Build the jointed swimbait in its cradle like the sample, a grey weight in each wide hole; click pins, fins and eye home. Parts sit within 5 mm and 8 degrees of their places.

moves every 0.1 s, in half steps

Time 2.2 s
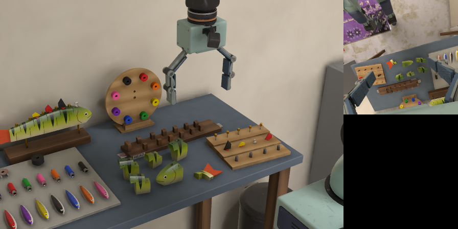C528 R517639532499600501414500449138e583537482

hold
R499504502500502500500
R496510505500506500460
R493522508500512500460
R489530513500518500460
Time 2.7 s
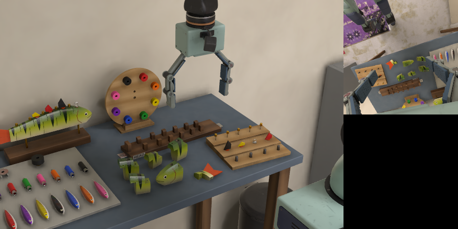C528 R516641533499600501412500453129e581538484

R486536517500526500460
R486540518500532500460
R486540518500534500460
R486538517500536500468
R489534515502536501500
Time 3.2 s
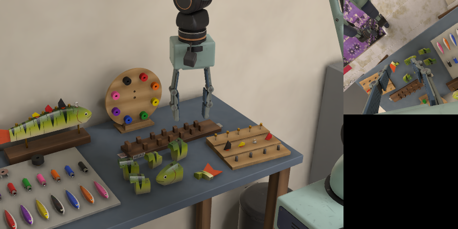C528 R512653538500600500401500485056e573541489

R489532515502534501500
R489532513500534500500
R489532515500536500500
R489530513500536500500
R489530513502534501500
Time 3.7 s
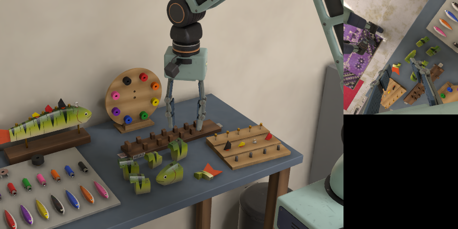C528 R509662542500600500402500519056e566544493

R489530513502534501500
R489530513500534500500
R489530513500536500500
R489530513500536500500
R490530511502534501500
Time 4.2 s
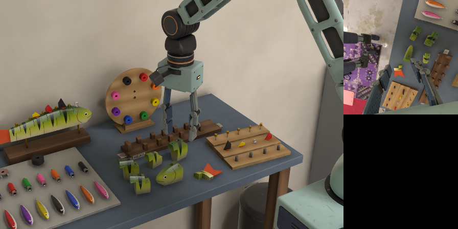C528 R506670546500600500414500551056e558548497

R489532513502534501500
R489534515499536502500
R489536515500534500500
R489538515502534501500
R487540515502534501500
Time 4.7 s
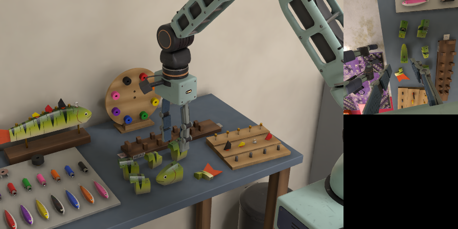C528 R503681550500600500435500576056e550554500

R489540513500532500500
R491540514500528500500
R492534510500520500500
R496524505502512501500
R497512501
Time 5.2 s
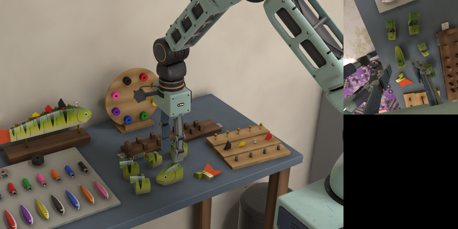C528 R501689552500600500452500588056e544561503

R500504500500502500500
hold
hold
R500500500500500500488
R500510500
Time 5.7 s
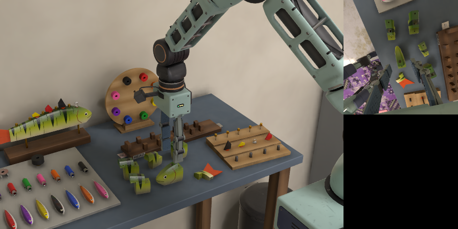C528 R501690553500600500453500588053e543561503

R501522498
R501540498
R501554498
R500550500
R500536500
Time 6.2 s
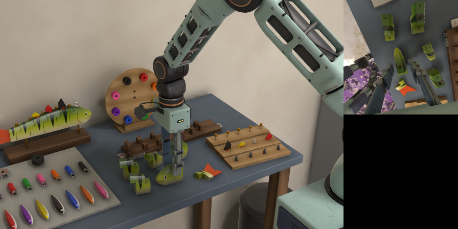C528 R501701552501600500453501588044e539566506

R502524501501500503500
R500516500
hold
R500502500
R500500500500500500460
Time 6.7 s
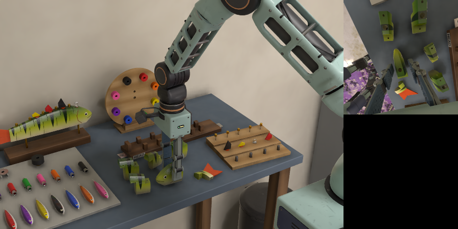C528 R501704552500600500453500588044e538568507

R500500500500500500460
R500500500500500500460
R500500500500500500467
hold
hold
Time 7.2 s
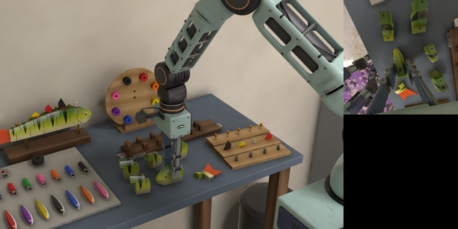C528 R501704552499600500453500588029e538568507

hold
hold
R500490500
R500478500
R498460508500498500500
R492446518
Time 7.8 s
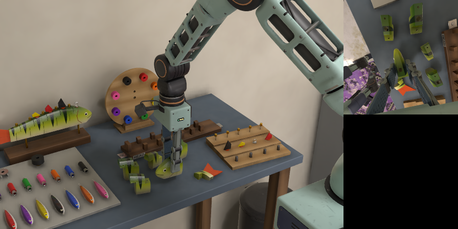C528 R501698553499600500452500588028e540566506

R482436536
R472434554500498500500
R466440567
R463450574500498500500
R460458579500496500500
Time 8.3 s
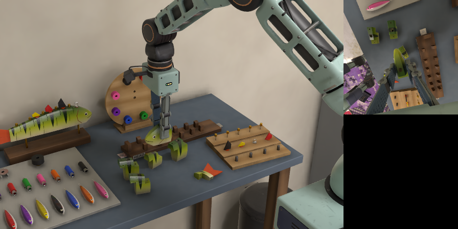C528 R492682570500600500450500587028e541567510

R459466581
R457478581
R461494576501498503500
R467522563501496503500
R473544552
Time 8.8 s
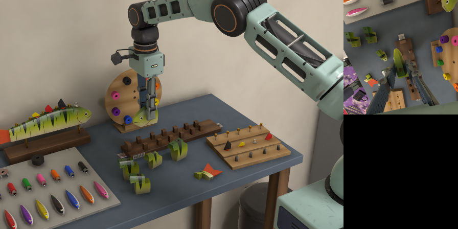C528 R483681590500600499448501585028e536585523

R481558534
R488558517502498501500
R494542506
R497526501
R500512500
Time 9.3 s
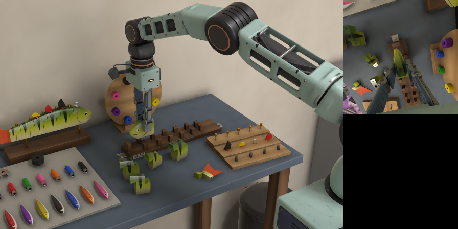C528 R480693594500600500447500585028e534597528

hold
hold
hold
R500506500500502500500
R500514500502502501500
R500522500502502501500
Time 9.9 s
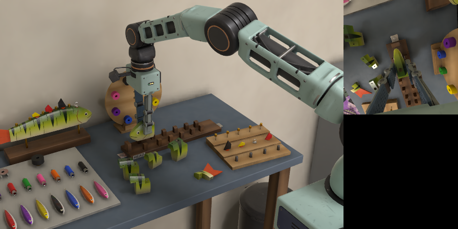C528 R480694594500600500448500585028e534598528

R499526497502502501500
R499524497502502501500
R498518499
R500512500
R500508500
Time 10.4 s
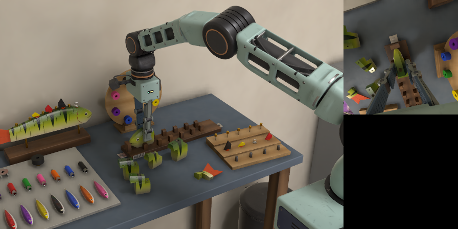C528 R480700593499600502449498586028e533600528

R500504500
hold
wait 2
R500500500500500500513
hold
hold
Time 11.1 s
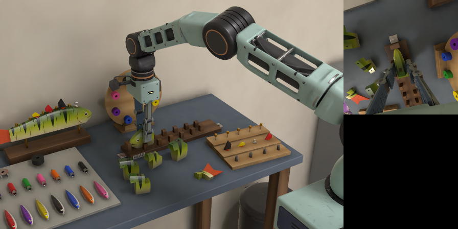C528 R480701593499600502449498586036e533600528

hold
hold
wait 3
R500490500
R500478500500500500514
R500458500
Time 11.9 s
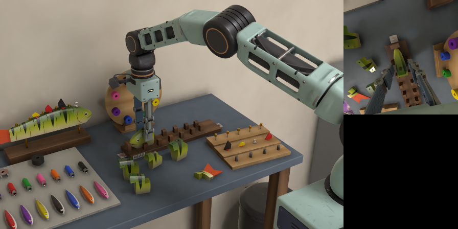C528 R480698593499600502449498586042e533599528

R503442499500498500500
R510434495500494500500
R523438488498492499500
R540456479498490499500
R557476472498488499500
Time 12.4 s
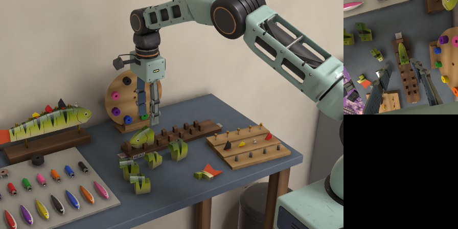C528 R485683591499600501444498583056e537585524

R571496464498484499500
R577510462499482497500
R571522464499484497500
R555528472498488499500
R533528483
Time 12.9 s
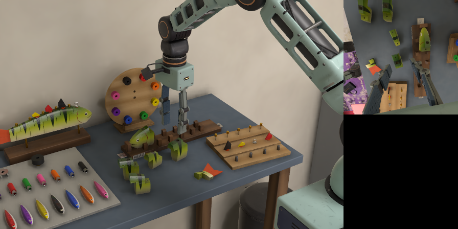C528 R503686581499600501433499574056e545570519

R515522492499498497500
R503512499
hold
hold
hold
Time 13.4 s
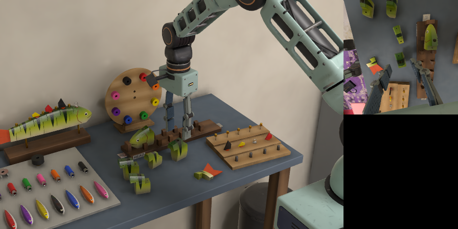C528 R505689580500600500432500573056e545570519

R500510500500500500488
R500522500
R500540500
R500554500
R500548500
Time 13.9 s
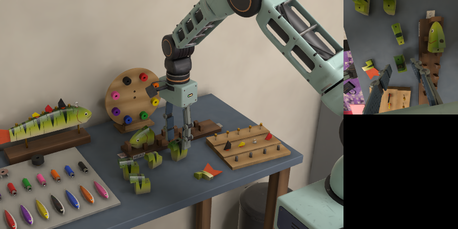C528 R505699580500600500432500573056e543574522

R500534500
R500522500
R500516500
R500508500
R500502500
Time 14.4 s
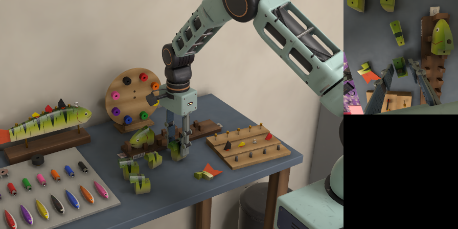C528 R505704580500600500432500573044e542578523

hold
R500500500500500500460
R500500500500500500460
R500500500500500500460
R500500500500500500466
hold
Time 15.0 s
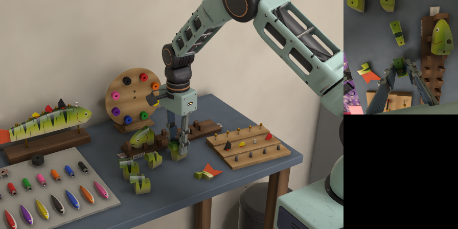C528 R505704580500600500432500573029e542578523

hold
hold
hold
R500490500
R499478502
R496462505500504500500
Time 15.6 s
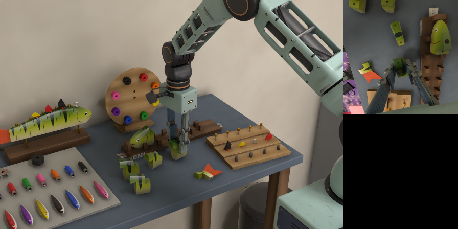C528 R505701580500600500432500573029e542576523

R492452512500508500500
R484454524500510500500
R475460538500512500500
R464474552501514498500
R459486560501516498500
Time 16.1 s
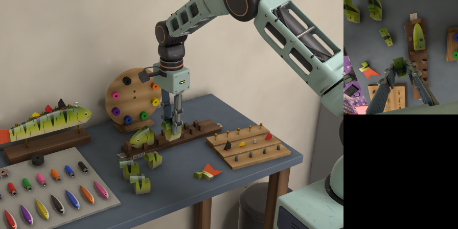C528 R500690589501600500440500580029e541579524

R457496560500514500500
R461502550502512501500
R469508530
R481512513502504501500
R492508506
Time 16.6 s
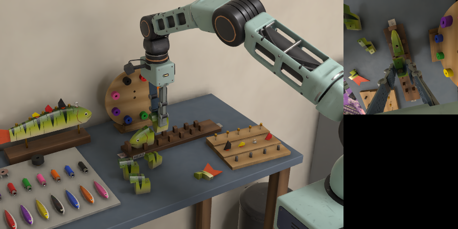C528 R491691599501600500448501585029e538594531

hold
R500498500
hold
hold
hold
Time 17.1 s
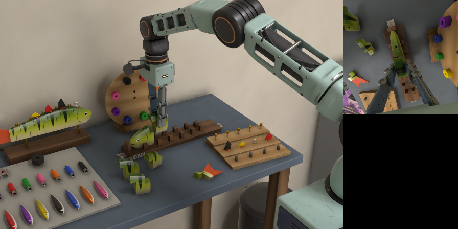C528 R490691600501600500448500586029e538594531

R498508499499500502500
R494516498
R493524496499498502500
R493528496501498503500
R495526496
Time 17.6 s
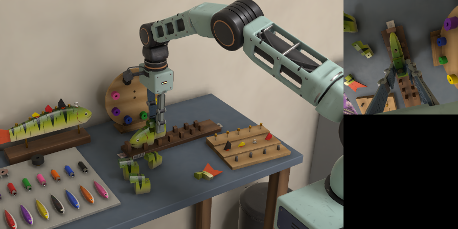C528 R489696599499600500448499585029e537596531

R497518497
R498514499
R500510500
hold
hold
R500500500
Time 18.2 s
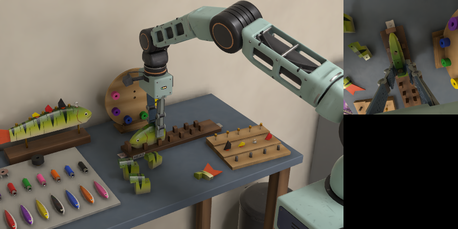C528 R489700599499600501448499585029e537598531

hold
R500500500500500500513
hold
hold
hold
hold
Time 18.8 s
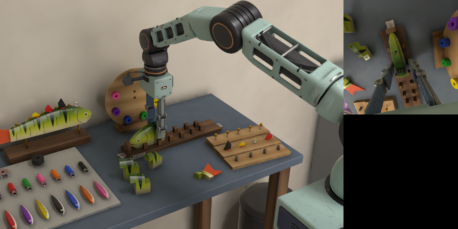C528 R489700599499600501448499585043e537598531

hold
R500490500
R500478500500500500512
R500458500
R499442497
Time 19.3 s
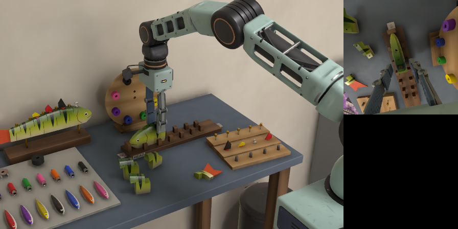C528 R489695599499600501447499585049e537595531

R495442484498502499500
R488452467498506499500
R477466442500508500500
R468478418500510500500
R465490407501512498500
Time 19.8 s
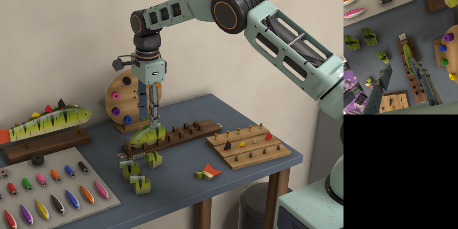C528 R484683586499600500452499588055e536583521

R463500406499512497500
R463506406498512499500
R464510409500512500500
R469516421500510500500
R474522437498508499500
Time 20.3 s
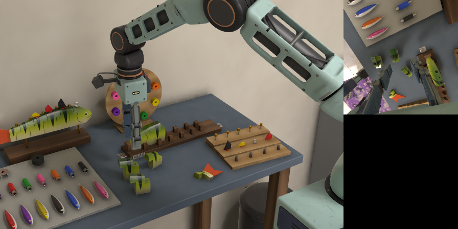C528 R474685561499600501463499593055e531576506

R485524462
R493520483500502500500
R497512495
hold
hold
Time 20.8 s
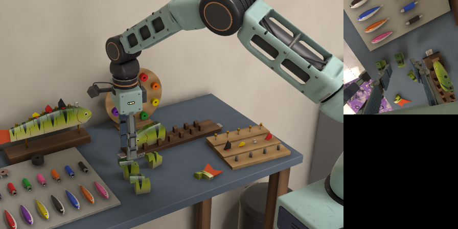C528 R472689556500600500465500594055e529577504

hold
R501510498500500500488
R501522498
R499540497
R498552499
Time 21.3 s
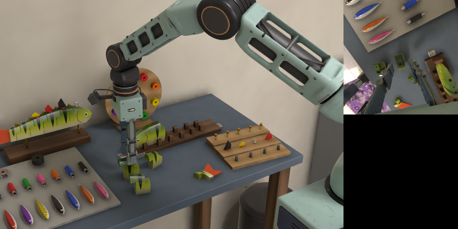C528 R472696556500600500465500594043e528579504

R500548500
R500534500
R501522498500500500500
R501516498
R498508499
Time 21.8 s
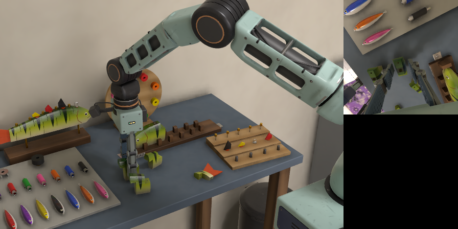C528 R472703555500600500465500594043e526584506

hold
hold
R500500500500500500460
R500500500500500500460
R500500500500500500460
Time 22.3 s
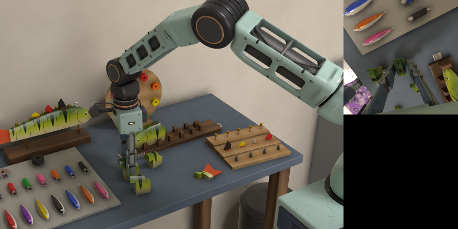C528 R472704555500600500465500594029e525585506

hold
hold
hold
hold
hold
R500490500
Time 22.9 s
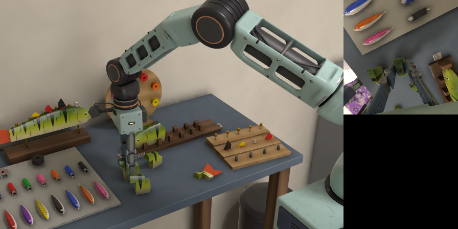C528 R472704555500600500465500594028e525585506

R502476501
R504456501500498500500
R505438504
R514422509498496499500
R527414515
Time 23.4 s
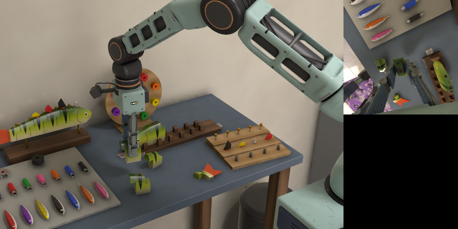C528 R474687557500600500463500593028e530577504

R546422526500496500500
R562440535501494498500
R574466545499492497500
R580488551498492499500
R577498561500494500500
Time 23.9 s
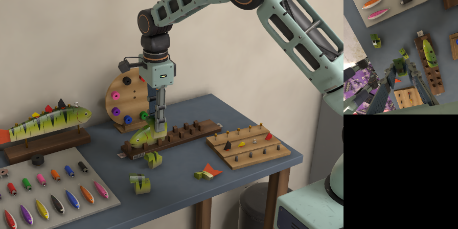C528 R493676568500600500457500590028e541566507

R571500571501494498500
R555502583501492498500
R538504590501492498500
R523504598501494498500
R508508599502494501500
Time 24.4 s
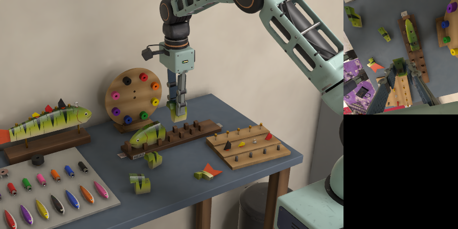C528 R504677593501600500451501587028e545572521

R494526589502494501500
R485542571502496501500
R478556541502496501500
R474558515
R479544500
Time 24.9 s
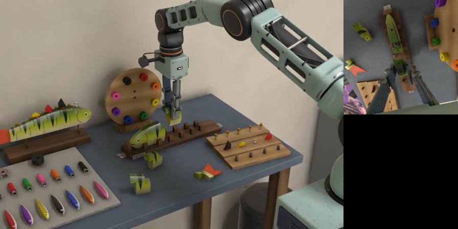C528 R500690606501600500448501586028e542591534

R487524496
R495512496
hold
hold
hold
R497506497499498502500
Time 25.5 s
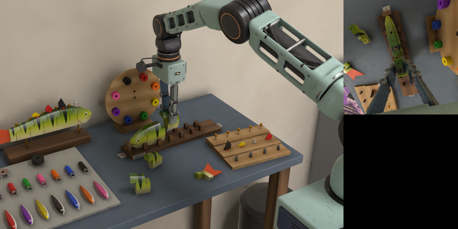C528 R499692605501600501448500586028e541593534

R495514496
R493524496
R491528495501500503500
R495524496
R498518499
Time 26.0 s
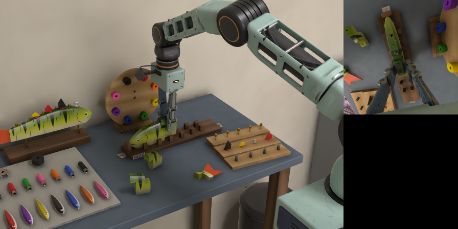C528 R497698604499600501447499585028e540595534

R498514499
R500510500
R500506500
R500502500
hold
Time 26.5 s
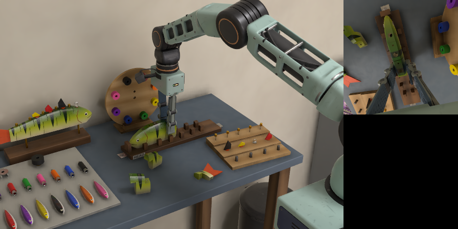C528 R497700604499600501448499585028e540596534

hold
R500502500500500500513
hold
hold
hold
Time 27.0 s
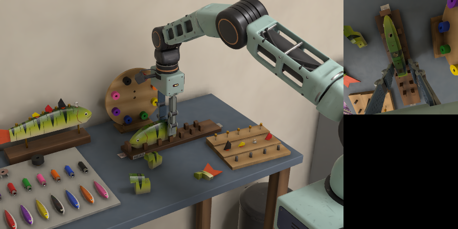C528 R497700604499600501448499585041e540596534

hold
hold
R500490500
R500478500500500500511
R500460500
R499446497
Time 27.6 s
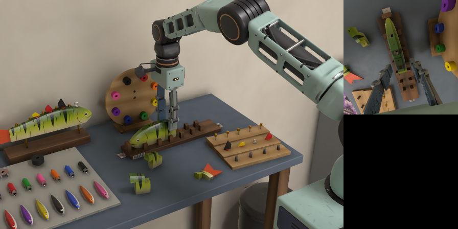C528 R497694604499600501448499585052e541594533

R496444486
R493452470500504500500
R487466443498506499500
R482478420498508499500
R475488408501512498500
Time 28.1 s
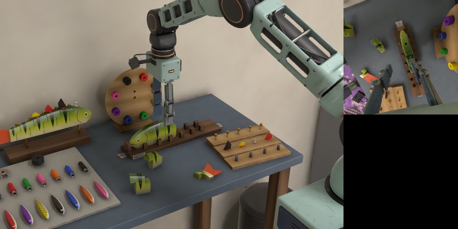C528 R493684590499600501452499588052e540581524

R475496403501514498500
R475500402498514499500
R476502406498514499500
R476504406498514499500
R476508404498512499500
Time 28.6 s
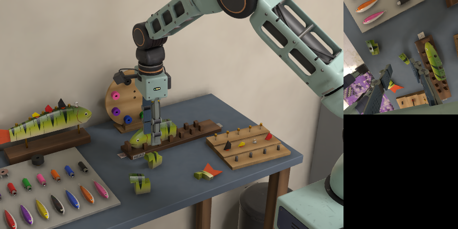C528 R486685563499600500464499593052e537570507

R476510404498512499500
R477514408500512500500
R479518422500508500500
R484520438498506499500
R490520461
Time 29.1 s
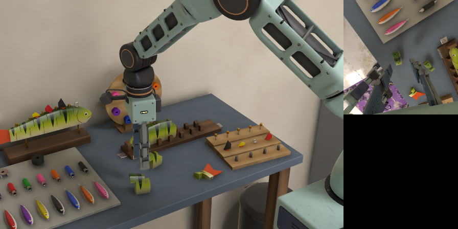C528 R481689541500600500472500596052e534566495

R496518480
R500510494
R500504500500500500500
hold
hold
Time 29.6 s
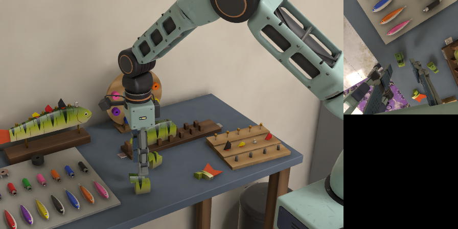C528 R481691540500600500472500596052e533567494

R498508499500500500488
R498520499
R498538499
R498550499
R498546499500502500500
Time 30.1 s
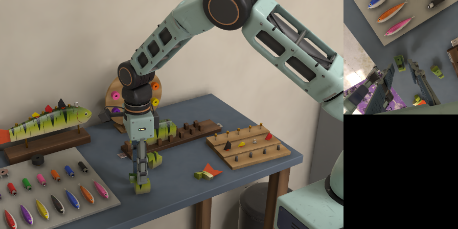C528 R480700540500600500473500596040e530571495

R500532500
R500520500
R502514501
hold
R500502500
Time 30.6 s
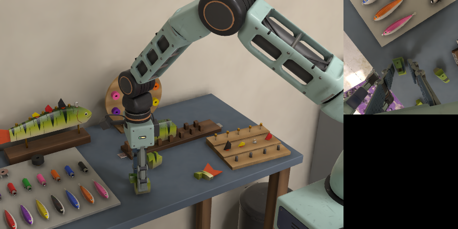C528 R480704540500600500473500596040e528574496

R498500499500500500460
hold
hold
hold
hold
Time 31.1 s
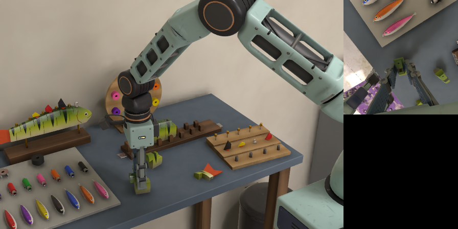C528 R480705540500600500473500596025e528575496

hold
hold
hold
R502490501
R503476503500498500500
R517462514
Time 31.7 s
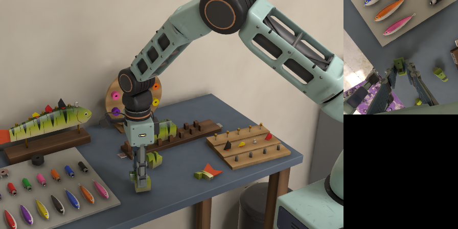C528 R480702540500600500473500596025e529573496

R533456529500496500500
R552458548500494500500
R564464561498494499500
R571472567498492499500
R572476570501492498500
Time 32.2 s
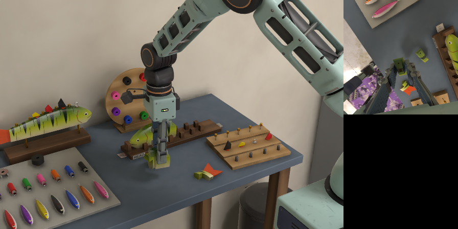C528 R495692554499600500467500595025e539565502

R568480575501492498500
R562480581501490498500
R550480586500488500500
R542478591500490500500
R530478596501490498500
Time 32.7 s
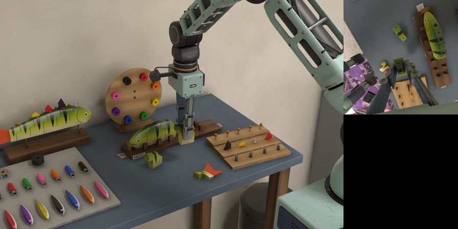C528 R511686576500600500459500591025e547565514

R520480599501490498500
R509482602502490501500
R500486603502490501500
R491502594502492501500
R484520581502494501500
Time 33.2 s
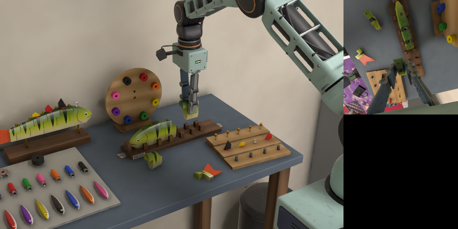C528 R513682604501600500451501587025e548579530

R476540553502494501500
R474552523
R478542503502498501500
R487526496
R495510496
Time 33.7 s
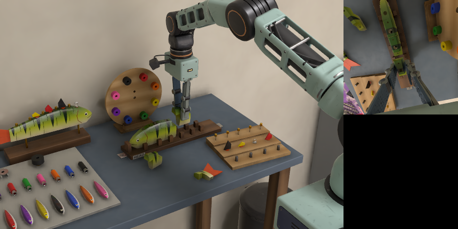C528 R508692611501600500448501585025e545593537

hold
R498500499
hold
R500500500
hold
R498502499
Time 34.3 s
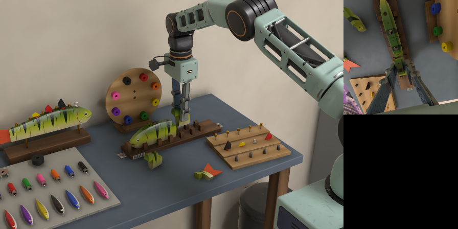C528 R508693610501600500448500585025e545593537

R495510496501498503500
R491520495
R491526495501500503500
R493528496
R495522496
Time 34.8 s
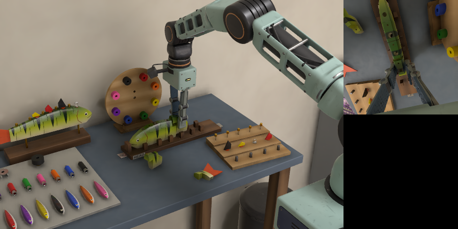C528 R506699609499600501447499585025e544594537

R496514499
R500510500
R500508500
hold
hold
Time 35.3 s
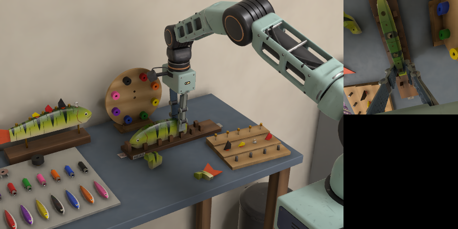C528 R505701609499600501447499585025e544596537

R500502500500500500513
hold
hold
hold
hold
hold
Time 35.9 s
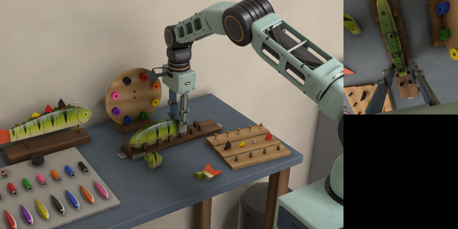C528 R505701609499600501447499585038e544596537

R500488500
R500476500500500500510
R500454500
R499436497500498500500
R494432486500496500500
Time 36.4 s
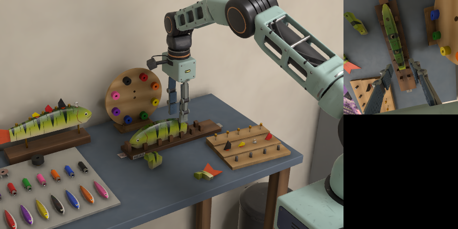C528 R505690609499600501447498585048e545591535

R487438468500494500500
R476450444500490500500
R468468424499486497500
R461488412499484497500
R459502407498484499500
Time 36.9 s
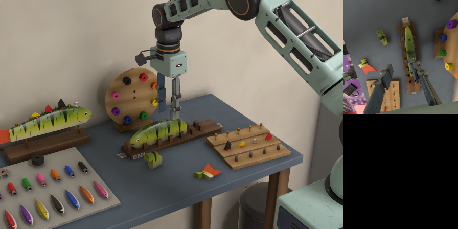C528 R497681590499600501437499578048e543577524

R459514407498484499500
R461526412498486499500
R470538429498488499500
R480544451498492499500
R489540475498496499500
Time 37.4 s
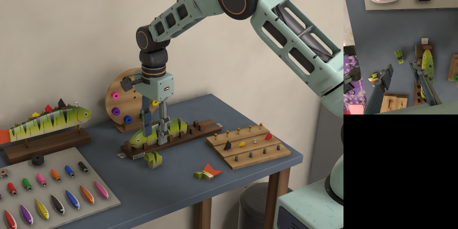C528 R489690571500600500429500570048e538573514

R495528490
R499514497500498500500
hold
hold
hold
R502508501500500500488
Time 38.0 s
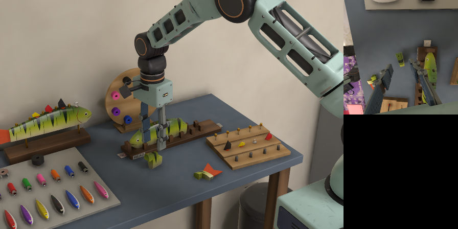C528 R488692570500600500428500569048e537575514

R500520500
R498536499
R498544499
R500540500
R500528500
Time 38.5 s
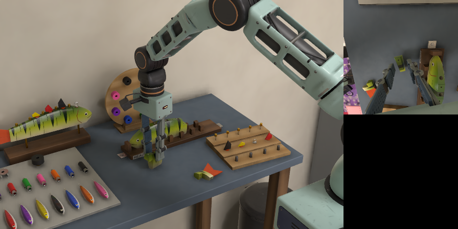C528 R488702570500600500428500569036e535580516

R500518500
R500514500
hold
hold
R500500500500500500464
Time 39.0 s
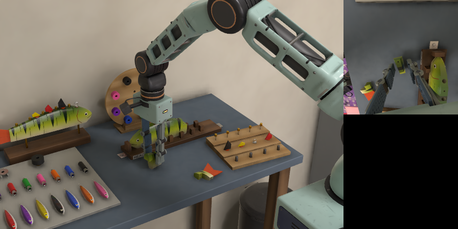C528 R488705570500600500428500569036e534581517

R500500500
hold
hold
hold
hold
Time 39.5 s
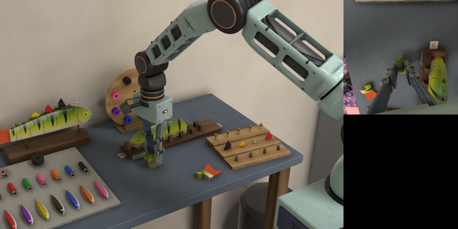C528 R488705570500600500428500569020e534581517

hold
hold
R500488500
R506474502500502500500
R522460511500504500500
R544450521500504500500
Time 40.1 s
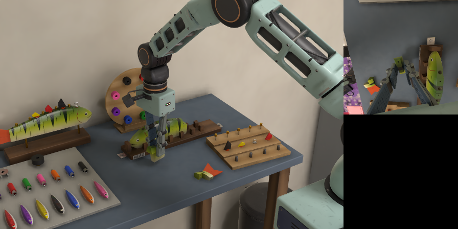C528 R491698572500600500429500571020e536578516

R567452532500506500500
R585460542498510499500
R590468552498512499500
R586470559500512500500
R573470572501512498500
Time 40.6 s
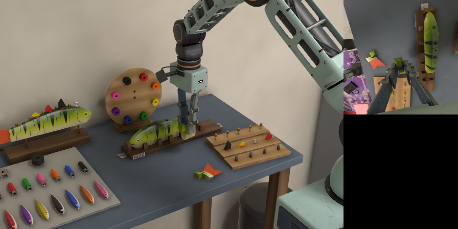C528 R514688585499600500436499577020e548568520

R557472584499512497500
R538472596501512498500
R520476601500510500500
R505490596502510501500
R492512584502508501500
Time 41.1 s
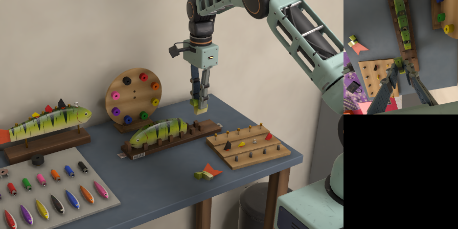C528 R521682612500600499445501583020e552579534

R481536553502506501500
R474552521502504501500
R478546503502504501500
R484530497502502501500
R492512498
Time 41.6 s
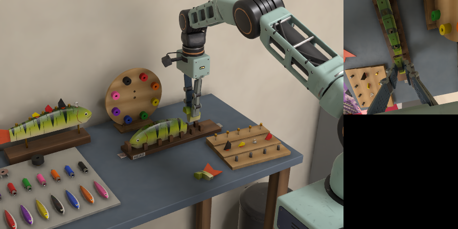C528 R516693616500600500448500585020e550593540

hold
hold
hold
R497508497
R493516496
R491524495
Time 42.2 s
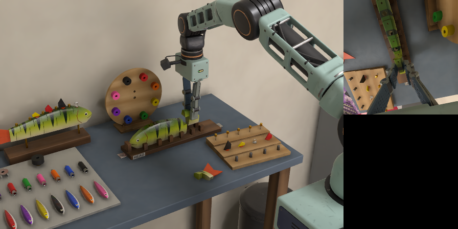C528 R515695615500600500448500585020e549594540

R491528495501500503500
R493526496
R499518497
R500512500
R500510500
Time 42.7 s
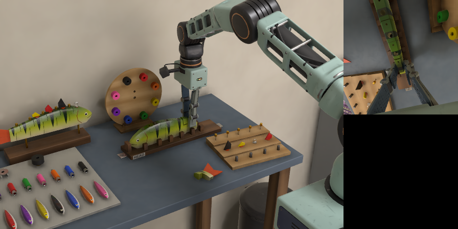C528 R514700614499600500448499585020e548596540

hold
R500502500
hold
hold
R500500500500500500514
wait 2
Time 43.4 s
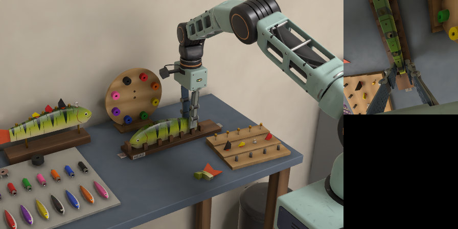C528 R514701615499600501448499585032e548596541

hold
hold
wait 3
R500490500
R500476500500500500512
R500454500498502499500
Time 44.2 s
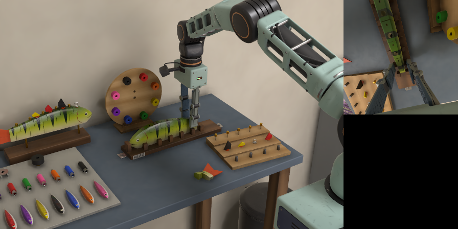C528 R514699615499600501448499585035e548595540

R499436496497508497500
R503428484494518492500
R505434470489526488500
R508452456487530487500
R510476449488532486500
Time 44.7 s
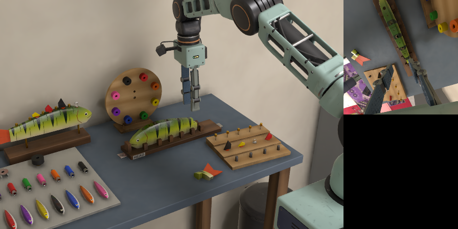C528 R515682609506600493464509593046e547589537

R510490444490532484500
R511500447490532484500
R511506447491532482500
R510508451491530482500
R507512452491530482500
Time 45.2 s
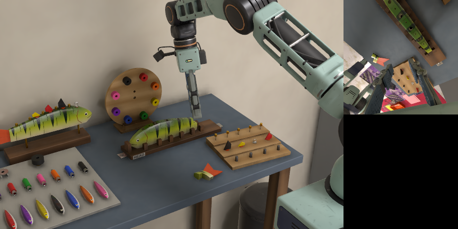C528 R518682594517597481496520598046e543587532

R509514452492530480500
R511516453494528479500
R508516454494528479500
R508516454494530479500
R508518454497530478500
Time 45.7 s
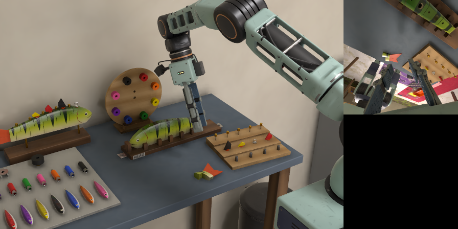C528 R520686581527591469528523593046e538591529

R508520450497528478500
R508520450497526478500
R511524447497526476500
R511526447497526476500
R508530448499524479500
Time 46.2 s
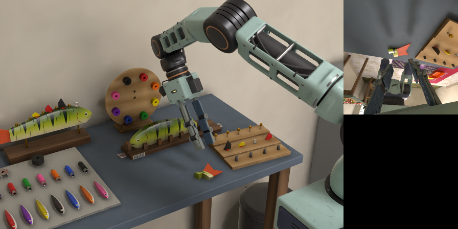C528 R523692566537583458556516582046e532595525

R508532454500518481500
R505528470500512487500
R503522484501508492500
R502512494
hold
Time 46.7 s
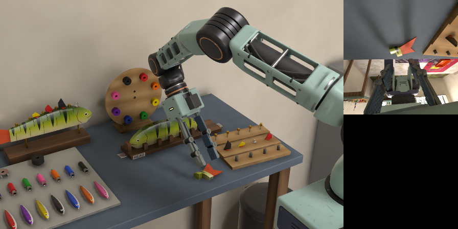C528 R524699559541578454566509575047e529600523

R500500500
hold
R500500500500500500479
R501506498
R503514497
R504526495
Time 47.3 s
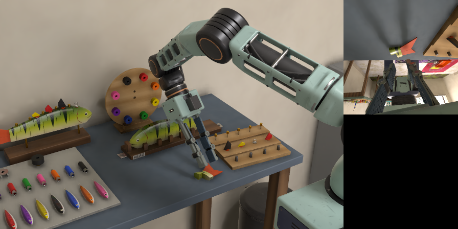C528 R525701559541579454566509575026e529600523

R504532495
R501528498
R497520501
R497516501
R499512502
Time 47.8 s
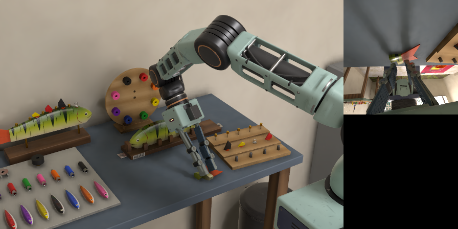C528 R525707558541578454566510575025e528604524

R499506502
hold
hold
R498500499500500500475
hold
hold
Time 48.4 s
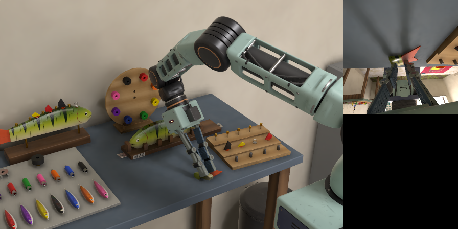C528 R524708558541578454566509575017e528605525

hold
hold
hold
hold
hold
R500490500
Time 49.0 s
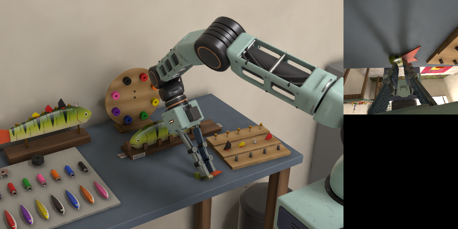C528 R524708558541578454566510575015e528605525

R502478501499500502500
R502478501503498511500
R504486499508496521500
R506490496510496528500
R508494496512496533500
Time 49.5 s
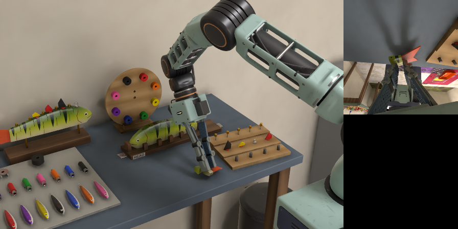C528 R525704558528587460561516577015e531592522

R509496497514494534500
R509498497514494534500
R509500499514494534500
R509500499514494534500
R507500498514492534500
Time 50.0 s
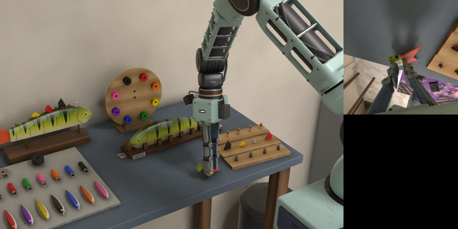C528 R528703557499596473550523583015e543572519

R507500498515492532500
R507502498517494533500
R505502497516494535500
R505502497517494533500
R507502498517494533500
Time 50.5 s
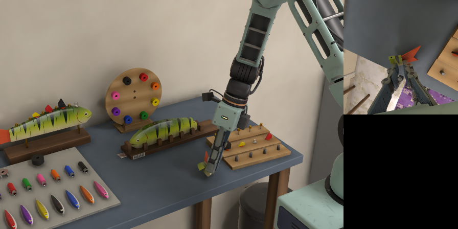C528 R529704557473595487538523589015e561561523

R507502498519492533500
R507502498519492531500
R505504497517494531500
R503506497518494529500
R504506499520494530500e577530542
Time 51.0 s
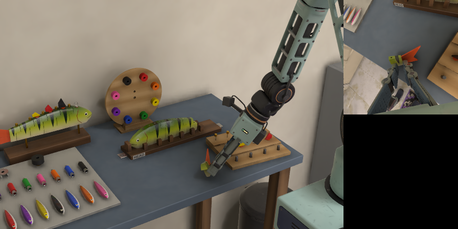C528 R531705556448585501528516595015e590562536

R504506501519494531500
R501508503522496530500
R503510503524496529500
R503510503522496524500
R501510503517498520500
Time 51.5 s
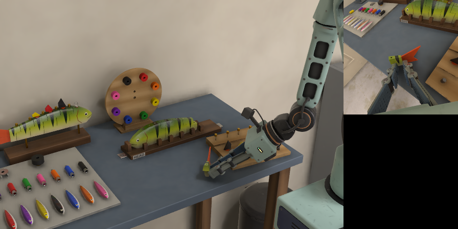C528 R532708556426565514521502598015e598574546

R500510500510498514500
R500512500
R500514500
R498514499
hold
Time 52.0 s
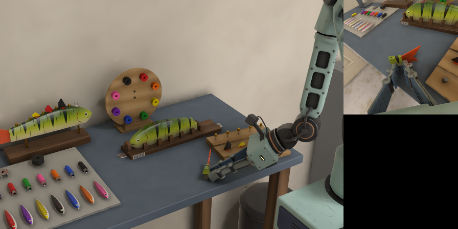C528 R532710556422561516520500598015e599581550

R501508498
hold
hold
R501504498
R501500498
hold
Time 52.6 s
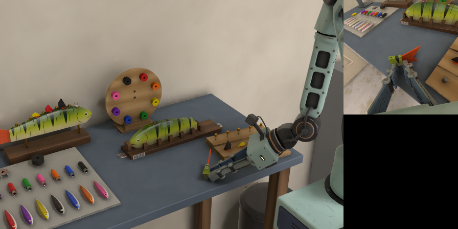C528 R532710556423562516520500598015e599580550

R500500500500500500510
R500500500
hold
hold
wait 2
R509494499
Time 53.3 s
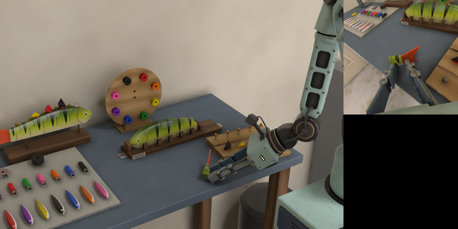C528 R532710556423561516520500598025e599580550

R520488496501500498516
R529482495504496495500
R530478493509490490500
R523476495516484484500
R513476498518480478500
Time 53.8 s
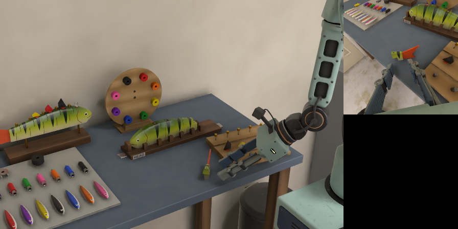C528 R539704555428567515511490599041e600571544

R507478498518478476500
R504480499518476476500
R503480499518474476500
R500480500518474478500
R497482501516474478500
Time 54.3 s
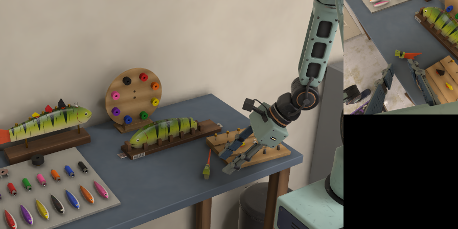C528 R540699555439579512486474596041e592558531

R497484501514474477500
R494486500514472477500
R491486501513472479500
R491488503511472478500
R491488503511472478500
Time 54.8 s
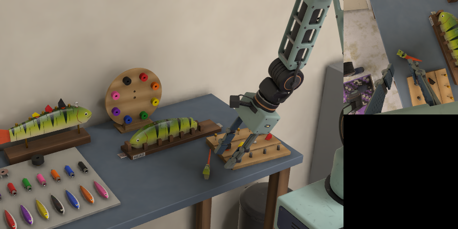C528 R538695555456590509453469583041e586551521

R488490505511472480500
R488492505509470480500
R488492505507468479500
R486492504507470479500
R486494504505470478500
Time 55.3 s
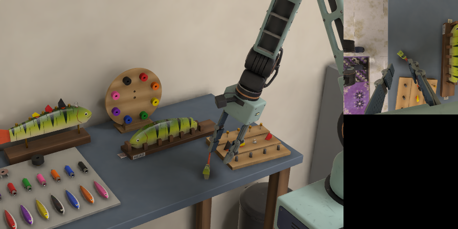C528 R534692557472596506426475563041e574549513

R484494503505468478500
R484494505505468478500
R484496505502468480500
R484496505500468481500
R481496506500468481500
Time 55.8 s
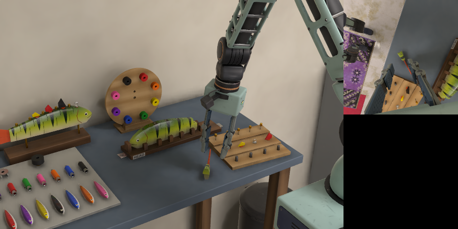C528 R529691558490599502407490536041e560552507

R479498506499472483500
R479500506499476485500
R486504504499482489500
R495506503499490496500
R497504501501496498500
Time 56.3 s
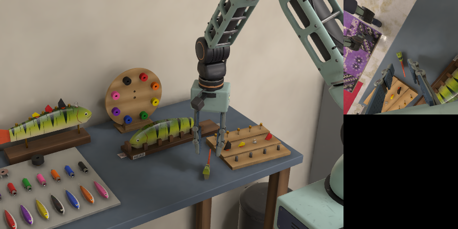C528 R526691559500600500402500520041e552556506

hold
hold
hold
R500510500499500502488
R500522500
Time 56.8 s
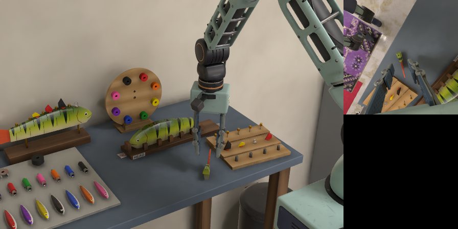C528 R525692559500600500402500520041e552556507

R500538500500498500500
R499548497
R500544500
R502532501
R500520500
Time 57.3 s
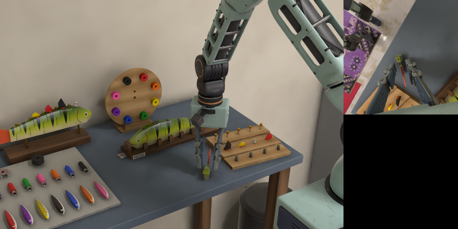C528 R526703559500600500402500519029e548562512

R498514499
R500508500
hold
hold
R500498500500500500471
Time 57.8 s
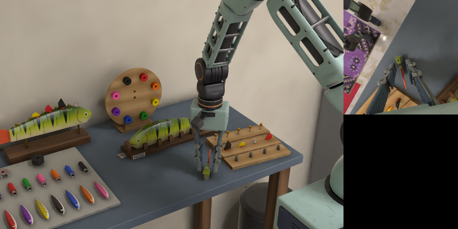C528 R525705559500600500402500519029e547563513

hold
R500500500
hold
hold
hold
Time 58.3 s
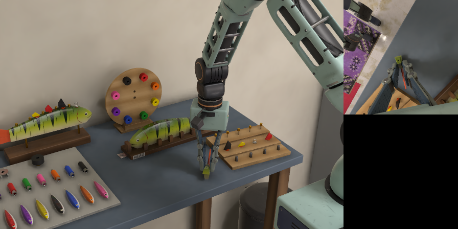C528 R525705559500600500402500519013e547563513

hold
hold
R499490502500502500500
R500476506500504500500
R502462526500508500500
R503454549500514500500
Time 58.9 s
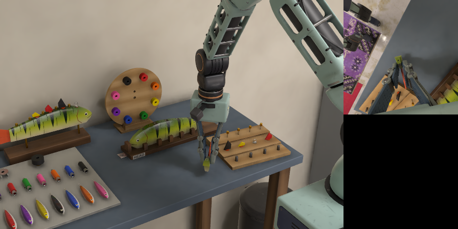C528 R526698563500600500403500524013e549561511

R505454575500524500500
R508458593500532500500
R508464599500536500500
R507470597500536500500
R506474592502536501500
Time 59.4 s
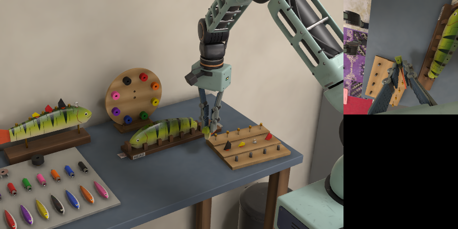C528 R528689585500600499413500549013e550566519

R507476595503538499500
R507478597502538501500
R504484598502536501500
R500494599502534501500
R491508594502530501500
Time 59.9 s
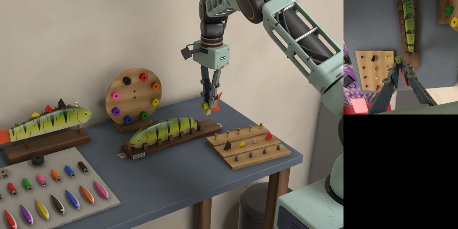C528 R529684612500600499435501576013e549581533

R485528567502524501500
R480542536502516501500
R481538513504510501500
R485528499502506501500
R493512496
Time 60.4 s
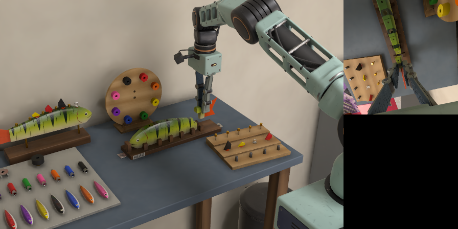C528 R525693621500600500448500585013e549596541

hold
R500500500
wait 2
R496506499502500501500
R493514496
R491524495
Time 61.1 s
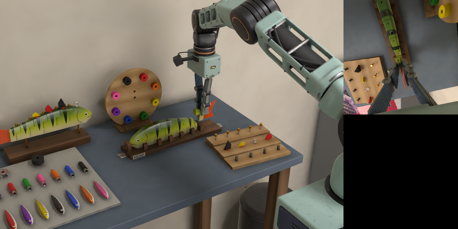C528 R524694621500600500448499585013e548596540

R491530495499500502500
R495526496
R499518497
R500512500
R500510500
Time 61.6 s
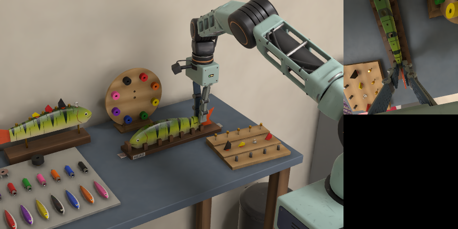C528 R523700620499600500448499585013e547598541

R500506500
hold
hold
R500500500500500500514
hold
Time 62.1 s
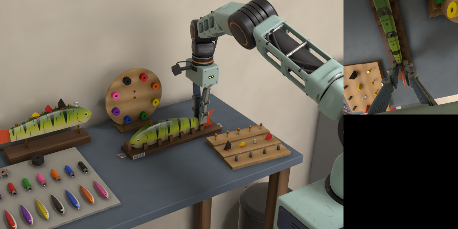C528 R523701620499600500448499585020e547599541

hold
hold
hold
hold
R500490500
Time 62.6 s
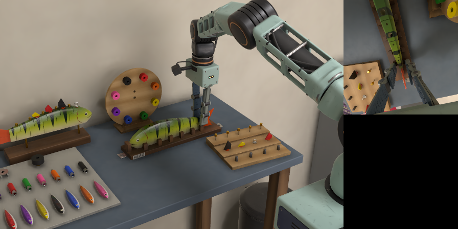C528 R523701620499600500448499585028e547599541

R500478500
R501462498
R504450493
R514448475e495446469
R526456452
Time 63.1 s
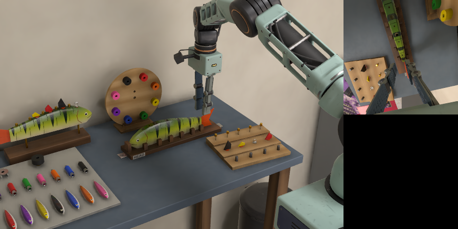C528 R524691617499600500448499585028e547590537

R537468430
R545478418
R549486413
R549494413
R549504413
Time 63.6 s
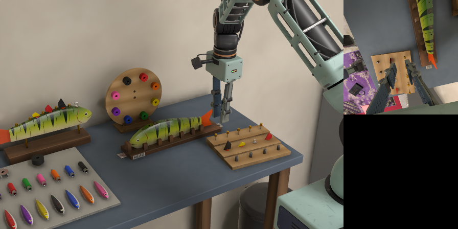C528 R537685593498600501447498585028e550568522

R547512414
R544526424497500497500
R536542436
R525554456
R515554473
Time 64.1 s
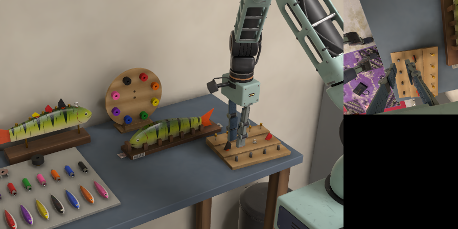C528 R547694577499600500448499585028e553561516

R506544487
R504528495
R501512498
hold
hold
R501506503502500501493
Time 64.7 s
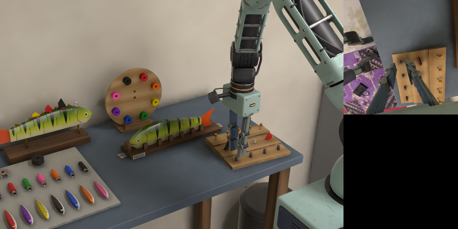C528 R548701575500600500448500585028e552563518

R501514503
R502520501
R502522501
R502518501
R499512502
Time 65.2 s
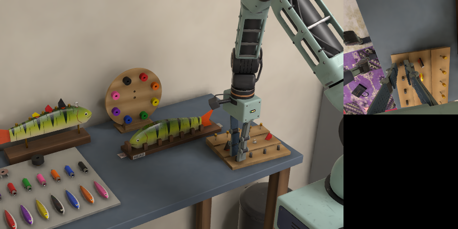C528 R548706575500600500448499585021e552566521

hold
hold
R500500500500500500479
hold
hold
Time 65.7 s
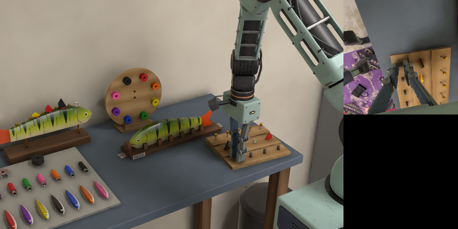C528 R548706575500600501448499585016e551566522

hold
hold
hold
hold
hold
R500488500
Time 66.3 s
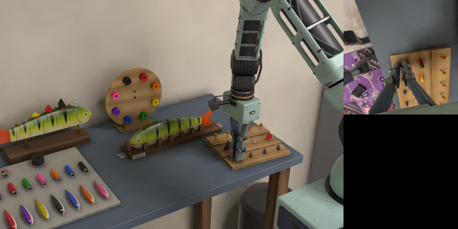C528 R548706575500600501448499585007e551566522

R500476500
R494464500
R482458505
R453454514
R426456520
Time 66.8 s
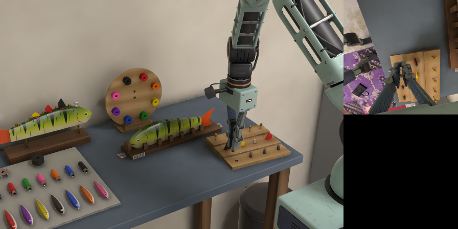C528 R545698576499600501448499585007e551563516

R408464525
R402472529
R400478529
R398480528
R398482528
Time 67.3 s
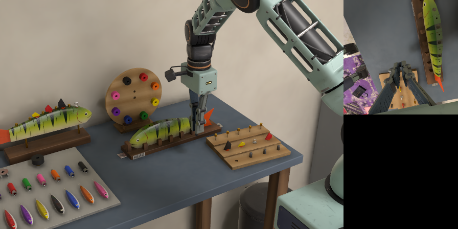C528 R516688584500600500448500585007e541570515

R398482530
R398484530
R398488528
R407492527
R423498523
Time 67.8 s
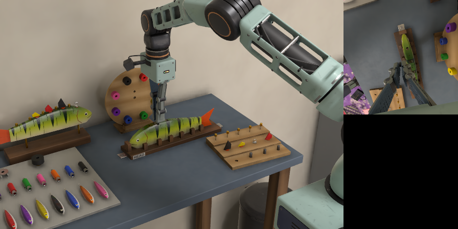C528 R489685592500600500448500585007e532587520

R449504515
R470508509
R488506505
R497502501
hold
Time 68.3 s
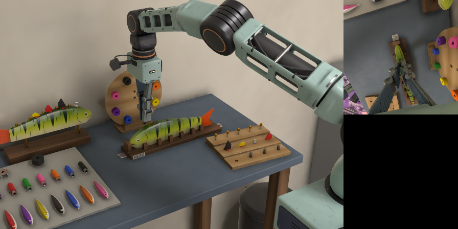C528 R481686594499600500448500585007e531595524

hold
R498504499499500502500
R495508496
R497510497
R497510497
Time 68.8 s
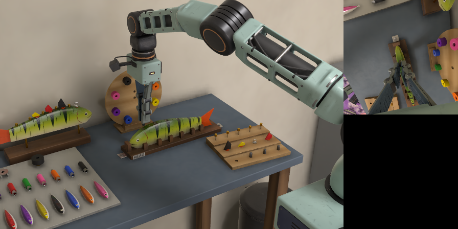C528 R481687593498600500448499585007e531595524

R498508499
R498508499
R500508500
R500508500
R500510500
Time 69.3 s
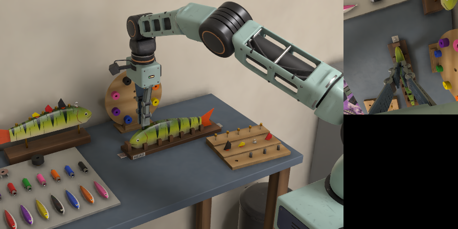C528 R480689593498600500448499585007e530597524

R500510500
R500508500
R500506500
hold
R500502500
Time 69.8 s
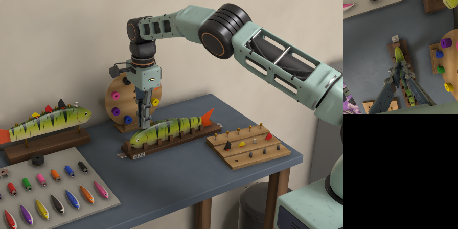C528 R480692593498600500448499585007e530598524

hold
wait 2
R500500500500502500510
hold
R500500500500500500500
hold
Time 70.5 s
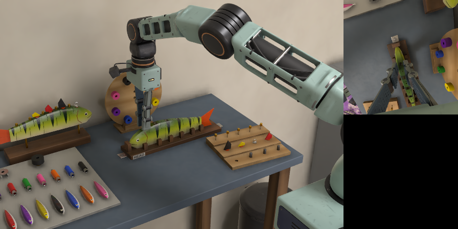C528 R480692593498600500448499586017e530598524

hold
hold
R500490500500500500511
R504478499
R522470497
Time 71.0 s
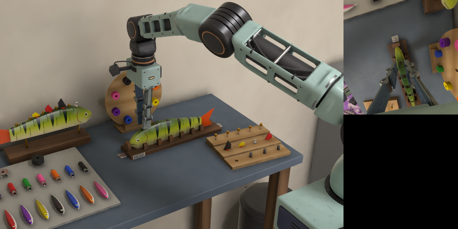C528 R481689593498600500448499586027e531596524

R545468491e510446476
R571476487
R591488485
R602498485
R604502483
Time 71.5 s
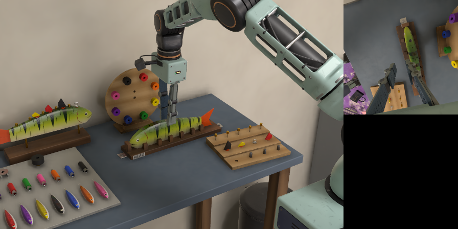C528 R501685590498600500448498585028e537578517

R604506483
R602510483
R600512482
R602512485
R602514485
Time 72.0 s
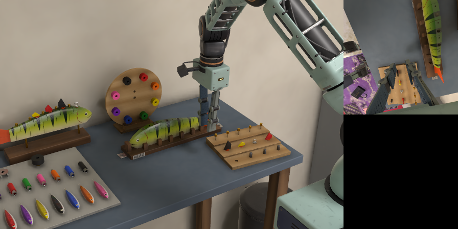C528 R529687585498600501448498585028e547565516

R598518483
R598524483
R593530484501498498500
R578540487
R556542489
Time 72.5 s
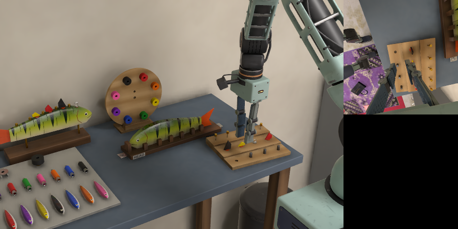C528 R555695581498600501447498585028e557561520

R531536495
R513526498
R504514499
hold
hold
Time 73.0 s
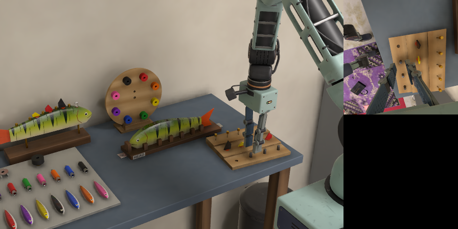C528 R559701580499600501447499585028e558563523

hold
R497506501501500498492
R499512502
R500518500
R500522500
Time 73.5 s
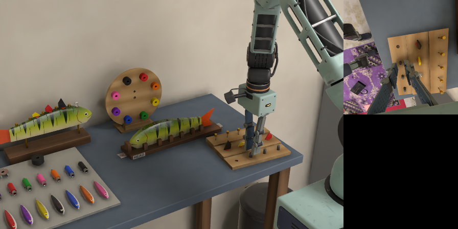C528 R559704580500600501447499585020e557565524

R500518500
R500510500
hold
R500502500
R500502500500500500480
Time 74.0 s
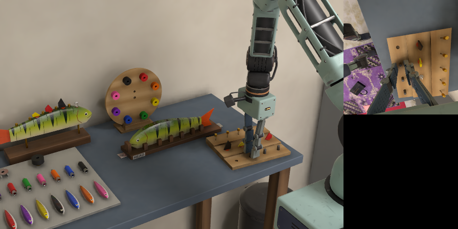C528 R559706580500600501447499585020e557566526

hold
hold
hold
hold
hold
hold
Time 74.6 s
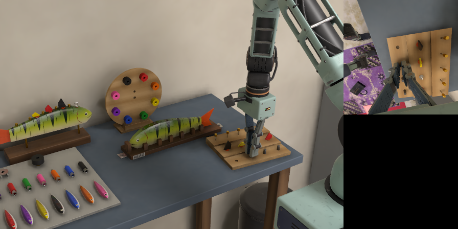C528 R559706580500600501447499585007e557566526

hold
hold
hold
R500490500
R500478500
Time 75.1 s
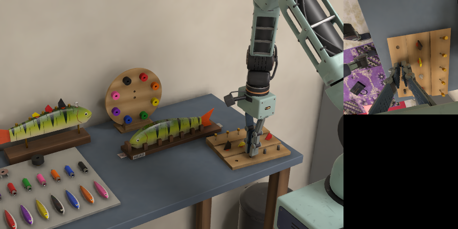C528 R559705580500600501447499585007e557566525

R497466501
R491456503
R470448507
R450446513
R429452519
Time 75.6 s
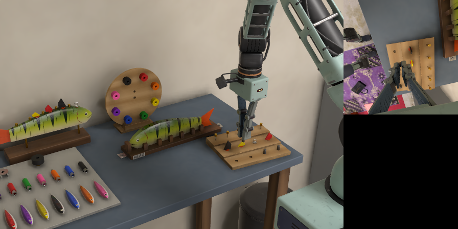C528 R553693582500600501447499585007e556561519

R414462525
R408474525
R403480525499500502500
R403482527e460534502
R403486527
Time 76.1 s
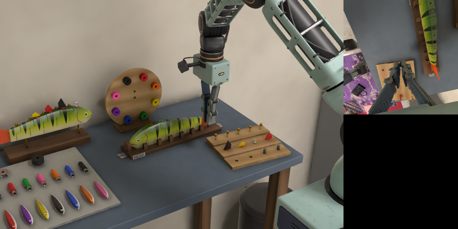C528 R525685590500600500447500585007e546568517

R403490525
R403490527
R403492527
R406496524
R417500523
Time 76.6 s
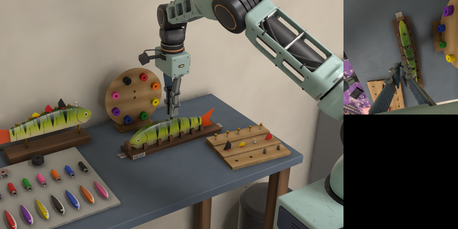C528 R498683597500600500447500585007e537582521

R432502520
R456506513
R475508507
R491508503
hold
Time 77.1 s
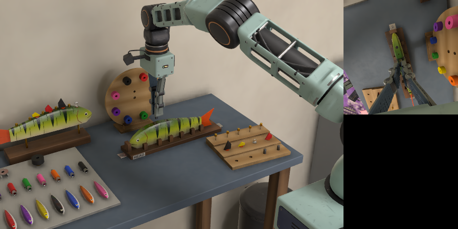C528 R490684599499600500447499585007e534592526

hold
R500498500
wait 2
R498502499
R494506498
R494508498
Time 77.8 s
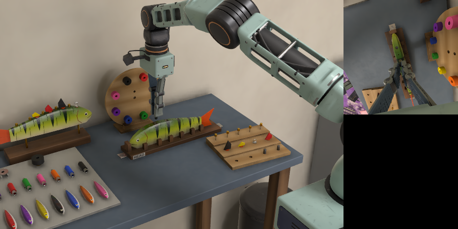C528 R490684599499600500447499585007e534593526

R496508499500498500500
R498508499
R500510500
R500510500
R500508500
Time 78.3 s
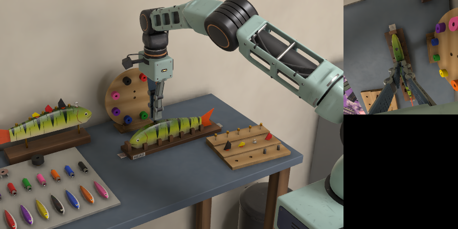C528 R489687599499600500447499585007e533594526

R500510500
R500514500
R500512500
R500508500
R500506500
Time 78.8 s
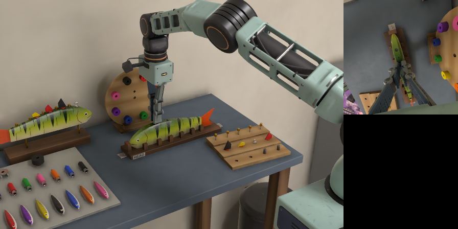C528 R489690599499600500447499585007e533595526

R500504500
hold
hold
R500500500500500500510
hold
hold
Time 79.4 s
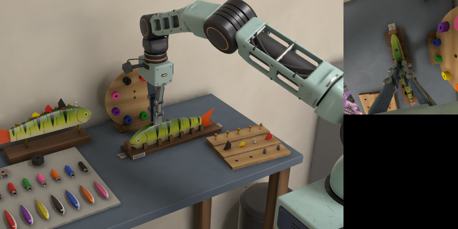C528 R489691599499600500447499585015e533595526

hold
hold
hold
hold
R500490500500500500511
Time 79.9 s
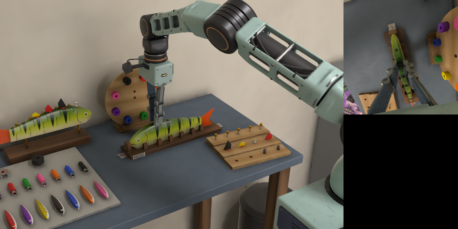C528 R489691599499600500447499585017e533595526

R504480499
R522472497
R544472493
R571480487
R591494485
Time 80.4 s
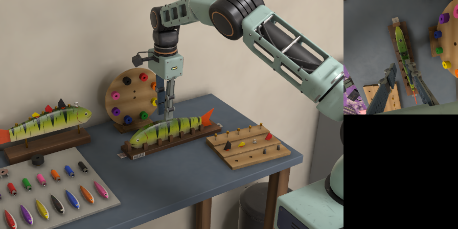C528 R498685597499600501447499585028e536585523

R600504484
R600510482
R602514483499502497500
R602516483
R602518485
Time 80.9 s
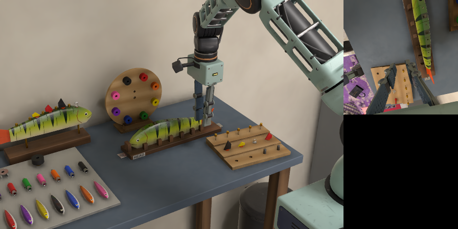C528 R526687593499600500447499585028e546570520

R602518483
R600518482e530478504
R600520484
R600524484
R597526485
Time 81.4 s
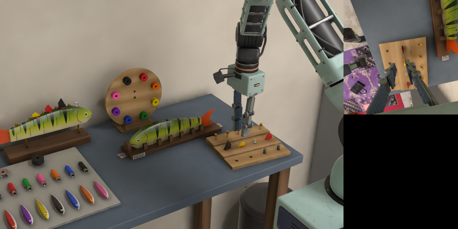C528 R554693588499600501447499585028e556564522

R583528485
R565528487
R540524494
R521520499
R507512498
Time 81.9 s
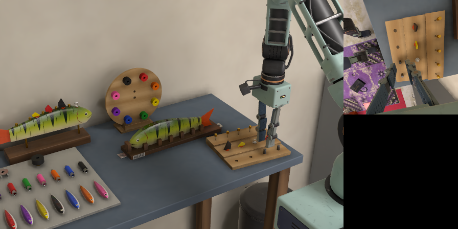C528 R570700586499600500447499585028e562564527

hold
hold
R499506502500502500492
R499514502
R500522500
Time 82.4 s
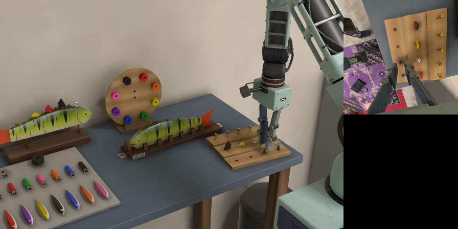C528 R570702586499600500448500585020e562565529

R500522500
R502518501
R502512501
hold
hold
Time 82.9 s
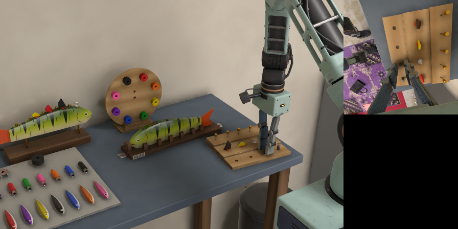C528 R570706586499600500448500585020e562568531

R498500499500500500480
hold
hold
hold
hold
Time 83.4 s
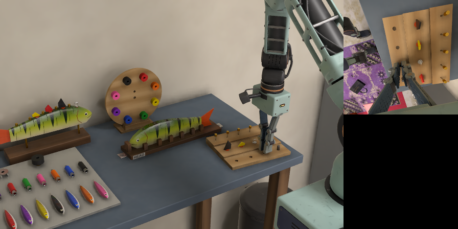C528 R570706586499600500448499585007e562568531

hold
hold
hold
R500490500
R500478500
R496466501
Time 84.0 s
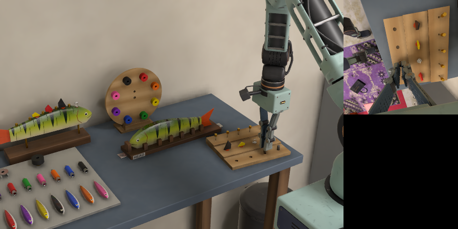C528 R570703586499600500448499585007e562566529

R486460504
R463458511
R436458517
R417464522
R408470525
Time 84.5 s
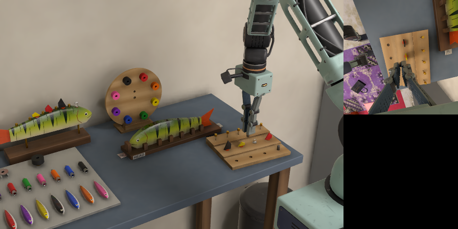C528 R554692590500600500448500585007e557564523

R405476526
R405478526
R406482524
R405482526
R405484526
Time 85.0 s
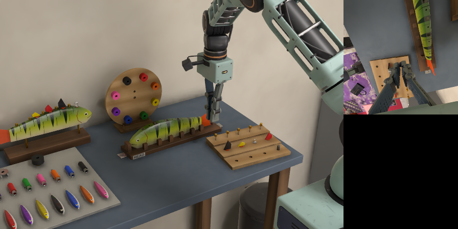C528 R528686597500600500448500585007e547571522

R402484525
R403486525502502501500
R408488525
R417494522
R431500518
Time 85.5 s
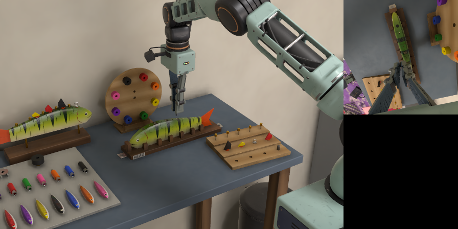C528 R503683603500600500449500586007e539585526

R456504513
R476508509
R491506503
hold
hold
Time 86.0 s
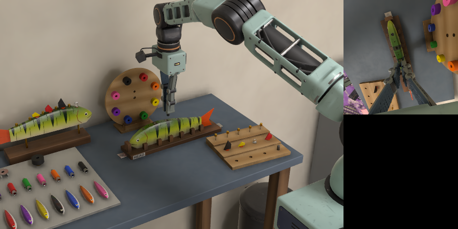C528 R498685604499600500449499586007e537591529

hold
R496502499499498502500
R494506498
R496508499
R498508499499500502500
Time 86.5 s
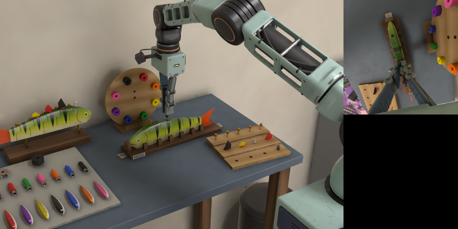C528 R497686604498600500448499586007e537591529

R498508499
R500508500
R500510500
R500510500
R502512501
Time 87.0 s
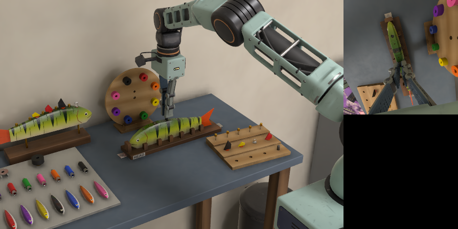C528 R497688604498600500448499586007e537592529

R502512501
R500512500
R500508500
R500504500
R500502500
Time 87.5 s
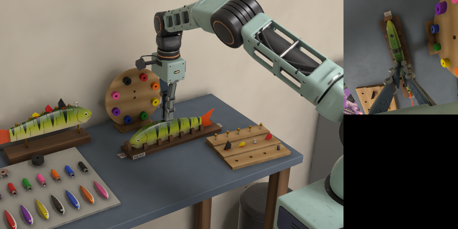C528 R497691604498600500448499586007e537593530

hold
hold
hold
R500500500500500500510
hold
hold
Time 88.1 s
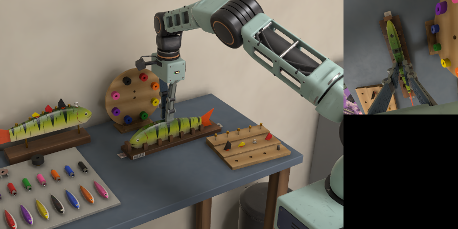C528 R497691604498600500448499586017e537594530

hold
hold
hold
R500490500500500500511
R504478499
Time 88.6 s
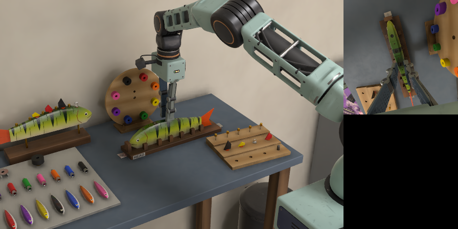C528 R497689604498600500448499586023e537593529

R524470497
R547472492
R573482488e518444478
R595494485
R602504483
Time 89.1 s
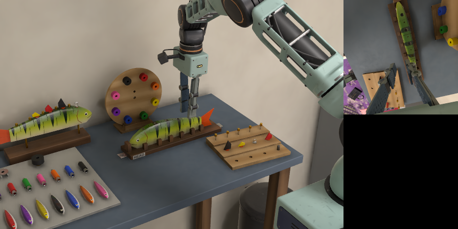C528 R516685601497600500448498586028e542580525

R604510483
R604516483
R604516483
R604516483499500496500
R602518485
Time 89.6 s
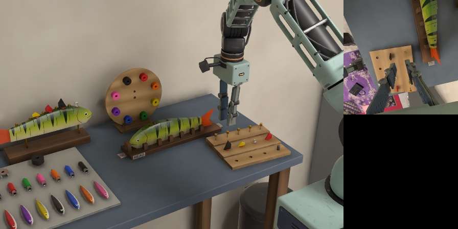C528 R544689596499600500448499585028e552569524

R602520483
R602520483
R602522483
R600526484
R586528488501500498500
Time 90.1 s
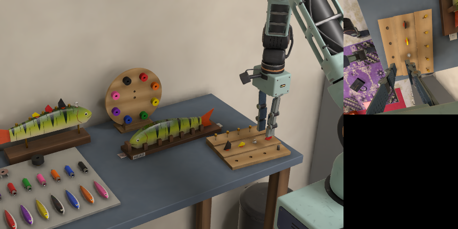C528 R572695592499600500448499585028e563565528

R569528489
R543526491
R520520496
R506512500
R502504501
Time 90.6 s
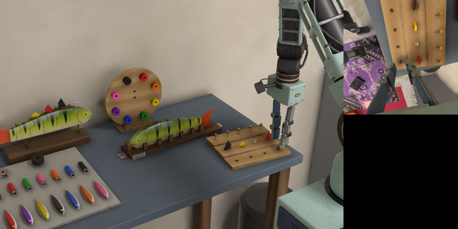C528 R581701591500600501448499585028e568566532

R500500500
hold
R500502500500500500492
R500506500
R500514500
R502520501
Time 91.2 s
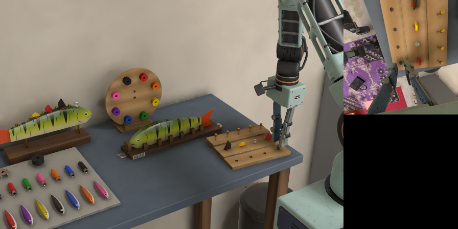C528 R581703591500600500448499585020e568567533

R501522503
R501516503
R500510500
hold
hold
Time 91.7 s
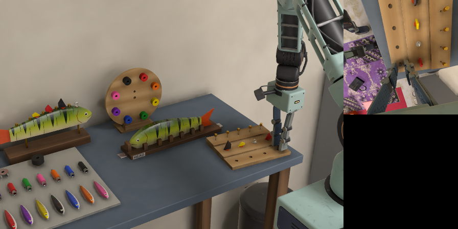C528 R581706591500600501448499585020e568569535

R500500500500500500480
hold
hold
hold
hold
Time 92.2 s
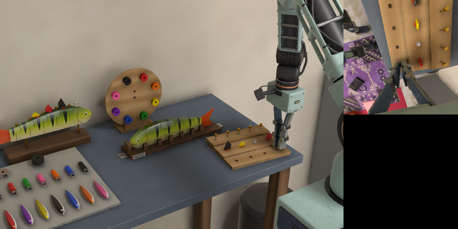C528 R581706591500600501448499585007e568569535

hold
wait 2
R500490500
R500478500
R494466500
R484460503
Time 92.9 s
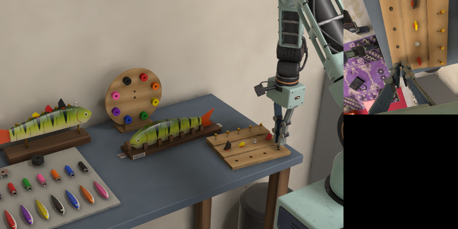C528 R580702591500600501448499585007e568566533

R461458510
R433460518
R414466525
R406474524
R402478525
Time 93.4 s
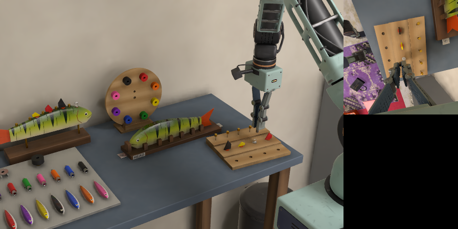C528 R562692596500600500448500585007e559566527

R402480525e454524492
R403484525
R401486527501502503500
R402488525
R402486525
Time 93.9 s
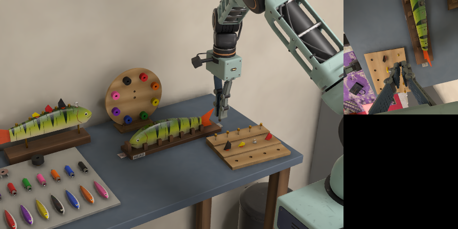C528 R534687603500600500449500586007e548574527

R402488525
R403492525
R415496523499500502500
R431500518
R454506512
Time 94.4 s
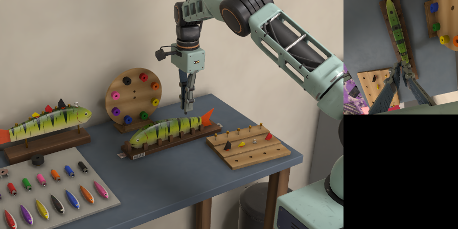C528 R510685609500600500449500586007e541588531

R473510506
R489506503
hold
hold
R502500501
hold
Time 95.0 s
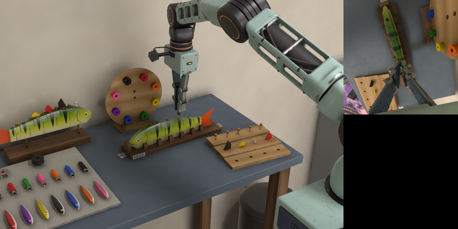C528 R507686610499600500449499586007e540591532

hold
R498504499
R496506499
R494508498
R496508499
R498510499
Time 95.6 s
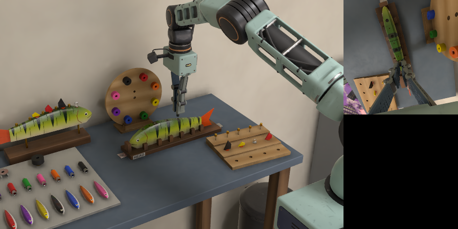C528 R506688610499600500449499586007e540592532

R500510500
R500510500
R501510498
R500510500
R500510500
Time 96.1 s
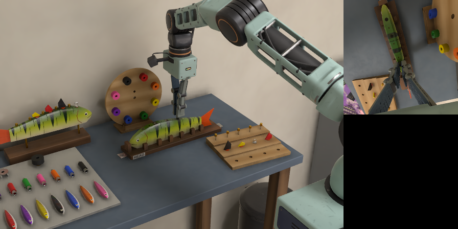C528 R506690609499600500449499586007e540594532

R500508500
R500506500
R500504500
R500504500
hold
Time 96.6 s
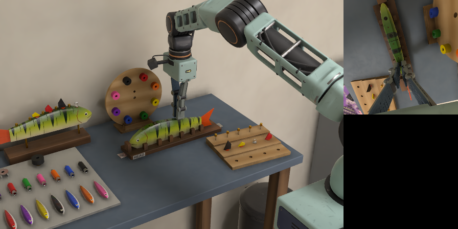C528 R506692609499600500449499586007e540594533

hold
hold
R500500500500500500510
hold
hold
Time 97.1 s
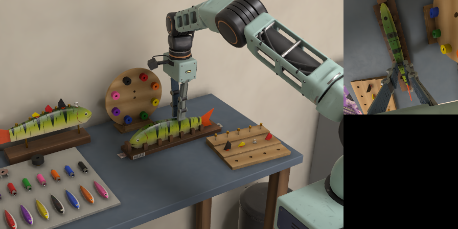C528 R506693609499600500449499586017e540594533

hold
hold
hold
hold
R500490500500500500511
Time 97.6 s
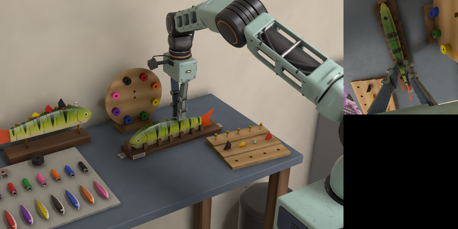C528 R506692609499600500449499586017e540594533

R503478499
R512468495
R528468492
R552480483
R571498475500498500500
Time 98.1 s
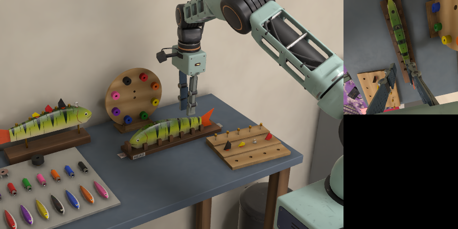C528 R514686607499600500449499586028e542586530

R585514473
R590524470501500498500
R576532474
R557536481
R533532490499498497500
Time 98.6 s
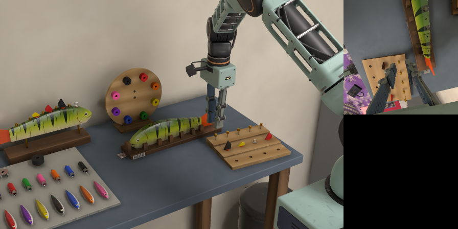C528 R534694600499600501448499586028e547575527

R516524495
R505514497501500498500
hold
hold
hold
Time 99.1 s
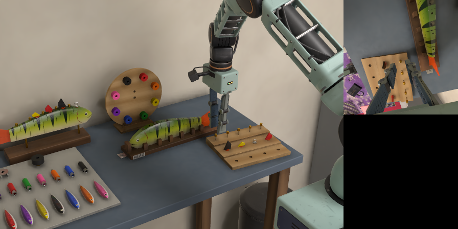C528 R535696600500600501448499585028e547576527

R499504502496500499492
R499510502494500498500
R497520501494500498500
R496524501496500499500
R497520501
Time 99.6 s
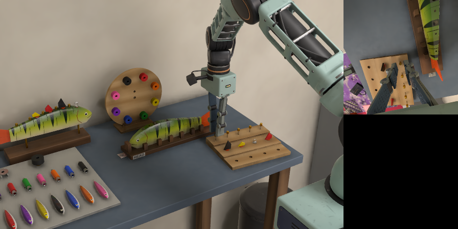C528 R534701600501600497448503585020e546580530

R500512500e492510499
hold
hold
hold
R500500500500500500480
hold
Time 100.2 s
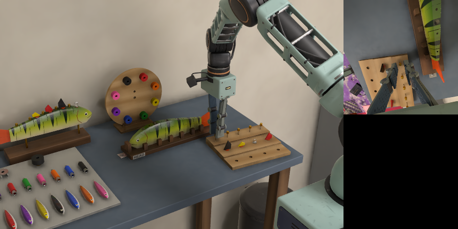C528 R534702600501600497448503585018e545582530

hold
hold
hold
hold
hold
hold
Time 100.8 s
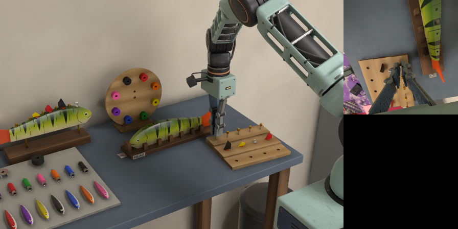C528 R534702600501600497448503585007e545582530

R500490500
R500478500
R500464500
R496456501
R477450499
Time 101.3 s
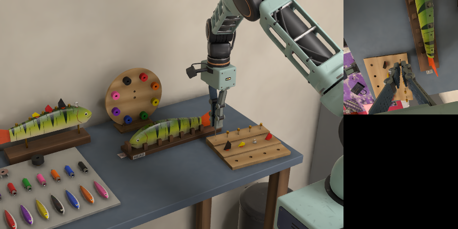C528 R533693600501600497448503585007e546578528

R454446498
R430448494502500501500
R410452494
R399458493
R397464494501498503500
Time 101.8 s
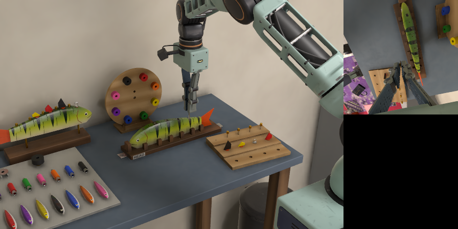C528 R511680598501600498448502585007e541578523

R395470493503498503500
R397478494
R406496493501500503500
R423512496
R453520497501500503500
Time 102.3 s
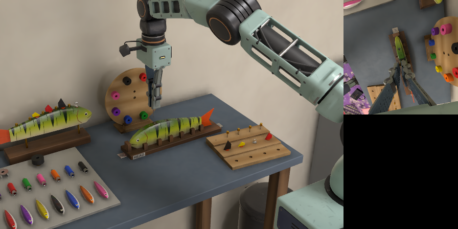C528 R487677597500600500447500585007e534589524

R481522500
R496514501
R500504500
hold
hold
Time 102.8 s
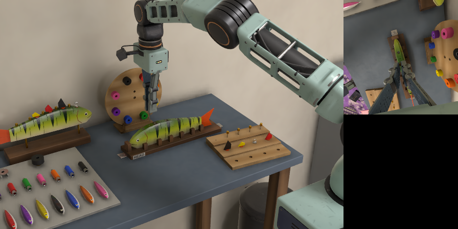C528 R485680597499600500447499585007e533592524

R498504499502500501500
R499508497503500503500
R499508497503500503500
R498508499
R500510500502500501500
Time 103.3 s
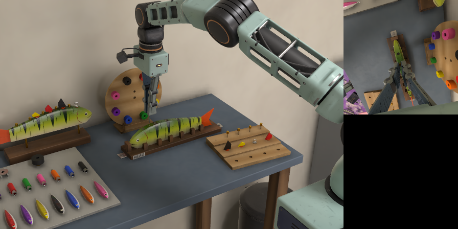C528 R485682596497600502447497585007e533590523

R500510500
R500508500
R500510500
R500512500
R502512501
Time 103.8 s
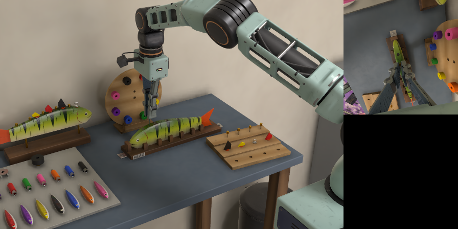C528 R485685596497600503447496585007e532591523

R502512501
R500512500
R500512500
R500512500
R500510500
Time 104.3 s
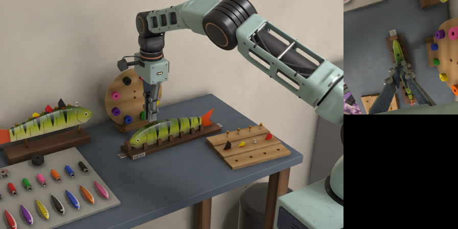C528 R485687596497600503447496585006e532592523

R500508500
R500508500
R500508500
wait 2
R500514500
R500520500
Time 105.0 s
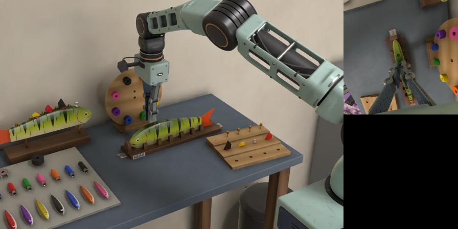C528 R485688596497600503447496585006e532593523

R500524500
R500526500
R500526500
R500524500
R500526500
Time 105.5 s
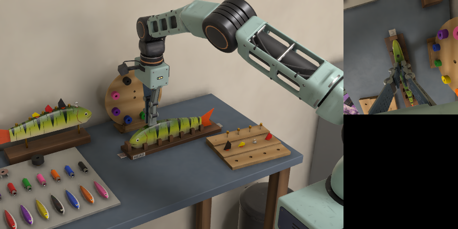C528 R485691596496600503447495585006e532594524

hold
R501518498
R501510498
R500506500
R500502500
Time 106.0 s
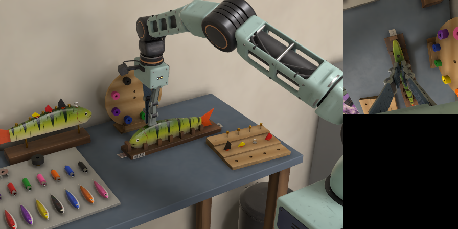C528 R485691596497600503447496585007e532593523

hold
hold
hold
R500500500498500499510
hold
hold
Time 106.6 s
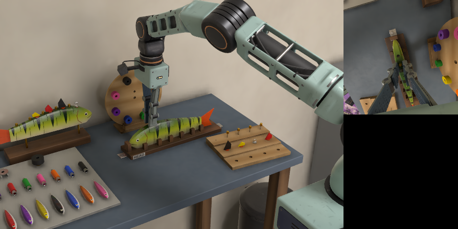C528 R485691596497600502447497585017e532594524

hold
hold
hold
R500490500500500500511
R504478499
R522470503
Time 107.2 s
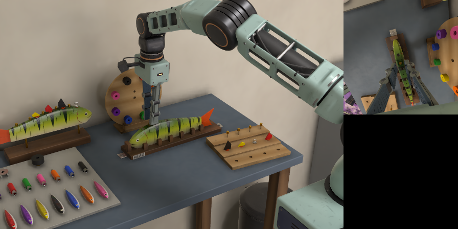C528 R486687596497600502447497585028e532592523

R546472507
R572482511e520456492
R591494511
R599504511499500497500
R603510512
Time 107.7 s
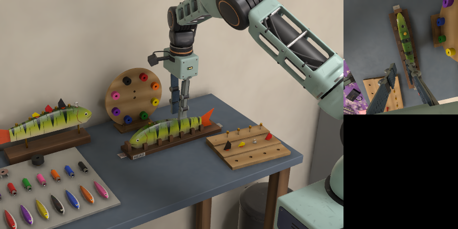C528 R506685599497600502447497585028e539581522

R601516514499500497500
R601518512499500497500
R601522514499500497500
R597526512499502497500
R583528510
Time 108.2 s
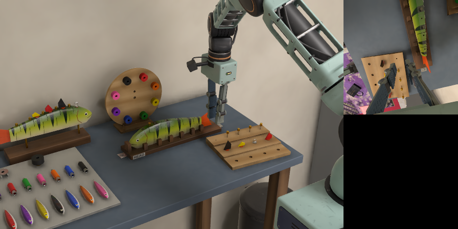C528 R536691603499600501448498585028e548575527

R566530509499500497500
R541526505
R518522502
R506512500
hold
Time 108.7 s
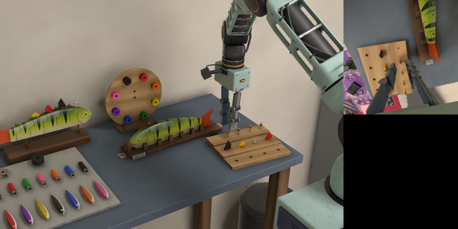C528 R544696604499600501448499585028e551577531

hold
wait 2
R499504502497500501492
R501510503495500503500
R501520503494500504500
R501526503
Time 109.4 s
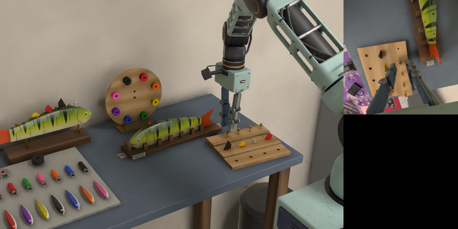C528 R544699604498600498448501585028e552579533

R502522501497500501500
R500512500
R500506500
hold
hold
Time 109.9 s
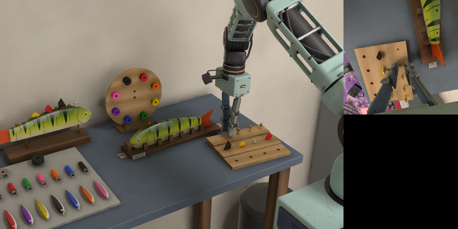C528 R544702604497600496448502585020e552581535

R500500500500500500480
hold
hold
hold
hold
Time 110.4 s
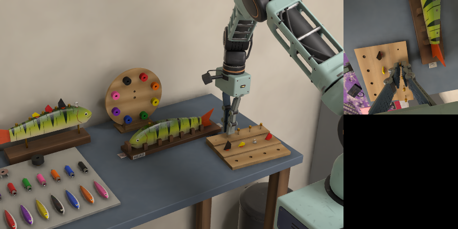C528 R544702604497600496448502585007e552581535

hold
hold
hold
R502490501
R502480501
R500468500
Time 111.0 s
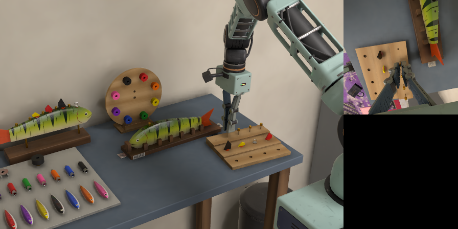C528 R544700604497600497448501585007e553580535

R498462499
R492454499
R482450498500500500500
R461446498
R440448497503500499500
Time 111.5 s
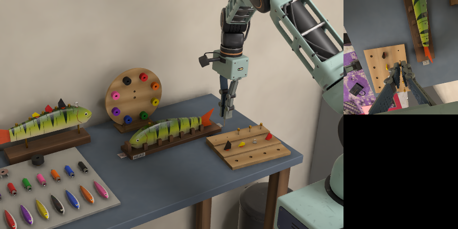C528 R540687604497600497448501585007e553574530

R422460496
R409470496
R403480496503500499500
R401486495
R401492495
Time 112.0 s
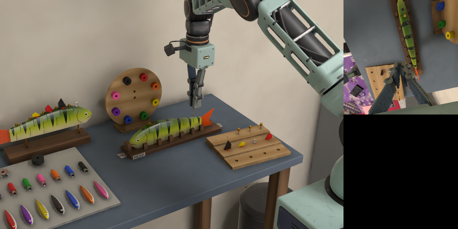C528 R515679603499600499448500585007e544578526

R406496497502500501500
R417500496
R432504495
R456508498
R477510501
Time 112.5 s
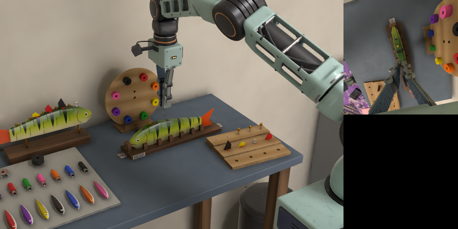C528 R495679602499600500448500585007e537589527

R492508499
hold
R500500500
hold
hold
R500502500503500499500
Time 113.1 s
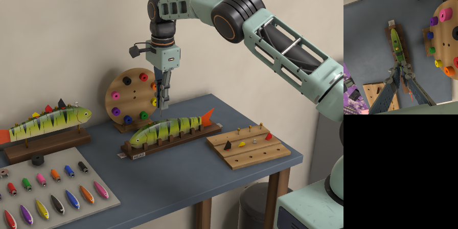C528 R494680602498600500448499585007e537590527

R498504499504500499500
R498506499504498499500
R500508500
R500508500502500501500
R498508499
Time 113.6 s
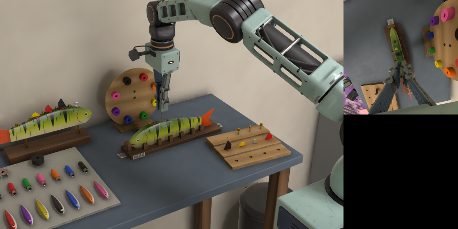C528 R493682602499600503447497585007e536589526

R498508499
R500510500
R500512500
R500512500
R500514500e492508498
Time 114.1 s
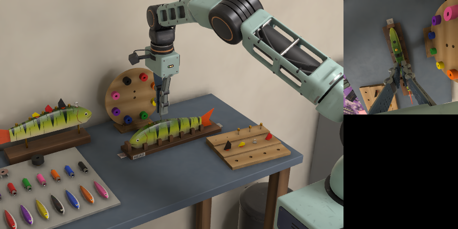C528 R493685602499600503447497585007e535590526

R500514500
R500510500
R500508500
R500510500
R500510500
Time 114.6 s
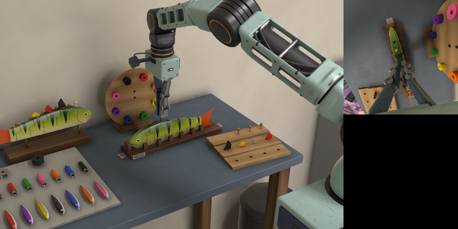C528 R493687601499600503447497585007e534591526

R500508500
R500508500
hold
hold
R500512500
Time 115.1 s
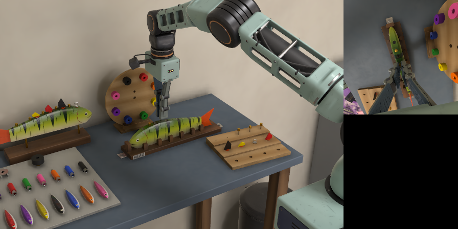C528 R493688601499600503447497585007e534592526

R500518500
R500522500
R500528500
R500528500
R500524500
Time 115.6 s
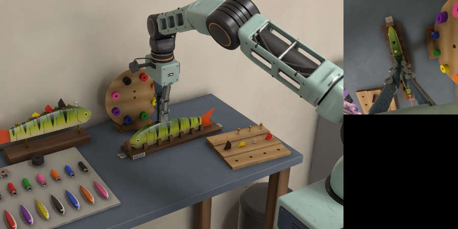C528 R493691602498600503447496585007e534593526

hold
hold
R500516500
R500508500
R500504500
R500500500
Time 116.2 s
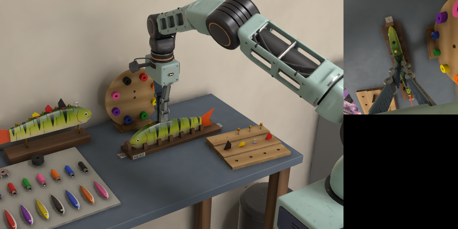C528 R493691602498600503447497585007e534593526

hold
hold
R500500500500500500510
hold
hold
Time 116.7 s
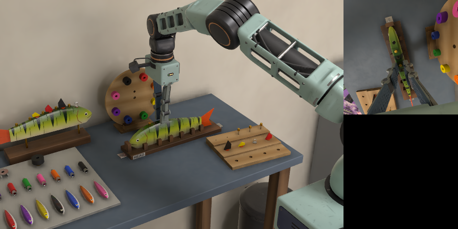C528 R493691602499600503447497585017e534593526

hold
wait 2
R500488500500500500511
R504478499
R523470501
R545470504
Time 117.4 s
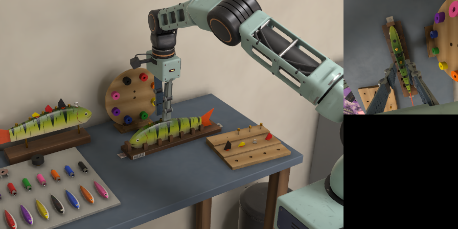C528 R494687601499600503447497585028e535589525

R572480511498500499500
R593494511
R601506512
R604510510
R602516510499500497500
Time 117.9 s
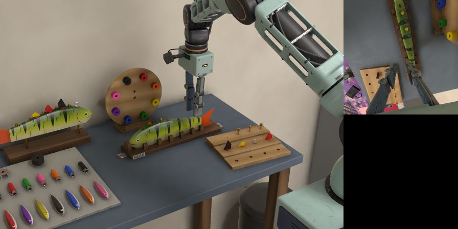C528 R520685604499600502447497585028e544578526

R602520510497500497500
R601524512
R599524511
R585528509e523502520
R567530507
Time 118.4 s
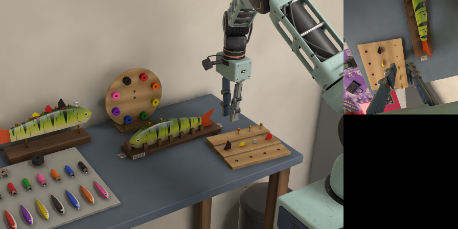C528 R547692607499600501447499585028e553575532

R542528505
R520520502
R506510500
R500504500
hold
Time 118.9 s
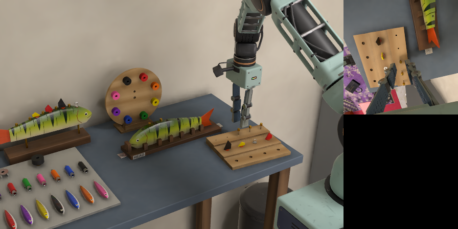C528 R553696608500600501447499585028e555577534

hold
R500506500496500499492
R499512502494500498500
R499520504494502498500
R499524502496502501500
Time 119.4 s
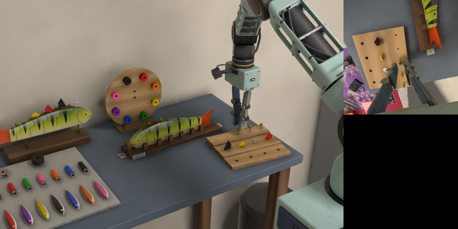C528 R553699608501600498448502585020e554580536

R502520501
R502512501
R500506500
hold
hold
R500500500500500500480
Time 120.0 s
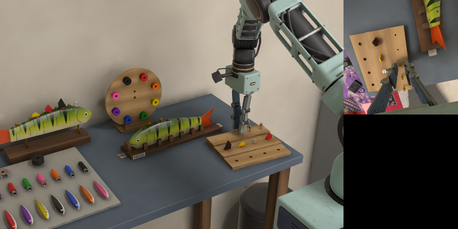C528 R553702608500600497448503585020e555582538

hold
hold
hold
hold
hold
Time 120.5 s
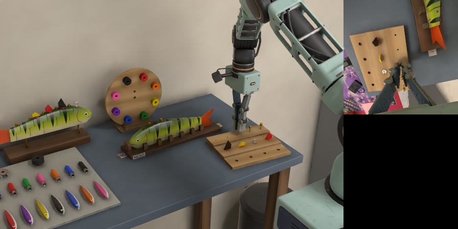C528 R553702608500600497448503585007e555583538

hold
hold
R500490500
R500480500
R500468500
R498462499
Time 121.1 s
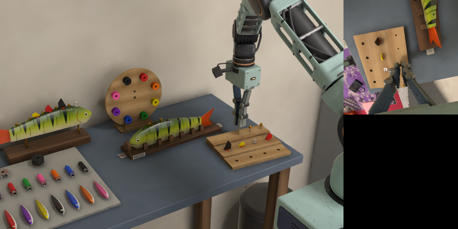C528 R553697609500600497448503585007e555580537

R494454500
R484448499
R460446500
R435450498502500501500
R416460498
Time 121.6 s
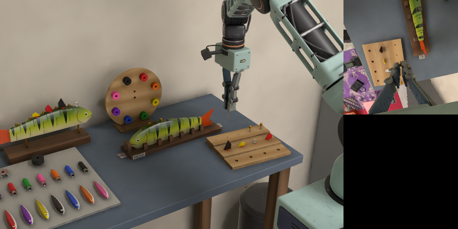C528 R544684608500600498448502585007e553575532

R409472496502500501500
R404484496502500501500
R402488498
R402492498502500501500
R403496496503500503500
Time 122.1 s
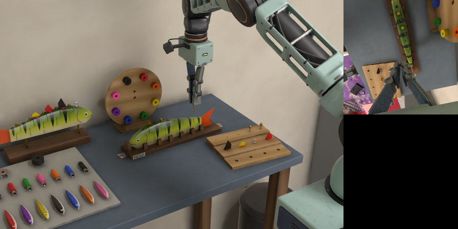C528 R515679607500600499448501585007e544581529

R417500496
R434504497
R458510499
R479512500
R492508499
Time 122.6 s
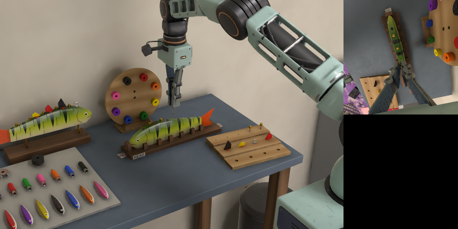C528 R502681607499600500448500585007e540589530

hold
hold
hold
R500504500503500503500
R500506500
R500508500503500503500
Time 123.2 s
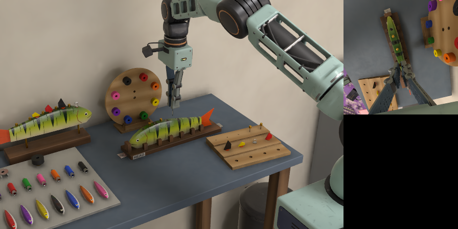C528 R502682607497600501448497585007e540588529

R500510500
R500510500
R500508500
R500510500
R500510500
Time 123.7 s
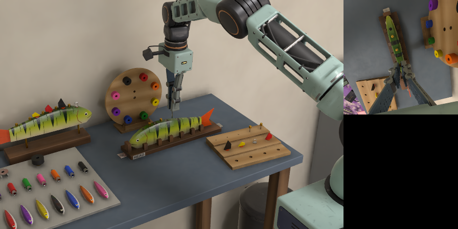C528 R502684607497600502448496585007e539588529

R500510500
R500512500
R500514500
R500514500
R502510501
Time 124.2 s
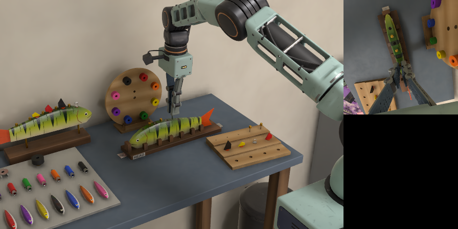C528 R502687607497600502448496585007e539589529

R502510501
R500510500
R500510500500500500500
R500508500
R500508500
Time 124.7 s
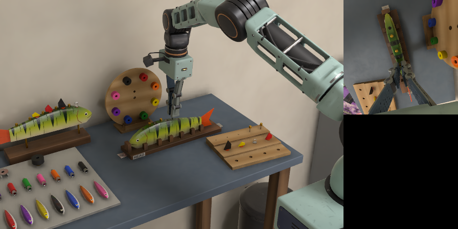C528 R502689607496600502448496585007e539590530

hold
hold
R500512500
R500518500
R500524500
R500528500
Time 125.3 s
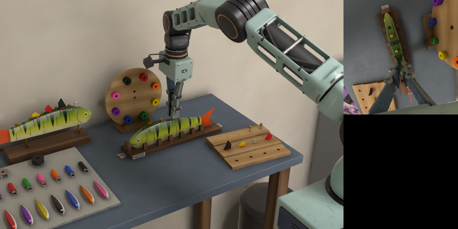C528 R502691607496600502448496586007e539591530

R500526500
R500522500
R500524500
hold
R500516500
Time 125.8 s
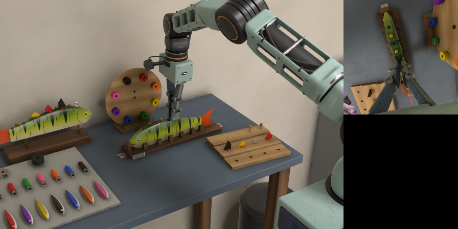C528 R502692607496600503448495585007e539591530

R500508500
R500504500
R500500500
hold
hold
R500500500500500500510
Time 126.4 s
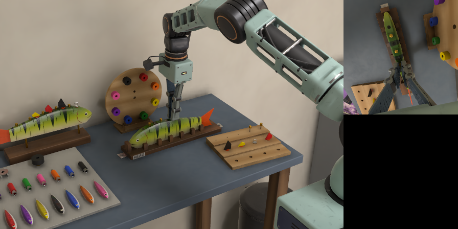C528 R502692607496600502448496586007e539591530

hold
hold
hold
hold
hold
R500490500500500500511
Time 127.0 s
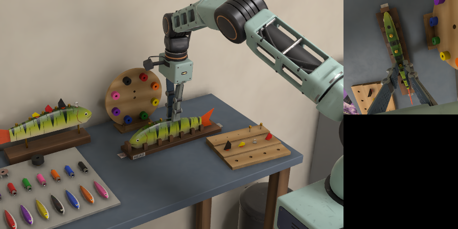C528 R502692607496600502448496586018e539591530

R504478499
R523470501
R545470504
R573480509e520464496
R596492510499500497500
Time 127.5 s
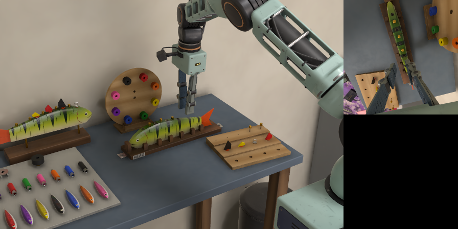C528 R514685608496600502448496585028e542584529

R606504509
R606510511499500497500
R604514510
R602516510497500497500
R603520508
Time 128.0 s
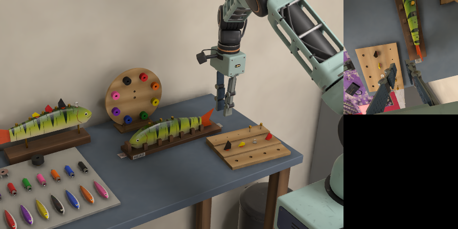C528 R543688611498600501448498585028e552577532

R598524509499500497500
R584526508
R567528507
R543528503499500497500
R520520502
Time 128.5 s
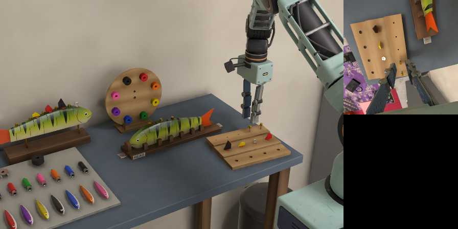C528 R561696612499600500448500585028e560578538

R508510501
hold
R500500500
hold
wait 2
R500504500499500502492
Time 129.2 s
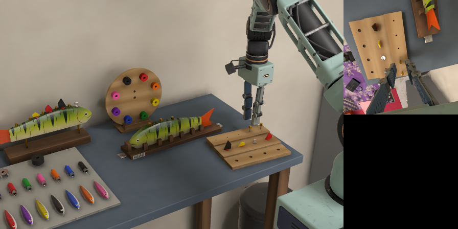C528 R562696612500600500448500585028e560578538

R499510502497500503500
R501520503494500504500
R501524503
R502522501
R500512500499498502500
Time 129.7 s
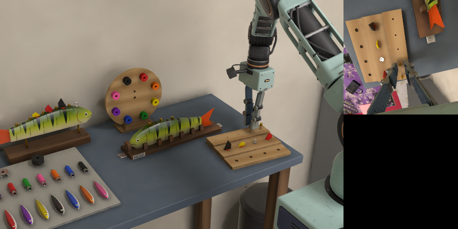C528 R562701613497600497448501585020e562582542

R500506500
hold
hold
R500500500500502500480
hold
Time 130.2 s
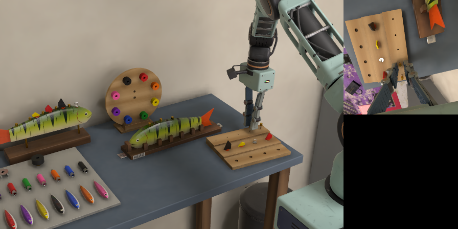C528 R562702613496600497448501585013e562582542

hold
hold
hold
hold
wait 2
R500490500
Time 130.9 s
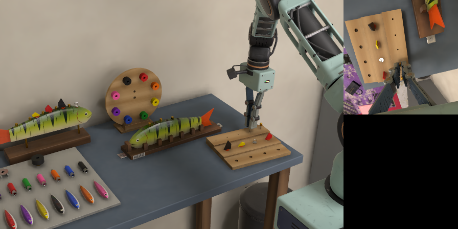C528 R562702613496600497448501585007e562582542

R500480500
R500468500
R500460500
R492452499
R479448500
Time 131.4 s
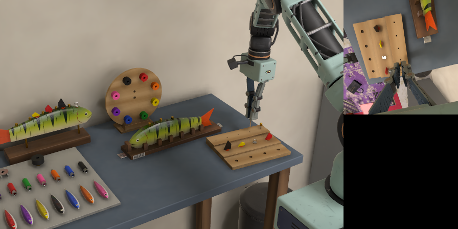C528 R562693613496600497448500586007e563577539

R458450499501500498500
R437454501
R416464500501500498500
R408478500503500499500
R402488498503500499500
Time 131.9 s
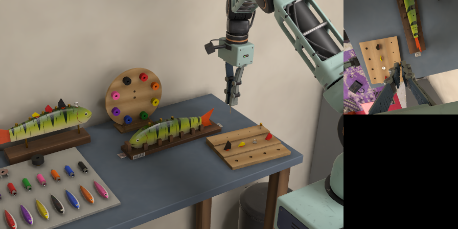C528 R543682613498600498448500586007e555576534

R399492499
R401498500503500499500
R404500498
R416504498
R430508501
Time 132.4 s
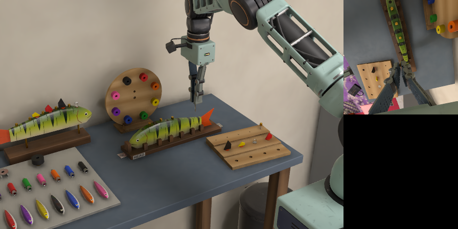C528 R517681612499600500448500586007e546585533

R456512500
R477512499502502501500
R492508499
hold
hold
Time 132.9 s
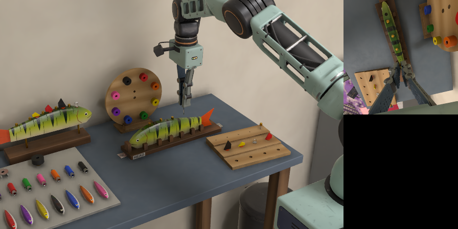C528 R510683612499600500449499586007e543589533

hold
R500502500503500503500
R500504500504500506500
R501506498504500506500e495488488
R501508498e494496492
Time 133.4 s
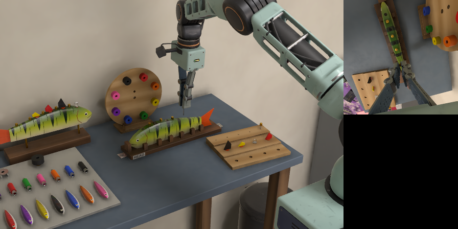C528 R510684612495600503449495586007e543587532

R500510500502500501500
R500508500
R500510500
R497510501
R499512502
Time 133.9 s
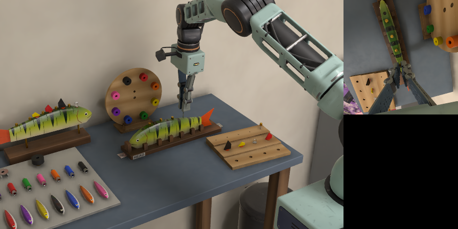C528 R510687612495600504449495586007e542588532

R502512501
R503512499
R501512498
R500512500
R500510500
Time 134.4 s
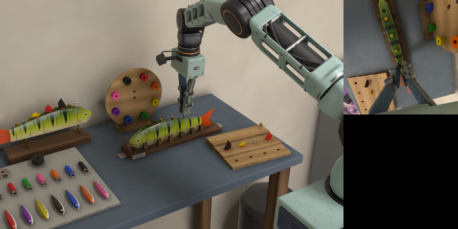C528 R510690612495600504449495586007e542589532

R500510500
R500508500
R500508500
R500508500
hold
hold
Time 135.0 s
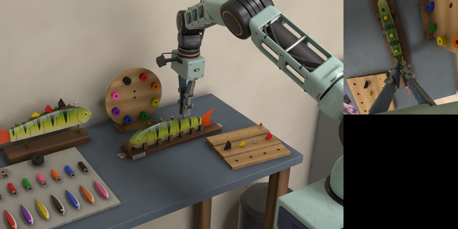C528 R510691612495600504449494586007e542589532

R500512500
R500518500
R500522500
R500526500
R500526500
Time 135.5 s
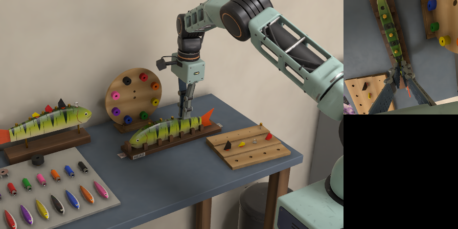C528 R510694612495600504449494586007e542591533

R500524500
hold
hold
R500516500
R500508500
R500504500
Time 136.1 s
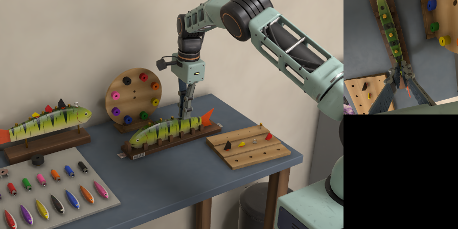C528 R510694612495600504449494586007e542591533

R500500500
hold
hold
R500500500500500500510
hold
hold
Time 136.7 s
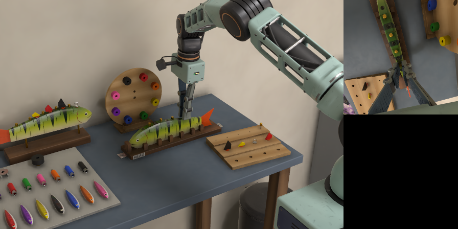C528 R510694612495600504449495586015e542591533

hold
hold
hold
R500488500500500500511
R504478501
R523470501
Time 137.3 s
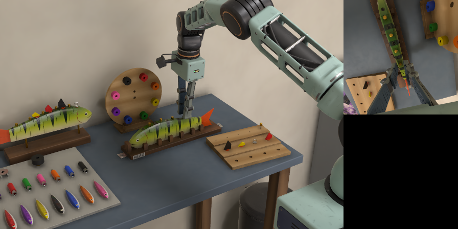C528 R511691612495600504449494586024e542589532

R547470503
R573476507498500499500
R592490507497498497500
R603502508
R603506508499500497500
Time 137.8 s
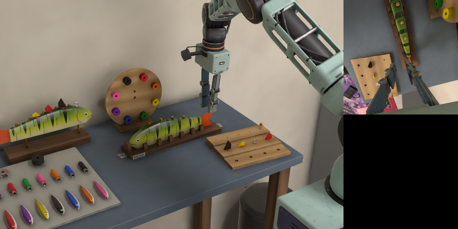C528 R529687613496600503448496586028e550580533

R604508509497500497500
R603514508
R604518509499500497500
R601520507499500496500
R586524507
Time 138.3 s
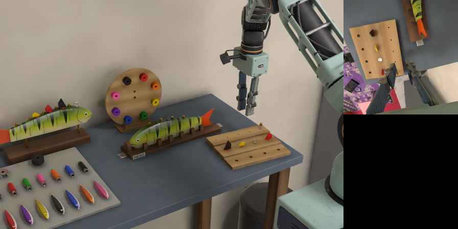C528 R557690616498600501448498586028e561577538

R568526505499498497500e519512519
R546524502
R521520500
R506512500
hold
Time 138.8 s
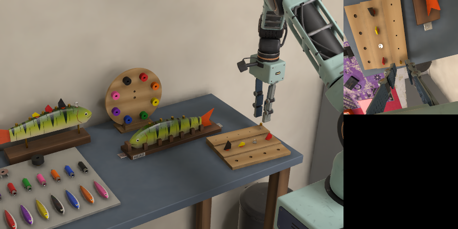C528 R571696616500600501447499585028e565580542

hold
hold
R499504502496500501492
R501510503493500502500
R503520503493500502500
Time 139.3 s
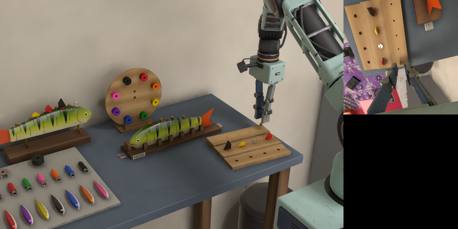C528 R571698617499600497447502585020e565582543

R503522503495500503500
R501520503
R499514502
hold
hold
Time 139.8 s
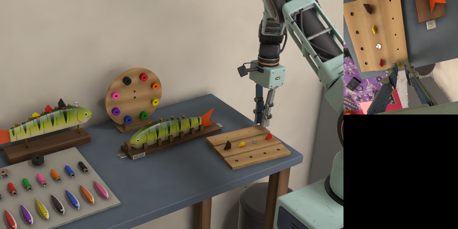C528 R571702617498600496447503585020e566586546

R500500500500500500480
hold
hold
hold
hold
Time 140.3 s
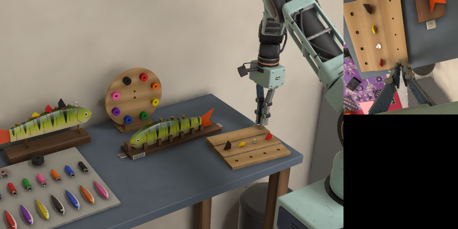C528 R571702617498600496447503585007e566586546

hold
hold
hold
R500488500
R500476500
R500466500
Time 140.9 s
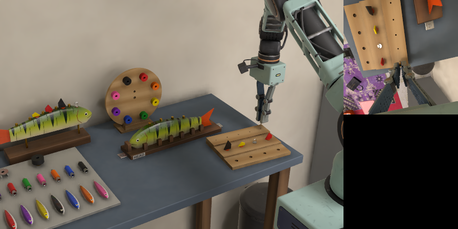C528 R571698617498600496447503585007e566584545

R496460499
R477452499
R452454499
R424460501503500499500
R403470500
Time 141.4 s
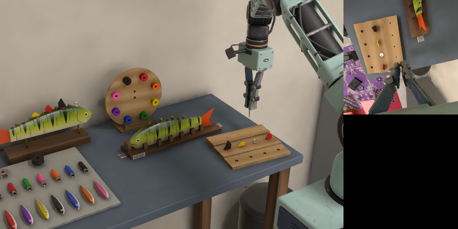C528 R559687617498600497447502585007e563579540

R395478500503500499500
R392486501503500499500
R392490501504500501500
R393492499504500501500
R408498500
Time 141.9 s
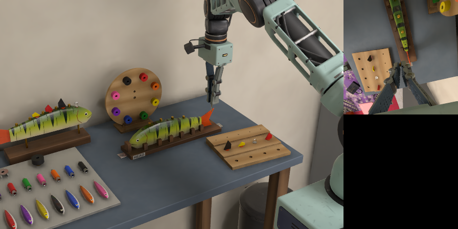C528 R529683617499600499447500585007e551584537

R422504500502500501500
R447510502
R472512502
R489508501
hold
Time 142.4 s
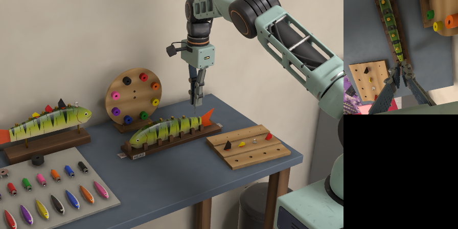C528 R519685617499600500448500585007e547591537

hold
hold
R500502500504502501500
R500504500505502504500
R501506498505500504500
R500508500
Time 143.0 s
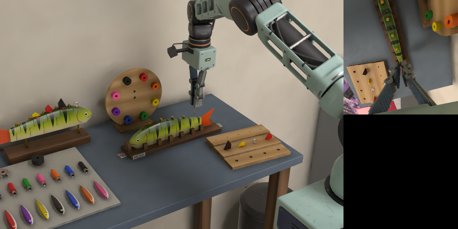C528 R519686617497600502448497586007e547588536

R498508499502500501500
R498510499
R500510500
R500510500
R500510500
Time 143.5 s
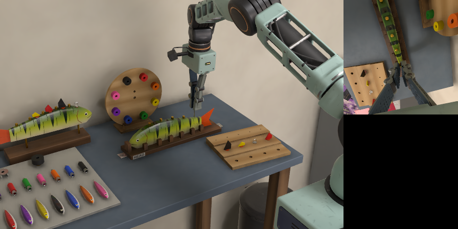C528 R519689617497600504448495585007e546589536

R500512500
R500514500
R500514500
R500512500
R500510500
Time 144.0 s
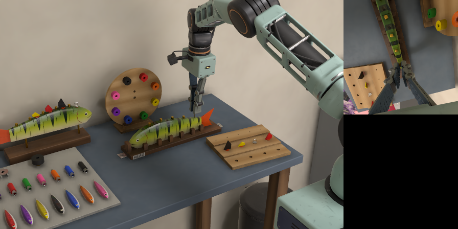C528 R519691617496600504448495585007e546590536

R500510500
R500510500
R500508500
R500508500
hold
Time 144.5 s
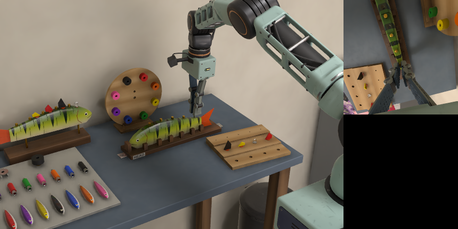C528 R519693617496600504448495585007e546591537

hold
R500512500
R500518500
R500522500
R500528500
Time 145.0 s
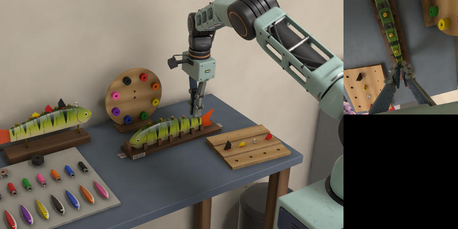C528 R519694617496600504448495585007e546592537

R500528500
R500522500
R500522500
hold
R500514500
R500508500
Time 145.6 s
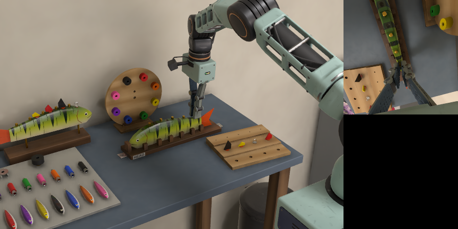C528 R519696617496600504448495585007e546593537

R500502500
R500500500
R500498500
hold
hold
R500500500500500500510
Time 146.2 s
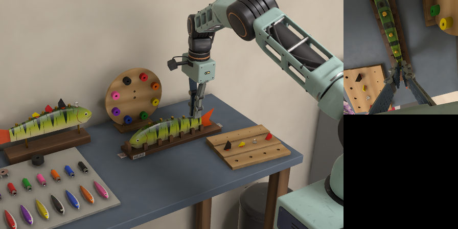C528 R519696617497600504448495585007e546592537

hold
hold
hold
hold
hold
R500488500500500500511
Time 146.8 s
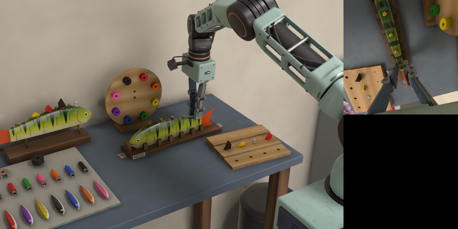C528 R519695617497600503448495585017e546592537

R503476497
R514466483500502500500e498466480
R525464468498504499500
R541474446498506499500
R557488428497508497500
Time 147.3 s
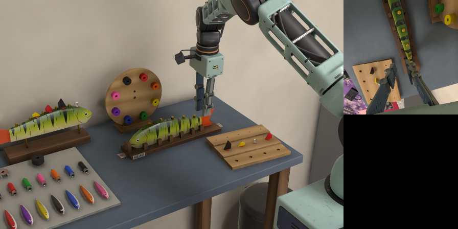C528 R526688608497600503451496587028e546581531

R564502418497508497500
R563512417497508497500
R558520426495508496500
R547526440497506497500
R528528465
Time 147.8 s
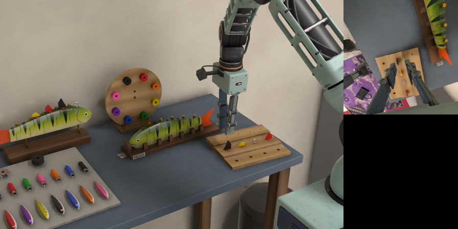C528 R541693589499600501457498590028e550567521

R514524483499502497500
R504514495
R500504500498500499500
hold
R500500500
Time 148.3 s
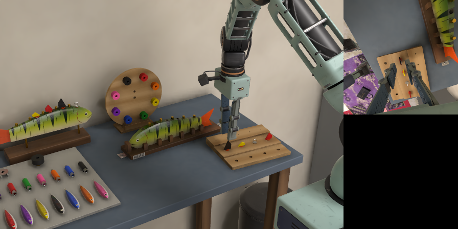C528 R542695588500600501458499591028e550567521

R500502500500500500488
R500508500
R500516500
R498528499
R500538500
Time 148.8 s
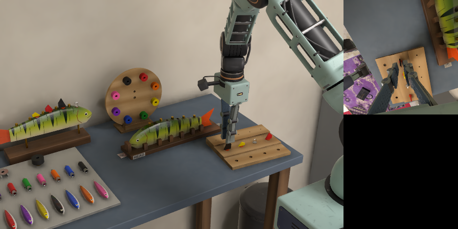C528 R542700587500600500458499591016e549569523

R500538500
R500532500
R498520499
R500510500
R501504503
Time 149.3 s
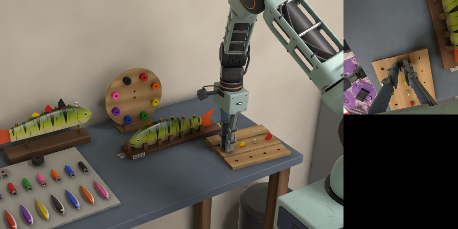C528 R542706588500600500458499591016e548573525

hold
R500500500
R500500500498500499484
hold
R500500500
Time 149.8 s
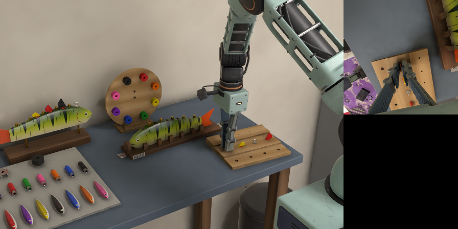C528 R542706588500600500458500591005e548574526

hold
hold
hold
hold
hold
R500488500
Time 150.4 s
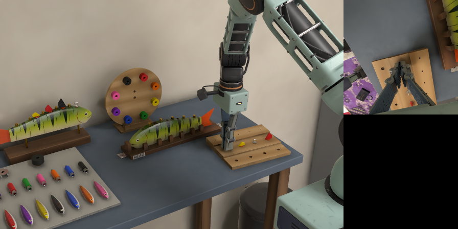C528 R542706588500600500458500591003e548574526

R500476500
R498462499
R493454502500498500500
R472442508500496500500
R448438511500494500500
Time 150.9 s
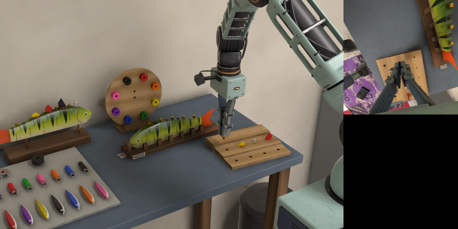C528 R538693589499600500456500590003e549569521

R423446517500494500500
R407460520500492500500
R398472524500492500500
R396478523501492503500
R393484524501492503500
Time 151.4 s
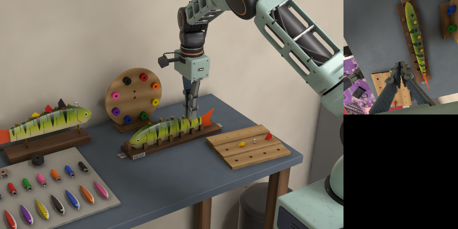C528 R511683595499600500449500586003e542574520

R395488525501492503500
R405496522499494502500
R420500518501496503500
R448506512501496503500
R470510507
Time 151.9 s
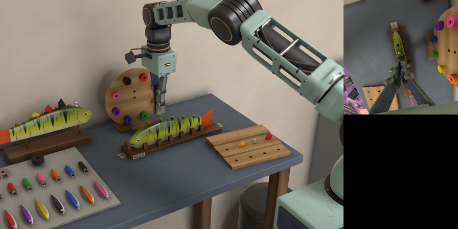C528 R491683599499600500445500584003e535590526

R488508505
hold
hold
hold
R497506497
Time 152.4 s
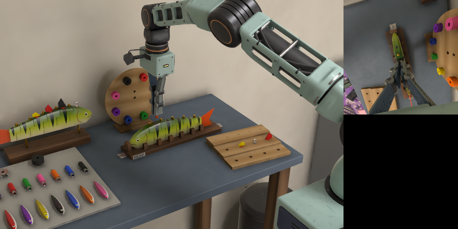C528 R490684599498600500445499584003e535592527

R495510496
R495512496
R497510497
R499508497
R498508499
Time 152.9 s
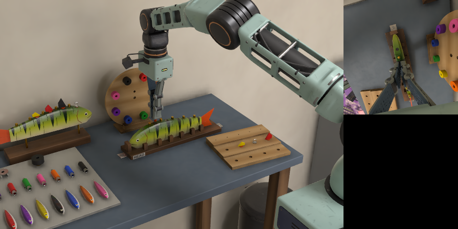C528 R489687599499600500445499584003e534593526

R498510499
R500510500
R500508500
R500508500
R499508502
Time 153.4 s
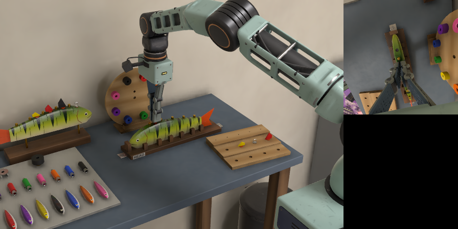C528 R488689599499600500445499584003e534594527

R500508500
hold
R500502500
hold
hold
R500508500
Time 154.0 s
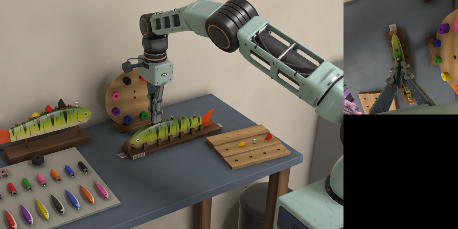C528 R488690599498600500445499584003e534595527

R500514500
R500520500
R500526500
R500530500
R500534500
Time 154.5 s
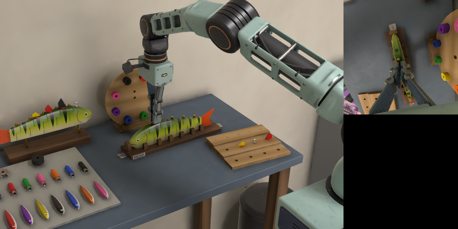C528 R488690599498600501445498584003e534595527

hold
hold
R500524500
R500514500
R500506500
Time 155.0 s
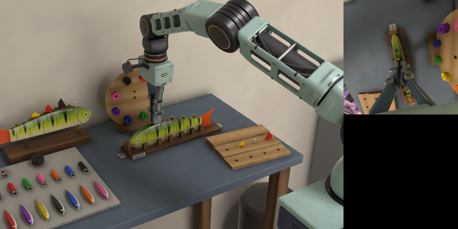C528 R489690599498600500445499584003e534595527

R500500500
R500496500
R500492500
hold
hold
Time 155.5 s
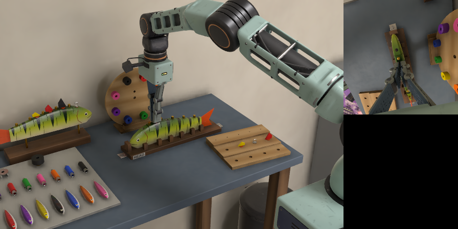C528 R489690599499600500445499584003e534594527

hold
R500500500
R500504500
R500506500
R500504500500500500510
hold
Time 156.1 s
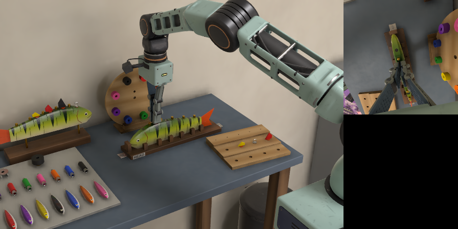C528 R489690599499600500445499584004e534595527

hold
hold
hold
hold
R500490500
R500476500500500500512e497492491
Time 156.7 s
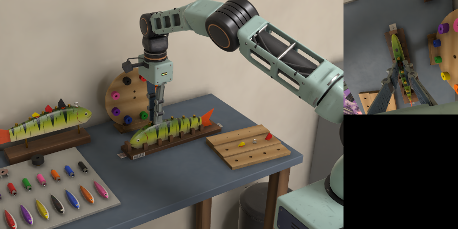C528 R489689599499600500445499584016e534594527

R502454501
R508438501
R535442501500502500500
R563458501500504500500
R587478505500504500500
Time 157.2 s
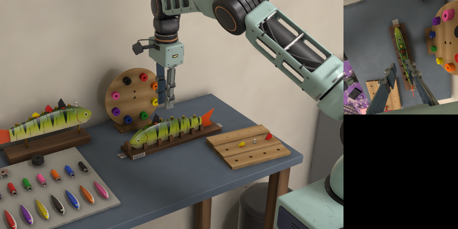C528 R498676599498600501447498584028e537584523

R601496505499504497500
R608512505499504497500
R606520505500506500500
R601522505500506500500
R601524505499506497500
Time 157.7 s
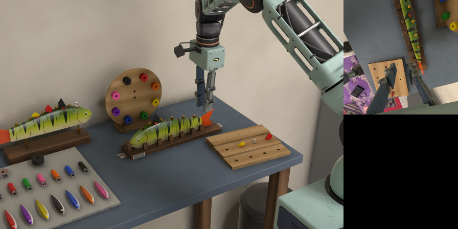C528 R524679600498600501450499587028e547572523

R603526506499506497500
R601526505
R602528504500504500500
R601528505500506500500
R601530505499506497500
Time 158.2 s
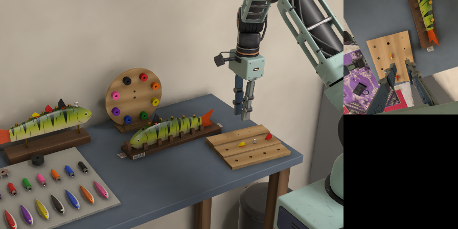C528 R553687602498600500455499589028e557568528

R597534504499504497500
R585536504501504498500
R568534503
R541530503
R519522500
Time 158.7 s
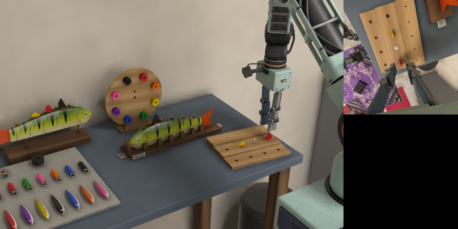C528 R574696603499600500457500590028e564571535

R506512500
R502504501500502500500
hold
hold
R500510500500500500488
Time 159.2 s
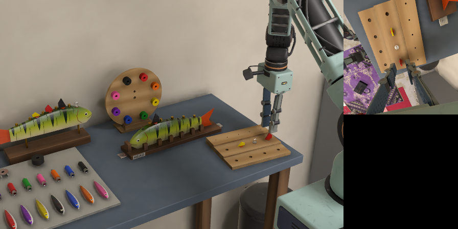C528 R574698603499600500458500591028e565571536

R502522501
R501534503
R500538500
R500530500
R500516500502502501500
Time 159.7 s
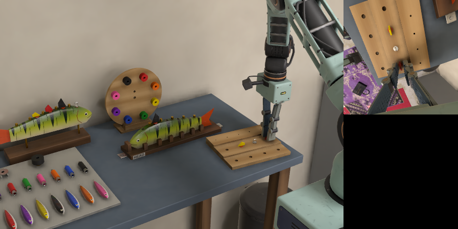C528 R574706603499600500458500591016e565576539

R500506500
hold
hold
R500500500500500500484
hold
hold
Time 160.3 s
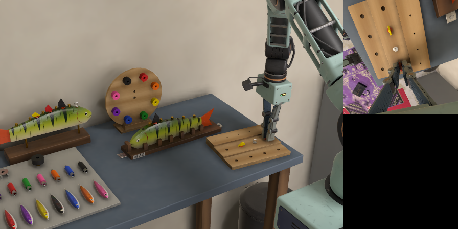C528 R574706603499600500459499591005e565576539

hold
hold
hold
hold
hold
R500490500
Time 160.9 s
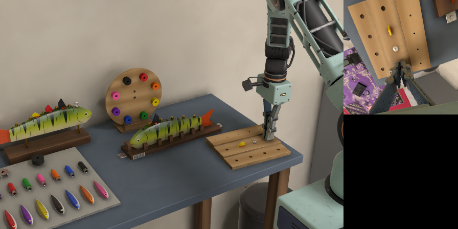C528 R574706603499600500459499591003e565576539

R500478500
R498466499e494486486
R490460499
R462456500500498500500
R439458501498496499500
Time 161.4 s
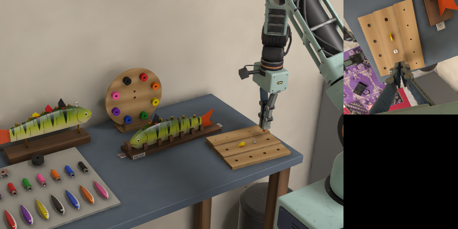C528 R569696603499600501458499591003e563572535

R415464502498496499500
R405470503500496500500
R398474503500496500500
R396478502500494500500
R398484503499494502500
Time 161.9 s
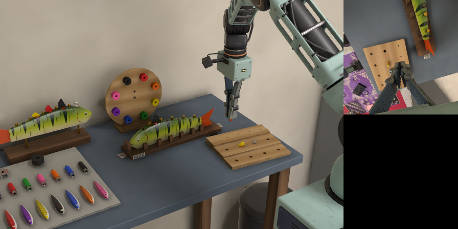C528 R542688604500600500453500588003e552573529

R396484502501494503500
R394484502
R397486500500496500500
R396488502500494500500
R400490503499494502500
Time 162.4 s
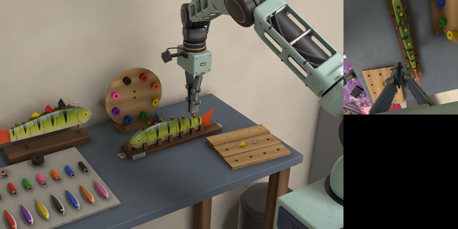C528 R513684604500600500449500586003e543581527

R409494502501496503500
R424500501
R448506500
R472510502499498502500
hold
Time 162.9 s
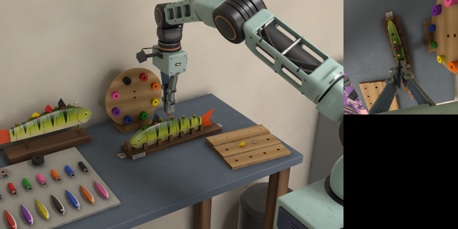C528 R498685604499600500448499585003e538591529

R499502502500500500500
hold
hold
R496502499
R492504498500498500500
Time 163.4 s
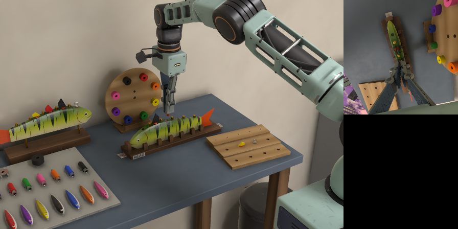C528 R498685604499600500448499585003e538591529

R492508498
R496510499
R499510497
R499508497
R498508499
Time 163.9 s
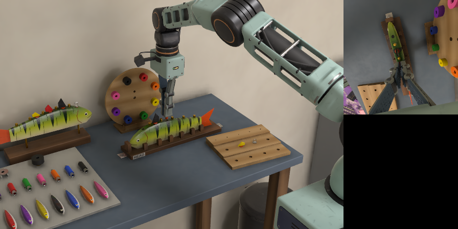C528 R497688604499600500447499585003e537592529

R500510500
R502510501
R500510500
R500508500
R500506500
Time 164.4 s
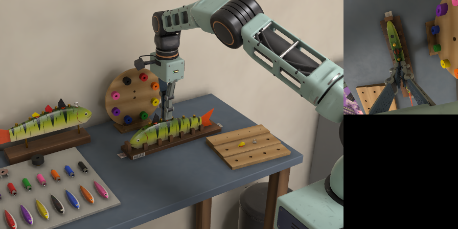C528 R497690604499600500447499585003e537594530

hold
R500502500
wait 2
R499506502
R500512500
R500518500
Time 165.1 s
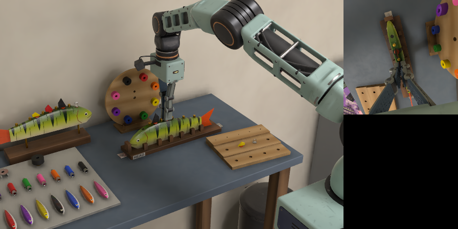C528 R497691604499600500447499585003e537594530

R500524500501500498500
R500530500
R500534500
hold
hold
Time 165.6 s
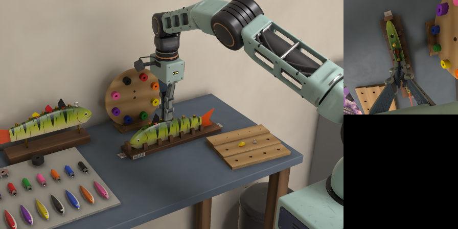C528 R497691604499600501447499585003e536595530

R500524500
R500514500
R500504500
R500498500
R500494500
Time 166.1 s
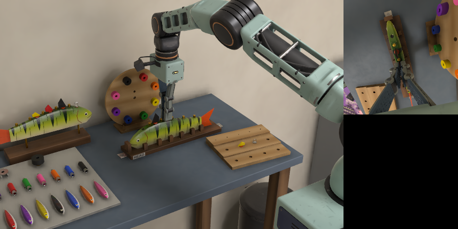C528 R497691604499600500447500585003e537594529

R500490500
hold
hold
hold
R502502501
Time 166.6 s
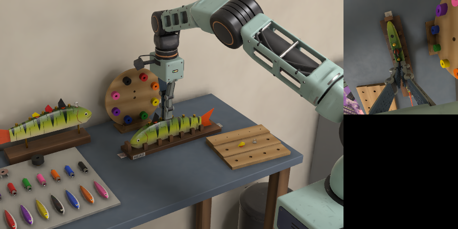C528 R497690604500600500447499585003e537594529

R502504501
R500504500
R500502500500500500510
hold
hold
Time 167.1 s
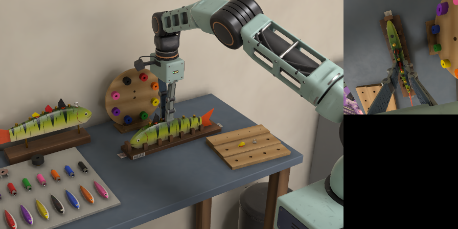C528 R497690604499600500447499585016e537594530

R500502500
hold
hold
hold
R500488500
R502474501500500500512
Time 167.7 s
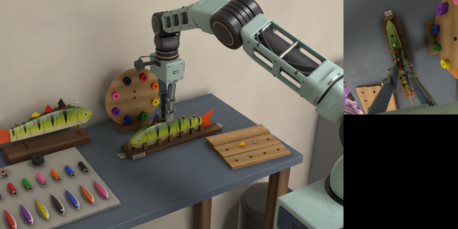C528 R497690604500600500447500585016e537594529

R509462499
R523458495
R550470489500502500500e511448478
R578490485500506500500e516442476
R597508481499506502500
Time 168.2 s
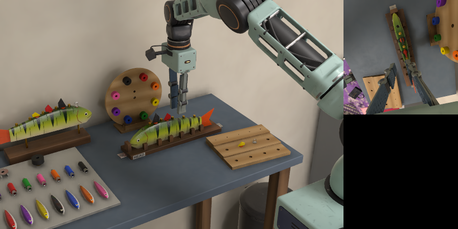C528 R508682602499600501449499586028e540582525

R603520481500506500500
R605526479498508499500
R604530479498508499500
R603534481499508497500
R601538480499508497500
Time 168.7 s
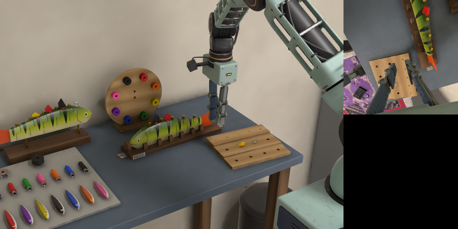C528 R536689596499600500455499589028e549571524

R585538483500506500500
R570538485500504500500
R545532489
R520524496
R506514500
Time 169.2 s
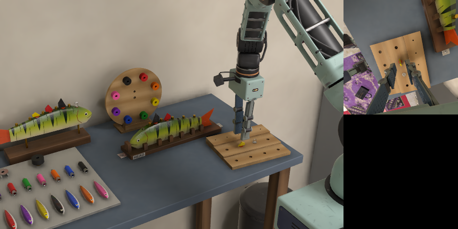C528 R552698593498600500458499591028e555570527

R500504500
hold
hold
R500508500501500498488
R499518497503498499500
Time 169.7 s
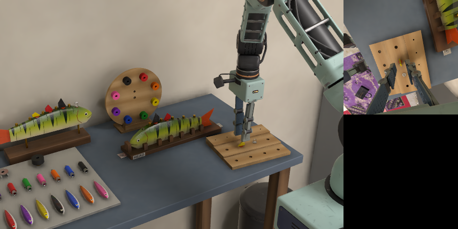C528 R553700593499600500458499591027e554570528

R499526497502496501500
R500528500
R500522500
R500514500
hold
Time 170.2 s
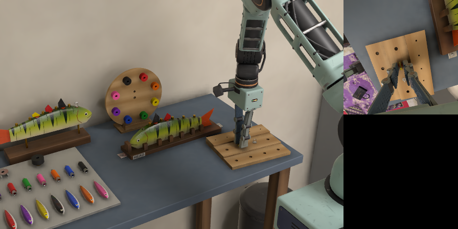C528 R552706593499600501456498590016e553573530

R500502500
R500500500500500500484
hold
hold
hold
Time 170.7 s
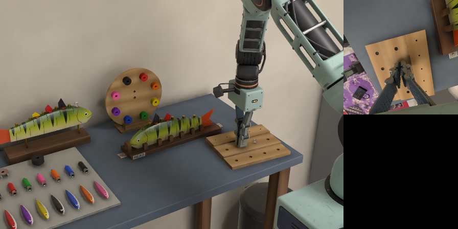C528 R553706593499600501456498590003e553573530

hold
hold
hold
hold
R500490500
R500480500
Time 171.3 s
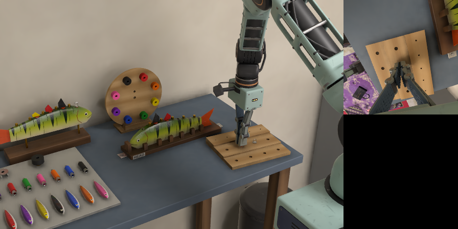C528 R552705593499600501456498590003e554573530

R498468499
R493460502
R474454510500498500500
R450454519498496499500
R428458527498496499500
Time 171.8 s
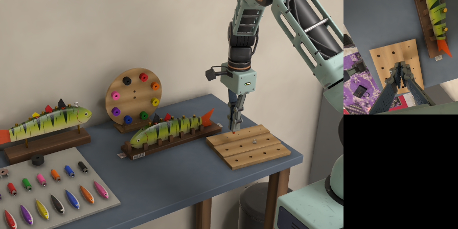C528 R545693596499600501455499589003e553569526

R416466532500496500500
R411474534500494500500
R409478536500494500500
R407482535499494502500
R409486534499494502500
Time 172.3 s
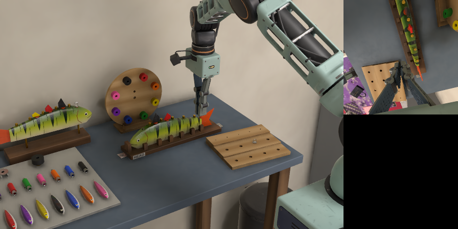C528 R520686605499600500450500587003e545579528

R421492531501496503500
R435498525501496503500
R457504516
R478510510
R490508505
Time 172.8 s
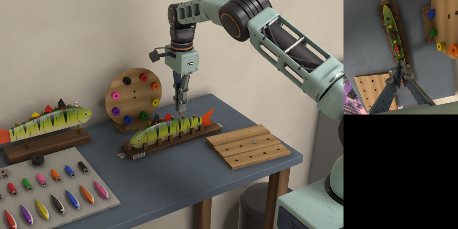C528 R507687610499600500448500585003e541591533

hold
hold
hold
R496502499
R495504496500498500500
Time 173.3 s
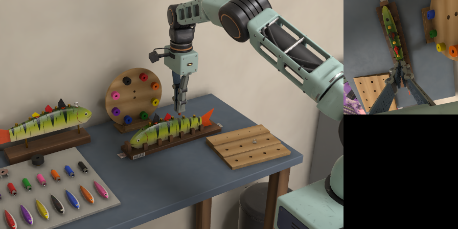C528 R506687610498600500448499585003e541591533

R493506496
R494508498
R498510499
R500510500
R500510500
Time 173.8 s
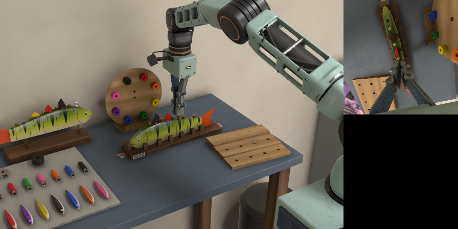C528 R506689609498600500447499585003e541592533

R500510500
R500510500
R500508500
R500506500
R500504500
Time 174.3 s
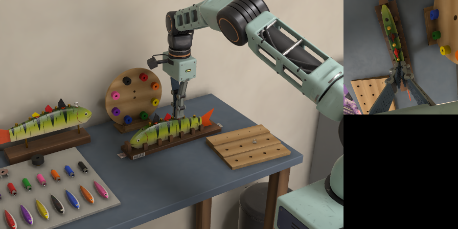C528 R505692609498600500447499585003e540594533

R500504500
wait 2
R500508500
R500514500
R500520500
R500526500
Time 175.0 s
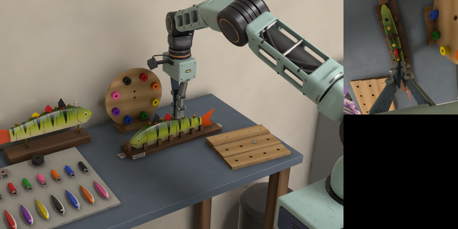C528 R505692609498600500447499585003e540594533

R500532500
R500534500501500498500
R500536500
R500534500
R500526500
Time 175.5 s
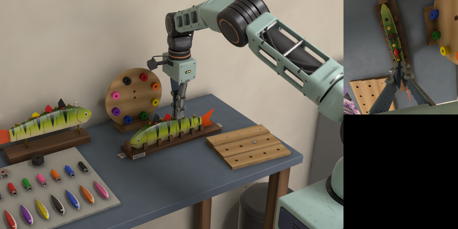C528 R505692609499600501447498585003e540594533

R502516501
R500506500498500499500
R500500500
R500496500
R500492500
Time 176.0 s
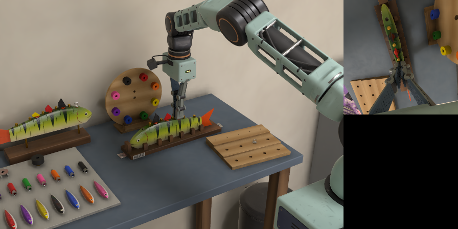C528 R505692609499600500447499585003e540594533

hold
hold
hold
R500502500
R500504500
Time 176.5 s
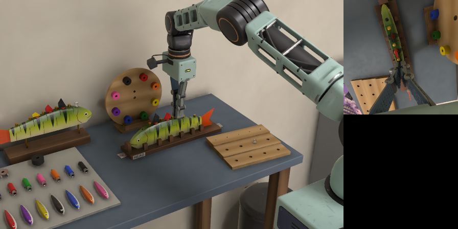C528 R505692609499600500447499585003e540593533

R500504500
R500504500500500500510
hold
hold
hold
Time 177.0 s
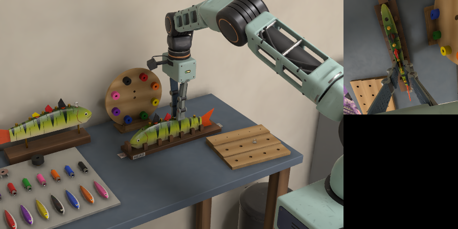C528 R505692609499600500447499585016e540594533

hold
hold
R500490500
R504476499500500500512e499488491
R516466497
R534466492500502500500
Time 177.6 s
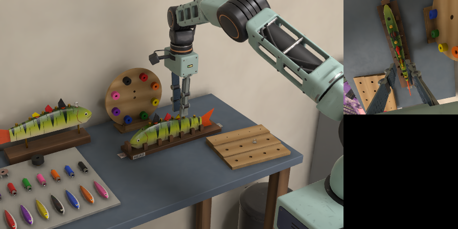C528 R508687609499600501447499585028e540591531

R563478487500504500500
R588494482500504500500
R601506480500506500500
R605514479500506500500
R604520479498506499500
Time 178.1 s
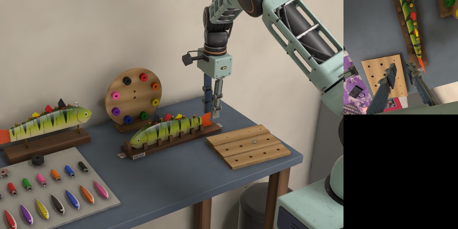C528 R533687604498600501452498588028e548576527

R604524479499508497500
R601528480501508498500
R599530481501506498500
R585532483
R570534485498504499500
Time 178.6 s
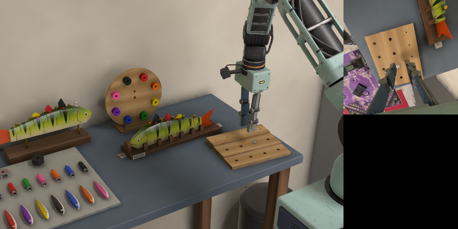C528 R559696599499600501456498590028e557570529

R541528490
R522522497
R506512500501500498500
hold
R501500498
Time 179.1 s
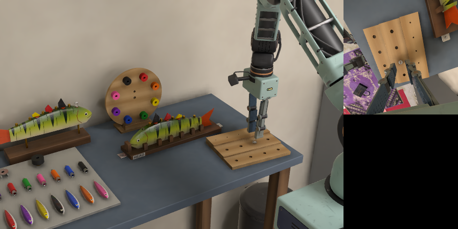C528 R563699598499600501457499590028e559571532

hold
R500502500500500500486
R500508500500502500500
R500516500498504499500
R501524503498504499500
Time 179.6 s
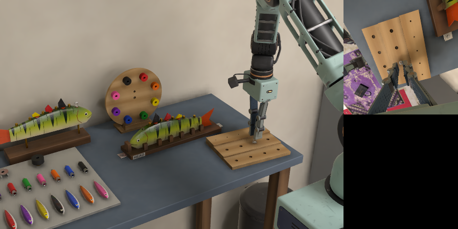C528 R564701598500600501459499591014e559572532

R499528502
R500522500
R500512500
R500506500
hold
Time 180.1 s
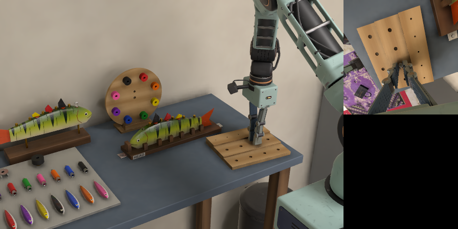C528 R564706598500600500460500591014e558575535

hold
R500498500500500500486
hold
R500500500
hold
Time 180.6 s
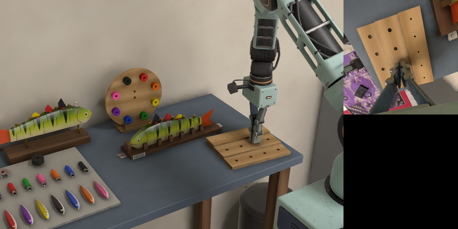C528 R564706598500600500460499591002e558575535

hold
hold
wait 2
R500490500
R500478500
R500464500
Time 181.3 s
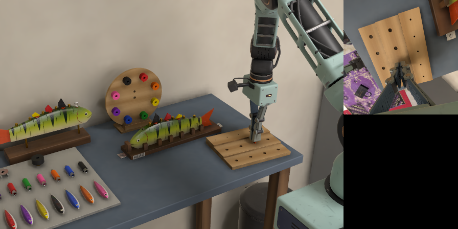C528 R564705598500600500460499591001e559573534

R494454500
R473448498
R448444498500498500500
R422454496500496500500
R403466496500494500500e459504470
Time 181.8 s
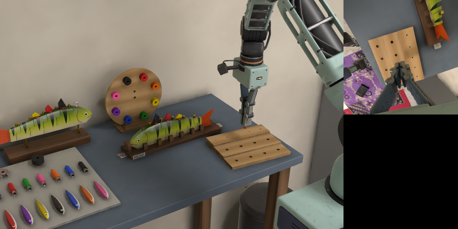C528 R553690597499600501458499591001e556568526

R398474496500494500500
R396476496500494500500
R397474494500494500500
R394472495499494502500
R396472496499494502500
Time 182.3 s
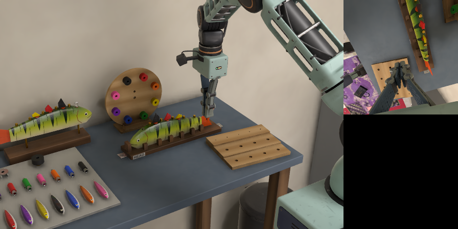C528 R524683596500600500453500588001e545572520

R396474496499494502500
R395474493500492500500
R397474494502494501500
R398474496501494503500
R403478496
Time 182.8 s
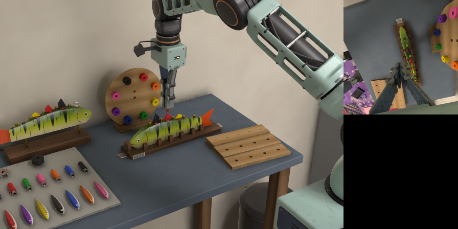C528 R495675594500600500448499585001e536581520

R419496497499496502500
R438516497
R465542499
R485558501
R497552501
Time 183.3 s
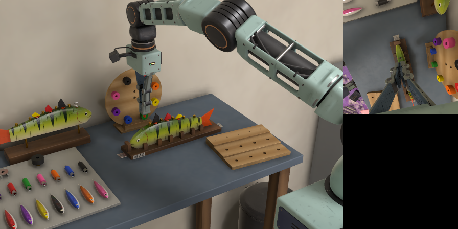C528 R481682594499600500446500584001e532594524

R502532501
R502514501502498501500
hold
R500500500
hold
hold
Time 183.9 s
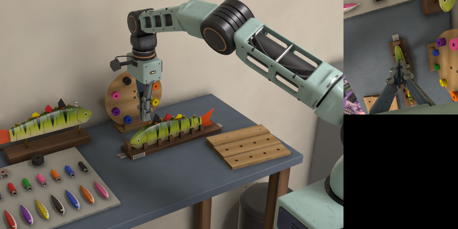C528 R481686594499600501445499584001e531595524

R497504497
R495508496
R495510496
R497508497
R499508497
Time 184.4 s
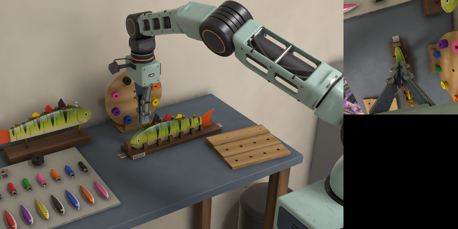C528 R480688593499600501446499584001e531596523

R498510499498500499500
R500510500
R500508500
R500506500
R500508500
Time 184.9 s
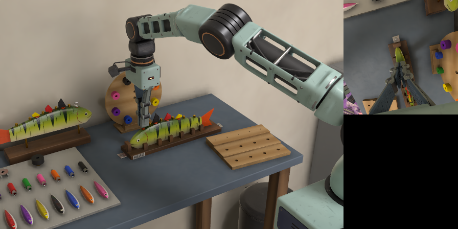C528 R480691593499600500446500584001e530598524

R500508500
R500506500
hold
R500504500
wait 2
R500510500
R500514500
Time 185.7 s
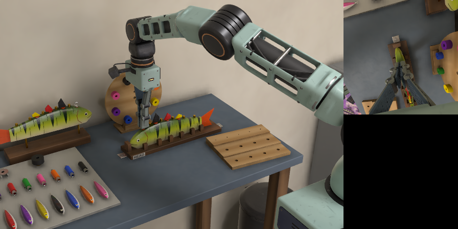C528 R480691593499600500445499584001e530598524

R500520500
R500526500
R500532500
R500536500
R500538500
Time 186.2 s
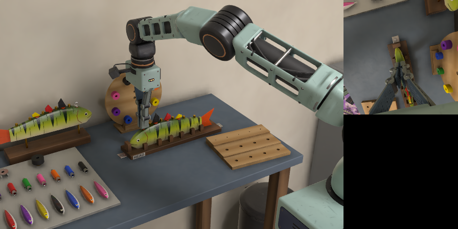C528 R480692593498600500445499584002e530599524

R500534500
R500522500
R500512500
R500504500
R500496500
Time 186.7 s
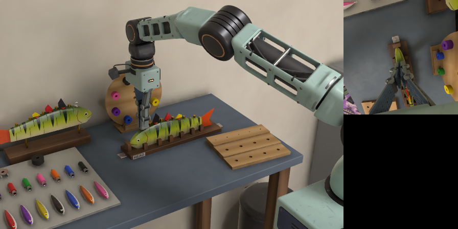C528 R480692593499600500446500584001e530599524

R500492500
R500490500
hold
hold
hold
R500500500
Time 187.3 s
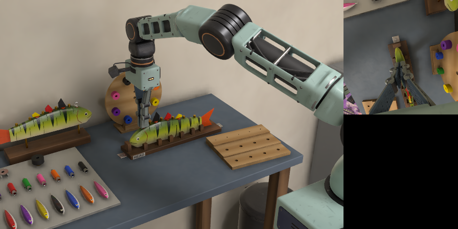C528 R480691593499600500446500584001e530598524

R500504500
hold
R500504500500500500510
hold
hold
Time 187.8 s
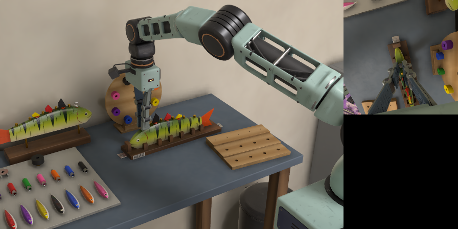C528 R480692593499600500446500584016e530598524

hold
hold
hold
R502492501
R503480499500500500540
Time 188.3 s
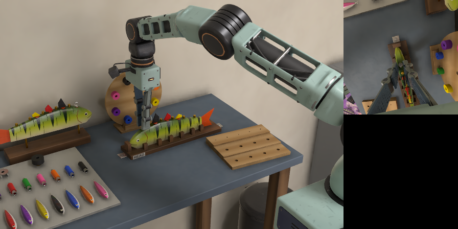C528 R480691593499600500446500584016e530598524

R503464497500500500540
R507452492500500500540
R519448481500500500536e502448469
R529450469e505436459
R538450460501500498500e513426454
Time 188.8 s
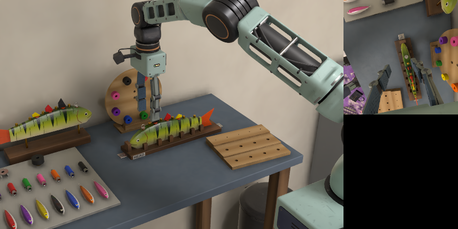C528 R485678588498600500445499584060e532586518

R545456453
R545464452
R541472457
R528484471
R516492482499500497500
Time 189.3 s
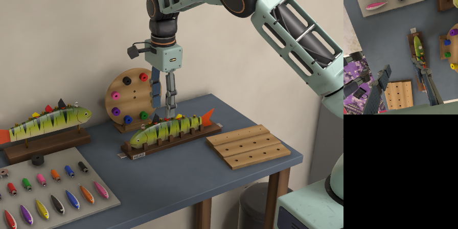C528 R495670577499600500445499584060e537569507

R506496494
R503498499
hold
hold
hold
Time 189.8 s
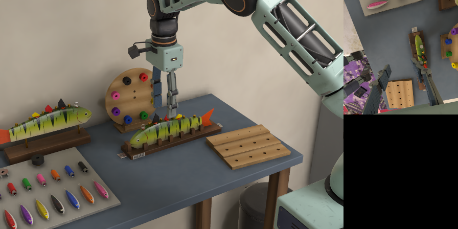C528 R496670577500600500445500584060e538568506

hold
hold
hold
hold
hold
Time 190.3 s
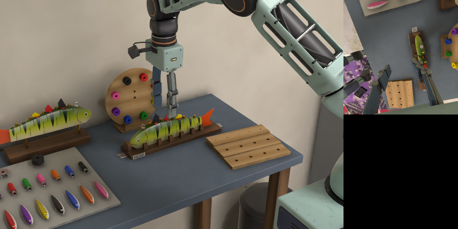C528 R496670577500600500445500584060e538568506

done
